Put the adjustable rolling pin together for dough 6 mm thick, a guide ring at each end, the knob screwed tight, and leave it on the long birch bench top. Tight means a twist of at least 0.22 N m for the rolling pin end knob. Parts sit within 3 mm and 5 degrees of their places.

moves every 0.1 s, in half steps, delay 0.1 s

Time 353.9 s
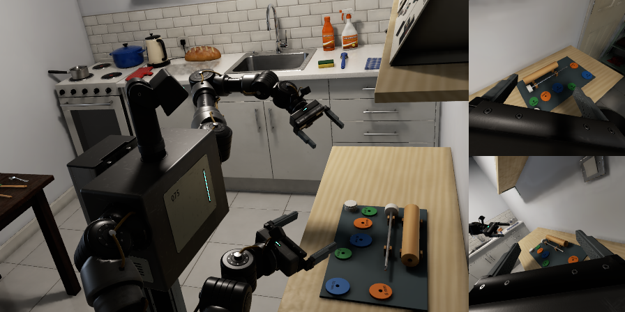C526 R523660465578507562559524423110e449688371 L553662590553550432416525452110e454626656

hold
B500500497
B500500489
B500500477
R499500498 L501500498 B500500465
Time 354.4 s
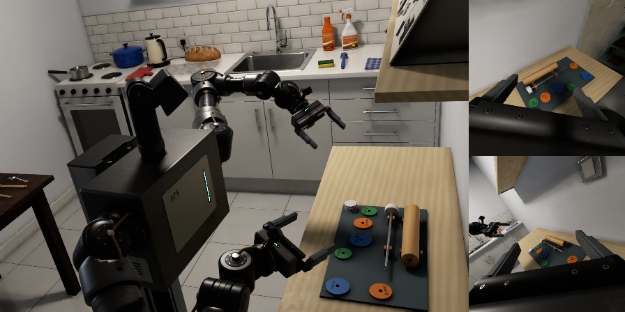C526 R522660464580507560557524421110e447688371 L555662587552550431415525454110e455626656

R499500496 L501500496 B500500453
B500500445
B500500437
L499498498 B500500431
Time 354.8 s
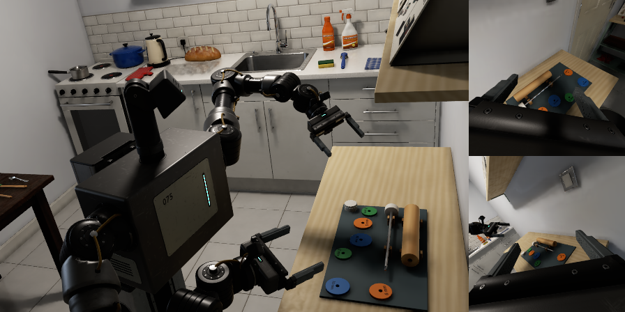C526 R514660449587507548545524414110e428688368 L564662567542550424409525467110e474626650

B500500424
R498500499 B500500421
L499500498 B500500420
L499500498 B500500421
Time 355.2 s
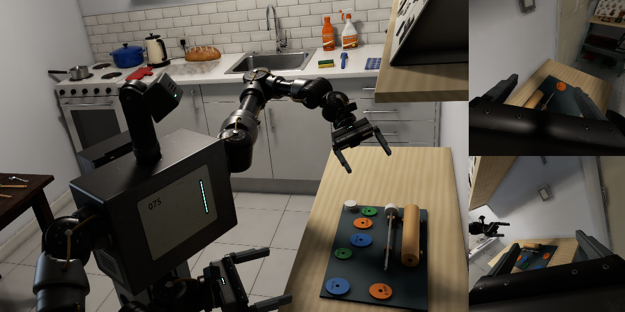C526 R495660428597507524522524405110e389688372 L574662529521550416404525491110e510626630

R500500500 B500500423
B500500427
B500500432
B500500439
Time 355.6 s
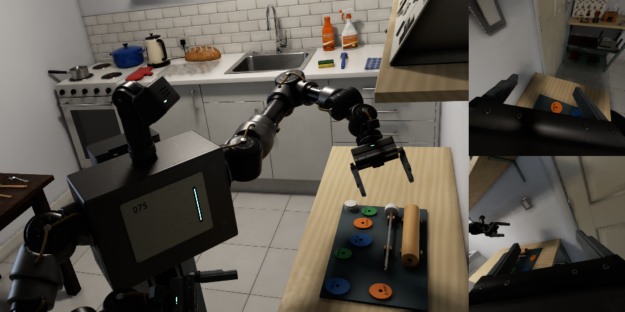C526 R478660415600507505503524403110e366688379 L574662499504550413404525510110e529626614

B500500447
B500500457
L501500504 B500500468
R502500501 B500500479
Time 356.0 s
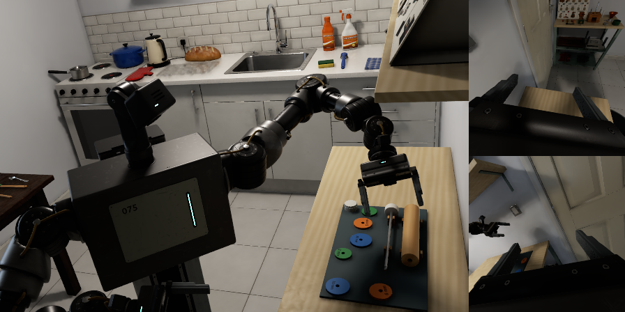C526 R462660407599507489488524404110e342688392 L570662475491550414406525525110e546626592

hold
R502500501 L501500504 B495500504
B486500517
B475499530
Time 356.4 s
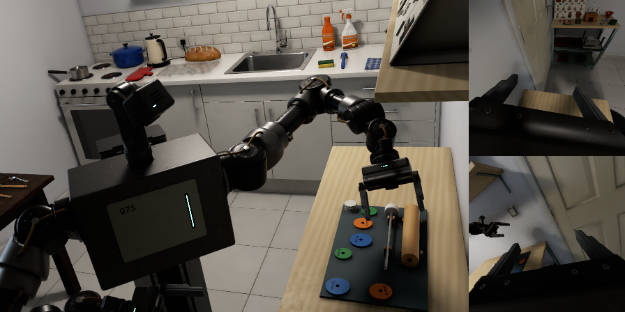C526 R462661408599507490488524404110e342688394 L570663477491550414406525524110e544626595

R499494511 L497496511 B464499542
B454498552
R500498506 L498498507 B446497562
B440496570
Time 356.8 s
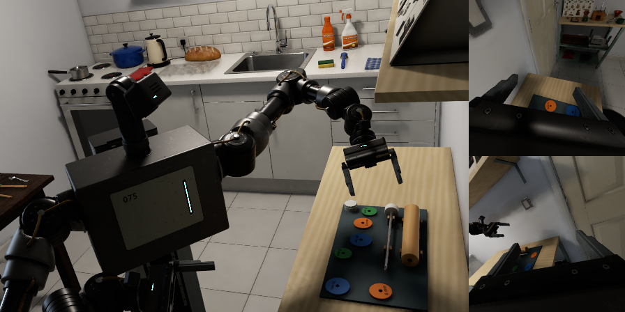C526 R469660433600507505503524403110e353688400 L566663517504550413404525510110e523626629

L497498505 B436496574
R497498503 B433495576
B432495578
B433495575
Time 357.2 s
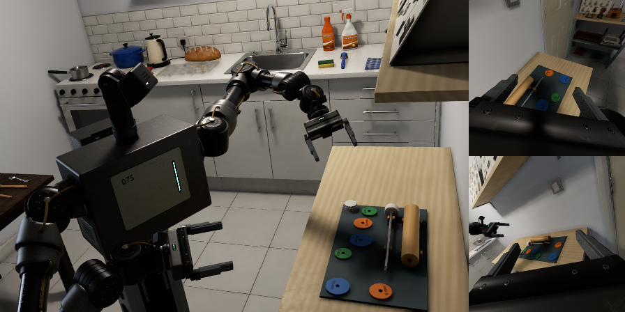C526 R473660467597507524522524405110e364688409 L551663569521550416404525491110e492626664

L499498496 B435495573
B440496568
B446497560
L501500496 B455498549
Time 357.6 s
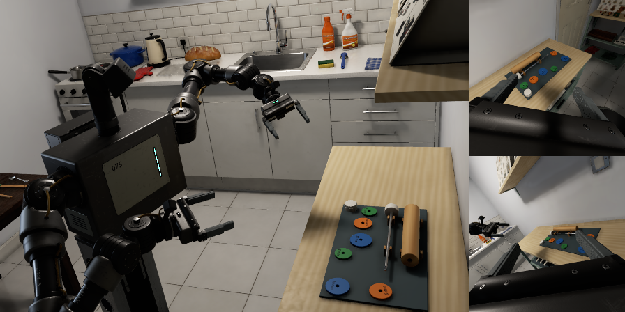C526 R469660503589507544541524412110e376688424 L523662619538549422408525471110e444626700

R502502493 B464498541
B475499530
R503502495 L505502495 B486499515
L506502492 B497499506
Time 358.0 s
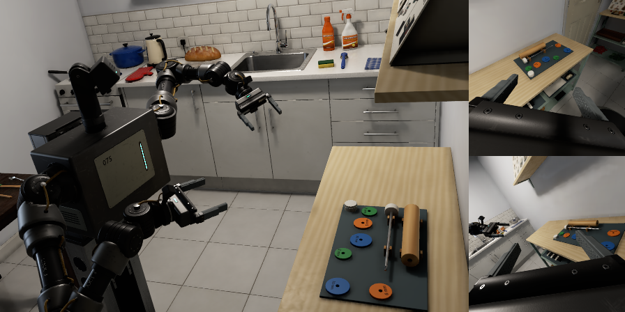C526 R463660521584507553551524417110e381688433 L505662642547549427412525461110e414626716

R504502493 B507499511
B517500524
R504502499 B526500539
L501502504 B534501550
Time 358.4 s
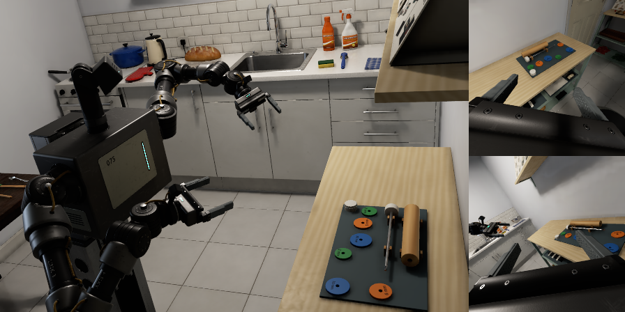C526 R471660523581507558555524420110e393688432 L506662645550550429414525456110e411626716

R505502503 B541502560
B547503569
L502500501 B551503573
B555504578
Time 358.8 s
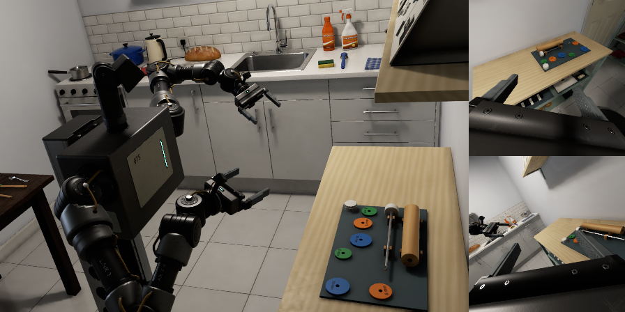C526 R497660535569507572569524432110e437688431 L508662663563550440423525441110e400626714

B557504581
R501500504 B558505581
B557505580
B553504573
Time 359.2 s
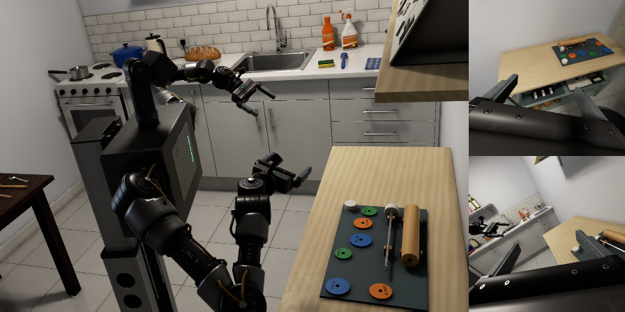C526 R525660558550507586583524450110e491688442 L506662684575550456439525424110e389626708

B550504567
B544503560
R498498499 L498500499 B537502550
B529502538
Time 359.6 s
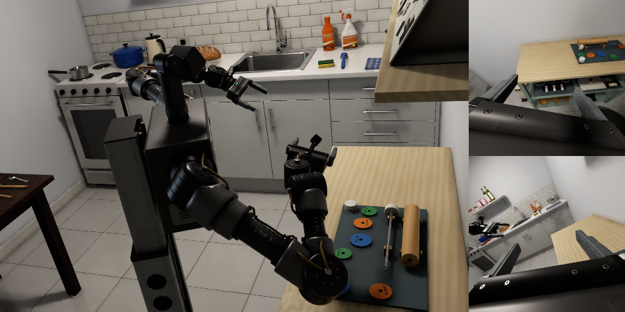C526 R544660579533507594591524466110e531688459 L502662700582550471454525415110e382626702

R497498497 L499498498 B521501528
B512501515
R496498495 L499498496
L499498496
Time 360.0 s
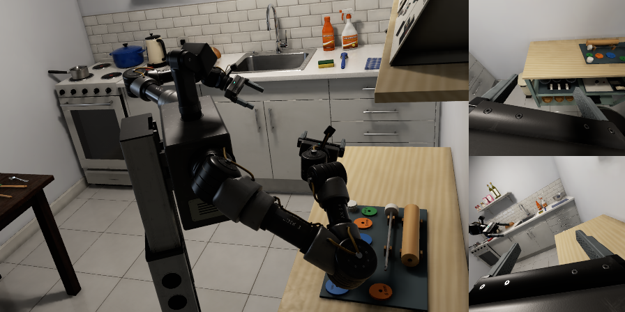C526 R548660586528507596593524471110e542688465 L501663704583550475459525412110e381626701

hold
hold
hold
hold
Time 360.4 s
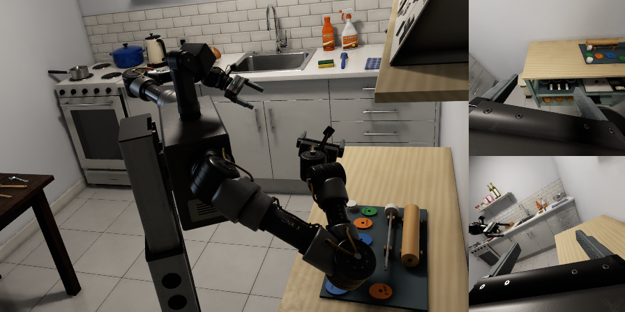C526 R548660585528507596593524471110e542688465 L501662704583550475459525412110e381626701

hold
hold
R503516495494502502464 L514504484504504501460
R506534490488504503500 L534512466509508502460
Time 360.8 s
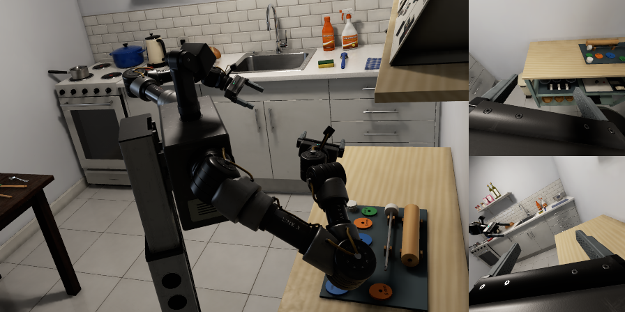C526 R548661585529508595592524470110e542688465 L501662703583550475458526413110e382625701

R510552483483506507500 L557520443514514505460
R513564478479508508500 L572524429518518505500
R515568473477512508500 L580526420520520505460
R516568469475514509500 L581526418520520505471
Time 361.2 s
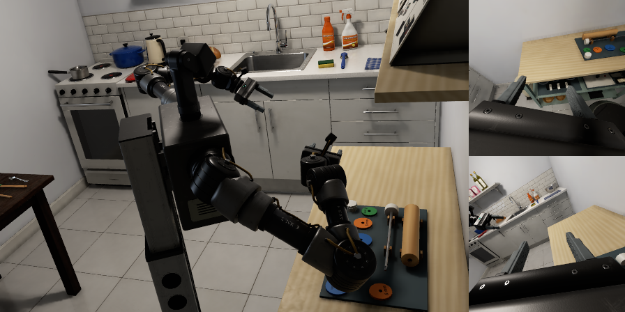C526 R550671582532520593590524463074e541686462 L512666692579555472449532420073e391626709

R517562462475514509500 L579526418520520505500
R518562458477516508500 L580526420520520505500
R522562451477518508500 L581526418520520505500
R524562444479518508500e494466469 L581526418520520505500
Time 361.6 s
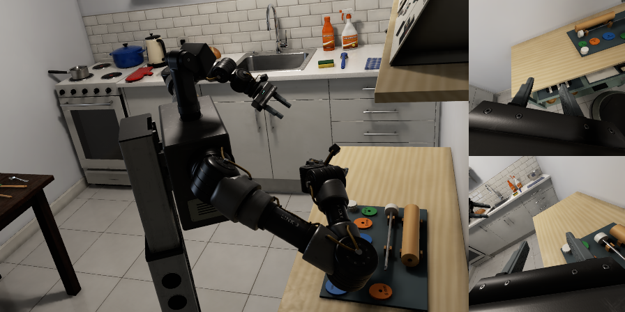C526 R554685573541537583583522449074e541681457 L530672674572562469436541435051e426637724

R525556439479518508500e499448457 L580528420520520505500e689570509
R524554435481520507500e496440455 L577528419520520505500e688552488
R523548432483520507500e494432456 L575528417520520505500e678534470
R522548428483522507500e493438458 L572532414520520505500e665512459
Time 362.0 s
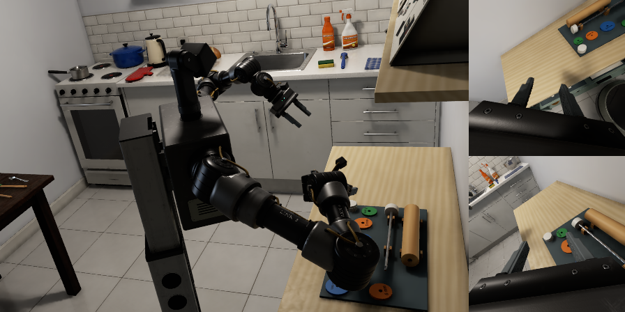C526 R559696561549549571575518436074e540670448 L546678659565569468427546450051e463648723

R523544423483522507500e491436461 L571534412520520505500e649484453
R520542422485524506500e489442466 L567536411522520504500e634466445
R518538421487524506500e485442467 L563538412522520504500e622460440
R516536421486524504500e488446470 L559540413520520505500e616470431
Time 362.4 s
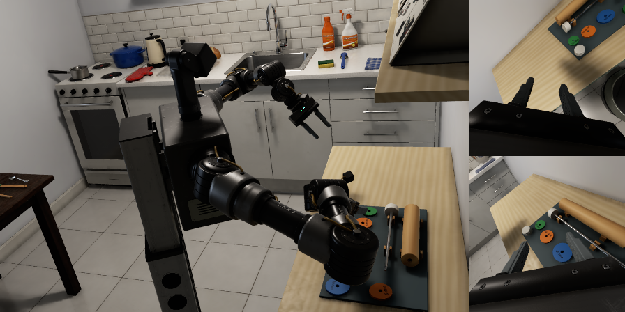C526 R563704545558558557563514423074e537659441 L560685641558576470419550468051e490644713

R513532420486524504500e487444475 L556542410520520505500e609472423
R511532418487524506500e485450475 L554546409520520505500e605482413
R510530414489524505500e478452473 L551546407520520505500
R508528415491524505500e476458473 L547548406520520505500
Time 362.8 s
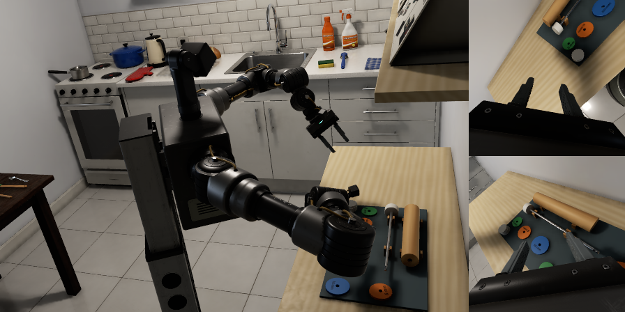C526 R565710529564564542549509413074e534649435 L571694623551582473414550487051e511640697

R504526414490526503500e479460477 L545550405520520505500e584488396
R500524415490526503500e480462481 L545550407520518505500e574484393
R495522414491526505500e481458482 L546550409520518505500e567492387
R493522415493526504500e477458483 L543550407518520505500
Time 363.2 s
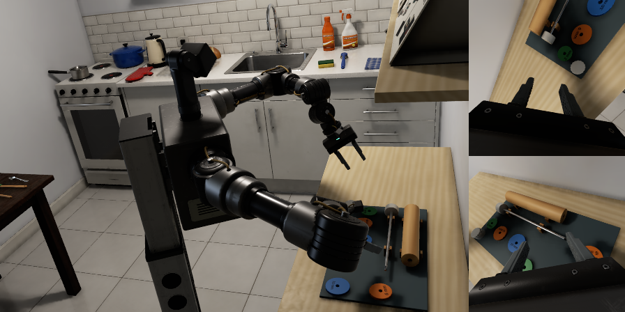C526 R566715512569568527533504406074e529641430 L581704605545587479412547506051e527639675

R490520424495524504500e482458488 L541546414516518504500
R487520429495522504500e479476483 L537544422516516504500
R485520438495522504500e474504482 L536544428516514504500
R485524446495520504500e473526478 L535546432513514503500
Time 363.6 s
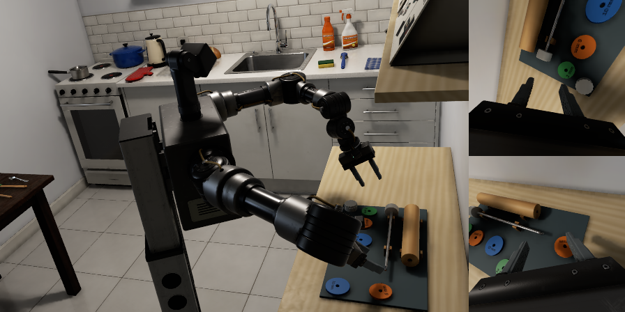C526 R564718500570570515519502402074e525636428 L588712591540590484412542520051e533640659

R491528459497516503500e474536480 L532546444511512501500
R499528473498510501500e470542481 L526542460507508502500
R502524485 L518534476504504501500
R502516493 L511524489
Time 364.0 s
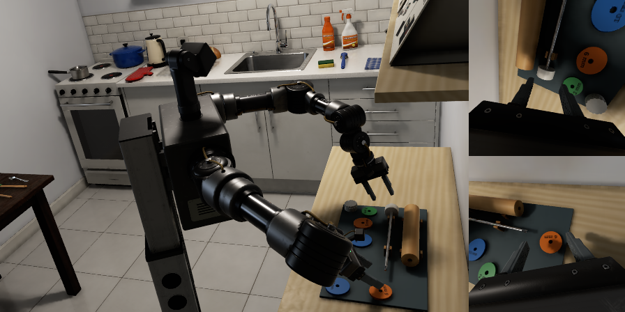C526 R563724492570571507510500400074e518645423 L594721580537592488413539530051e537644639

R503508497500500500500 L507514496
hold
Re495508497
R501500502
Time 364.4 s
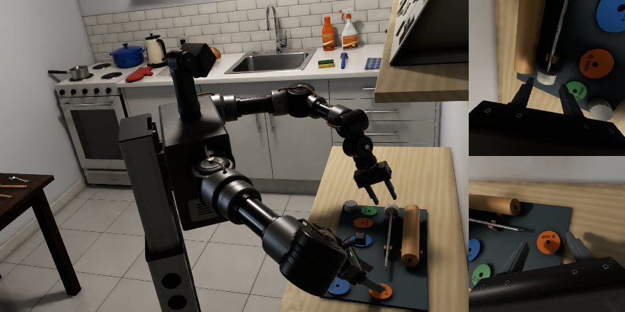C526 R564725492570571507509500400074e516647422 L595723579537592488413539530051e537646638

L500500500
hold
hold
R507512502 L506514498504500499500
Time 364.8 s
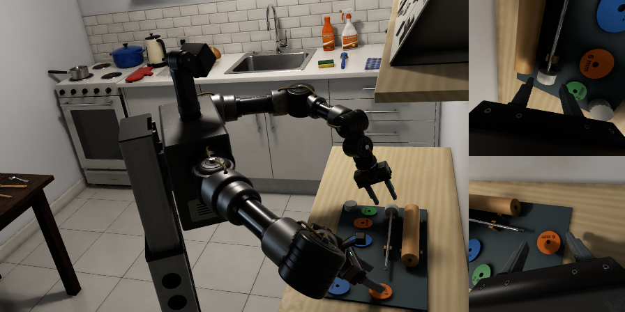C526 R564726492570571507509500400074e516648422 L595723579537592488413539530051e537646638

R513526503 L513530494506500498500
R519542503e497544503 L519542493508500498500
R519548503e499544504 L521544492
R513540503 L517538495
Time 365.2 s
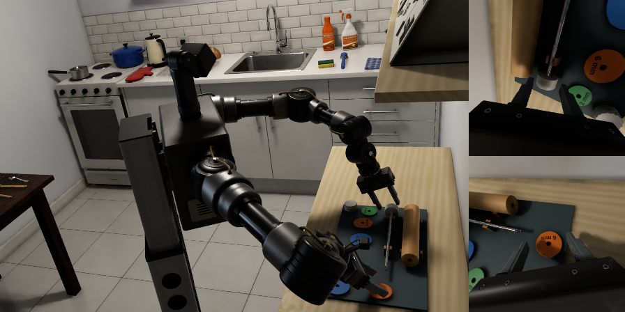C526 R566732492570571507509500400074e516652422 L598729578538592491413539531051e537648633

R506524500 L510528499
R502510501 L504514501
R501504502 L500506500
hold
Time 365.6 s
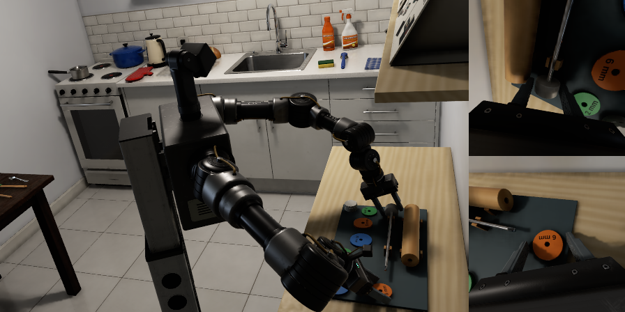C526 R568736492570571507509500400074e517657423 L600734578538592491413539531051e537652630

hold
hold
R498500501500500500460 L501500502502500499460
R498500501500500500460 L500500500502500499460
R500500500500500500460 L500500500500500500460
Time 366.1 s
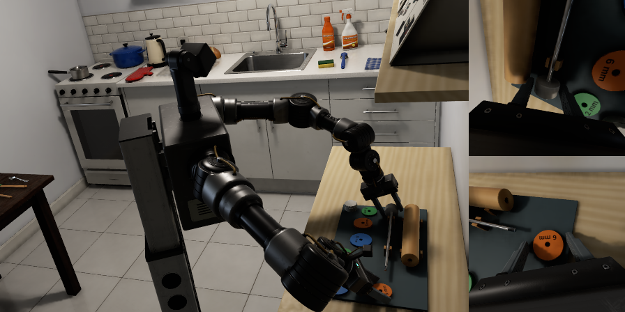C526 R568737492570571507509500400066e517657423 L600734578538592492413539532051e537652629

R500500500500500500460 L500500500
R500500500500500500490 L501500502500500500490
R500500500500500500490 L500500500500500500490
R500500500500500500490 L500500500500500500490
hold
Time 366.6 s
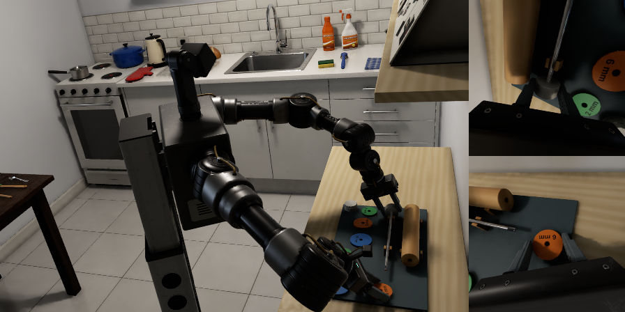C526 R568737492570571507510500400058e517657423 L600734578538592492413539532043e537652629

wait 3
L500486500
L499470502498500501500
R500498500 L494456508490498501500
R499492502 L485452512482496501500
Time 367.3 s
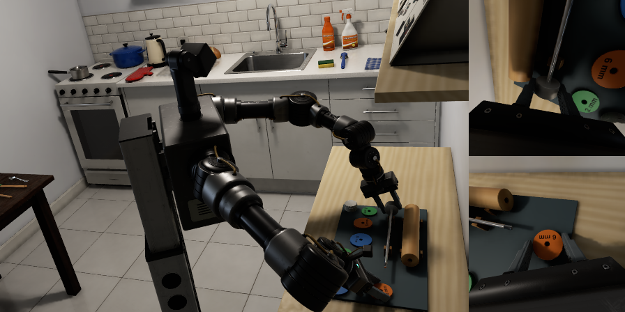C526 R568737492570571507510500400058e517657423 L599730578538592490413539530043e537649632

R499474513500498500500 L479460520471492502500
R499456527500496500500 L475472523464490504500
R499454558500492500500 L474482526459490503500
R500462585501488502500 L472484526459492503500
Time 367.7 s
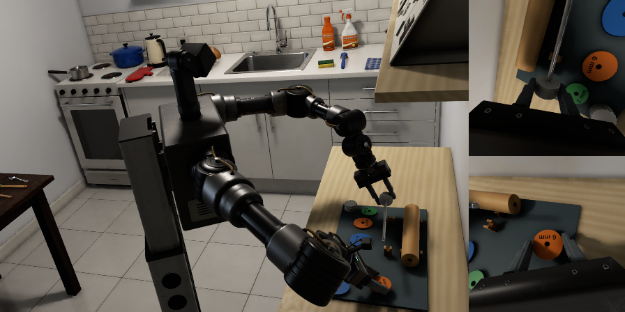C526 R568730498570570510513501401058e522652426 L595723582538588473411543516043e535651651

R502472597499486502500e667412649 L474486526462492504500
R504478590498488501500e672392698 L478488525464492504500
R505480586496490499500e650388737 L479490522468492503500
R504480584496490499500e610394758 L477488521468492503500
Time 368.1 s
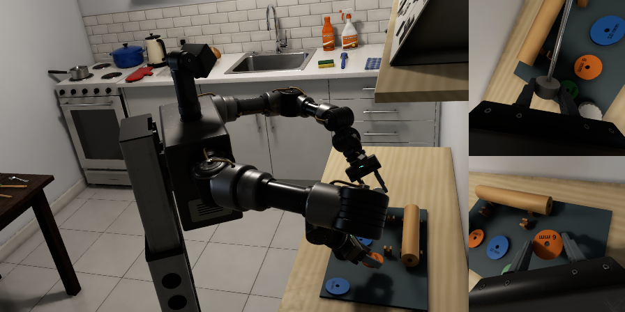C526 R567725515569571516521502402058e545640448 L591721586539581456410544502043e530656666

R503476588498488499500e568414743 L475486521467492501500
R501474595498486501500e533438711 L472494526465492501500
R502464605498484501500e511462655 L473490530461492502500
R501454610500484500500e500468606 L471490531459492503500
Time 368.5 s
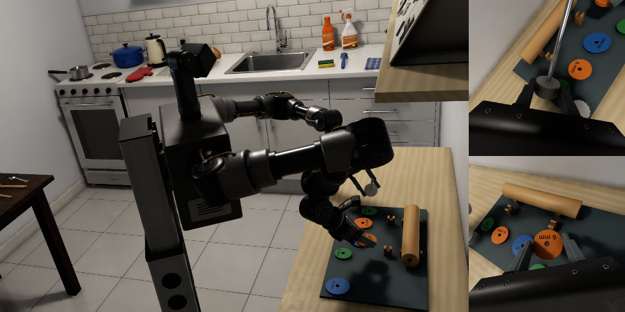C526 R568719536567571522531500405058e560622499 L585719592541568439410541485043e518666683

R496450607500484500500e492462571 L469492531459490503500
R495442603502482499500 L469494529459490503500
R492436600500482500500 L468494534459490503500
R489428596500480500500 L468496536459490503500
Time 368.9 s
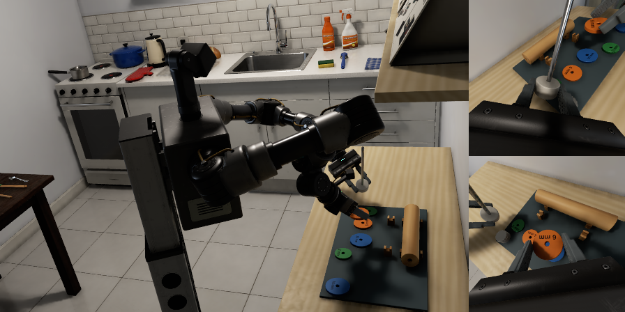C526 R567708556564571530542500409058e558613510 L579718598545550426411532468043e504676694

R488422592500480500500 L468498536459492503500
R486416585502482499500 L468500536459492503500
R486412576502482499500e469432502 L469500538459490503500
R486408570502482499500e466430491 L469502538459490503500
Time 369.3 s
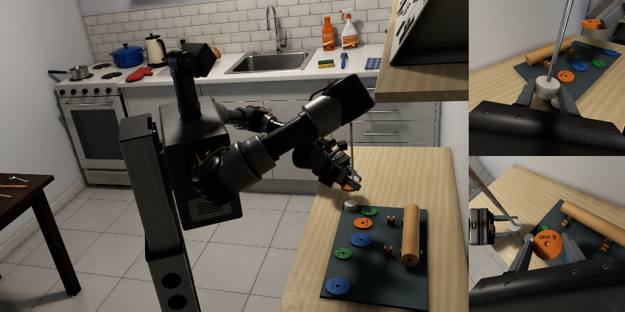C526 R564692573560571537553500415058e552600513 L573718606549529418413520455043e490685701

R484404564500482500500e465434485 L469504538459490503500
R483400561500482500500 L471504537461490502500
R483398559500484500500 L472502535463490502500
R482398557502484499500 L478502527471492502500
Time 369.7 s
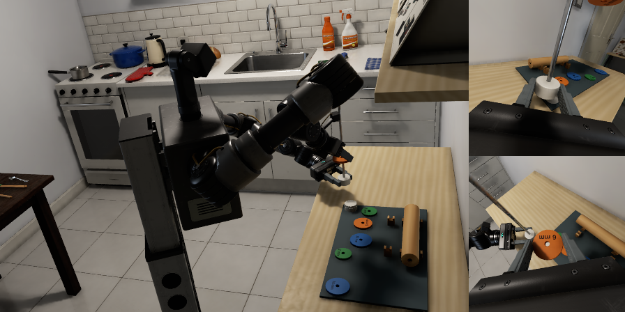C526 R561673585555571544563500422058e545588510 L567718613554508416416505446043e477693703

R482396557502484499500 L486502516480496501500
R484396556501482502500e463454487 L494500508490498501500
R484400556501484502500
R486408554500486500500
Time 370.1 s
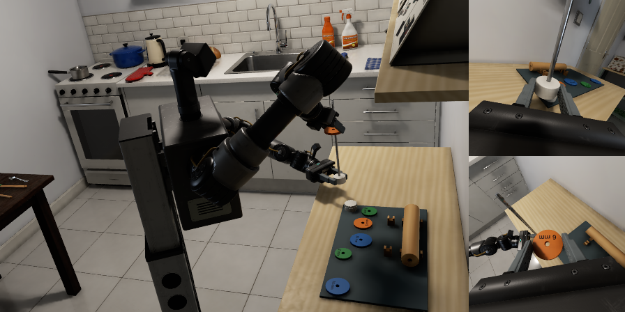C526 R558655595550571549570500429058e540581508 L565719616556500417417500444043e473695703

R487422551502486499500
R494438545502488499500
R497458536500492500500
R501476527500496500500
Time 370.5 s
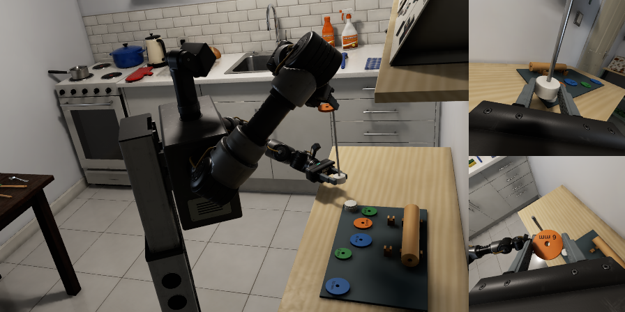C526 R556640606546571554576500435058e535575510 L565719615556500417417500444043e473695703

R501490518
R501496512
hold
hold
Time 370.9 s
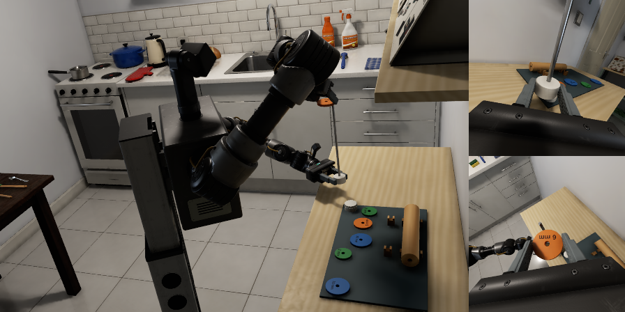C526 R556638609545571554576500436058e534575512 L565719615556500417417500444043e473695703

hold
R500500500
hold
R505500509
R512500520498500499500
R520500536
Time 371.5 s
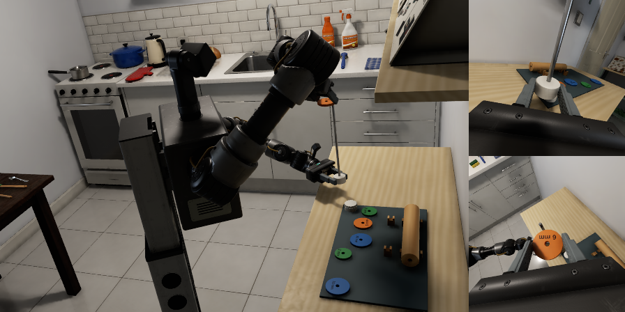C526 R557638610545571554577500436058e535575514 L565719615556500417417500444043e473695703

R525500547495500497500
R526502551495500497500
R523504546495500497500
R517508531
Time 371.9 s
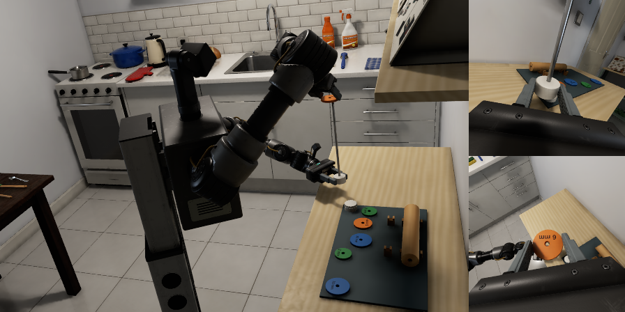C526 R562639619546572552577497436058e534577524 L565719616556500417417500444043e473695703

R508514514499500498500e498506517
R502522501e502506506
R501530498
R501556496
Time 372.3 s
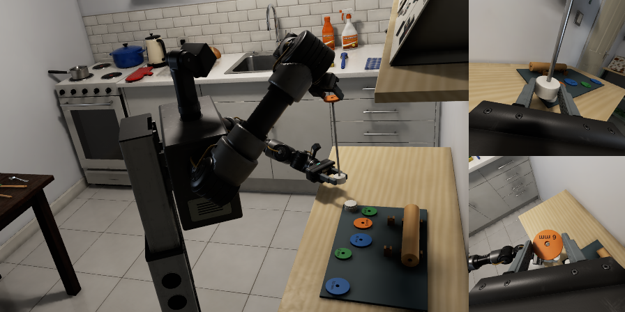C526 R563642622547572551577496436058e535579526 L565719615556500417417500444043e473695703

R501586496
R501610496
R501616496
R502618493e535562524
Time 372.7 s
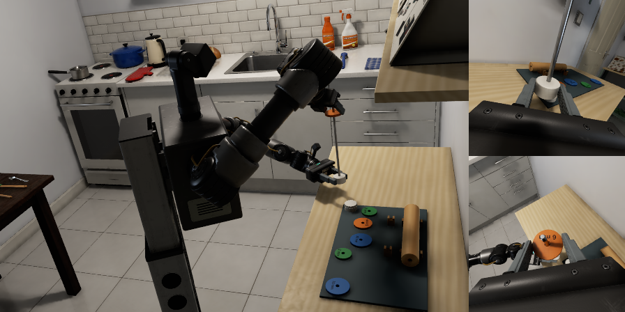C526 R564657621547572551577496436058e540586528 L565719615556500417417500444043e473695703

R500616494e533564524
R500616494e533572524
R501618496e533578522
R503618495e531582521
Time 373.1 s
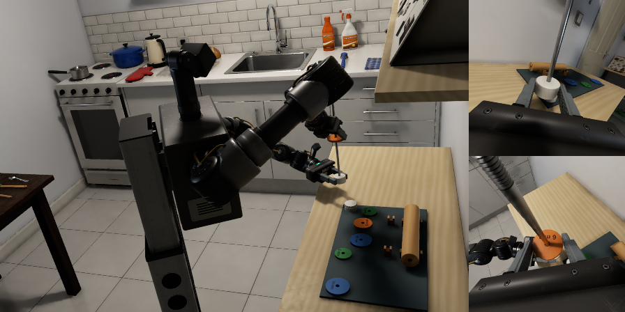C526 R564683620547572551577496436058e548603534 L565719615556500417417500444043e473695703

R503614495e526584520
R500604494e523580515
R498592494e518572512
R499564496
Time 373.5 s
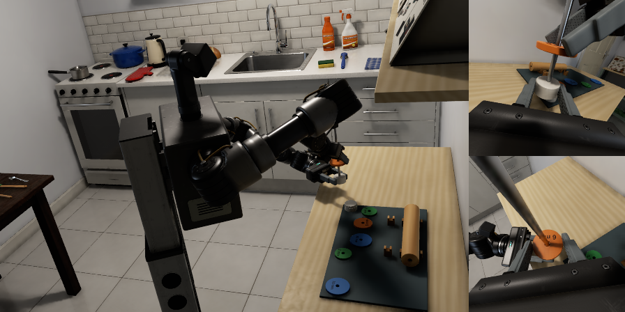C526 R564705619547572551577496436058e553619537 L565719616556500417417500444043e473695703

R499540498
R500518500
R500508500500500500514
hold
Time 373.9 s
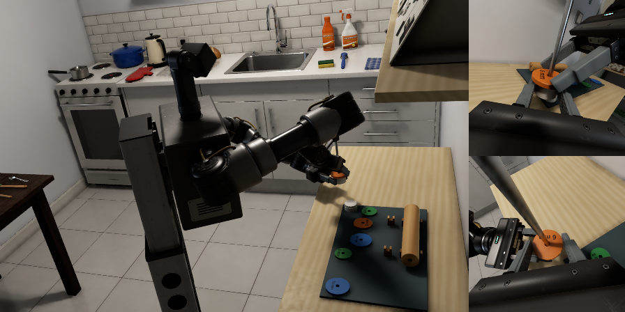C526 R565713619547572551577496436058e554623538 L565719616556500417417500444043e473695703

hold
hold
hold
hold
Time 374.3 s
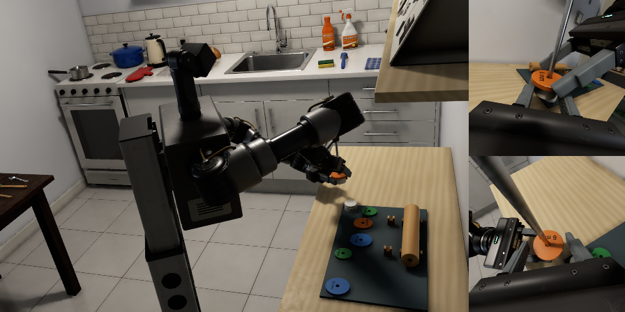C526 R565713619547572551577496436072e554623538 L565719615556500417417500444043e473695703

R487488483
R476476465
R474468436494498500500
R485472415486496502486
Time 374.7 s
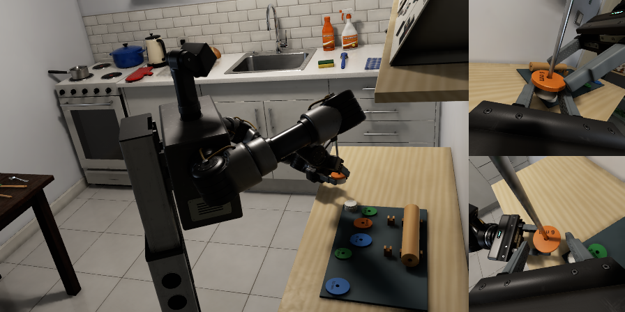C526 R561709613547573551577495436072e554619535 L565719616556500417417500444043e473695703

R513482397474494503500e501446442
R538496390466494503500e502452437
R553504388462494504500e502462437
R554506386462492504500e503470435
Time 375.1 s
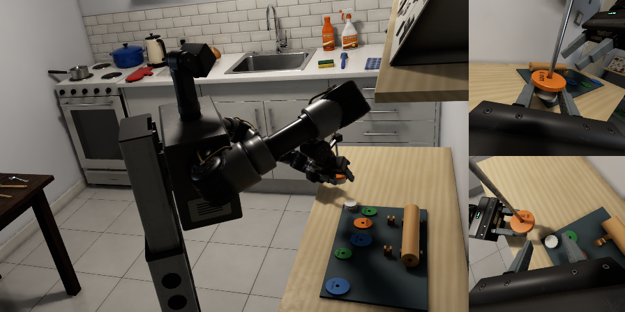C526 R567707592544582537580484442058e555610522 L565719615556500417417500444043e473695703

R553506384462492504500e500474440
R551504384464492504500e498478447
R552504386464494504500e502492446
R554502386464494504500e506504445
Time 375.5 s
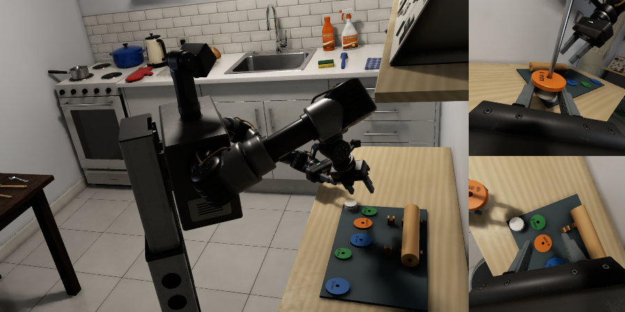C526 R576708572540589520583474450058e555606513 L565719615556500417417500444043e473695703

R554504386462492504500e508516446
R553506388464492504500e508522454 L500500500502500499500
R548510402468494503500e510532462 L500500500502500501500
R544514418471494502500e510532477 L500498500505500503500
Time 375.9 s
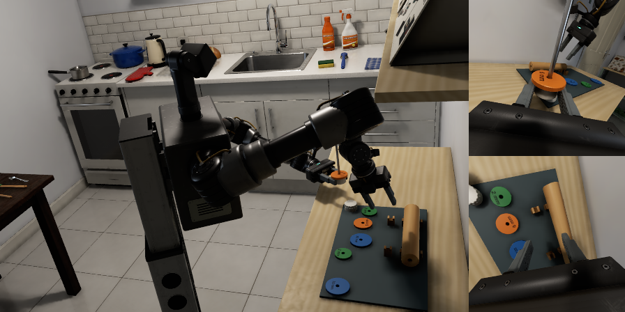C526 R588709548538593497586464464058e557610500 L565719615556501417417500444043e473695703

R536520442478496502500 L500498500505500503500
R528520465484498500500 L500498500504500501500
R519518485
R513514494
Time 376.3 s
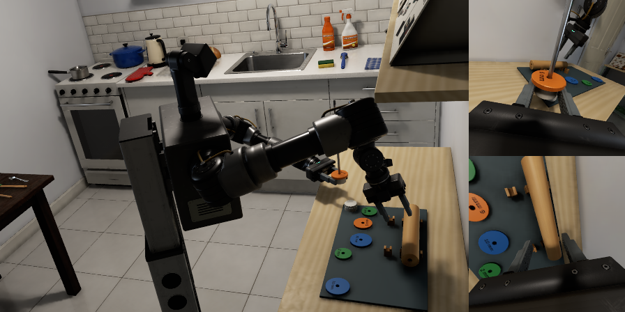C526 R594713540537592488587461470058e558614499 L565719615556504417417501444043e474694704

R506510498500500500500
R502504499
hold
hold
R508510506501500502500
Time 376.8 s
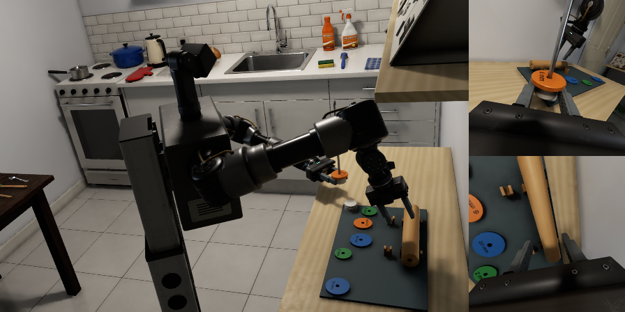C526 R595715539537592487587461470058e559615500 L565719615556504417417501444043e474694704

R515526510502500506500e509532504
R527544515503500510500e514554505
R532554518505502511500e514560513
R531556516e511556518
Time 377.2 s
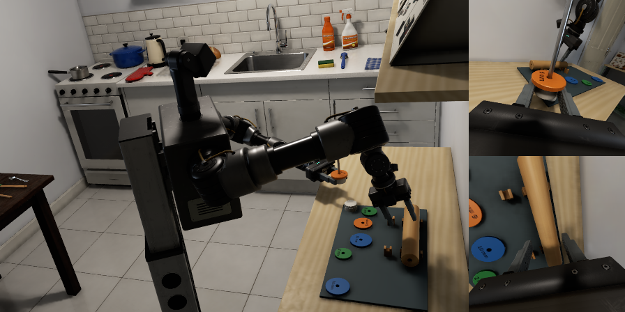C526 R599721542532594488589466469058e561624502 L565719615556504417417501444043e474694704

R525552510504500505500e509548516
R517544502 L498498501500500500500
R514538498
R510530497
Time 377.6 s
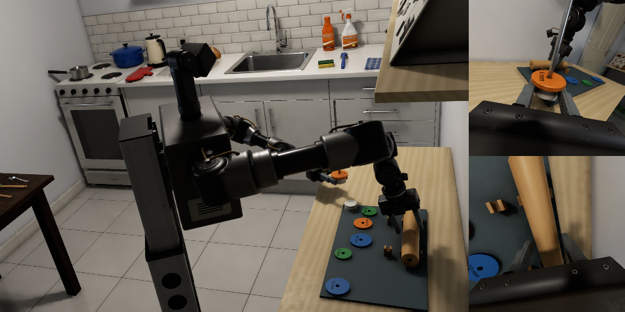C526 R603730543529595490590470468058e562632504 L565719615556505417417501444043e474694704

R506524498e502524501
R504512499e501520498
Re502520491
hold
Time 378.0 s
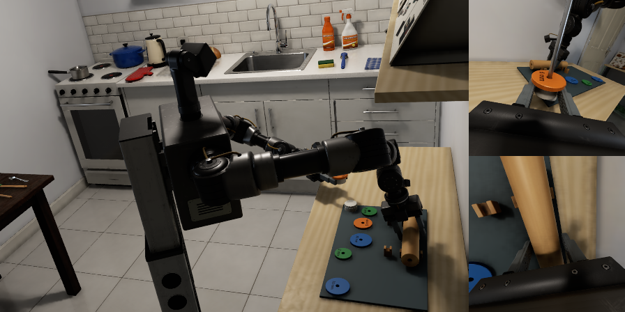C526 R605735543529595490590469469058e562636504 L565719615556505417417501444043e474694704

hold
hold
R500500500500500500460 L500500500
R500500500500500500460
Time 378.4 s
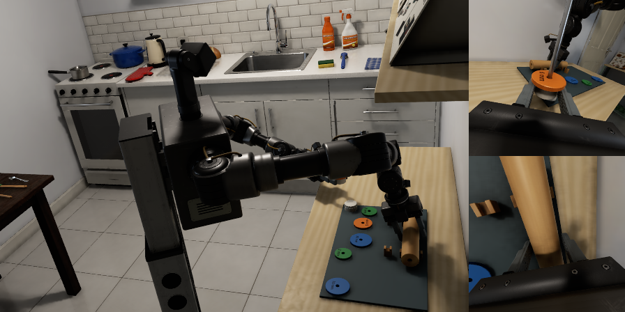C526 R605735543529595490590469469058e563637503 L565719615556505417417501444043e474693704

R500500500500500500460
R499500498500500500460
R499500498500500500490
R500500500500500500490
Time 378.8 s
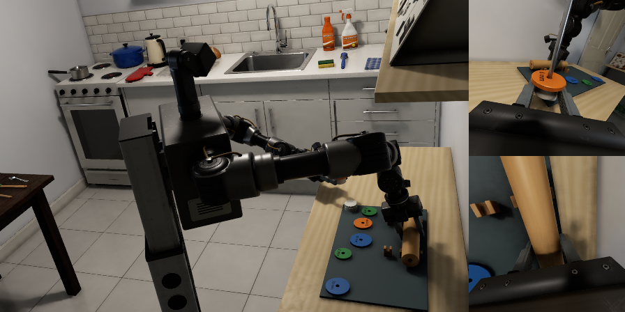C526 R605735543529595490590469469047e563637503 L565719615556505417417501444043e474693704

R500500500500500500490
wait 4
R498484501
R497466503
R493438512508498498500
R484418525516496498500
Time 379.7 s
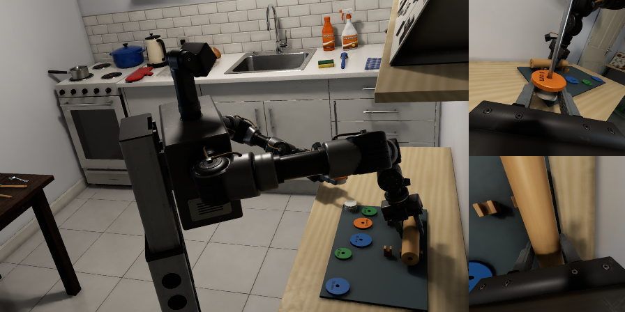C526 R605732543529595490590469469048e562635503 L565719615556505417417500444043e474694704

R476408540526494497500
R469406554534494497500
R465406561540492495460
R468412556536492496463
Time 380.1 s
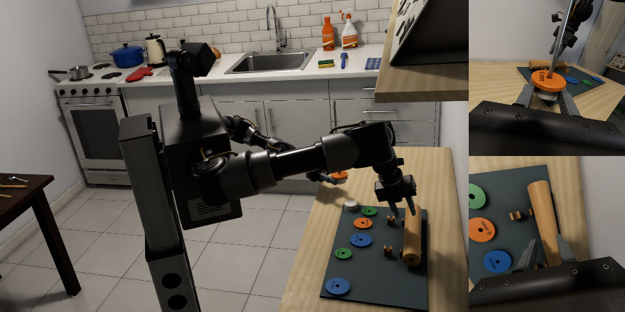C526 R600713552532594509590473467037e560623490 L565719615556505417417501444043e474693704

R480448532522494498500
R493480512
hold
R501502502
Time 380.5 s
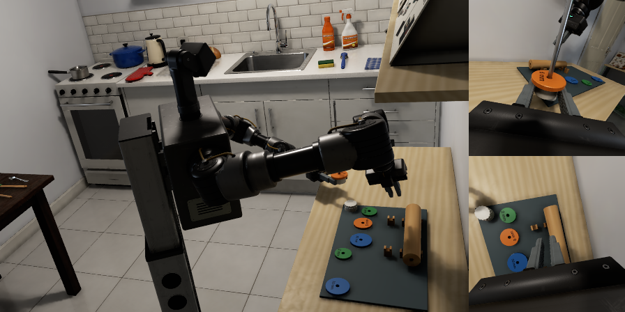C526 R596704558533592523591476466000e559621486 L565719615556505417417501444043e474694704

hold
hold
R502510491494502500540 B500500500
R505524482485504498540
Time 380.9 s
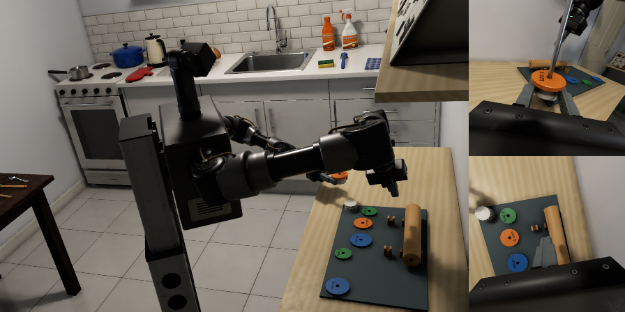C526 R596704558532592523591476466000e559622486 L565719615556505417417501444043e474693704

R511540470474506497540
R513548463468508496540
R512548461466508497532
R511544464470506496500
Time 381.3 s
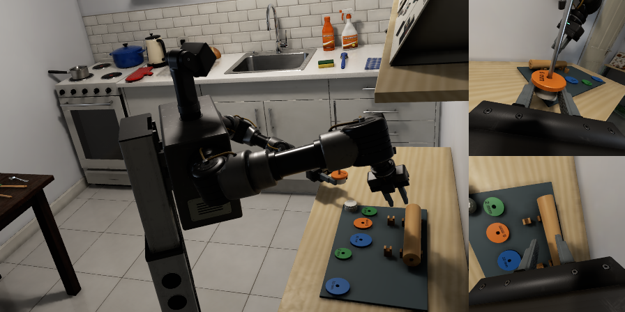C526 R598712552535594505589469467048e561624496 L565719615556505417417501444043e474693704

R509534471476506496500
R506526478481504499500
R505516486487504499500
R502510491491502498500
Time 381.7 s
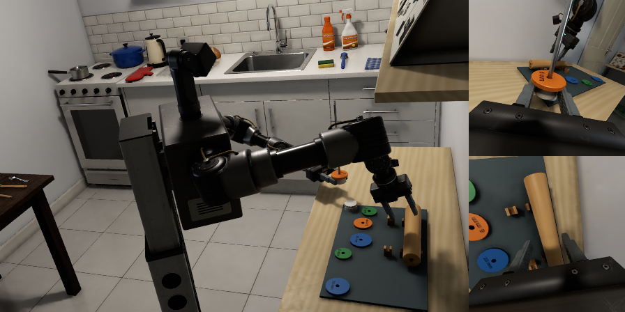C526 R600719547536593489588462470058e561626503 L565719615556505417417501444043e474693704

R501504496
R499502496
hold
hold
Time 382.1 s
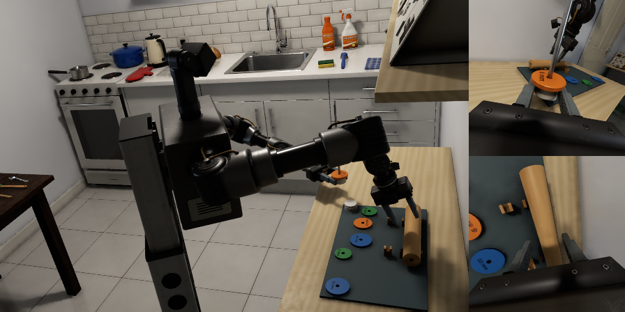C526 R600720546537592487587461470058e561627504 L565719615556505417417501444043e474693704

hold
R503512497
R508526492
R511538489
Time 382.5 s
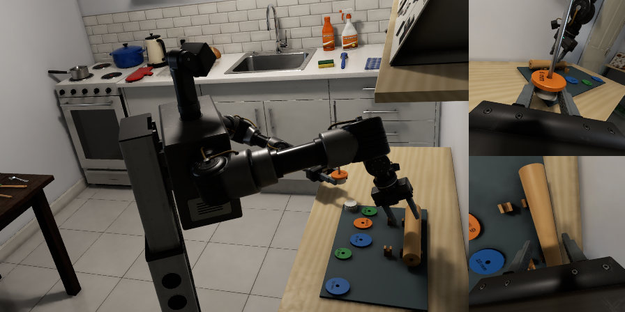C526 R601722545537592487587461470058e562628504 L565719616556505417417501444043e474693704

R515542488
R516544489
R517542493
R514534496
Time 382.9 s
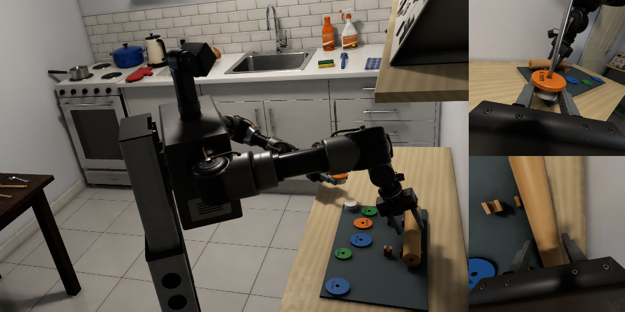C526 R604731543537592486587461470058e562635504 L565719615556505417417501444043e474693704

R510524497
R505512496
hold
R500500500
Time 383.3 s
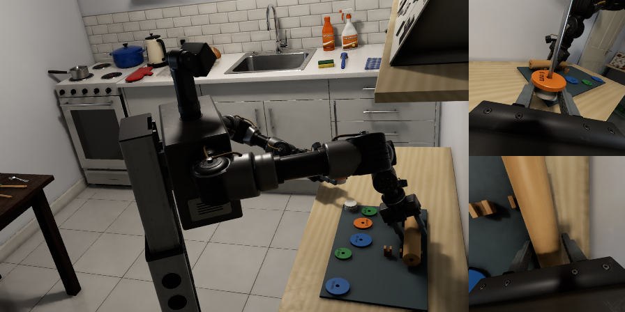C526 R606734543537592487587461470058e563637504 L565719615556505417417501444043e474693704

R498500501500502500460
R500500500500502500460
R500500500500500500460
R500500500500500500460
R500500500500500500490
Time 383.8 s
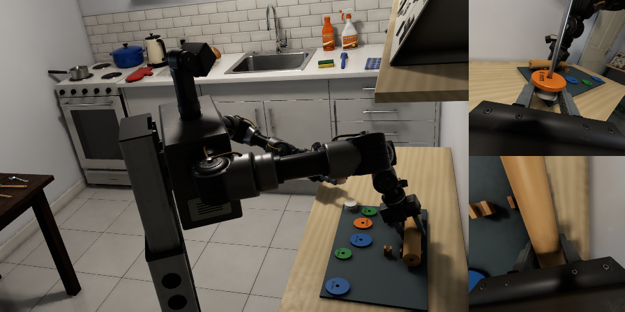C526 R606734543537592486587461469048e563637504 L565719615556505417417501444043e474693704

R500500500500500500490
R500500500500500500490
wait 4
R500486500
R499468502502500499500
R492438510508498498500
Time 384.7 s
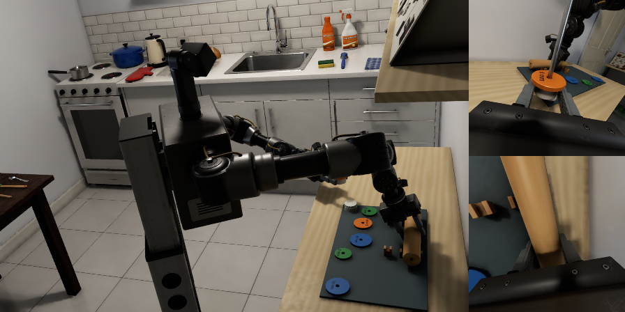C526 R606732543537592487587461469048e562636504 L565719615556505417417500444043e474694704

R483418523514496498500
R476404540524492498500e490436455
R469402554535490499500e487440444
R464402559539490498500
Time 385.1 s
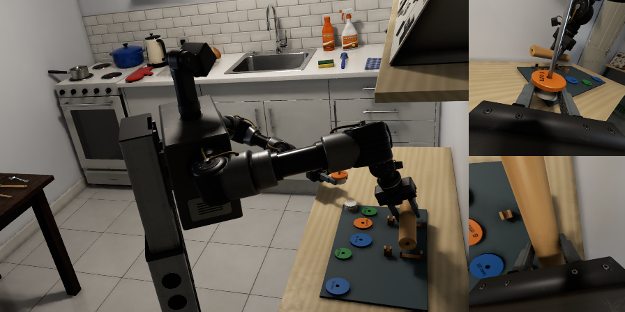C526 R601715550538592503588465468048e561625495 L565719615556505417417501444043e474694704

R463402562541490497500
R461400562543490497500
R461400562541490497500
R463396562541488497500
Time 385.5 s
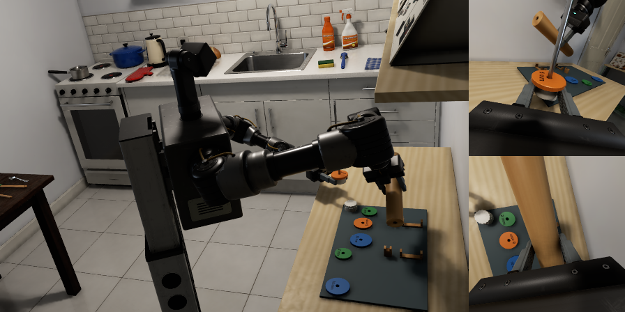C526 R595698560539588527589471465048e558619486 L565719615556505417417501444043e474693704

R463396562541488497500
R465396561543488497500
R467394561543490497500e485490461
R468392558543490497500e486492464
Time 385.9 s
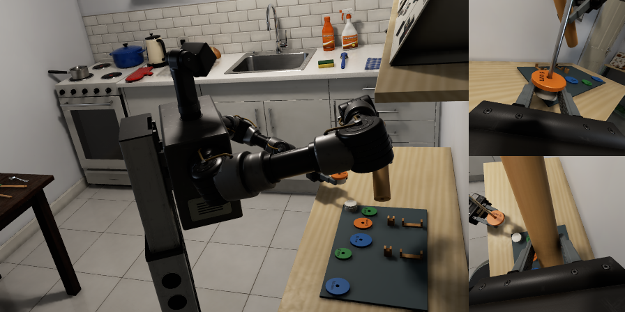C526 R587676574537574556592480465048e555616474 L565719615556505417417501444043e474693704

R470390556541490497500e488496470
R472390555542488495500e491504475
R473390553540488495500e495508481
R475388552543488497500e496508486
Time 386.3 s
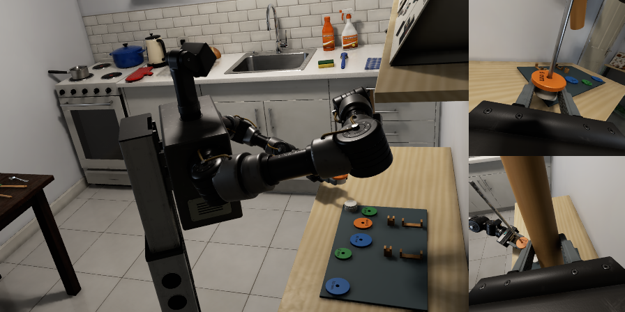C526 R582654585534555576594488467048e553616470 L565719615556505417417501444043e474693704

R474388551541490497500
R476384550543490497500
R476384548540490495500
R478384548540488495500
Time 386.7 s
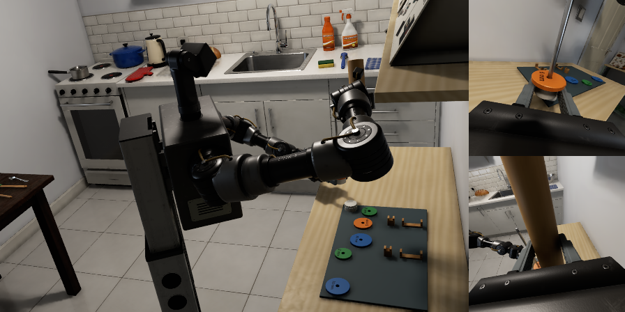C526 R577632595529531591596495472048e553618470 L565719615556505417417501444043e474694704

R478384548542488495500
R475398552541490497500e515512531
R470412558535492499500e518510543
R465442568524494498500e519502561
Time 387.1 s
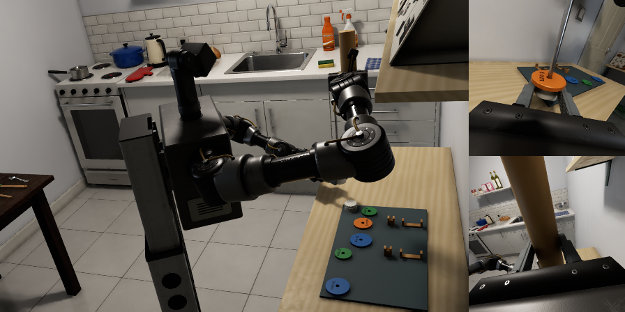C526 R572612605522506597597499478048e556620476 L565719615556505417417501444043e474693704

R464470572
R468492565506498498500
R474498551
R484502531
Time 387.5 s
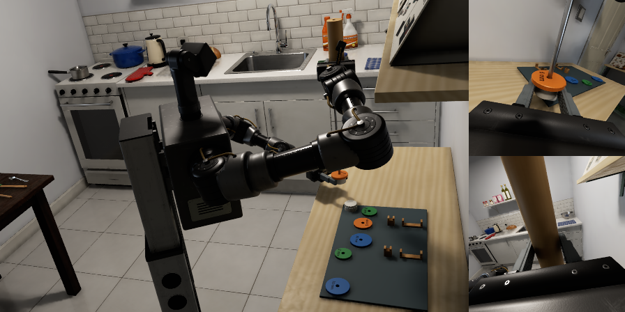C526 R566609618521500598598500479048e559620488 L565719616556505417417500444043e474694704

R488500518
R492500508
hold
hold
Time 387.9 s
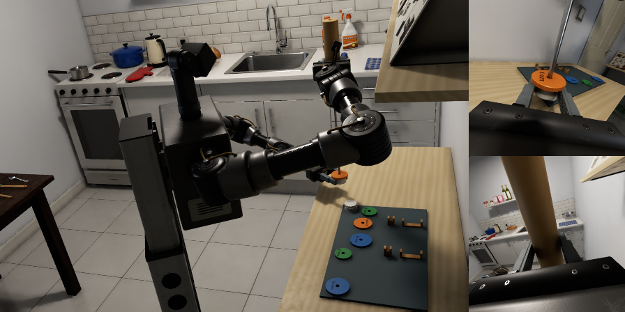C526 R564609621521500598598500479048e559619490 L565719615556505417417501444043e474694704

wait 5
R498498499
hold
hold
hold
hold
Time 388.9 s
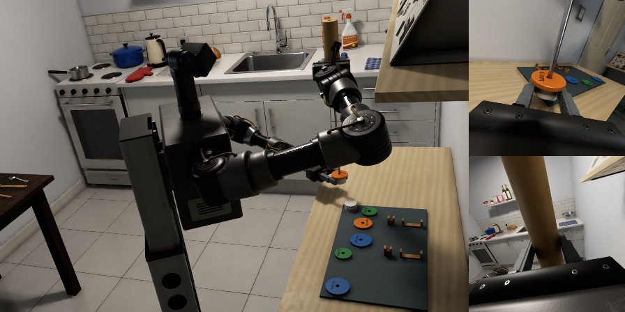C526 R564609621521500598598500479048e559619490 L565719615556505417417501444043e474694704

R498500501
R498504501
R498508501498500501500
R498508501
R498508501
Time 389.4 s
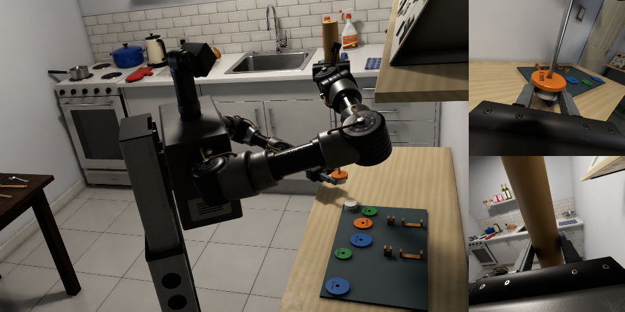C526 R564610621521501598598500479048e559620491 L565719615556505417417501444043e474694704

R498510501
R499510498
R499508498
hold
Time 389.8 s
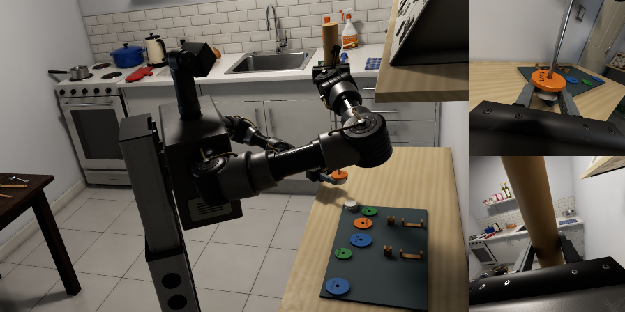C526 R564613621521501598598500479048e560621491 L565719615556505417417501444043e474694704

hold
hold
R498518501
R498544501
R499576498
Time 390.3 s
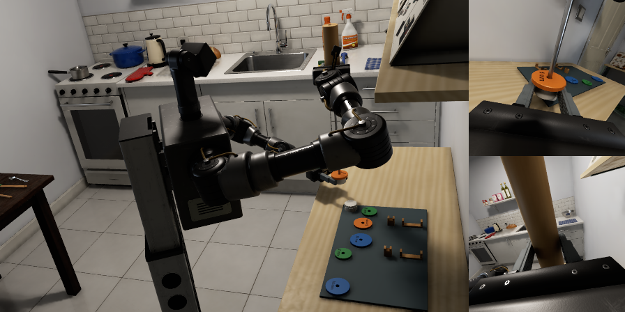C526 R564615621521501598598500479048e560625491 L565719615556505417417501444043e474694704

R501594498e509572495
R499608498e507582496
R498610499e503590497 Le498500501
R498608501e499596498
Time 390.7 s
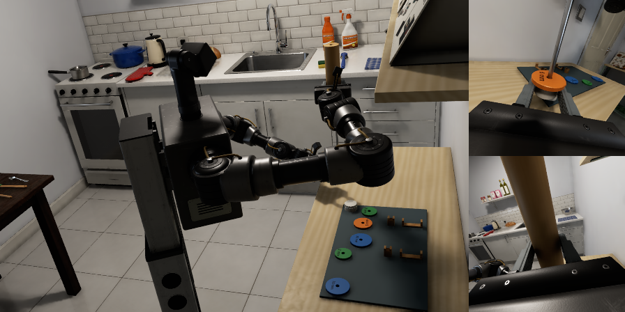C526 R564634621521501598598500479048e562640490 L565719615556505417417501444043e474693704

R500610500e495594497
R499608498e491590496
R498610499e487590497
R498606499e483586498
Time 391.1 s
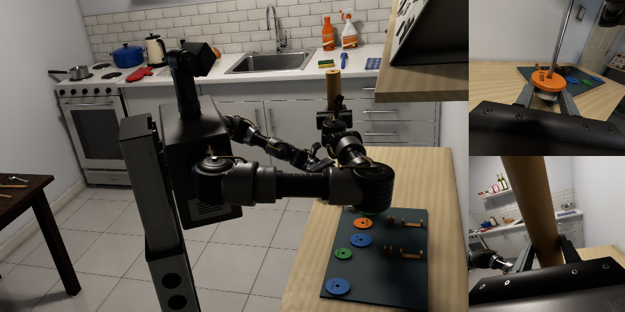C526 R564656621521501598598500479048e560659489 L565719615556505417417501444043e474694704

R498602501e480582501
R498590501e482566501
R498570501
R498546499
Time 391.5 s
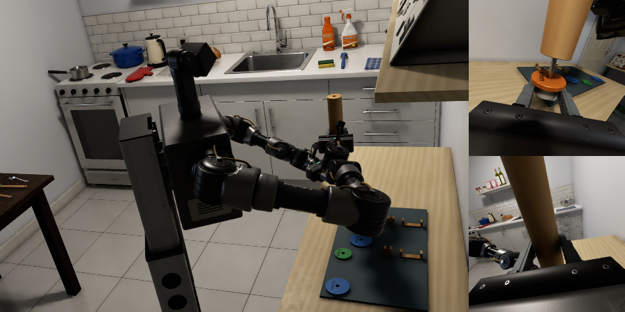C526 R564674621521501598598500479048e557670490 L565719616556505417417501444043e474693704

R498526499
R498510499
R498506501501500502526
hold
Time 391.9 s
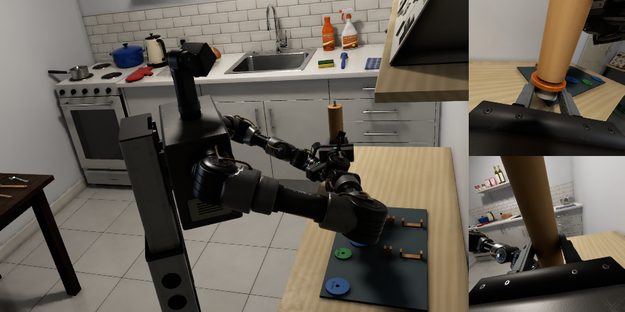C526 R564681621521501598598499479048e556675490 L565719615556505417417501444043e474693704

hold
hold
hold
hold
R496500476
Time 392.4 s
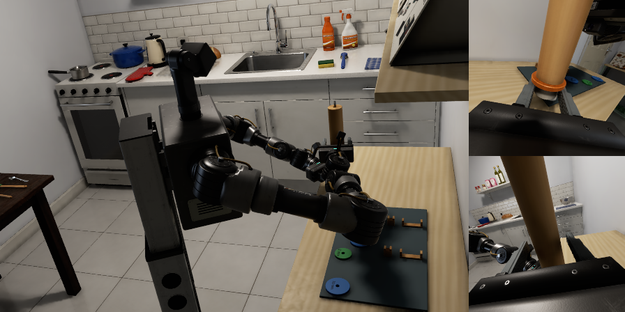C526 R564681621521501598598500479074e555675490 L565719615556505417417500444043e474694704

R489502451
R487510431495504504500
R490520426489510507500
R499536434481514513500
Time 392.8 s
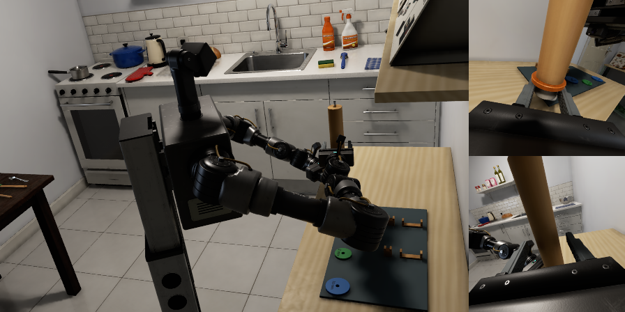C526 R563682611522503597597501478074e553675479 L565719615556505417417500444043e474694704

R504550447474518518500e499472465
R509556458470520521500e507464479
R509558458470522521500e509462489
R511556456470522521500e511458495
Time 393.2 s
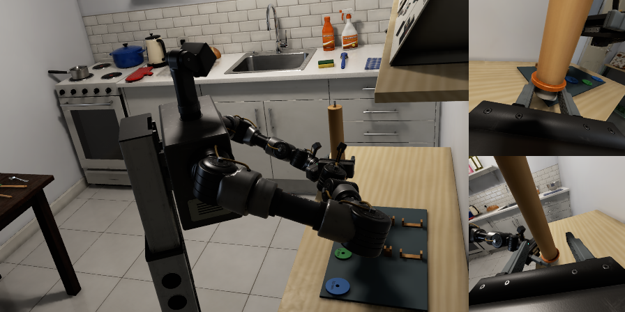C526 R564692601533523592593508465074e554669473 L565719615556505417417500444043e474694704

R511552456470522521500
R509550456468522521500
R507548459468522521500
R507546459468520521500
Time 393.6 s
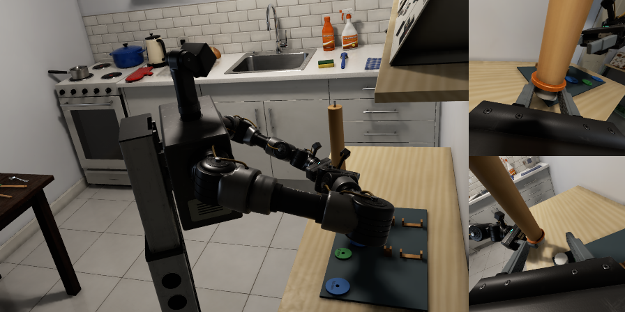C526 R566703592541546579585511449074e557659475 L565719615556505417417501444043e474694704

R505542459468520521500
R505538457468522521500
R505536459468522521500
R505532459468522521500
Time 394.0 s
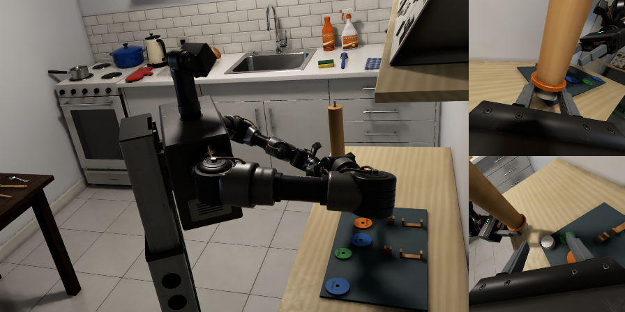C526 R567711584543566562575511435074e561645484 L565719615556505417417501444043e474694704

R504532460468522521500
R504528460468522521500
R501526458468522521500
R505526464472520520500e502462553
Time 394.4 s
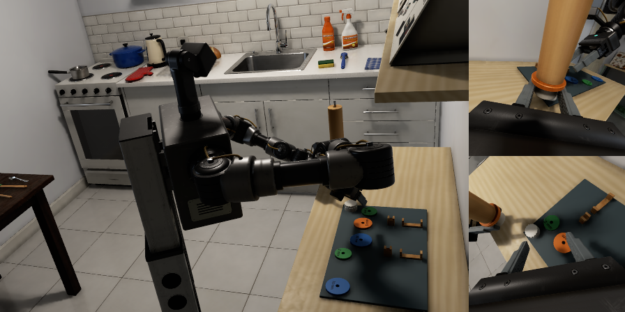C526 R569717576541582540564506423074e562635495 L565719615556505417417501444043e474694704

R504530470476516517500e501478541
R507530479482512511500
R506530486489506507500
R506526492
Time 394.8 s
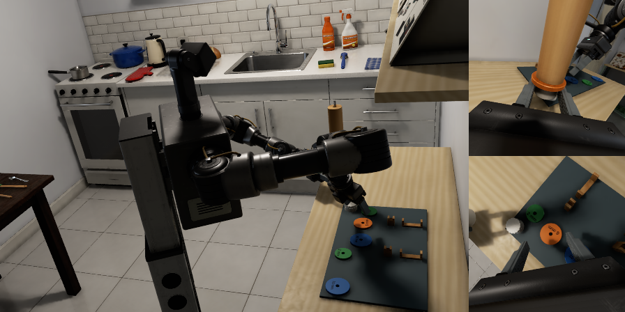C526 R570723571536590524555500417074e562634501 L565719616556505417417501444043e474694704

R504520499
R502512501500500500500
hold
R500500500
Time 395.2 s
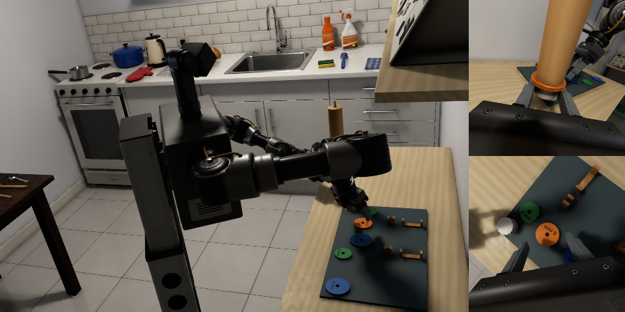C526 R571726570535591523555500416074e562636502 L565719615556505417417501444043e474693704

hold
hold
R505512503
R513526509
R518542512
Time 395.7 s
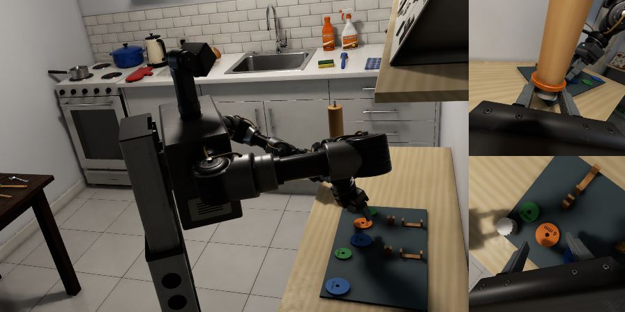C526 R572728571535591523555500416074e563638502 L565719615556505417417501444043e474693704

R518548512
R512540507
R505526503
R500512500
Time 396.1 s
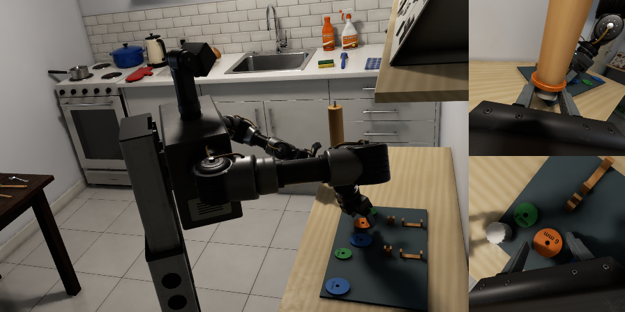C526 R575736573534591522555500416074e563645503 L565719615556505417417500444043e474693704

hold
R500500500
hold
R500500500500500500460
R498500501500500500460
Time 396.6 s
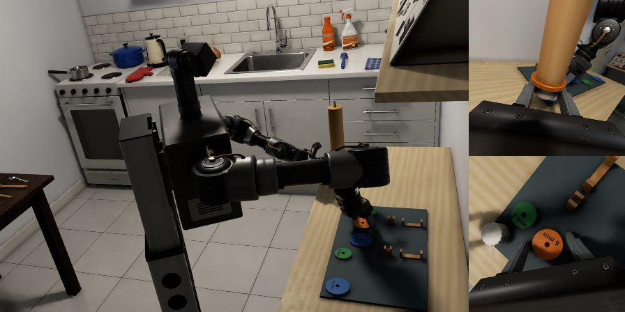C526 R575737573535591523555500416074e563645503 L565719615556505417417501444043e474693704

R498500501500500500460
R499500498500500500460
R499500498500500500490
R499500498500500500490
R500500500500500500490
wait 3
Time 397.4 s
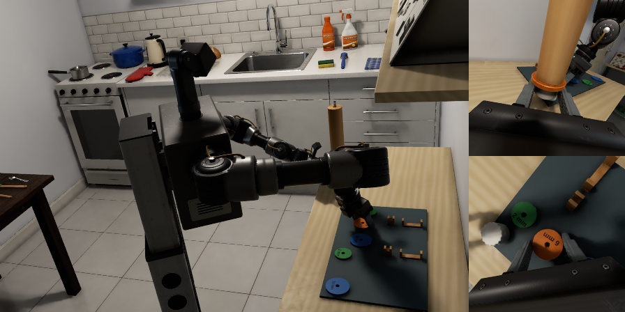C526 R575737573534591523555500416059e563646503 L565719615556505417417501444043e474694704

hold
R498484501
R499466502
R494436508500498500500
R488416516500496500500e498434509
R482398526500492500500e495418520
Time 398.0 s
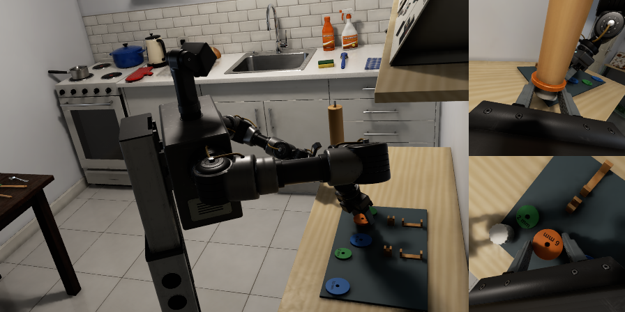C526 R574729574534591523555500417059e563638504 L565719615556505417417500444043e474693704

R480392532500490500500e491414521
R478390535498490501500
R479388537500490500500
R476390535500490500500
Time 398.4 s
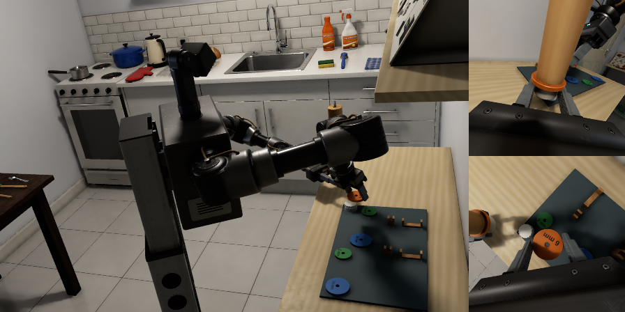C526 R571711579533591525560500420059e561625507 L565719615556505417417500444043e474693704

R476390535500490500500
R476390535500490500500
R478390535500490500500e469422517
R478390535500490500500e465422516
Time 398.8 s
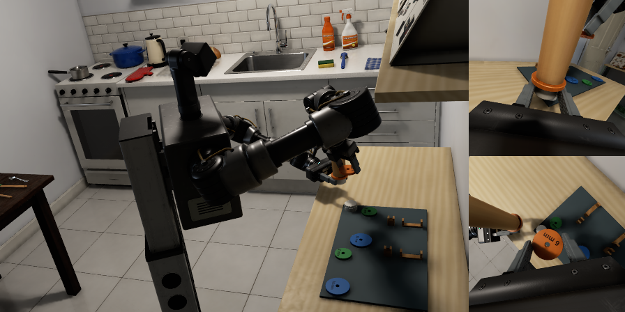C526 R566689586532591527565500424059e557610510 L565719615556505417417501444043e474693704

R476388535500490500500e457414516
R476390535500490500500e448412516
R476390535500490500500e448418516
R478390535501490502500
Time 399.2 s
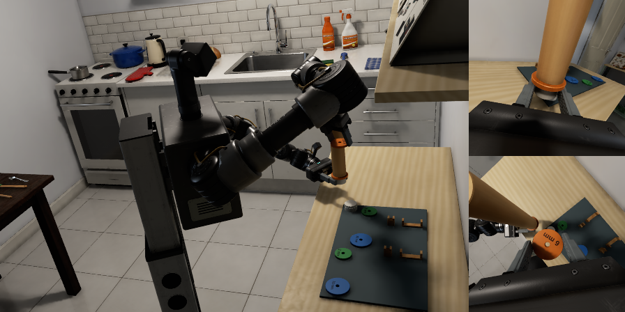C526 R562664594530591529571500429059e546589514 L565719615556505417417501444043e474694704

R479392539501490502500
R485406543500490500500
R490426548499492498500
R495450549
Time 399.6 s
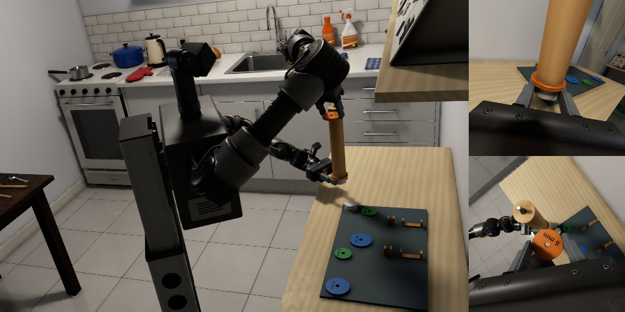C526 R558644602527591531575500434059e538579520 L565719615556505417417501444043e474693704

R499472544500498500500
R502488531
R503496520
R503498510
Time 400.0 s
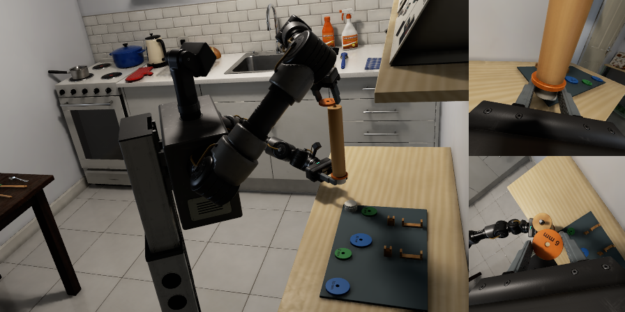C526 R558639609526591531576500435059e535578526 L565719616556505417417501444043e474693704

hold
hold
hold
R506500509
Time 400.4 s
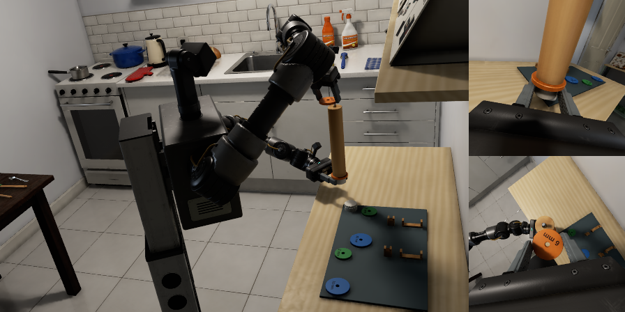C526 R558639611527591531576500435059e534578528 L565719615556505417417501444043e474693704

R513500519
R524502535
R530504542
R527508538
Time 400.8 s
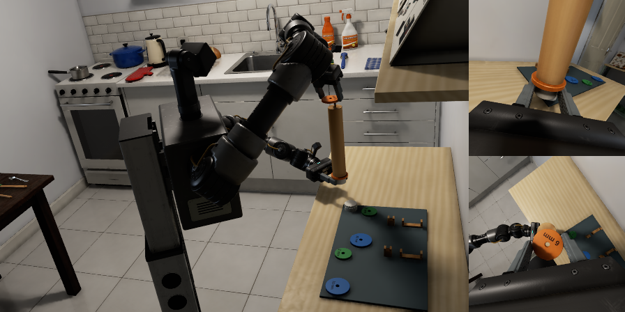C526 R562640617526591531576500436059e533580534 L565719615556505417417501444043e474693704

R519512524
R509514510
R502516501
R498518499
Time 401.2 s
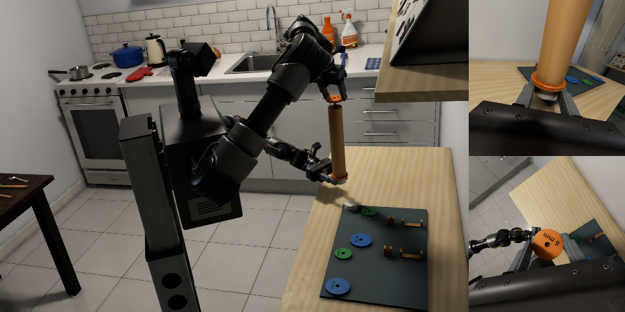C526 R565642620527591531576500435059e533582538 L565719616556505417417500444043e474694704

R498524499
R498526499
R498528499
R499522498
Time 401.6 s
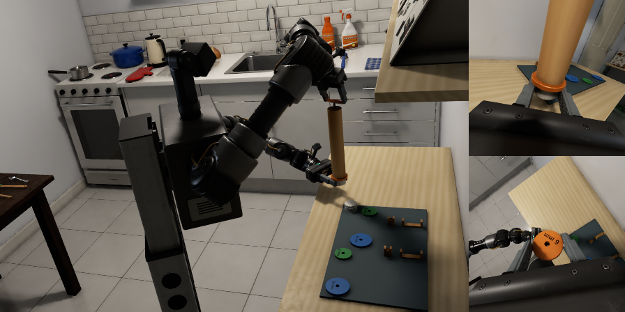C526 R565645620527591532576500435059e535583537 L565720616556506417417500444043e474694704

R499518498500500500513
hold
R498518499
hold
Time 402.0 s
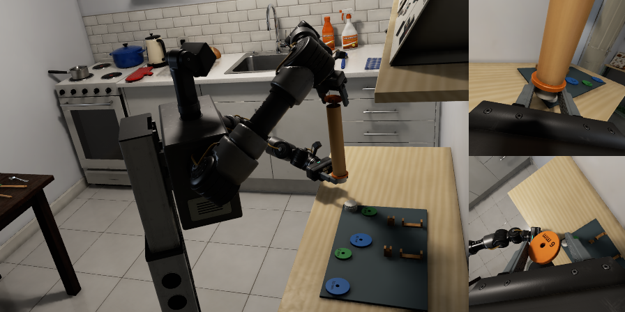C526 R565647620527591532576500435072e536585537 L565718615556504417417501444043e474693704

hold
hold
hold
hold
hold
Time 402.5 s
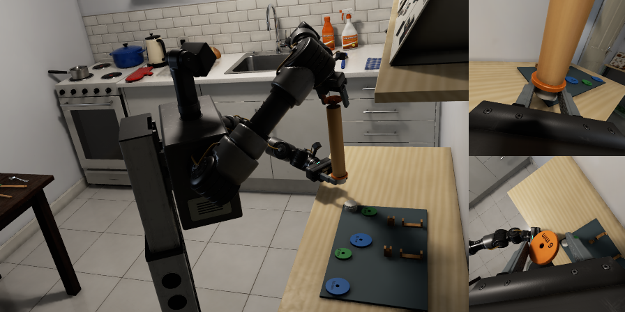C526 R565647620527591532576500435072e536585537 L565719615556505417417501444043e474693704

R486488485
R473480468498498501500
R467488453496492501500 L499498502
R469512448492484502500 L503496510
R486554456488476503500 L511498534500498500500
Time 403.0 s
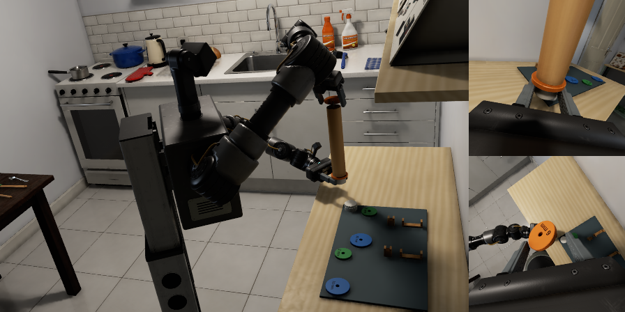C526 R561645615526591531578499437072e536582532 L565719616556505417417501444043e474693704

R502586470485468504500e532534487 L523498560500496500500
R513606480483466507500e534546501 L529500583500494500500
R514608484483464505500 L531496591502494499500
R512610482483464505500 L531496591502494499500
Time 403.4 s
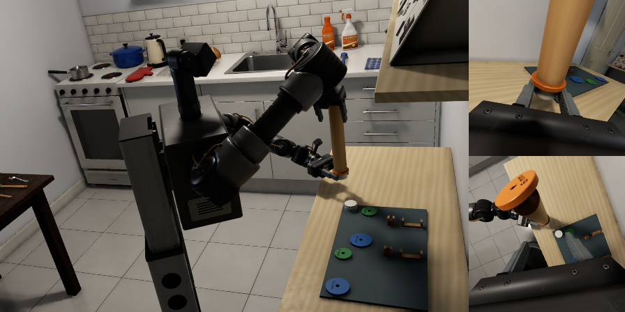C526 R561662608517595526590496456072e543590529 L569719628558505419419500442043e472690707

R511606480485464504484 L528494581502494499500
R513606478485464504500 L521498561
R515604479485464504500 L511498534502498499500
R515602479483464505500 L504498514
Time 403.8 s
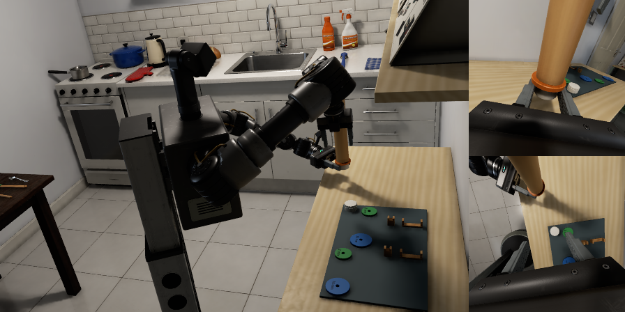C526 R564684604508598518598495480061e549601532 L574719643560506421420501439043e472687709

R513600480483464505500
R513600480484464502500
R513600480484466502500
R512594482486470502500
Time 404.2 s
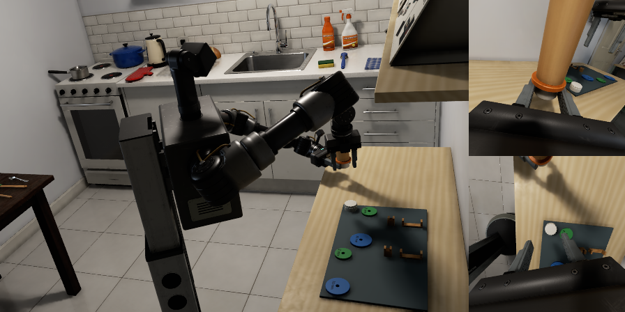C526 R567704600502600508600497506056e550613539 L575719644561506421421502439043e472687709

R510584485488476503500 L500498500
R508566490492482502500
R504550493496490501500
R501534496498496499500
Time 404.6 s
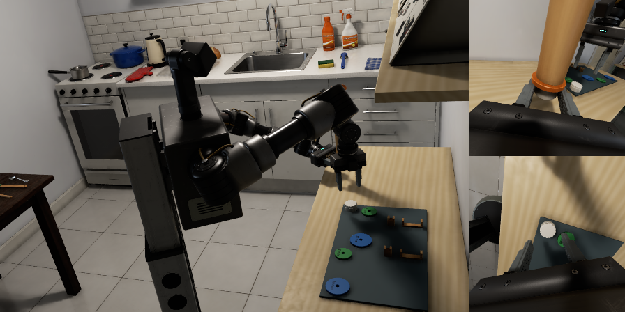C526 R569718598500600501598500521056e551620544 L575719644561506421421502439043e472687709

R499520498e506524498
R499510498
R499504498
hold
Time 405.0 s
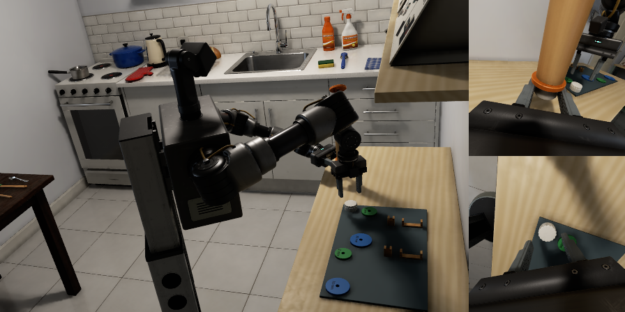C526 R569724598500600500597500522056e551625545 L575719644561506421421502439043e472687709

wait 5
L499496498
hold
hold
R499518498 L498496499
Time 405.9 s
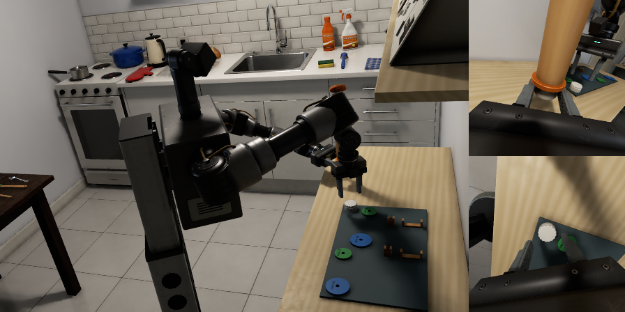C526 R569724598500600500597500522056e551625545 L575719644561506421421502439043e472687709

R501536498
R499554498
R502556499e506552500
R499548498e506550498
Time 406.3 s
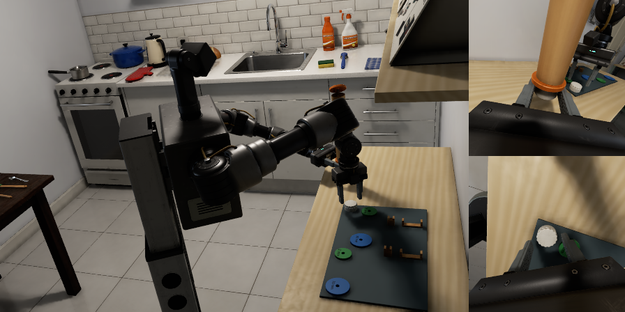C526 R569732597500600500597500522056e552630546 L574719644561506421421502439043e472687709

R499532498
R499516498
hold
hold
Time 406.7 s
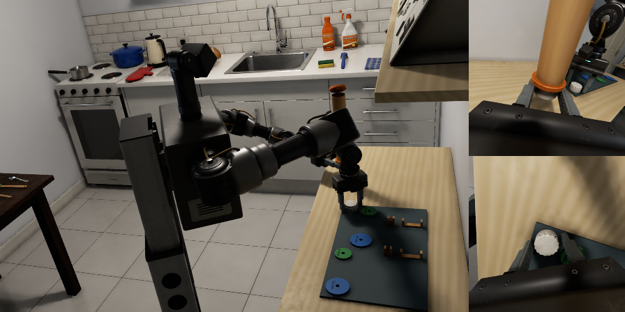C526 R569738597500600500597500522056e552637546 L574719644561506421421502439043e472687709

hold
R500500500500500500460
R500500500500500500460
R498500499500500500460
hold
R499500498500500500460
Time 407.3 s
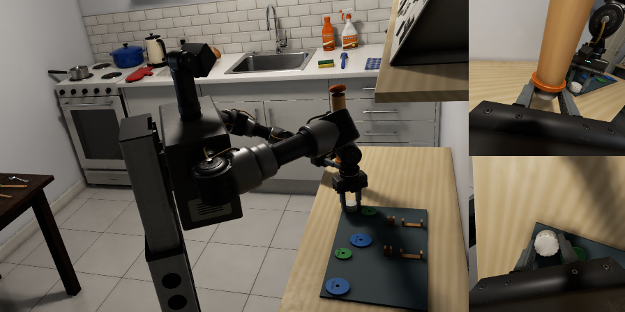C526 R569738597500600500597500522043e552637546 L574719644561506421421502439043e472687709

R500500500500500500490
R500500500500500500490
R500500500502500499490
hold
hold
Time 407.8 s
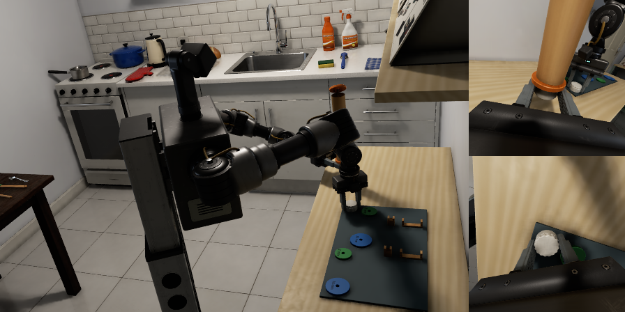C526 R569738597500600500597500522043e552637546 L574719644561506421421502439043e472687709

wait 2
R499484498
R497466497500498500500
R495436489500492500500
R491414482500484500500 L499496496
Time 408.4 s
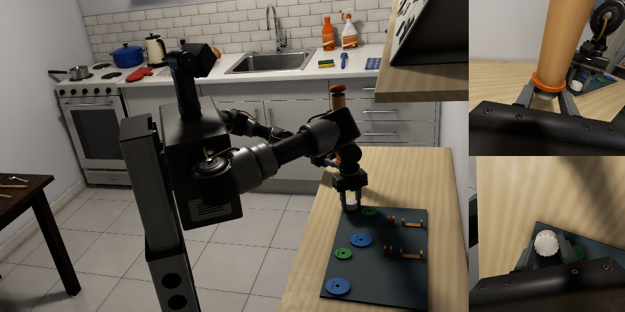C526 R569734597500600500597500523043e553632544 L575719644561506421421502439043e472687709

R486396473500476500500 L494496487
R482390465498472501500 L490496472500502500500
R484386463498468501500 L483496453500504500500
R485386467499468502500 L479496437499504498500
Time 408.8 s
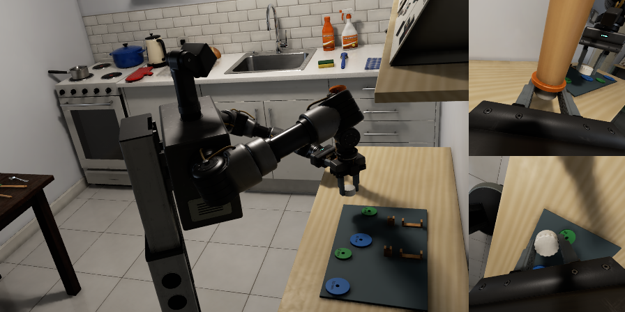C526 R567713592501600500592499539043e553615535 L574719640560507420420502440043e472688709

R490386470501466502500 L475496430498506499500
R495382474501466502500 L474498428498506499500
R499382482500466500500 L474498428498506501500
R503382489498466501500 L474498428500504500500
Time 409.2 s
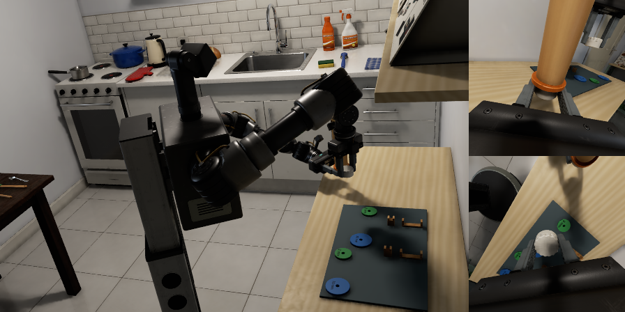C526 R565691586500600501581500559043e548598528 L569719627557506418418502443043e473691706

R509382495498466501500 L475496430500506500500
R515380500500466500500 L473496431499506498500
R520382505500466500500 L475496430498506499500
R523384508500466500500 L474498428498506499500
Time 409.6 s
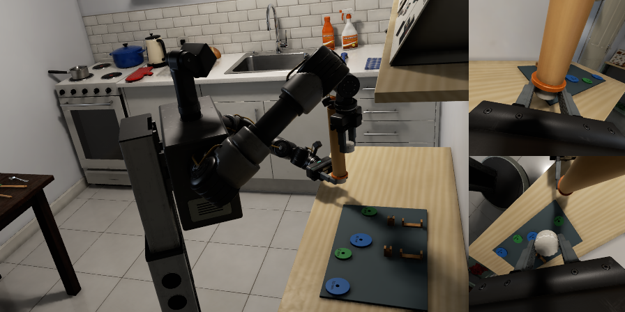C526 R567670585500600500567500574043e541587528 L565719615555507416416502445043e474693704

R525386514500466500500 L474498428
R517394518500466500500 L475498430500506500500
R494414516500472500500 L476496436
R470436510499480498500 L478496444500504500500
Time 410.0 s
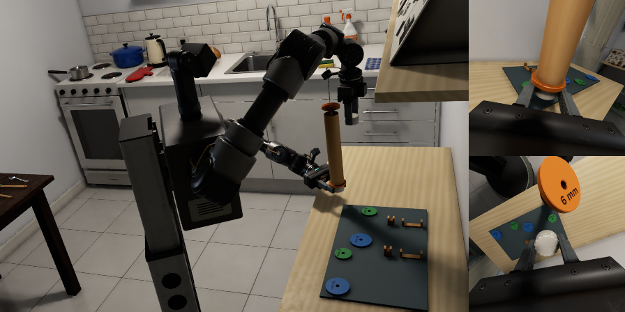C526 R571646588500600500546500589043e526576538 L560719599551506414414502449043e478699699

R457464501 L482498455498504499500
R456482498500496500500 L486496464
R464496497 L492498477e508500492
R477500498 L496498486500502500500e509496495
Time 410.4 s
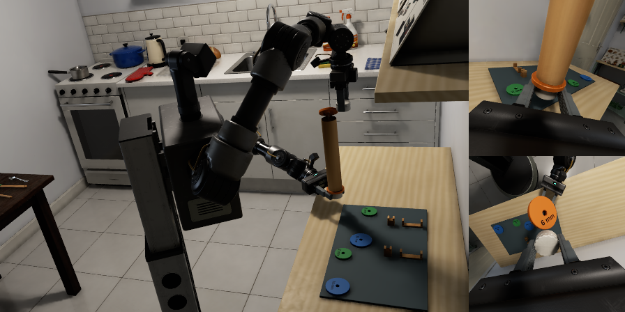C526 R563639589500600500540500592043e522571535 L557719590549505413413502451043e479701695

R487502499 L498498494
hold
hold
hold
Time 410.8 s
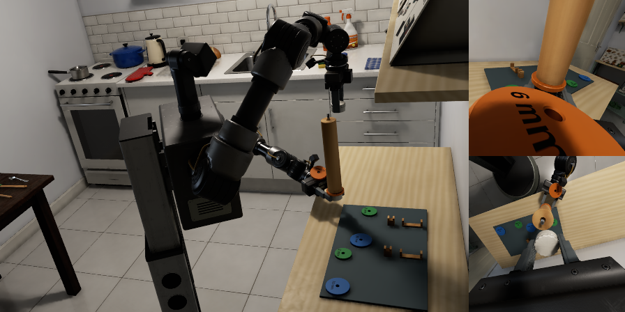C526 R561639589500600500539500592043e522570534 L556719589549506413413502451043e480701695

hold
hold
hold
R509506487500508500500
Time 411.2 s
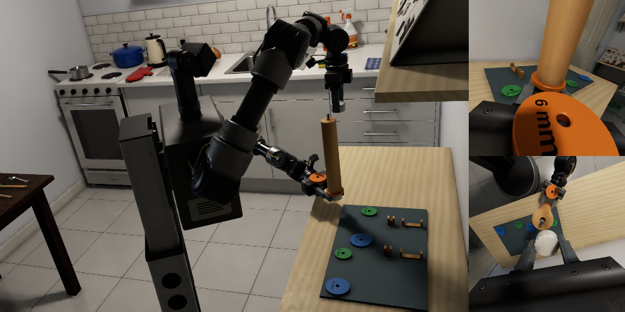C526 R561639589500600500540500592043e522570534 L556719589549506413413502451043e480701695

R522516473500518500500
R537532459500528500500 L499498498
R545544451500536500500
R543556451500540500500
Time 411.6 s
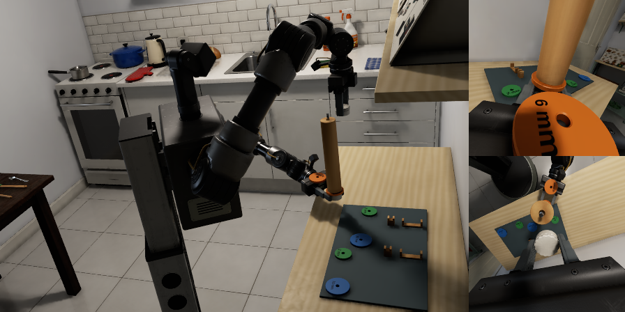C526 R566643583500600500552500586043e528573529 L556719589549506413413502451043e480701695

R535562455500540500500
R527570464500540500500
R523576469499540498500
R516584475499542498500
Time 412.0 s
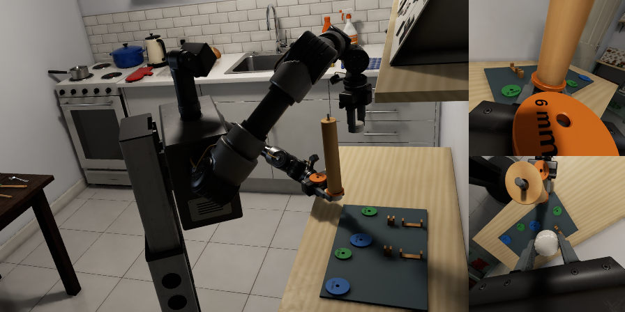C526 R573657575500600500573500568043e539581521 L556719589549506413413502451043e480701695

R511588478500540500500
R507594481500540500500
R505598482500540500500
R507596481500542500500
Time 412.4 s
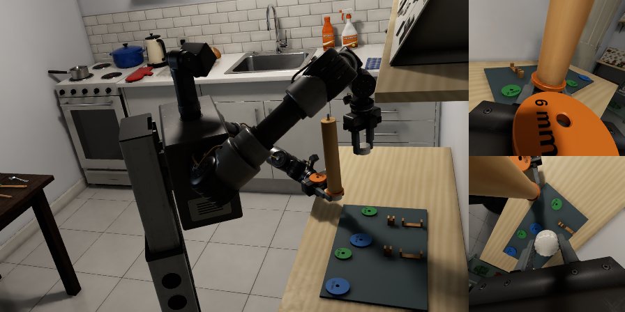C526 R576672571500600500588500548043e546590517 L556719589549506413413502451043e480701695

R509596481500542500500
R509592481500540500500
R510590483500540500500
R512588482499540498500
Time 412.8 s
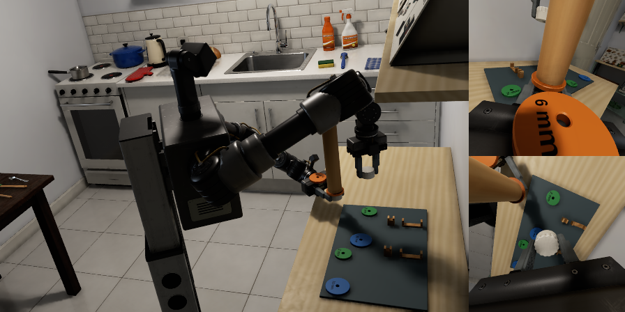C526 R578694567499600500598501518043e555606513 L556719589549506413413502451043e480701695

R514586482499540498500
R514586482500540500500
R512588482502536499500
R509596487502526499500
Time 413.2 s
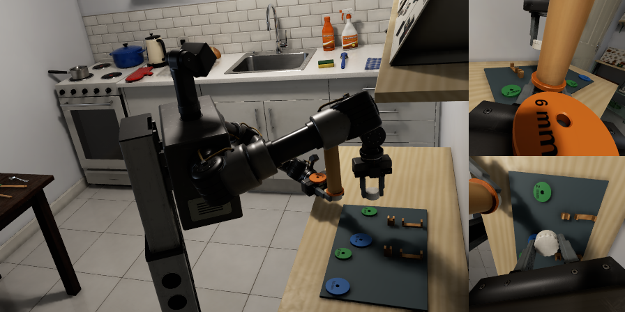C526 R580709564500600499600500494043e559616512 L556719589549506413413502451043e480701695

R508604490499516498500
R505598495
R501584496
R499556498502500499500
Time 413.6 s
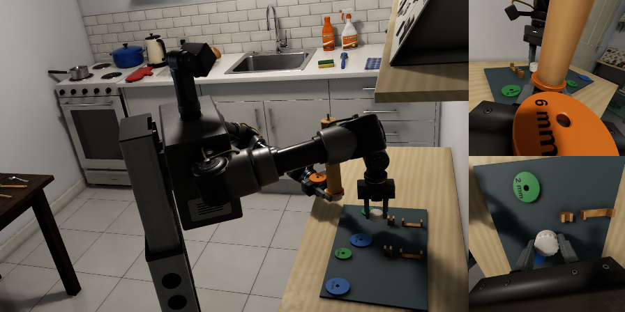C526 R582731562500600499598500481043e562633513 L556719589549506413413502451043e480701695

R498534499
R500514500
R498506501500500500515
hold
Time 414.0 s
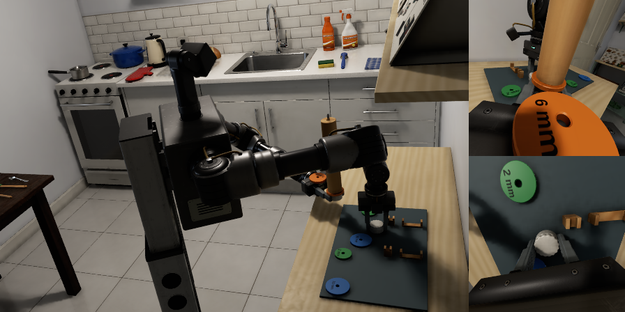C526 R582737562500600500598500481043e562637513 L556719589549506413413502451043e480701695

hold
hold
hold
hold
R500480500
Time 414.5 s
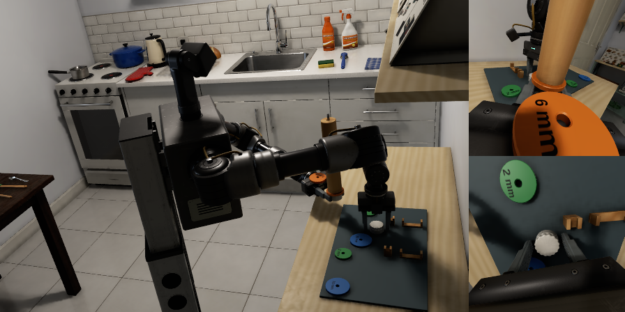C526 R582737562500600500598500481058e562637513 L556719589549506413413502451043e480701695

R499460498500500500512
R490436492500496500500
R473424485500492500500e495436472
R445428472500482500500
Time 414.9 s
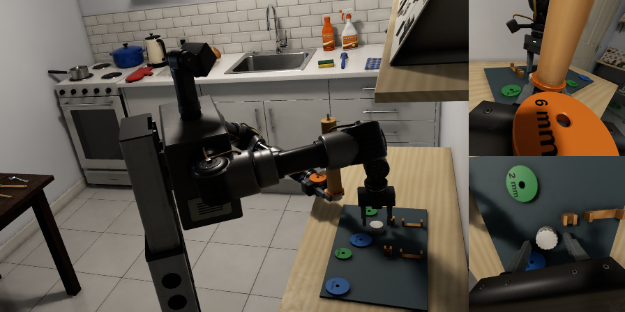C526 R581729561500600500598500482070e562628509 L556719589549506413413502451043e480701695

R419444462500472500500
R400458461500466500500
R394464469498466501500
R388468485496466501500
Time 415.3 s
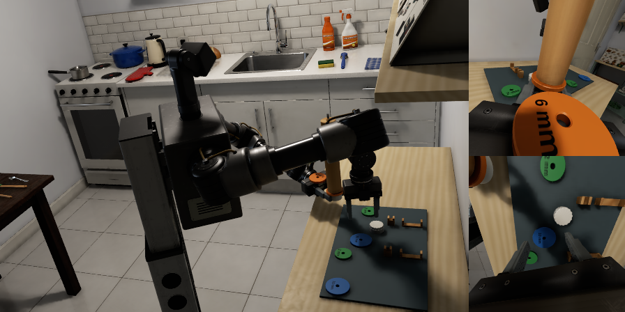C526 R565718554501600500600499501070e560619500 L556719589549506413413502451043e480700695

R387468502496468501500e490462523
R388468522496468499500
R392470536494470500500
R396472553494472500500
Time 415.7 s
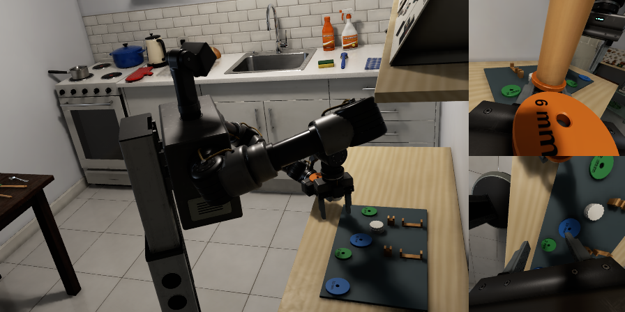C526 R544712555502600498597498523070e558611508 L556719589549506413413502451043e480700695

R406474567494474500500
R423474583
R439476597498494501500
R459478607498502501500e461484600
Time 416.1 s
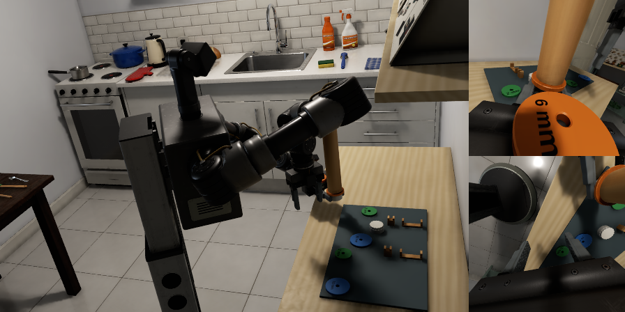C526 R526706569503600495593499536070e552607531 L556719589549506413413502451043e480700695

R474482611500504500500e457488593
R496484609501506502500e459494579
R515488600501506502500
R535492582
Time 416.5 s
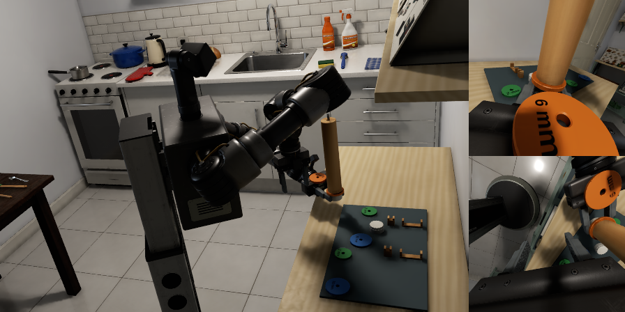C526 R523703591502600494594500533070e544605547 L556719589549506413413502451043e480701695

R546498562
R556500547
R560500539
R556502532501500498500
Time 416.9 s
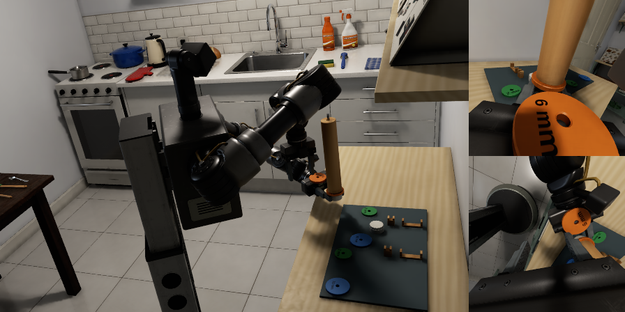C526 R532702603502600494595500532070e541607553 L556719589549506413413502451043e480701695

R551502528
R539500522
R529500517
R519500509
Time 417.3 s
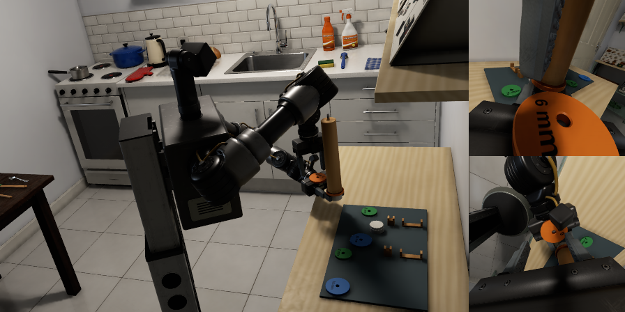C526 R541703609503600494595499532070e540609556 L556719589549506413413502451043e480701695

R512500505
R505500503
R502500501
hold
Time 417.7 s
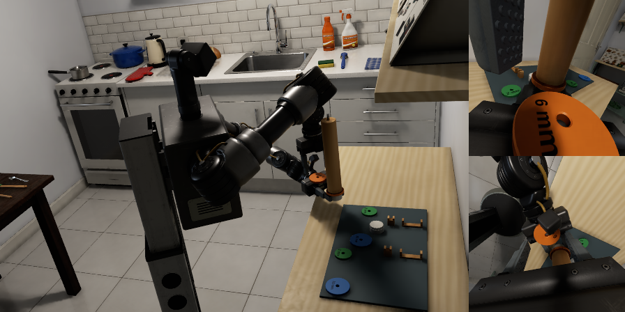C526 R544703610503600494595499532070e539609556 L556719589549506413413502451043e480701695

hold
R499510498
R501520498
R501530498
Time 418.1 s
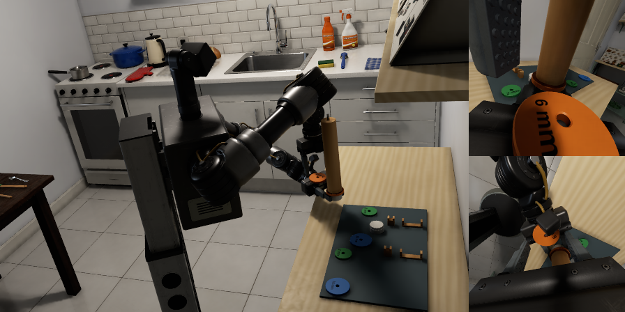C526 R544705610503600494595499532070e540610556 L556719589549506413413502451043e480701695

R501530498
R499526498
R499518498
hold
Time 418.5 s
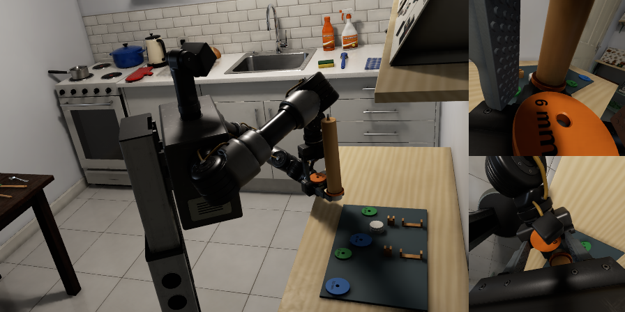C526 R544710609503600494595499532070e541613557 L556719589549506413413502451043e480701695

R500502500
hold
R498500501500500500460
R498500499500500500460
R499500498500500500460
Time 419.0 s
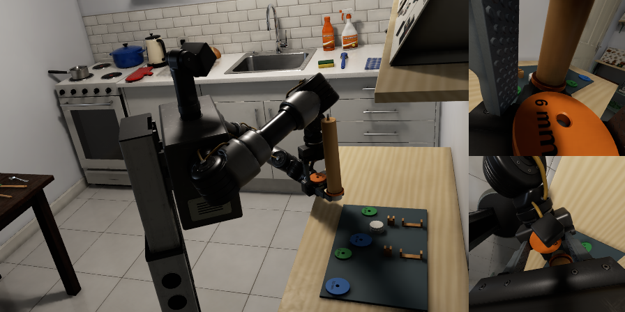C526 R544710610503600494595499532070e541614557 L556719589549506413413502451043e480701695

R499500498500500500460
R500500500500500500490
R498500501500500500490
R498500501500500500490
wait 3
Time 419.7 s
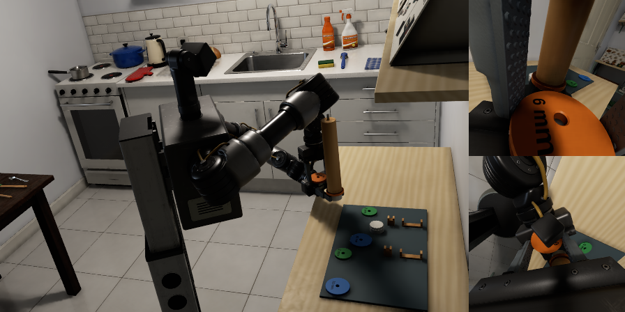C526 R544711609503600494595499532059e541614557 L556719589549506413413502451043e480701695

hold
R497490497
R492482492
R472478481
R448480471
R431482461
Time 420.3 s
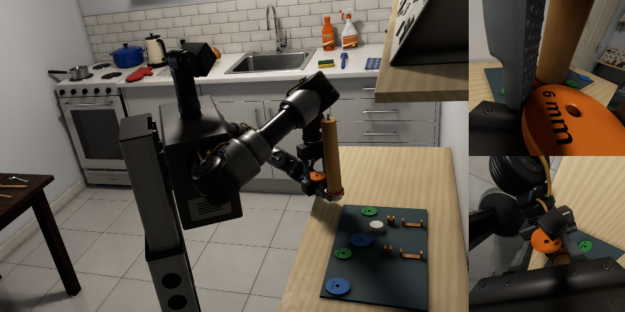C526 R541708607503600494595499532059e542611554 L556719589549506413413502451043e480701695

R428478455500502500500
R437460453498510501500
R452436455496520501500
R472410458494530502500
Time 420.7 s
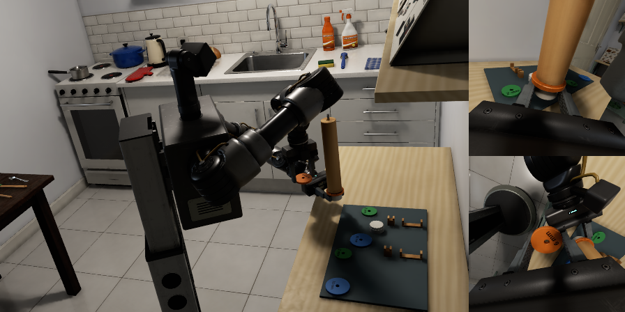C526 R529703600503600495595498530059e543607550 L556719589549506413413502451043e480701695

R489392461494534502500e476414457
R501384465494536502500e465402454
R503384466494536502500e460408453
R506390467494538502500e454414454
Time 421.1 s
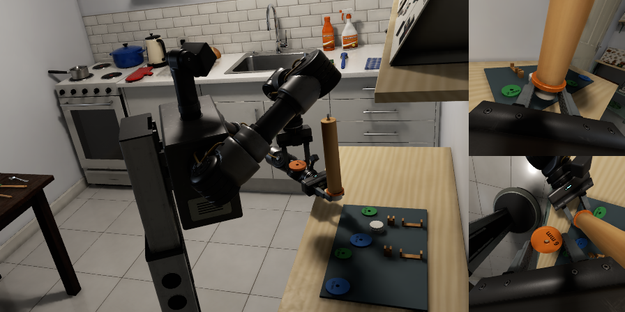C526 R526684592501600491600499509059e539592541 L556719589549506413413502451043e480700695

R511400470494538502500e455426458
R512418476496540501500
R511436480498540501500e475462469
R512446484498542501500e474464472
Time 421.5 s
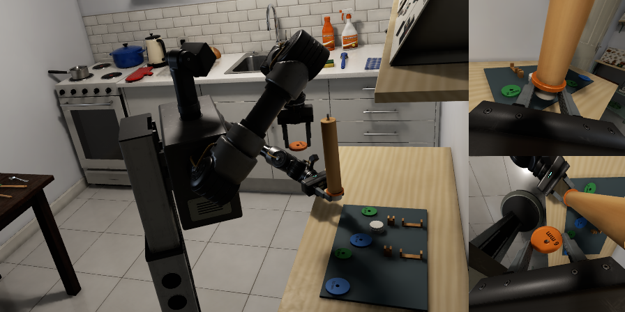C526 R528664586498599488599500483059e532578533 L556719589549506413413502451043e480701695

R514450484500542500500e478470473
R514450484500540500500
R516452483500540500500e481476476
R516452483500542500500e475472478
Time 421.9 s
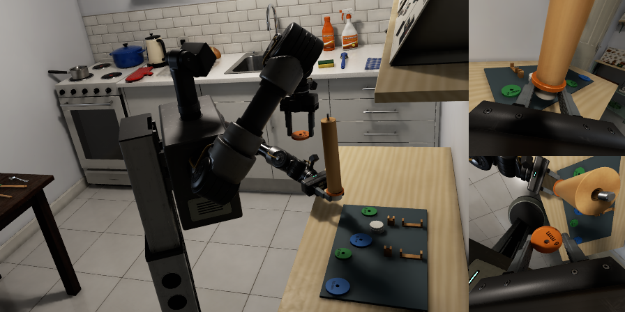C526 R530654583494599489590500456059e528572527 L556719589549506413413502451043e480701695

R517454485500542500500e478476481
R518458491500540500500
R524462496500538500500e482486496
R533470506498532501500e475486513
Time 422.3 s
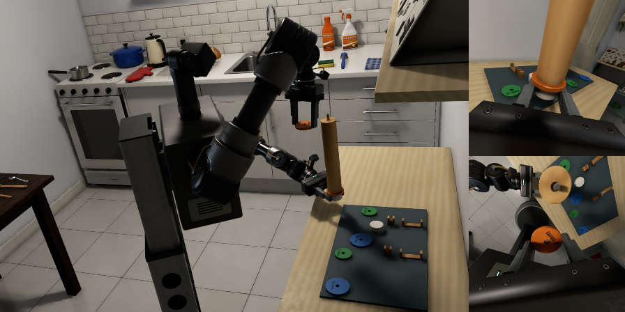C526 R534644580491599492572501430059e523567523 L556719589549506413413502451043e480701695

R539474514499522498500e474488528
R541484520499512498500e483498538
R537490523
R530496519
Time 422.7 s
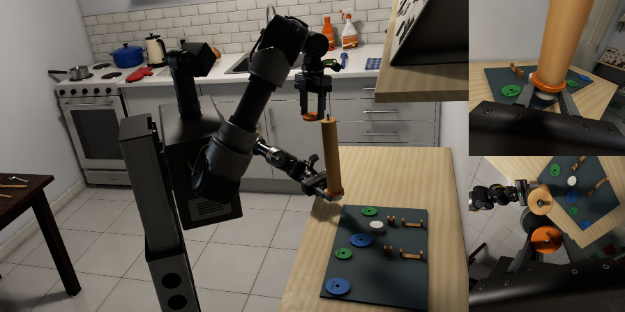C526 R541640582490599492562500421059e520566527 L556719589549506413413502451043e480701695

R520498513
hold
R502500501
hold
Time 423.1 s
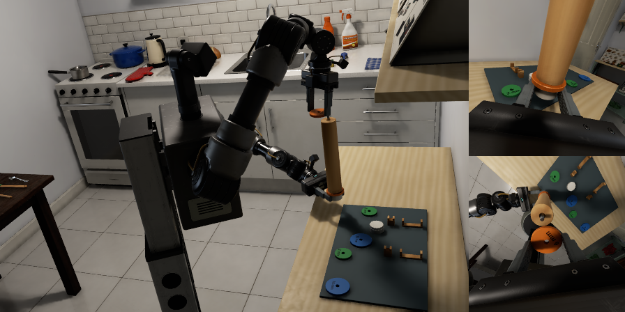C526 R546639586490599492561500421059e518567532 L556719589549506413413502451043e480701695

hold
hold
hold
R505500505
R516500512
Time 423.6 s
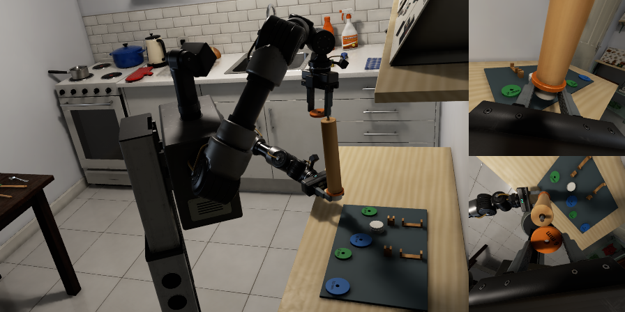C526 R546639586490599492561500421059e518567533 L556719589549506413413502451043e480701695

R527502522499500498500
R532504527
R527506522
R518508514501500498500
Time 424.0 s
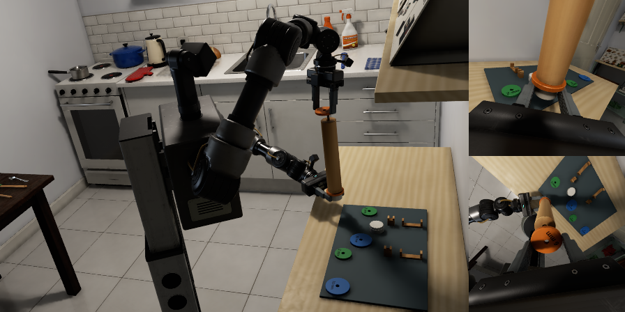C526 R551640590491599492561499421059e517569539 L556719589549506413413502451043e480701695

R510510506
R504512501
R500512500
R498514501
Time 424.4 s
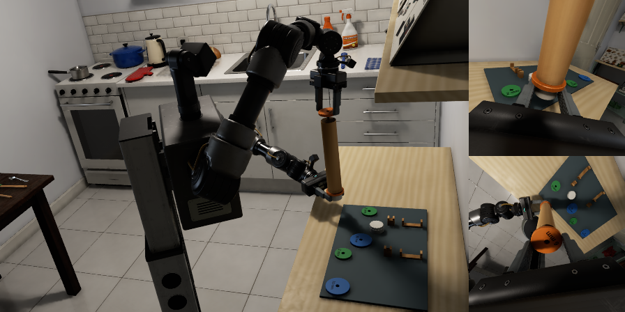C526 R553642591492599493561499421059e518571541 L556719589549506413413502451043e480701695

R498516501
R498520499
R499518498
R499514498
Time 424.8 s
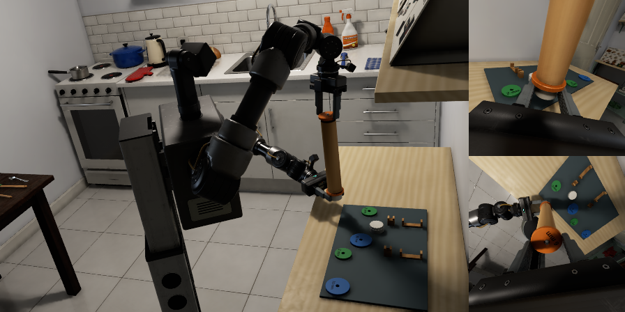C526 R553646591492599492561499421059e522573540 L556719589549506413413502451043e480701695

R500508500
hold
hold
hold
R498500499500500500519
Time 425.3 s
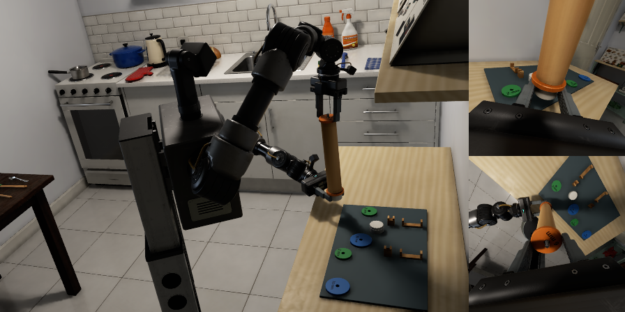C526 R553647591492599493561499421059e522573540 L556719589549506413413502451043e480701695

hold
hold
hold
hold
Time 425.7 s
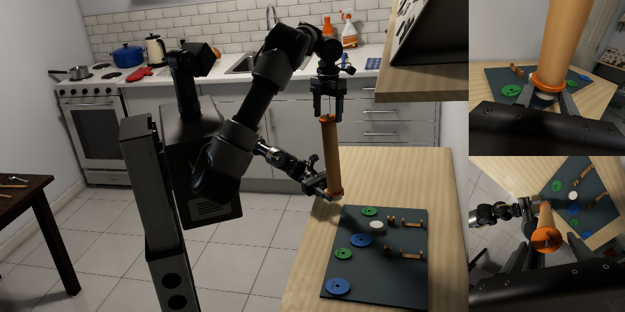C526 R553648591492599493561499421078e522573540 L556719589549506413413502451043e480701695

hold
R500490500
R500476500
R502460493
R504448484500496500500
R515454463500490500500
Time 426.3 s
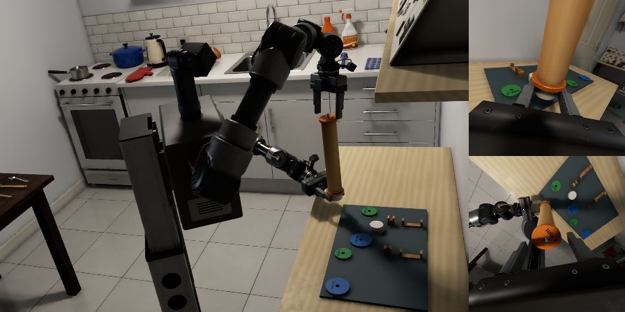C526 R554644591492599493561499421078e520572541 L556719589549506413413502451043e480701695

R530474434502482499500
R545504413504476499478
R551532407504472499500
R549558420503470497500 L501498498
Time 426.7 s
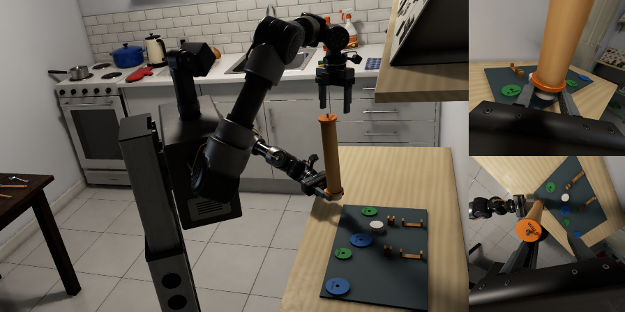C526 R560639578493600493571500430078e521567529 L556719589549506413413502451043e480701695

R540580441503470497500
R531596462503472497500
R528606474504472499500
R528610480504472499500e565556472
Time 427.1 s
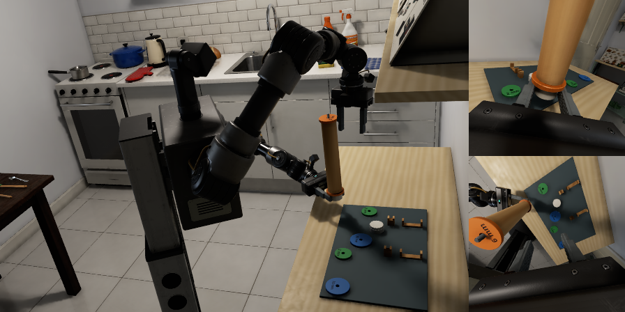C526 R568655567496600494584501446056e532573519 L556719589549506413413502451043e480701695

R528608482503474497500e563560479
R527610484503474497500e563568479
R525610487503472497500e560574484
R524610489504472499500e558582484
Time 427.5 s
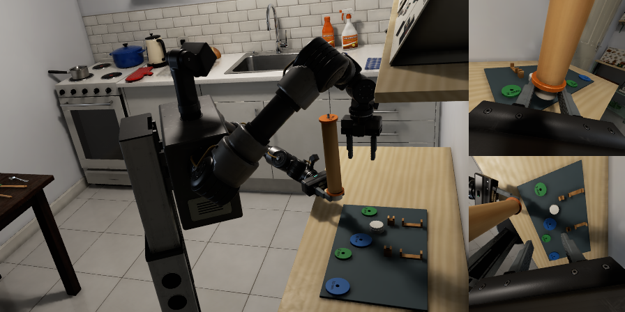C526 R574678564497600496593501462056e544586515 L556719589549506413413502451043e480701695

R525612491503472497500e553584490
R523612494503474497500e549588491
R522612496503474497500e546592494
R520606497504476499500
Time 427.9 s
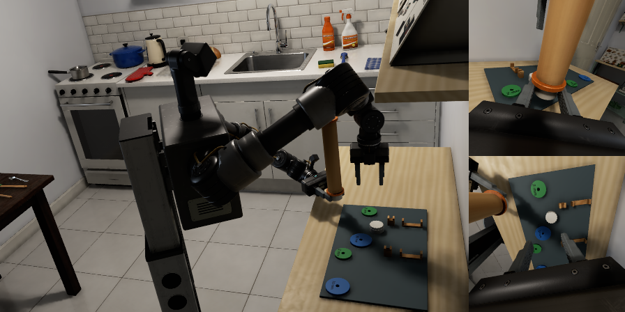C526 R578697562499600498598501478056e552599514 L556719589549506413413502451043e480701695

R516598498504480499500e529578500
R512582499503484497500e524572496
R506562500501490498500
R504542499
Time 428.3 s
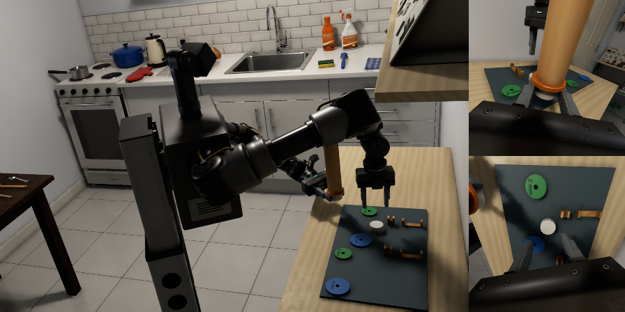C526 R582718562500600500600500494056e559618513 L556719589549506413413502451043e480701695

R500528500
R498516501
hold
R500502500
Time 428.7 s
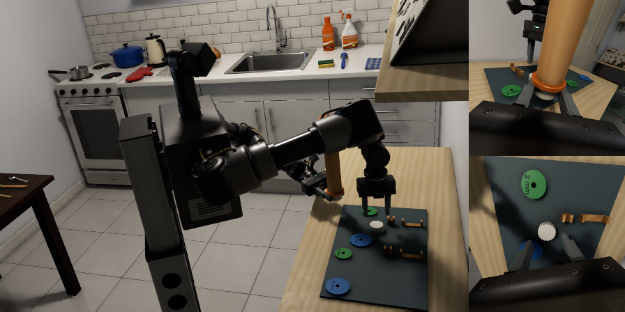C526 R582724562500600500600500495056e560621514 L556719589549506413413502451043e480701695

R500500500
hold
hold
R500516500
R500536500e506534500
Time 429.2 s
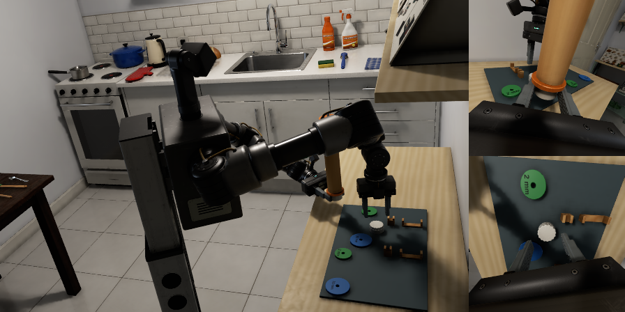C526 R582724562500600500600500495056e560622514 L556719589549506413413502451043e480701695

R500552500e510554497
R500556500
R499546498
R498532499
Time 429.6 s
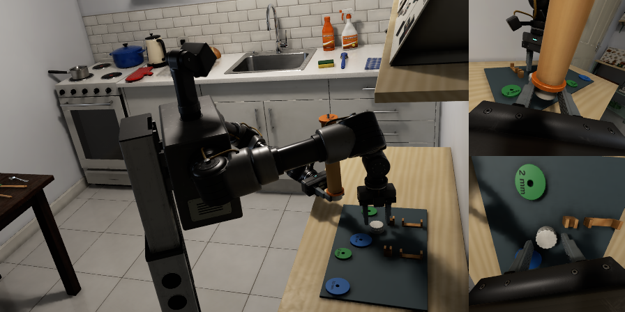C526 R582734562500600500600500495056e561631515 L556719589549506413413502451043e480701695

R498516501
R498508501
hold
hold
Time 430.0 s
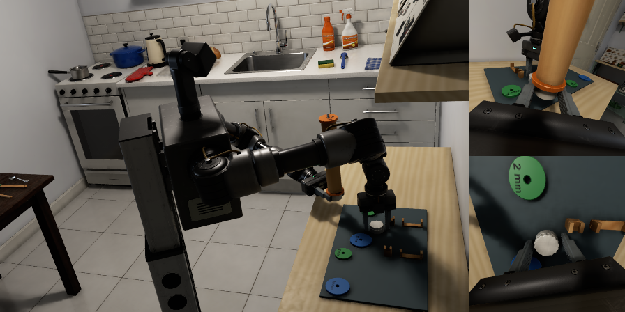C526 R582737562500600500600500495056e561633515 L556719589549506413413502451043e480701695

R500498500500498500460
R500498500500498500460
R500500500500500500460
R499500498500500500460
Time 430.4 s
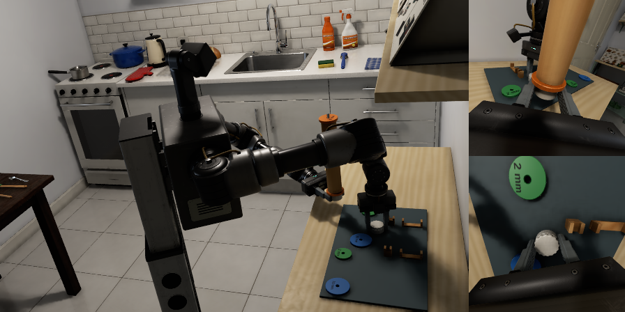C526 R582737562500600500600500495043e561633515 L556719589549506413413502451043e480701695

R499500498500500500490
R499500498500500500490
R498500501500500500490
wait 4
R500484500
R498466501
R496434501
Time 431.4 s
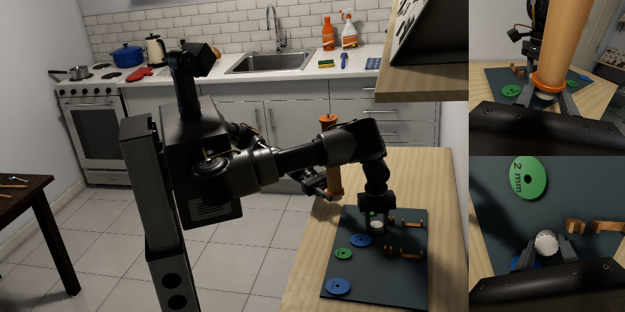C526 R582736562500600500600500496043e561631515 L556719589549506413413502451043e480701695

R491410505
R489388507
R486382508
R484378511
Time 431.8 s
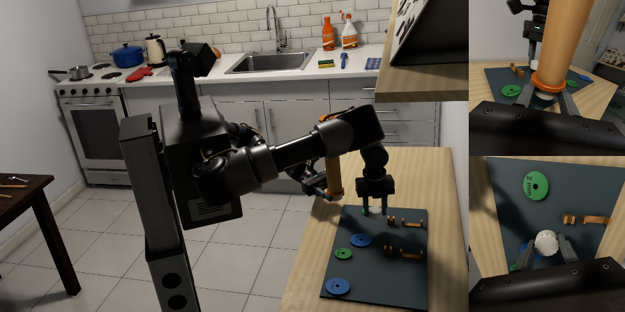C526 R581718563500600500600500496043e559617512 L556719589549506413413502451043e480701695

R484378511
R484378511
R483378513e465418501
R481380513500498500500e460418507
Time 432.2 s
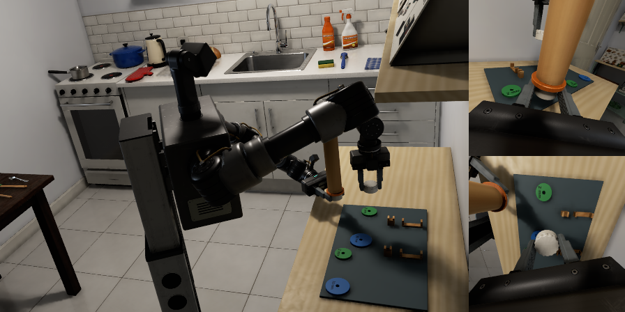C526 R578697565500600500600500496043e555606511 L556719589549506413413502451043e480701695

R481382515500492500500
R481380515500482500500
R480380518500470500500
R478382518500464500500e433416529
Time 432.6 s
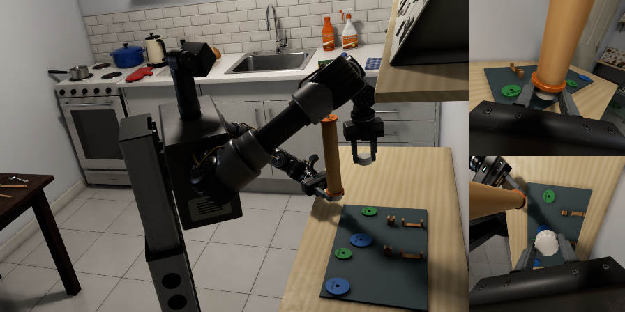C526 R575673568500600500600500501043e547590512 L556719589549506413413502451043e480701695

R477384523500460500500e427418536
R471388529500460500500
R462402535500460500500
R454428546500464500500
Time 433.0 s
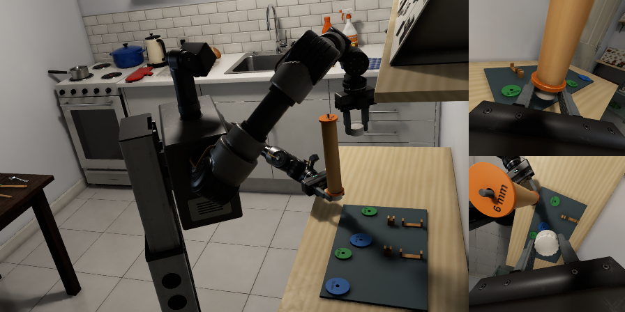C526 R569648573500600500595499530043e530572520 L556719589549506413413502451043e480700695

R450454551499470502500
R455476548499478502500
R463490539500484500500
R474496528502490499500
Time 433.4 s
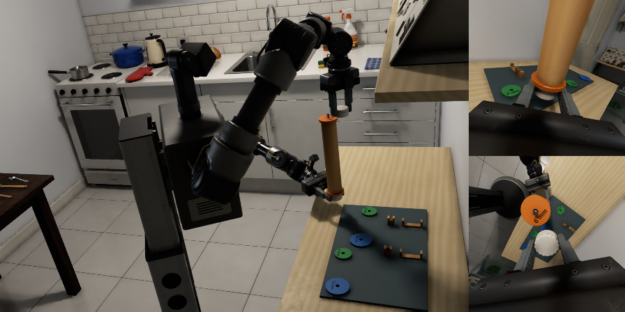C526 R560639582500600499588501548043e523568528 L556719589549506413413502451043e480700695

R483498515
R491498506500498500500
R495500504
hold
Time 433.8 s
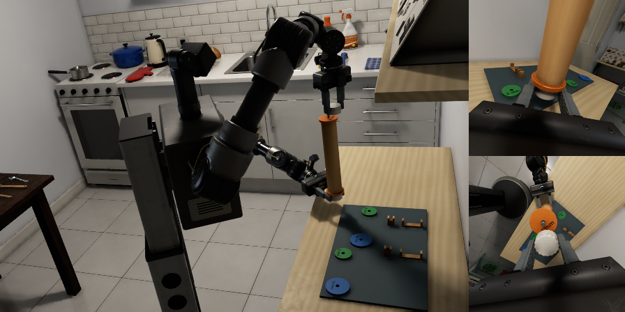C526 R557639585500600500586500551043e522568529 L556719589549506413413502451043e480700695

hold
hold
hold
R493500506
R488500516501500498500
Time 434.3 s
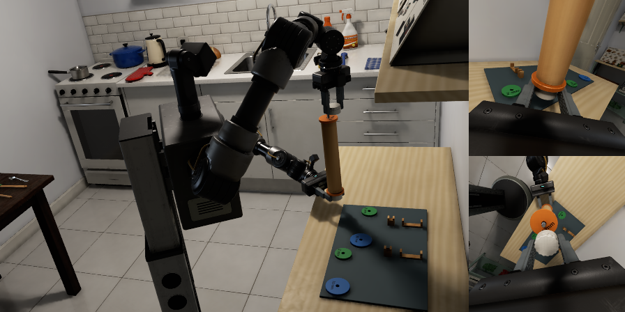C526 R557639586500600500586500551043e522568529 L556719589549506413413502451043e480700695

R482502526
R481506528
R485510523499500498500
R493512512
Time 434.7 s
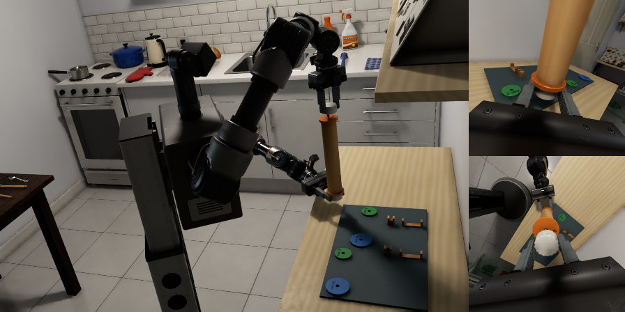C526 R554640591501600500586499551043e522569532 L556719589549506413413502451043e480700695

R497514503
R498514499
R499512498
R500510500
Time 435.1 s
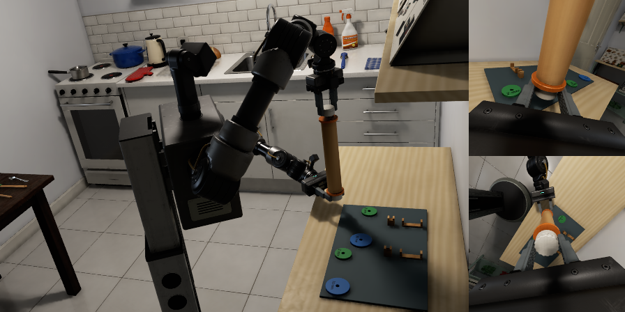C526 R553643591502600500586498551043e523570532 L556719589549506413413502451043e480700695

hold
R498502501
hold
hold
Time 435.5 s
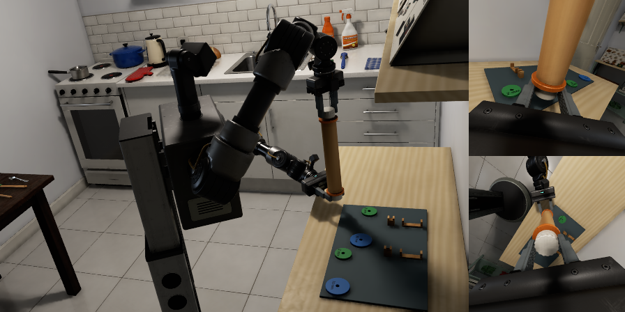C526 R553644592502600500586499551043e524570532 L556719589549506413413502451043e480701695

R499500498502546499500
R500500500502590499500e508506498
R500500500504618499500e506504498
R500500500502620499500e502502499
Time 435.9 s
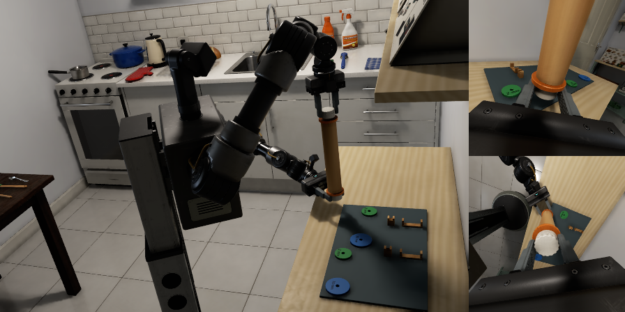C526 R554644592502600500600498505043e525571532 L556719589549506413413502451043e480701695

R498500499502620499500e502502499
R498500499502620499500e499498498
R498500499502620499500e498498499
R499500498502620501500e498500501
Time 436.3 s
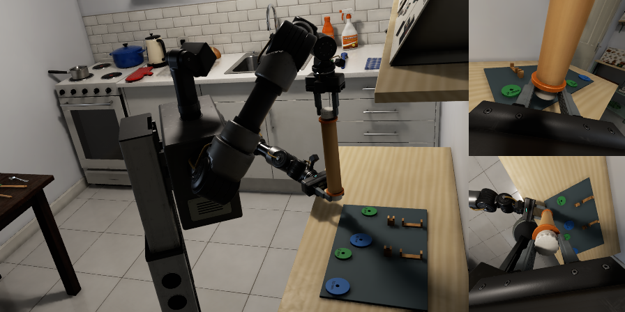C526 R554644592503600500572498431043e525571532 L556719589549506413413502452043e480700695

R499500498502620501500e500502500
R498500501502620501500e498500501
R498500501502620501500e498498501
R496500499503618503500e500500500
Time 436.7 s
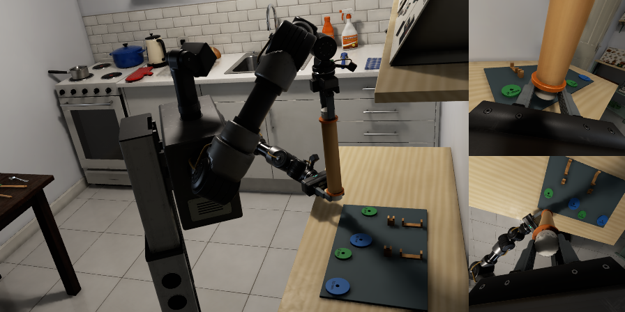C526 R554644591503600500508500400043e525571532 L556719589549506413413502452043e480700695

R498500499503618503500e504502499
R498500501502620501500e504504499
R500500500502622501500e504504501
R498500501502620501500e502504499
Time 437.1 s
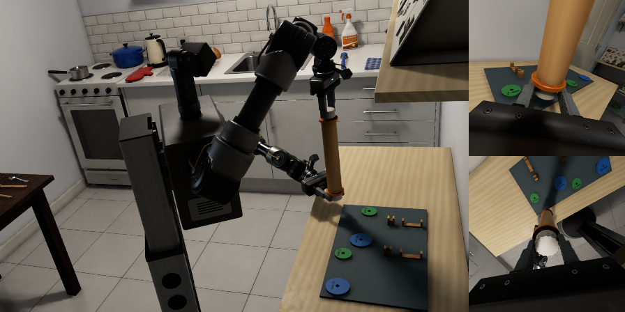C526 R554644591503600500426502433043e525571532 L556719589549506413413502451043e480700695

R498500499502620501500e501500498
R498500499502620501500e499498498
R498500499503618503500e501500498
R498500499503618503500e502502499
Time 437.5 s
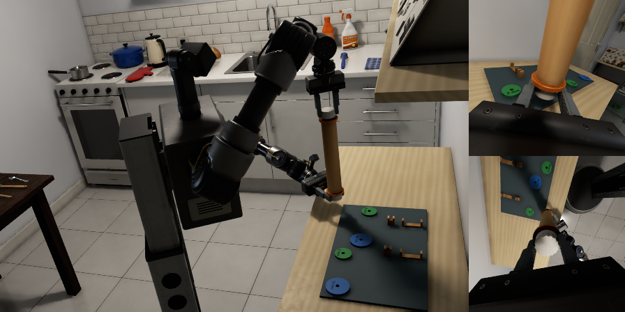C526 R554644591503600500400503509043e525571532 L556719589548506413413502452043e480700695

R498500501503620503500e502502499
R498500501503622503500
R496500501503620503500e512510497
R498500501504612501510e510508497
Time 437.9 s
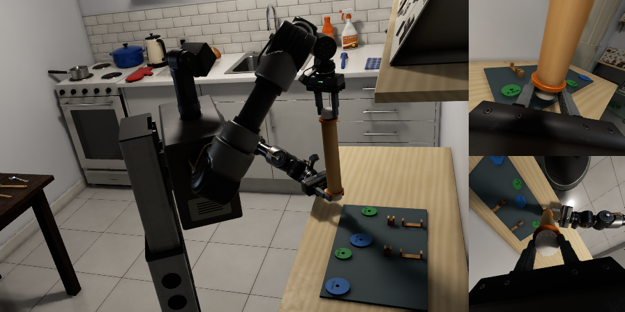C526 R554644591503600499439502579043e526572533 L556719589549506413413502451043e480700695

R498500499504574501500
R498500499502532501500
hold
R498500501500492500500
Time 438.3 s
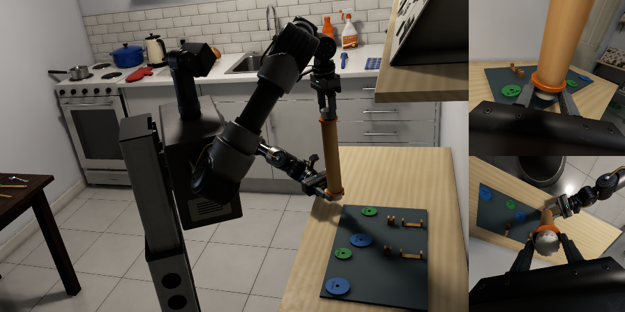C526 R554644591503600500468501595053e526573532 L556719589549506413413502451043e480701695

R498500501500452500500
R500498500498410501500e481482499
R499498498498384501500
R498498499498378499500
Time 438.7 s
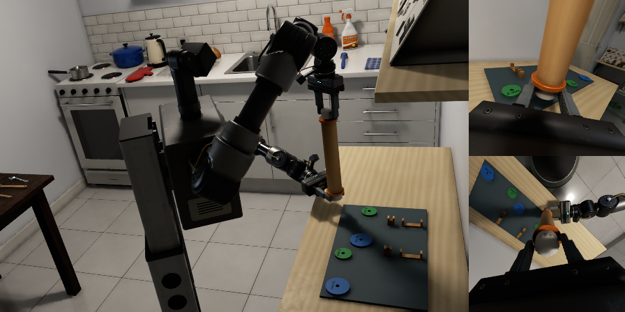C526 R554644591502600500426501568053e524570532 L556719589549506413413502451043e480700695

R498500499498378499500e471480502
R500500500498378499500
R500498500498378501500
R498498501498378501500
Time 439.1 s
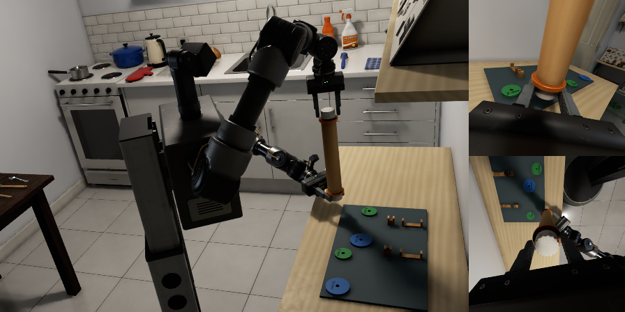C526 R554644592502600500400502490053e519567532 L556719589549506413413502451043e480701695

R499498498498378499500
R498500499498378499500
R498500499498378499500e488494503
R500498500498378501500e498500501
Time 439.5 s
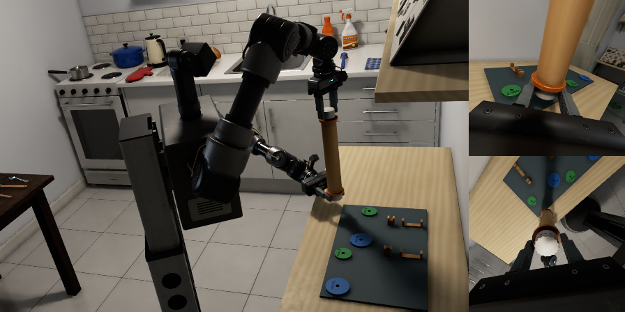C526 R553644591502600500441501420053e514564533 L556719589549506413413502451043e480701695

R500498500498378501500e502502499
R500500500498378501500e502500499
R498500499498378499500e500500500
R498498499498378499500e498498501
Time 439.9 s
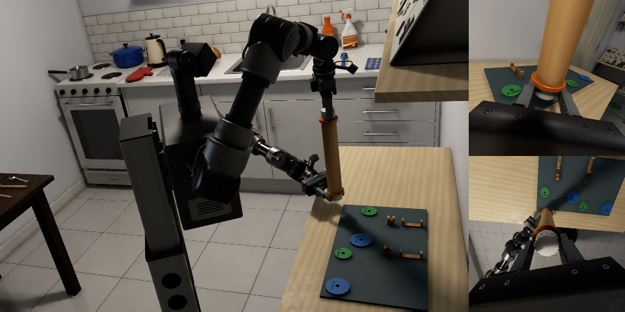C526 R554644591502600500520500402053e515565533 L556719589549506413413502451043e480701695

R498498499498378499500e498498501
R500500500498378501500e500500500
R500500500498378501500e502502499
R500500500498380501500e502502499
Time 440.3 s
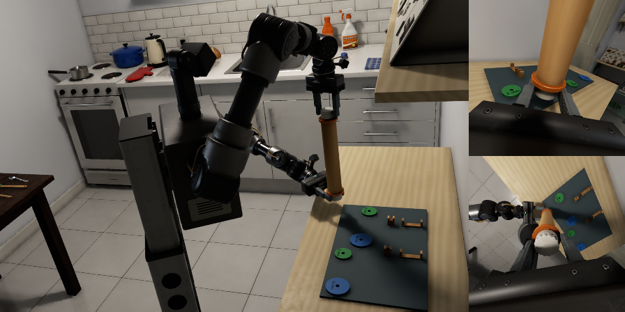C526 R553644591502600500580498441053e514564533 L556719589549506413413502451043e480701695

R498498501498378499500e500498500
R498500499498376499500e500500500
R498498499498378499500e500500500
R499500498498378501500e500500500
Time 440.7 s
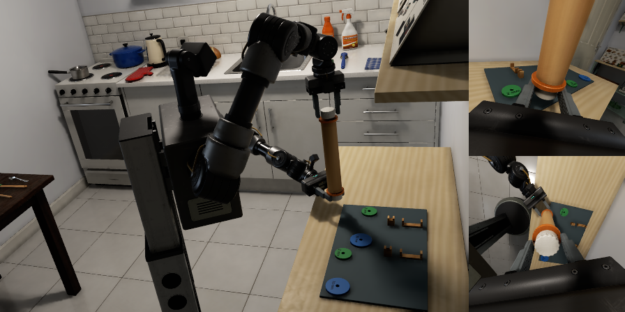C526 R553644591502600500595498530053e515565533 L556719589549506413413502451043e480701695

R500498500498378501500e498498501
R500500500498378501500e501500502
R498500501498378499500e497498503
R498500501498384499500
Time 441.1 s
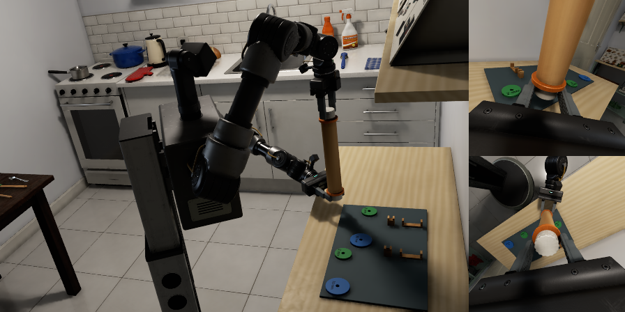C526 R554644592502600500542499591053e514564533 L556719589549506413413502451043e480701695

R498498499498424501500
R498498499498468501500
R499500498
hold
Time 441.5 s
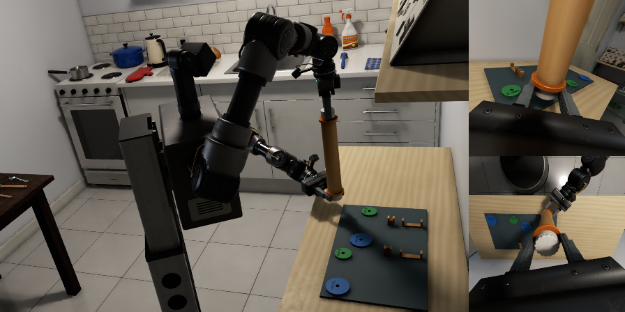C526 R553644591502600500509500600053e512563534 L556719589549506413413502451043e480701695

hold
hold
R498498501500500500460
R498498501500500500460
R500500500500500500460
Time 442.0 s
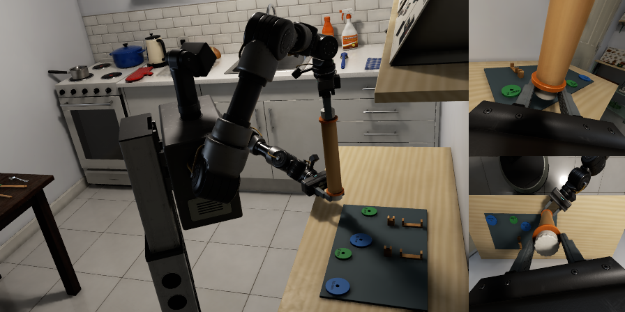C526 R553644592502600500509500600043e512563534 L556719589549506413413502451043e480701695

R499500498500500500460
R499500498500508500490
R498498499502546499490
R498500501502588499490
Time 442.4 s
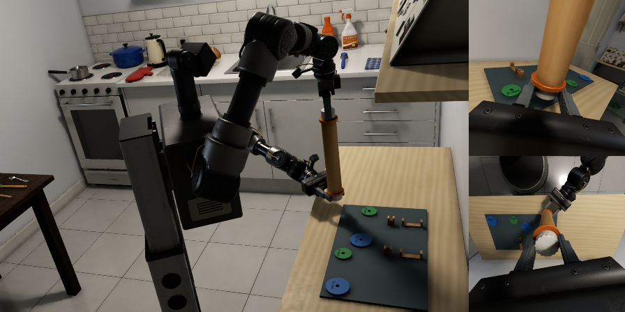C526 R553644591502600500520500598043e513564533 L556719589549506413413502451043e480700695

R500500500502614499500
R500500500502622501500
R499500498502622501500
R498500499502620501500
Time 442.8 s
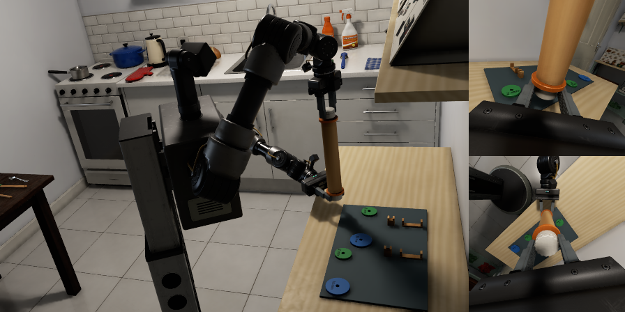C526 R554644592502600500584498554043e518567532 L556719589549506413413502452043e480701695

R498500499502620501500
R498500501502620501500
R498500501502620501500
R498500501502622501500e520516499
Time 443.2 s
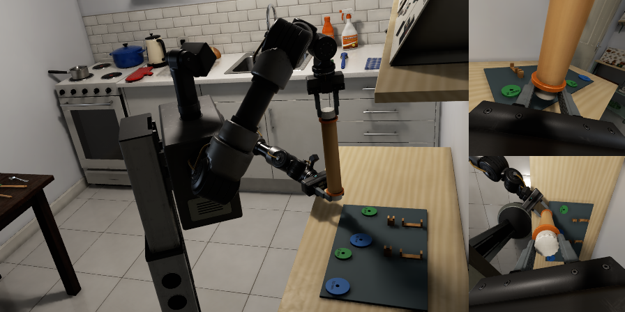C526 R554644592503600500597497475043e524570532 L556719589549506413413502451043e480701695

R498500499504622501500e512510497
R498500499504620501500e505504496
R496500499504620501500e501500498
R498498501504620501500e499498498
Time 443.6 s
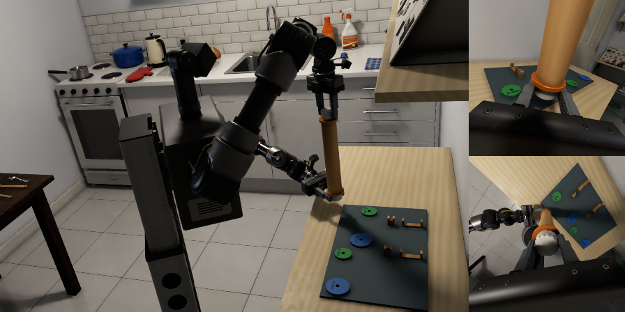C526 R554644591503600499547498412043e525571532 L556719589549506413413502451043e480700695

R498500501505620503500e501500498
R498500501505622503500e503502497
R498500501504622501500e503500497
R498500501504620501500e507504496
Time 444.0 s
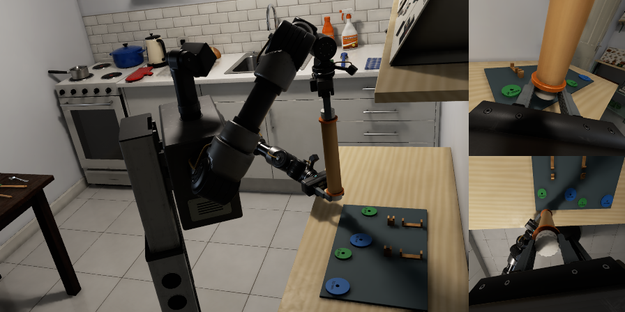C526 R554644591502600499466500406043e524571532 L556719589549506413413502451043e480701695

R498500501504620501500e507504496
R500500500504620501500e503502497
R500500500504622501500e501500496
R498500501504622499500e503500497
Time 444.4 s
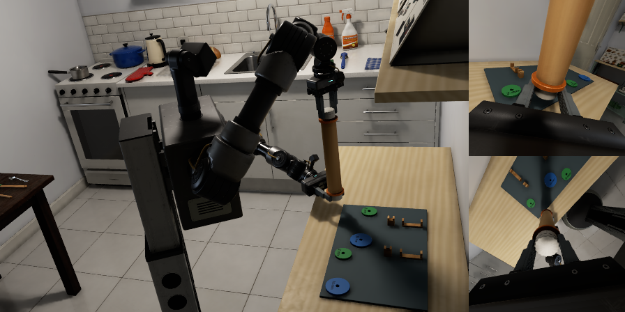C526 R554645591502600500408502462043e525572532 L556719589549506413413502451043e480701695

R498498501504620499500e503500497
R498500501504622499500e501500498
R500500500504620501500e501500498
R500500500504620501500e505502496
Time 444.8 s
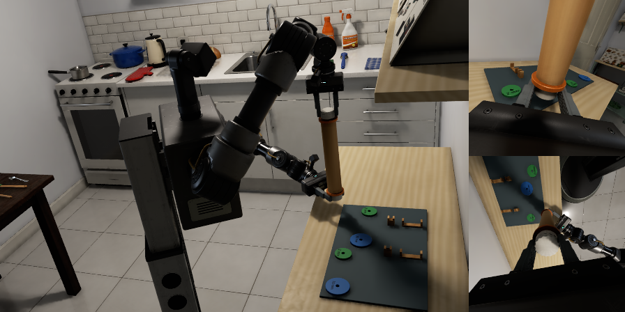C526 R553645592502600500409502542043e525571532 L556719589549506413413502451043e480701695

R499500498504620501500
R498500499502614501510e510508497
R500500500502576501500
hold
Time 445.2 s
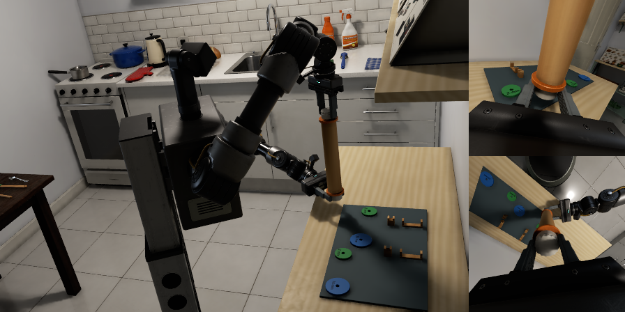C526 R554645591502600500459501591043e526573532 L556719589549506413413502452043e480700695

hold
R498500499500492500500
R498500499500454500500
R499498498498410499500e479482499
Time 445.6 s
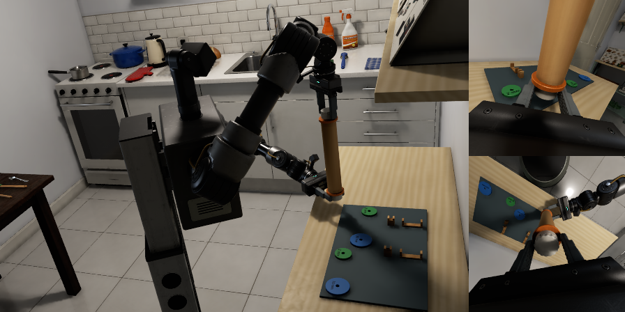C526 R553645592502600500452501587053e526572532 L556719589549506413413502451043e480701695

R499498498498384499500
R498498499498378499500
R498500501498378501500e471480502
R500500500498380501500
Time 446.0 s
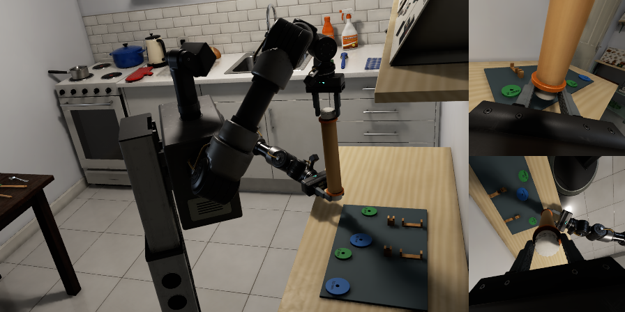C526 R553645592502600500403502526053e521568532 L556719589549506413413502451043e480701695

R499498498498378499500
R498498501498378499500
R498498501498378499500
R498500501498378501500
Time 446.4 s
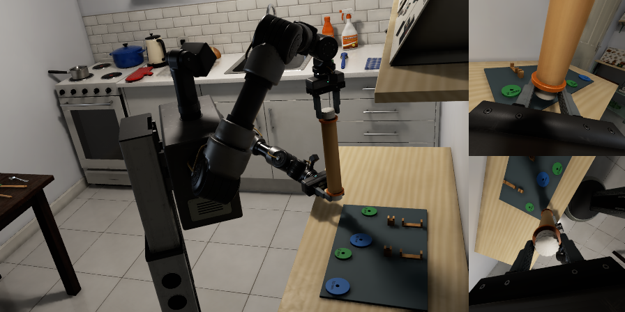C526 R553645592502600500417502445053e516565533 L556719589549506413413502451043e480701695

R499500498498380501500e492496500
R499498498498378499500e500500500
R499498498498376499500e504502499
R498498501498376499500e502500499
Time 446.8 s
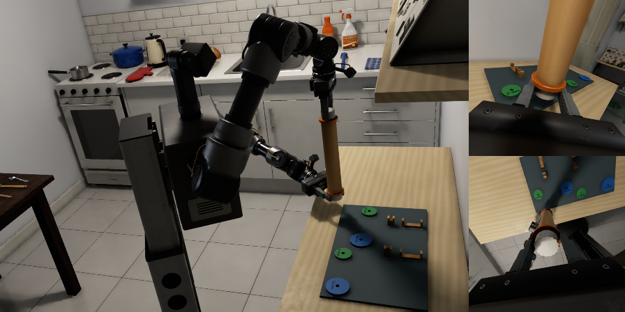C526 R554645591502600500485500401053e515565533 L556719589549506413413502451043e480701695

R498500501498378501500e502500499
R498500501498380501500e498500501
R499500498498378499500e500500500
R499498498498378499500e500500500
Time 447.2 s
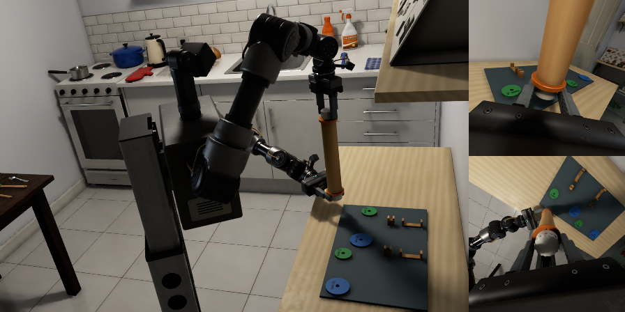C526 R553645592502600500555499416053e515565533 L556719589549506413413502451043e480701695

R500498500498378501500e500500500
R498500501498378501500e498500501
R498500501498378499500e500500500
R498500499498378499500e500498500
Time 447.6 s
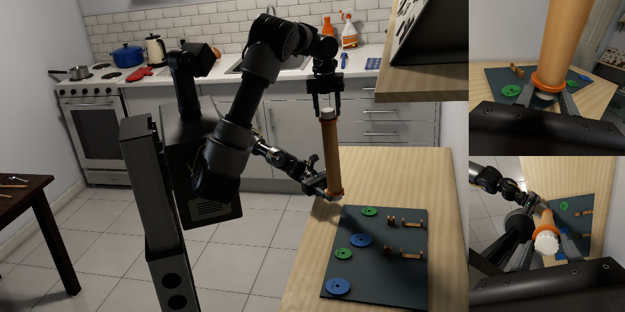C526 R553645592502600500600498495053e515565533 L556719589549506413413502451043e480701695

R499498498498376501500e502500499
R499498498498378501500e500500500
R500500500498378501500e501500502
R500500500498378499500e499500502
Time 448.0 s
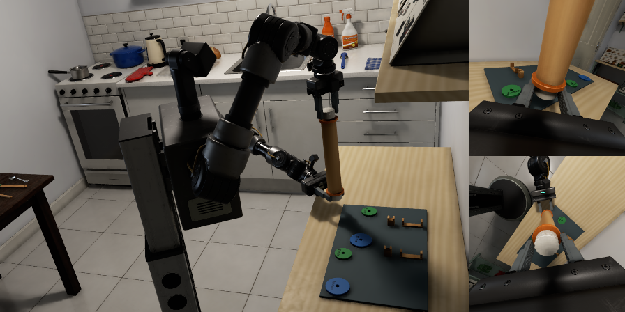C526 R554645591502600500577498563053e515565533 L556719589549506413413502451043e480701695

R498500501498378499500
R498498499498384499500
R498498499498424501500
R498500499498468501500
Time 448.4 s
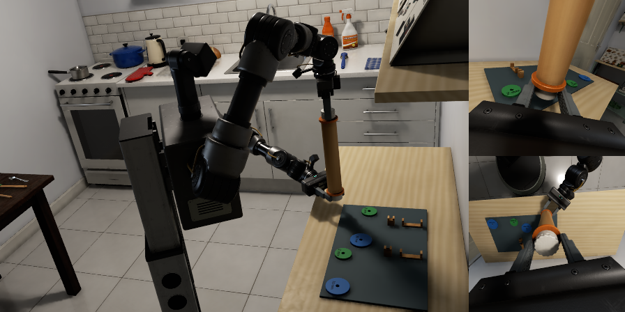C526 R553644591502600500505500600053e512563533 L556719589549506413413502451043e480701695

hold
hold
hold
R499498498500502500460
R499498498500502500460
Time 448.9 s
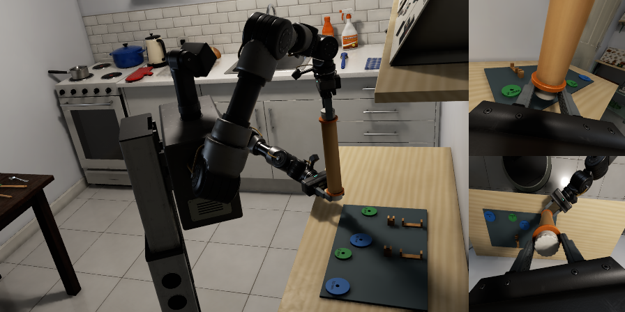C526 R553645591502600500502500600053e512563534 L556719589549506413413502451043e480701695

R500498500500500500460
R498500501500500500490
R498500501502524499490
R498500499502568499490e523508492
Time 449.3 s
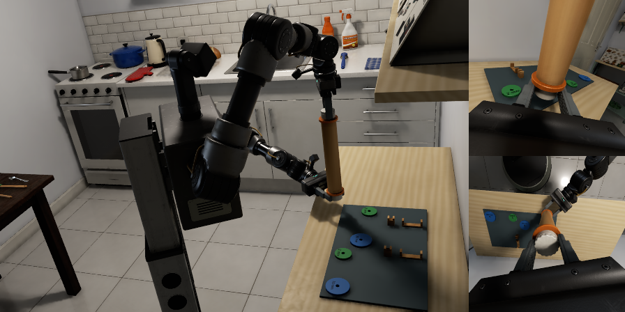C526 R554645591502600500504500600043e512563534 L556719589549506413413502451043e480701695

R499500498502604499500
R500500500502620499500
R500500500502620501500
R498500501504620501500
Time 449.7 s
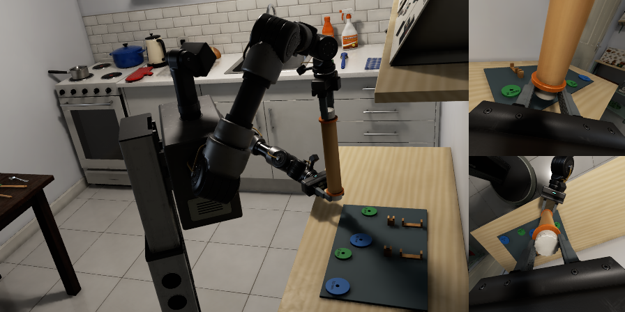C526 R554645591502600500558499581043e516565533 L556719589549506413413502451043e480701695

R498500499504620499500
R498500499502620501500
R498500501502622501500
R498500501502620501500
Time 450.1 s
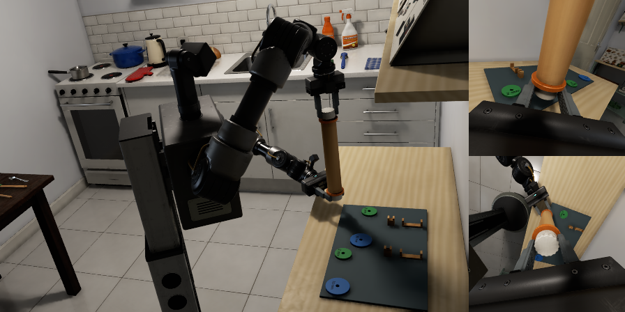C526 R554645591503600500600497502043e523570532 L556719589549506413413502451043e480701695

R498500501502620501500e516514500
R498500499502620501500e508506500
R498500499502622501500e502502499
R498500499504620501500e502502499
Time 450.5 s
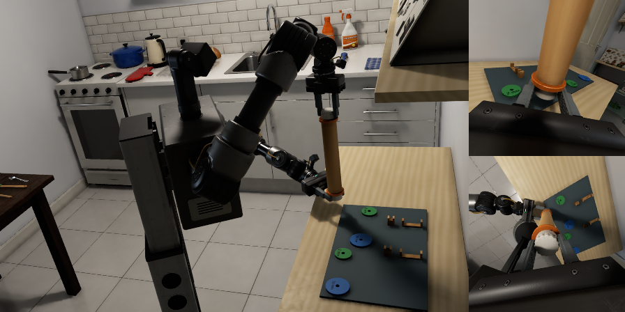C526 R554645591503600500569498427043e525571532 L556719589549506413413502452043e480700695

R498500501504622501500e499500498
R498500501504620501500e499500498
R498500501504620501500e503500497
R498500501504620501500e503502497
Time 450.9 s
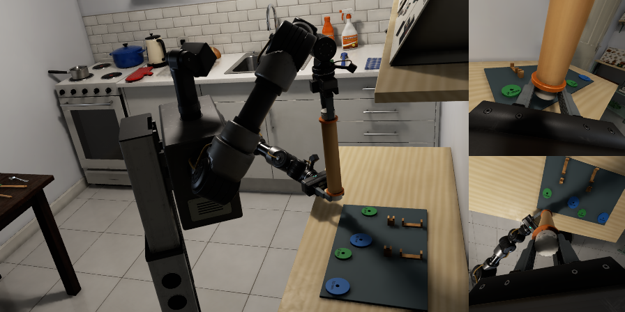C526 R554645591503600499493499400043e525571532 L556719589549506413413502451043e480701695

R498498501504622501500e501500498
R498500501504620501500e505504496
R498500501504622501500e507504494
R500500500504620501500e503502495
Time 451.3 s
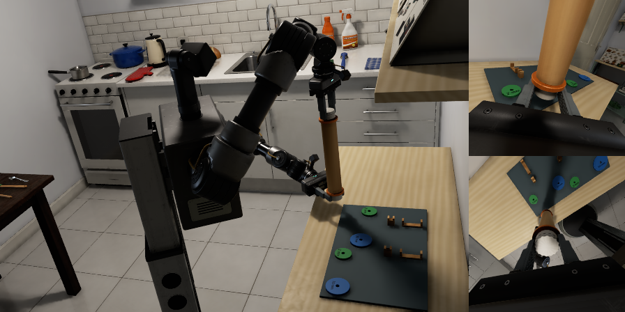C526 R553645591503600499422501438043e525572532 L556719589549506413413502451043e480701695

R500500500504620501500e501500496
R498500501504620501500e503500497
R498500501504622499500e503500497
R498500501504620501500e501500498
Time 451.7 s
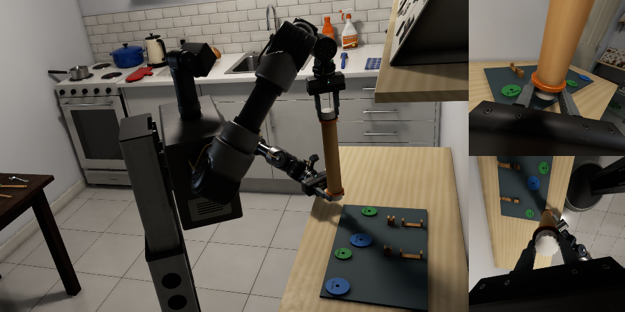C526 R554645591502600500401502515043e525572532 L556719589549506413413502451043e480700695

R500500500504622501500
R499500498504622501500e510506497
R500500500502598501510
R498500501502552501500e499498498
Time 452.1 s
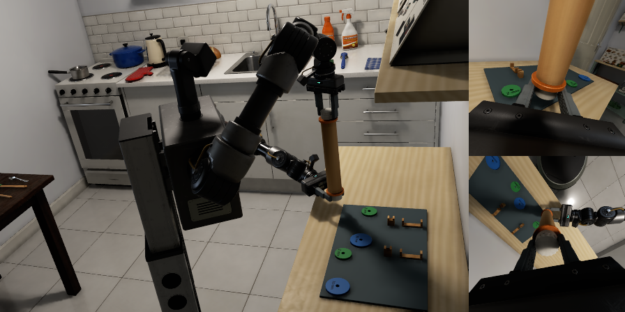C526 R554645591502600500444502583043e526573532 L556719589549506413413502451043e480701695

hold
hold
R499498498
hold
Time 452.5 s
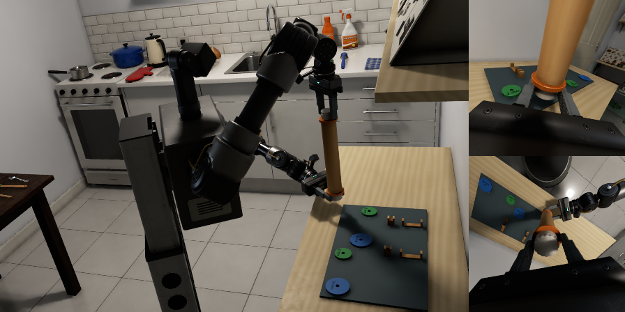C526 R553645592502600500456501590053e526572532 L556719589549506413413502451043e480701695

R499500498500474500500
R498500501498430499500
R498498501498396499500
R498498501498382499500
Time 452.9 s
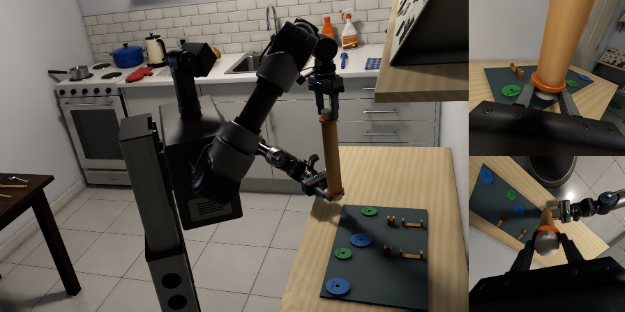C526 R554645592502600500431502573053e524571532 L556719589549506413413502451043e480701695

R498498499498378501500e473478499
R499500498498376501500
R499498498498378499500
R498500501498378499500
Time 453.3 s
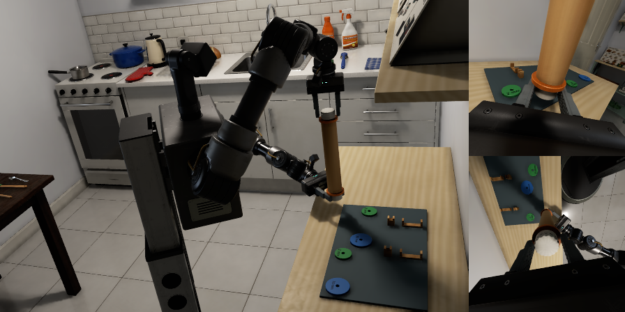C526 R554645591502600500400502498053e519567532 L556719589549506413413502451043e480701695

R498498501498380499500
R498500499498380501500
R499498498498380501500e490494501
R499498498498378501500e498498501
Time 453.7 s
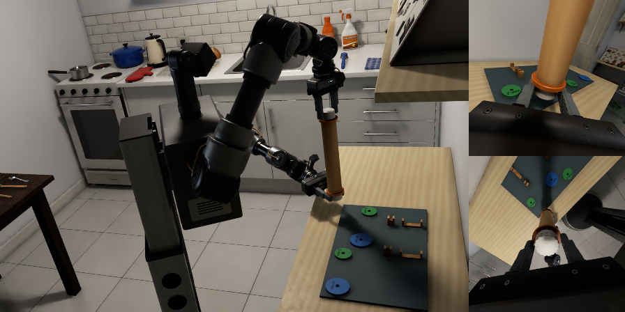C526 R553645591502600500434501425053e515565533 L556719589549506413413502451043e480701695

R500498500498378499500e502502499
R500500500498378499500e500500500
R500500500498378499500e498500501
R499500498498380501500e498498501
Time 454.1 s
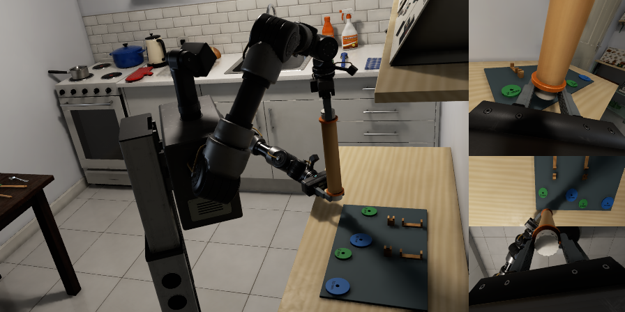C526 R554645591502600500510500401053e515565533 L556719589549506413413502451043e480701695

R498500499498378501500e500500500
R498498501498378501500e502500499
R498498501498380499500e500500500
R500498500498378499500e500500500
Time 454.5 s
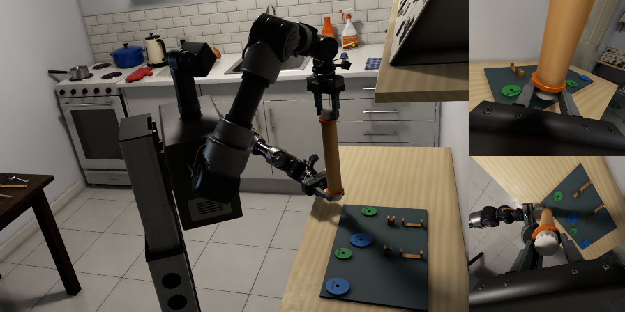C526 R553645591502600500574499433053e515565533 L556719589549506413413502451043e480701695

R499500498498378499500e498500501
R500500500498378501500e500500500
R498500499498378501500e500500500
R498500501498378501500e502500499
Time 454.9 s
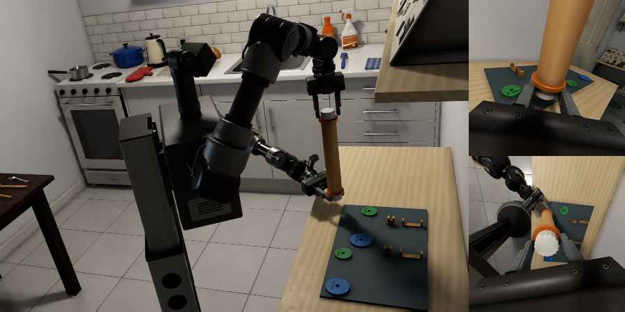C526 R554645591502600500599498510053e515565533 L556719589549506413413502451043e480701695

R498498499498378501500e500500500
R500498500498378499500e500500500
R499498498498378499500e496498501
R498500501498380499500
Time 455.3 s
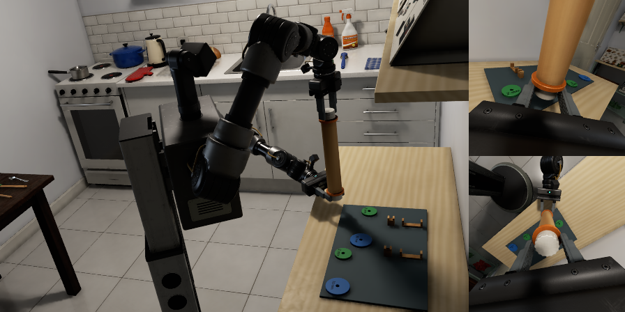C526 R554645592502600500551499586053e515564533 L556719589549506413413502451043e480701695

R498500499498404501500
R498500499498448501500
hold
hold
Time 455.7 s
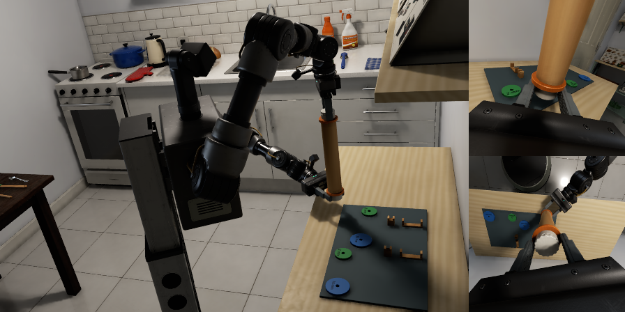C526 R553645591502600500499500600053e512563533 L556719589549506413413502451043e480701695

hold
R500500500500502500460
R500500500500500500460
R498500499500500500460
R498498499
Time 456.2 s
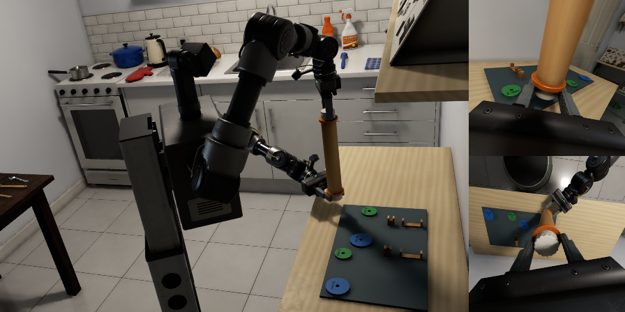C526 R554645592502600500499500600045e512563534 L556719589549506413413502451043e480701695

R498498499500500500490
R500498500500500500490
R500500500500526500490
R500500500502570499500
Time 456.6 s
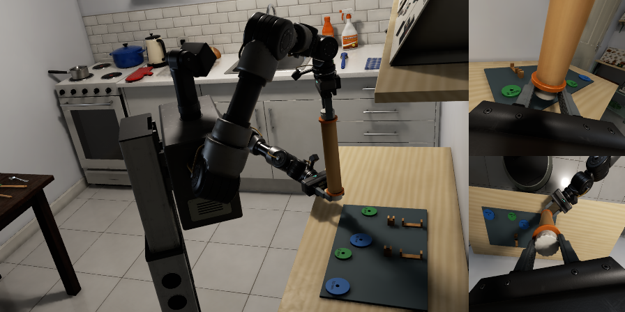C526 R554645592502600500504500600043e513564534 L556719589549506413413502451043e480701695

R499500498502606499500
R499500498502620501500
R498500499502622501500
R498498501502620501500
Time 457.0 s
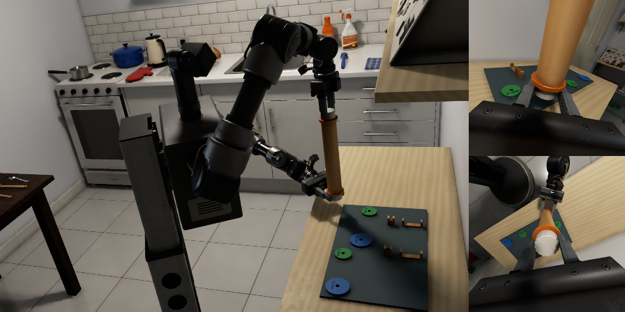C526 R554645591503600500573498569043e518566532 L556719589548506413413502452043e480701695

R498498501502620501500
R498500501502622501500
R498500499504624501500
R498500499504624501500
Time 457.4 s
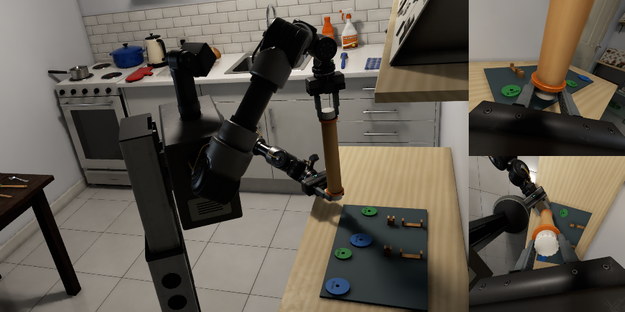C526 R554645591503600500600497493043e523570532 L556719589549506413413502451043e480701695

R498500499505622503500e520514499
R498500501505620503500e510508499
R496498501505622503500e506504498
R496498501504622501500e504502499
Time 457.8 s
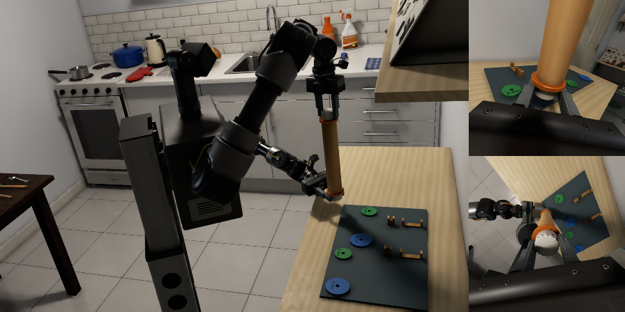C526 R554645591503600499562497421043e525572532 L556719589549506413413502451043e480701695

R498498501505624503500e503500497
R498500501505622503500e503500495
R498500501504622501500e503502495
R498498501504622501500e503502495
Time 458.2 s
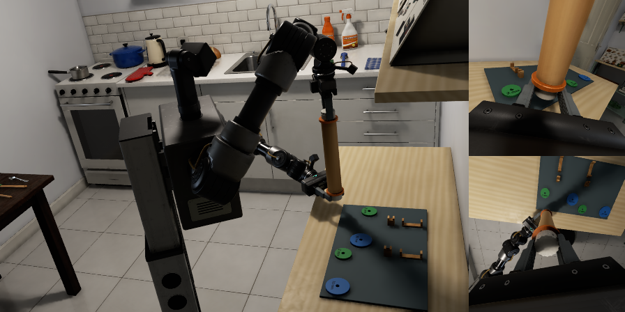C526 R554645591503600499482499402043e525572533 L556719589549506413413502451043e480700695

R498498501506622500500e502500493
R500498500506622500500e502498493
R500500500504622501500e507502494
R500500500504622499500e507502496
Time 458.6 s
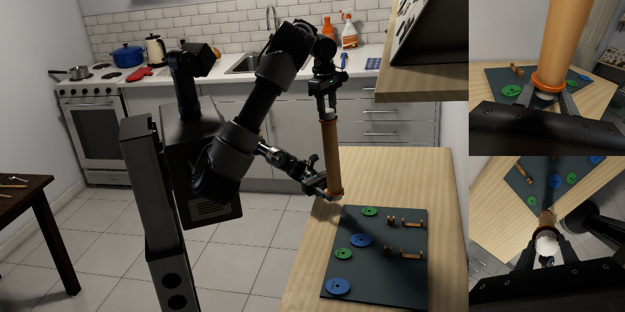C526 R553645591502600499421501438043e525572532 L556719589549506413413502451043e480701695

R498500501504624499500e505502496
R498498501504622499500e503502495
R500498500504622499500e501500496
R500498500504624499500e499498496
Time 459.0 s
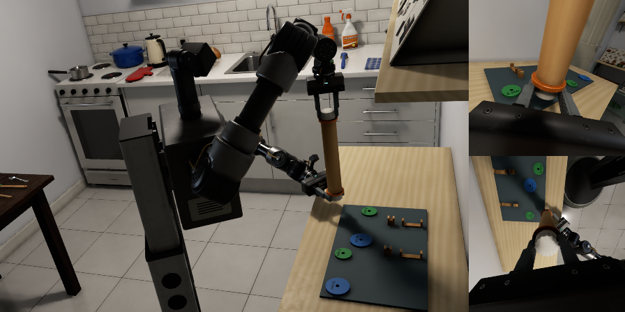C526 R553645591502600500404502528043e526572532 L556719589549506413413502451043e480701695

R500500500504622499500e505502496
R498500501504622499500e510508497
R500500500502596499510e506506498
R500500500502552499500
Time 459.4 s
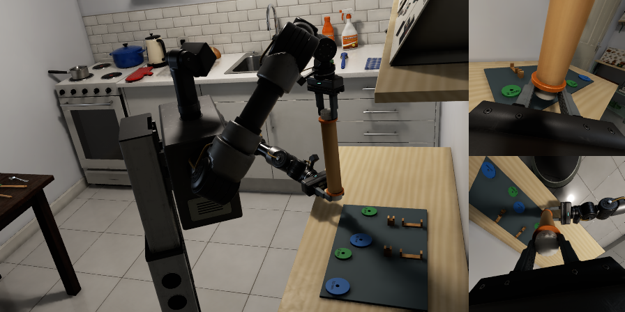C526 R554645591502600500452501588043e526573532 L556719589549506413413502451043e480701695

hold
R498498499500502500500
hold
hold
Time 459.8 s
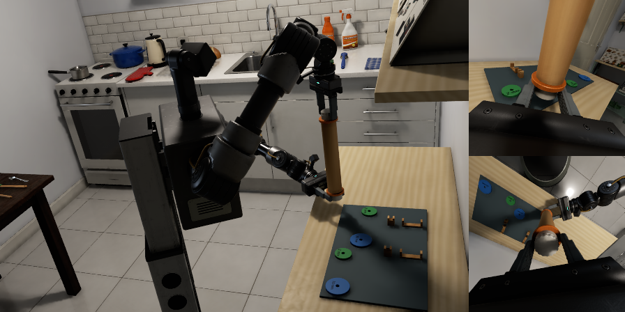C526 R553645591502600500458501591053e527573532 L556719589549506413413502451043e480701695

R500500500500476500500
R500500500500434500500e485486498
R498500499498400501500
R498498499498384499500
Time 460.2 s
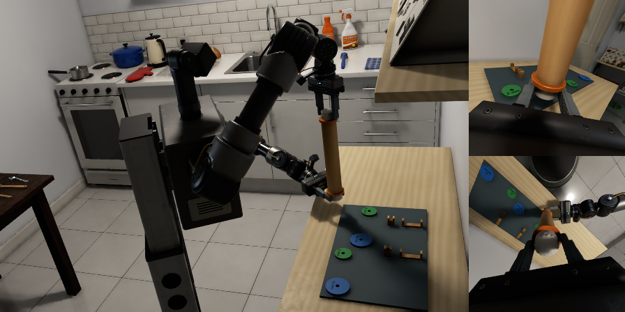C526 R554645591502600500428501569053e524571532 L556719589549506413413502451043e480701695

R498498499498384499500
R500498500498384501500e471480502
R500500500498384501500
R499500498498384499500
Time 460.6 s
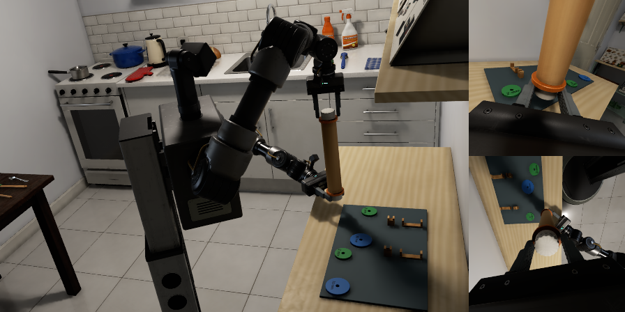C526 R554645592502600500400502496053e519567532 L556719589549506413413502451043e480701695

R498498499498384499500
R498498499498384501500
R498498501498384501500e490494501
R500500500498384499500
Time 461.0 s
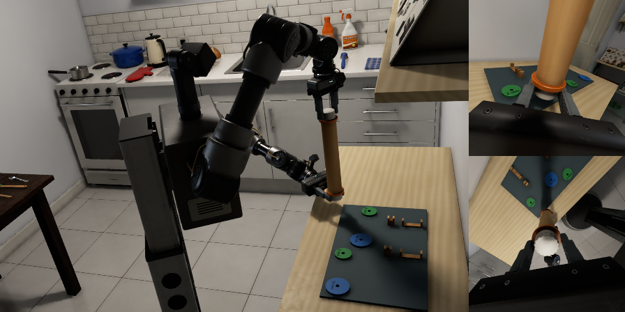C526 R553645591502600500426501432053e516565533 L556719589549506413413502451043e480701695

R500500500498384499500e498500501
R499498498498384501500e501500498
R498500499498384501500e507504496
R500500500498384501500e502500499
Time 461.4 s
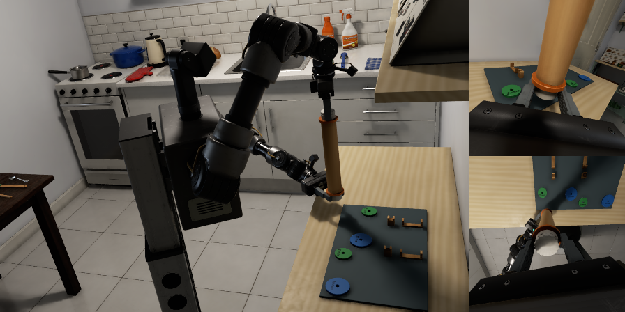C526 R553645591502600500507500400053e515565533 L556719589549506413413502451043e480701695

R500500500498384499500e500500500
R500498500498384499500e498498501
R498498499498384499500e499500498
R498498499498384501500e501502498
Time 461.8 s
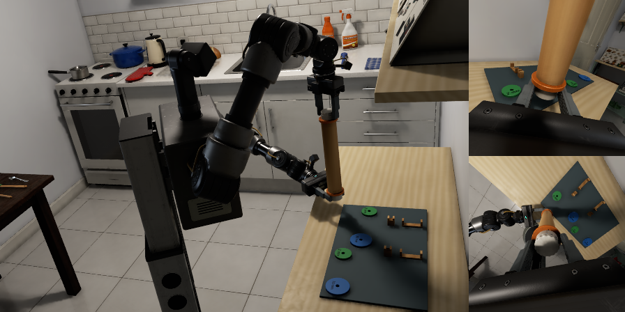C526 R554645591502600500576498435053e515565533 L556719589549506413413502451043e480701695

R498500501498384501500e502500499
R500500500498384501500e500498500
R500500500498406501500
R498500499500450500500
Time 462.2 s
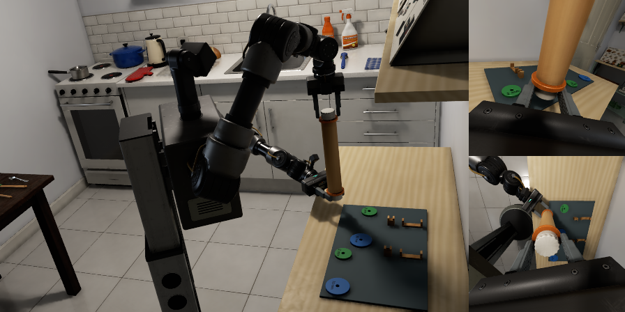C526 R554645591502600500600498505053e515564533 L556719589549506413413502451043e480700695

R498498499500484500500
hold
hold
R500500500500502500460
R498500501500502500460
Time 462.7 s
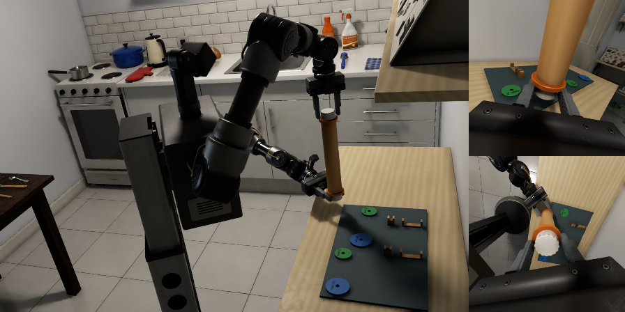C526 R554645591502600500599498512053e514564533 L556719589549506413413502451043e480700695

R498500501500500500460
R498500501500500500460
R499500498500500500490
R499500498500500500490
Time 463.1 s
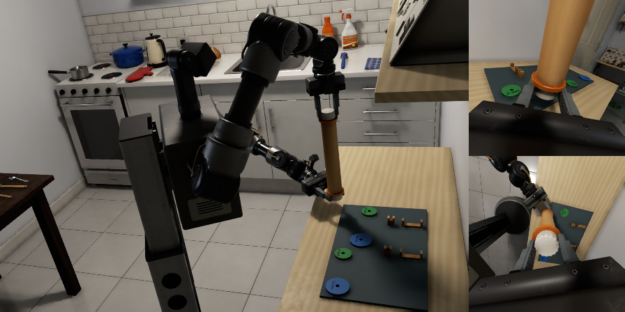C526 R553645592502600500599498511043e514564533 L556719589549506413413502451043e480700695

R499500498500506500490
R498500501500542500500
R498500501502582499500
R500500500502608499500
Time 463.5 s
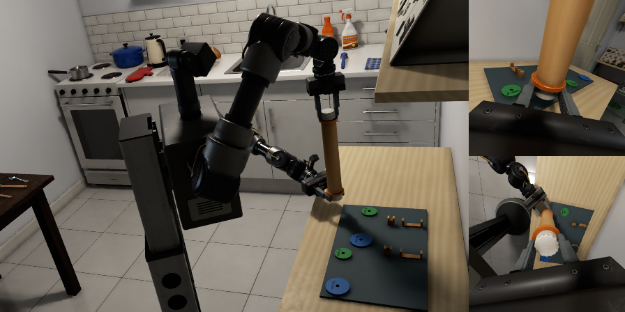C526 R553645592502600500600498494043e516565533 L556719589548506413413502452043e480701695

R499500498502614499500
R499500498502612501500
R498500499502612501500
R498500501502612501500
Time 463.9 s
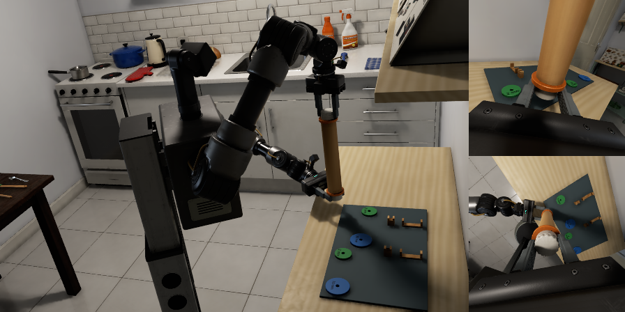C526 R554645591503600500575498433043e520568532 L556719589549506413413502451043e480700695

R498500501502610501500
R498500501502612501500
R498500499502612501500e513512501
R498500499503612503500e504504501
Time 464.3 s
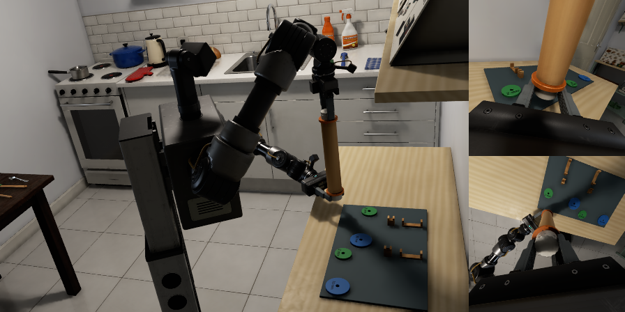C526 R554645592503600500498500400043e526572532 L556719589549506413413502451043e480701695

R498500499502612501500e500500500
R498500499502612501500e500502500
R498500501502610501500e502502499
R498500501502594501500e500500500
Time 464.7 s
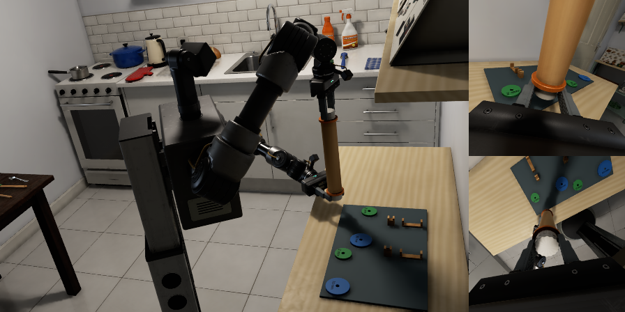C526 R554645591503600500429502429043e526572532 L556719589549506413413502451043e480701695

R498500501502574501500
R498500499502564501500e499500498
R498500499502558501500 L499496498500498500500
R498500501502538501500
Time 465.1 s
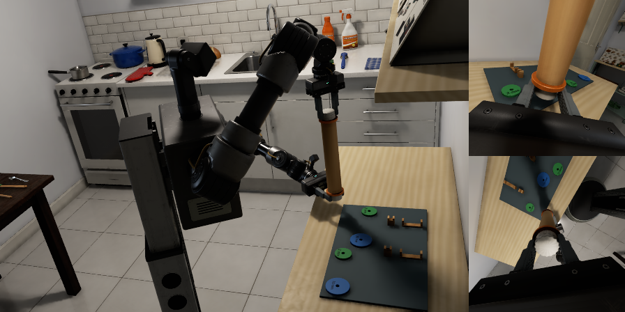C526 R554645591503600500404503474043e525572532 L556719589548506413412502452043e480701695

R498500501 L500498500
hold
hold
R498500499501502502500
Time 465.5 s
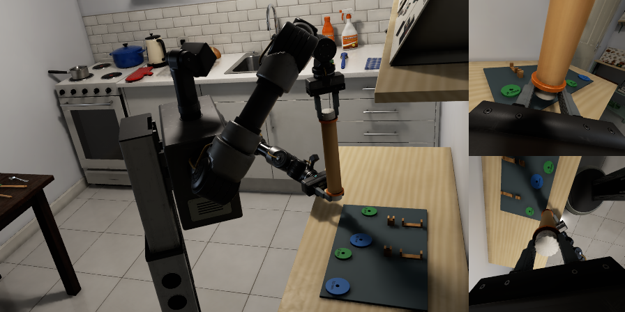C526 R554645591503600500401503484043e526572532 L556719589548506413412502452043e480700695

R498498499501508502500
R498498501501516502500
R498500501501524502500e500500500
R498500501502528501500e495494497
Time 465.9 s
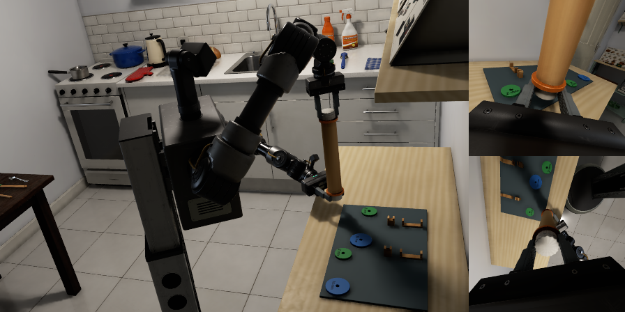C526 R554645592503600500400503492043e526572532 L556719589548506412412501452043e480700695

R498500499502524501500
R498498499
hold
R500500500501504502500
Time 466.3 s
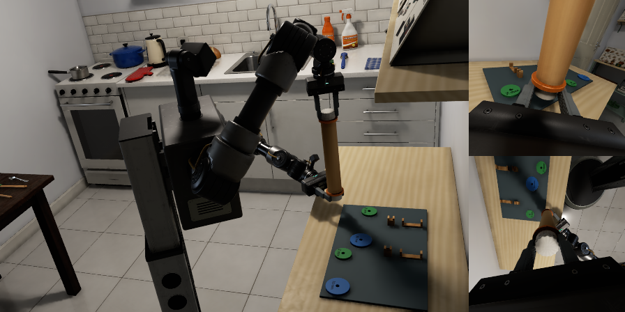C526 R553645591503600500400503501043e525572532 L556719589548506412412502452043e480700695

hold
L500498500500496500535
hold
hold
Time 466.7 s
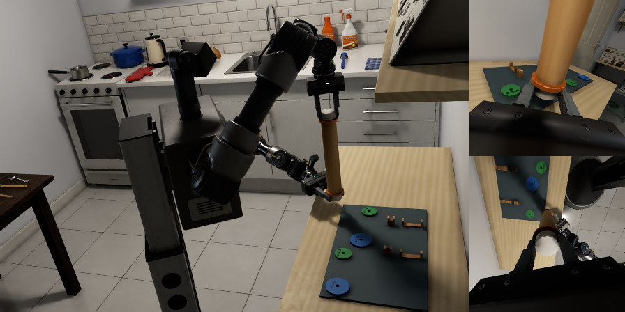C526 R554645591503600500400503501043e525572532 L556719589548506412412501452045e480700695

L499500498500498500500
L498500499
hold
L498498501
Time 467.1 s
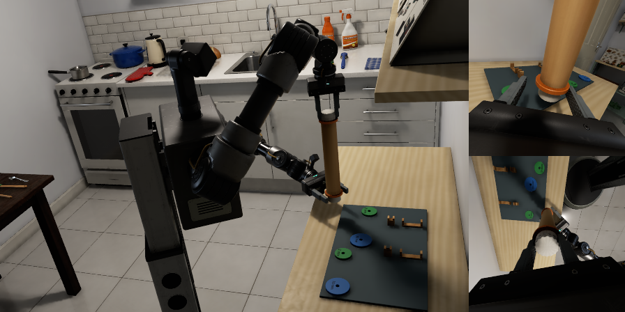C526 R554646592502600500400502503043e526572532 L556719589549506413413502451078e480701695

R498494499 L498482501
L500462500498500499500
L499436498
L499416498495500497500
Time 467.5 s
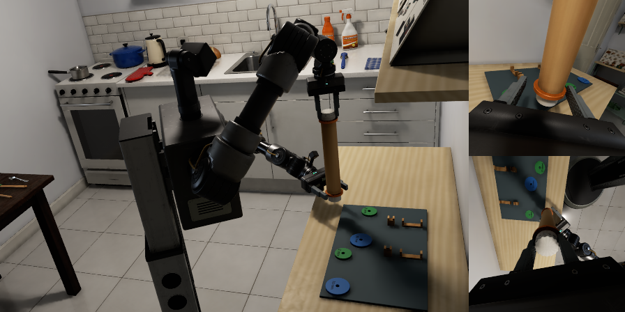C526 R554646592502600500400502503043e526572532 L556712589549505413413501451078e481699697

L498404499495500497500
L497406497495500497500
L498404499495500497500
L498408499
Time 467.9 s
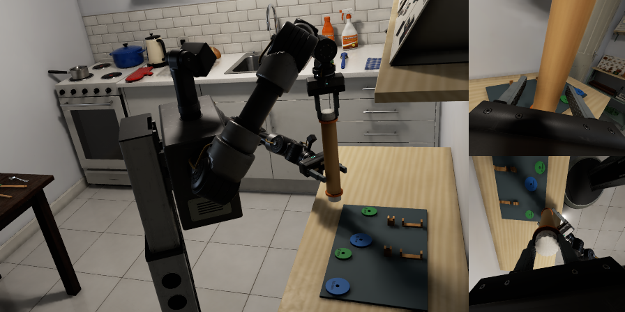C526 R554646591502600500400502503043e526572532 L556693589549501413413501451078e483693700

L498426499498500499500
L499446496498500499500
L499468498
L500484500
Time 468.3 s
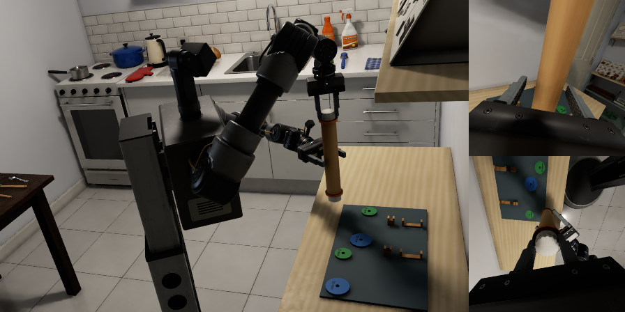C526 R554646591502600500400502503043e526572532 L556682588549500413413501451078e486689701

hold
hold
L498500499499502498460
L499500498499500498460
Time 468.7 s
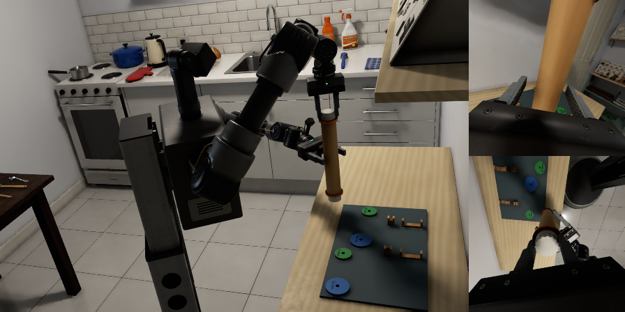C526 R554646591502600500400502503043e526572532 L556681589549499413413501451078e486688701

L499498498500500500460
L500498500500500500460
L498498501500500500460
L500500500500500500460
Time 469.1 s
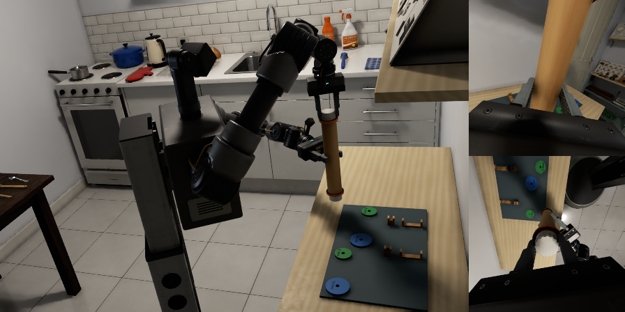C526 R554646592503600500400503503043e526572531 L556681588549499413413502451048e486688701

L500500500500500500490
L500500500500500500490
L500500500500500500490
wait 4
R498496499499500502529
hold
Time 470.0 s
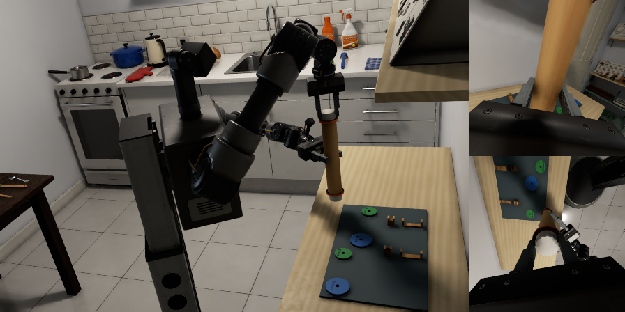C526 R554646592503600500400503503047e526572531 L556681588549499413413501451048e486688701

hold
hold
hold
hold
R498496499 L498502499
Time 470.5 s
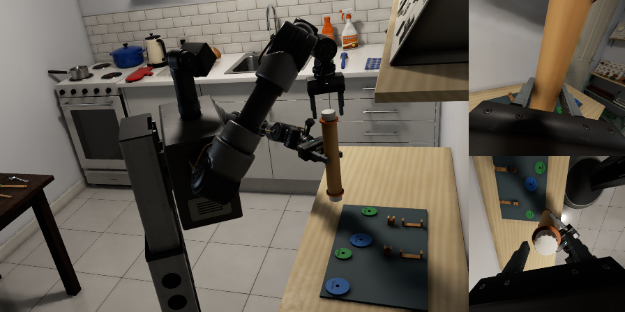C526 R554645591502600500400502503072e525572532 L556682589549499413413501451048e486688701

R498490499 L498514501
R501486496499496498500 L505528505502500499500
R503484489499490496500 L515536510509500502500
R505488482500482494500 L531534521519500503500e517470510
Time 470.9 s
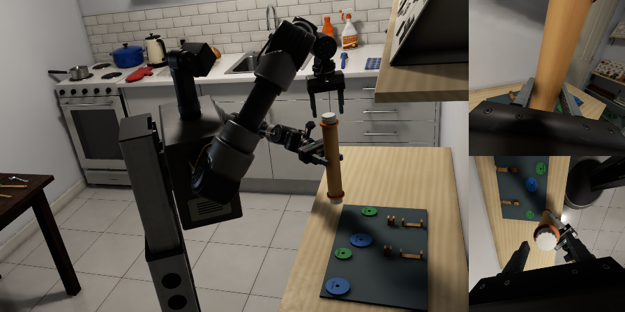C526 R554643591503600500400503500072e524571532 L557687589549501413413502451048e486689701

R508494475500474492500 L548522532530500504500
R507500471497470490500 L559512542538500504500
R509502471497468488500 L563508547540500504500
R507502471497470488500e492482469 L561512550540500504500
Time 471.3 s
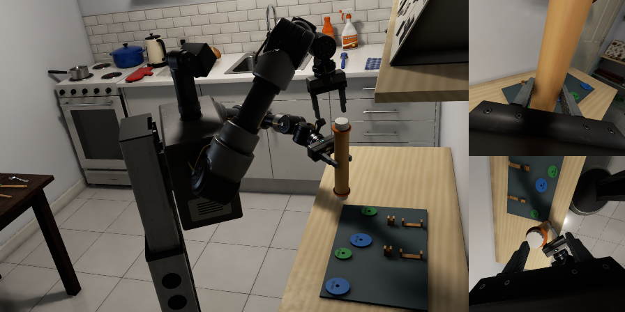C526 R556643586509600500402509481072e523568526 L568691597548524416412511453048e493677703

R509502471499470490500e492482465 L560514552540500504500
R509502471499470490500e495486466 L553516552540500504500
R509502471499468490500 L552520552540500504500
R507502471497470488500 L549526551539500506500
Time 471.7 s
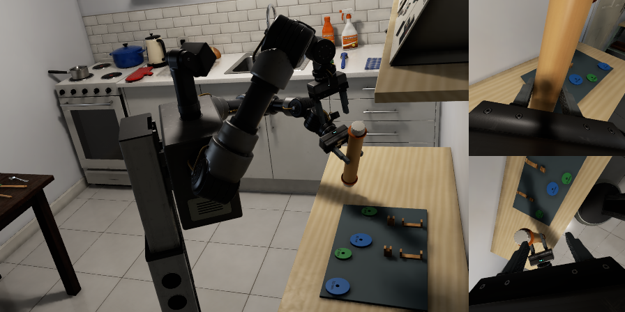C526 R557643581516599501408515463072e522566521 L578694606547545424412520457048e499667703

R507502471497470488500 L546528554539500506500
R507504473497470490500 L542532557541500505500
R509502473499470490500 L540536555540500504500
R509502471499470490500 L538540554540500504500
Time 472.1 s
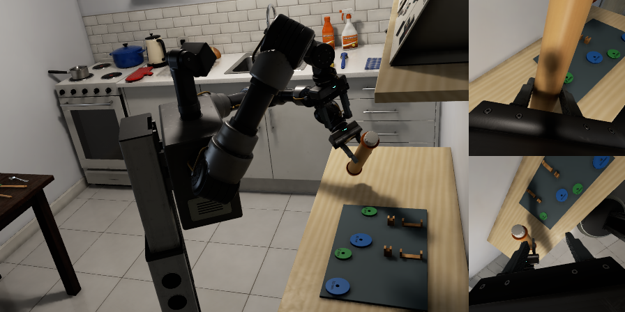C526 R559644575523597504421521443072e522564512 L588702619544568441410528465048e509655698

R507502471497470490500 L534544557540500504500
R507502471497470490500 L530546558541500505500
R507502473497470488500 L526550559541500505500
R507502473499470488500e493496460 L525552560540500504500
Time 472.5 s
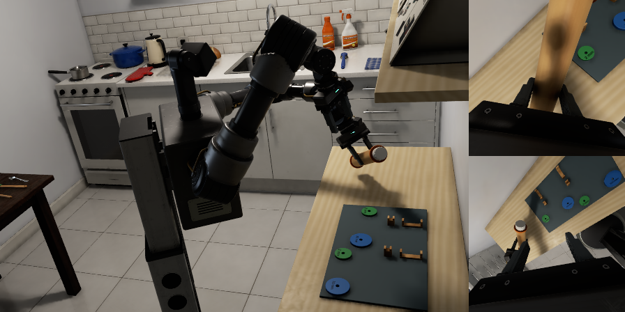C526 R561645570528596508434525429072e521563506 L594710629541582459409532473048e514650693

R507502473499468490500e493496460 L525554562542500503500
R507502471497468490500 L523554560540500504500
R507502471497470490500 L523554560541500505500
R505502474499470490500 L522554556538498504500
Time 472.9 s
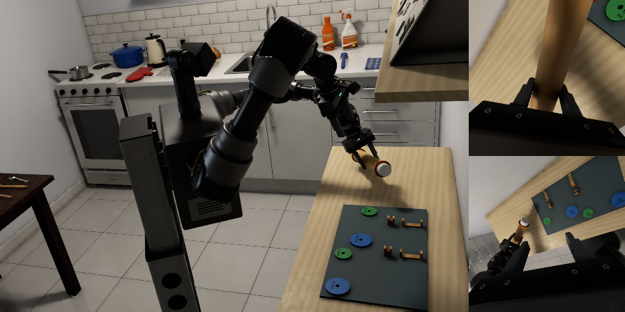C526 R563645564533593514455528415072e521563496 L599723642538592486408535484048e522648683

R507502473499470490500 L518552549536498503500
R507502473497470488500 L511546534525500501500
R505502474497472488500 L505540517
R502500479497476490500 L500530508504500501500
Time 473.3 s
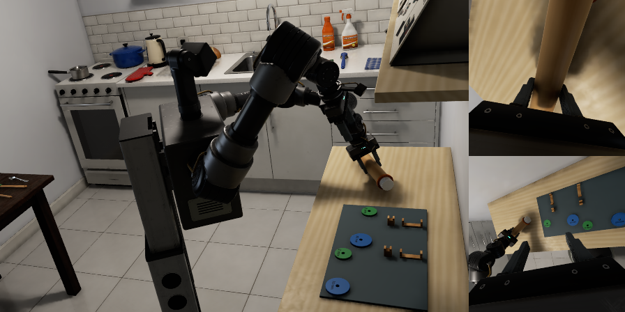C526 R565646559537591519476529408072e521564488 L602733650536593503407536491048e526650676

R502500485498482494500 L499522502
R502500491501488496500 L499510498
hold
R499500496500498500500 L498500499499500498512
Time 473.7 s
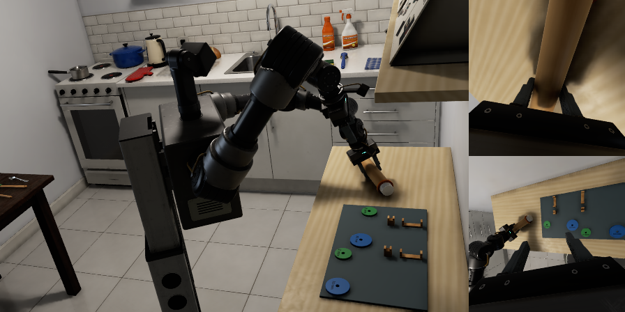C526 R565646557538590523486530406072e521565483 L602736650535593504407536491048e526652674

hold
hold
hold
hold
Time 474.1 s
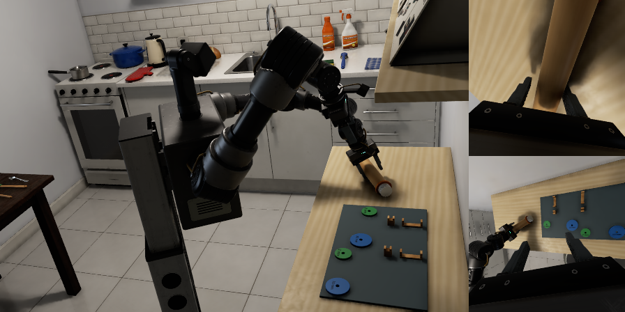C526 R565646557537590523486530406072e521565483 L602736650536593504407536491060e526652675

hold
hold
hold
hold
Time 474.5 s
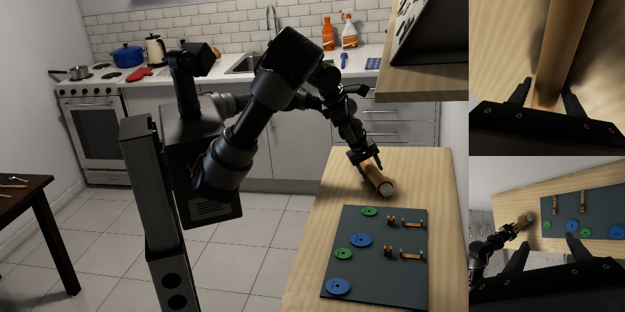C526 R565646557537590523486530406072e521565483 L602736650536593503407536491060e526652675

hold
R500500500
L500500500
hold
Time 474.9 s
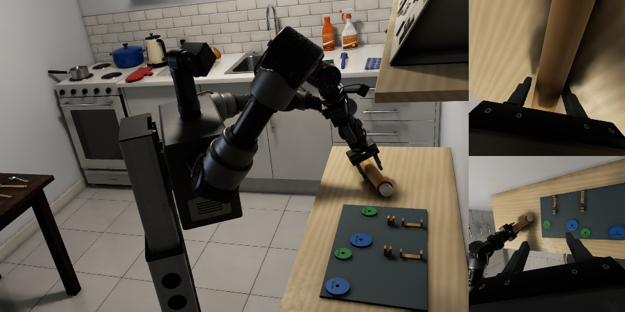C526 R565646557537590523486530406072e521565483 L602736650536593503407536491060e526652675

hold
L500500500
R500500500 L498494501
L494482500
L487462499
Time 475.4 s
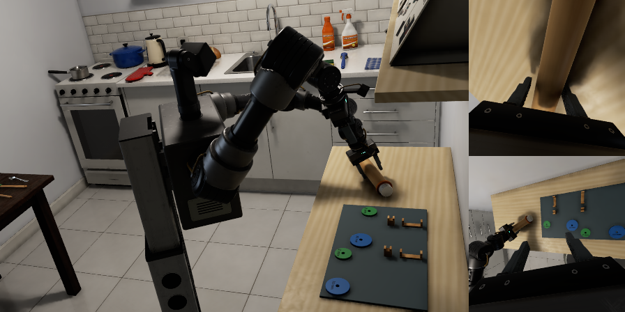C526 R565646557537590523486530406072e521565483 L602735650536593503407536491060e526652676

L479440498
L470424498
L464410497
L465414499501500502500
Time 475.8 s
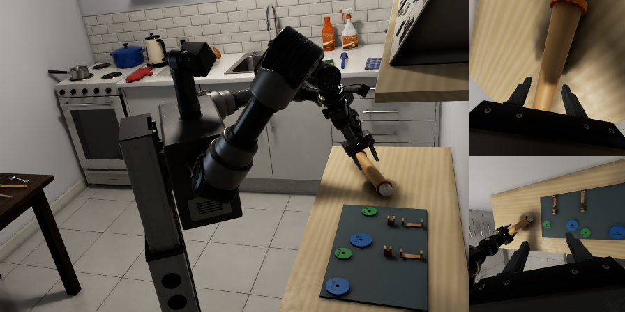C526 R565646557537590523486530406072e521565483 L596721649537593503407537491060e523643682

L472426497
L481450499
L489472499
L496488499
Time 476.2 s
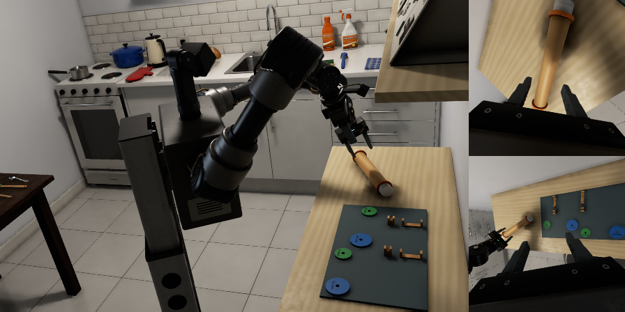C526 R565646557537590523486530406072e521565483 L592710649536593504407536491060e521637684

hold
hold
hold
hold
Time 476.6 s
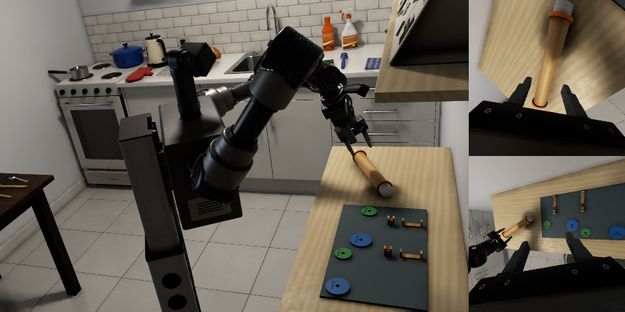C526 R565646557537590523486530406072e521565483 L592710649536593503407536491060e521636684

hold
hold
hold
hold
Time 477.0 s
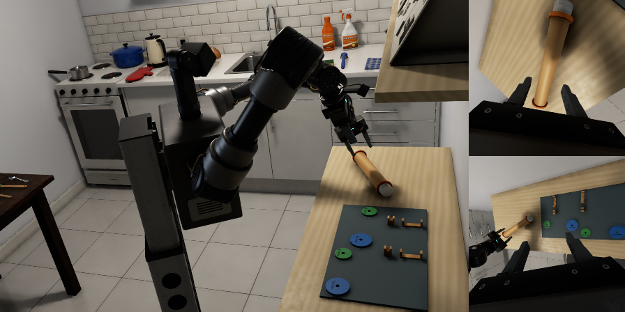C526 R565646557537590523486530406072e521565483 L592710649536593504407536491060e521636684

hold
hold
hold
hold
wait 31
done
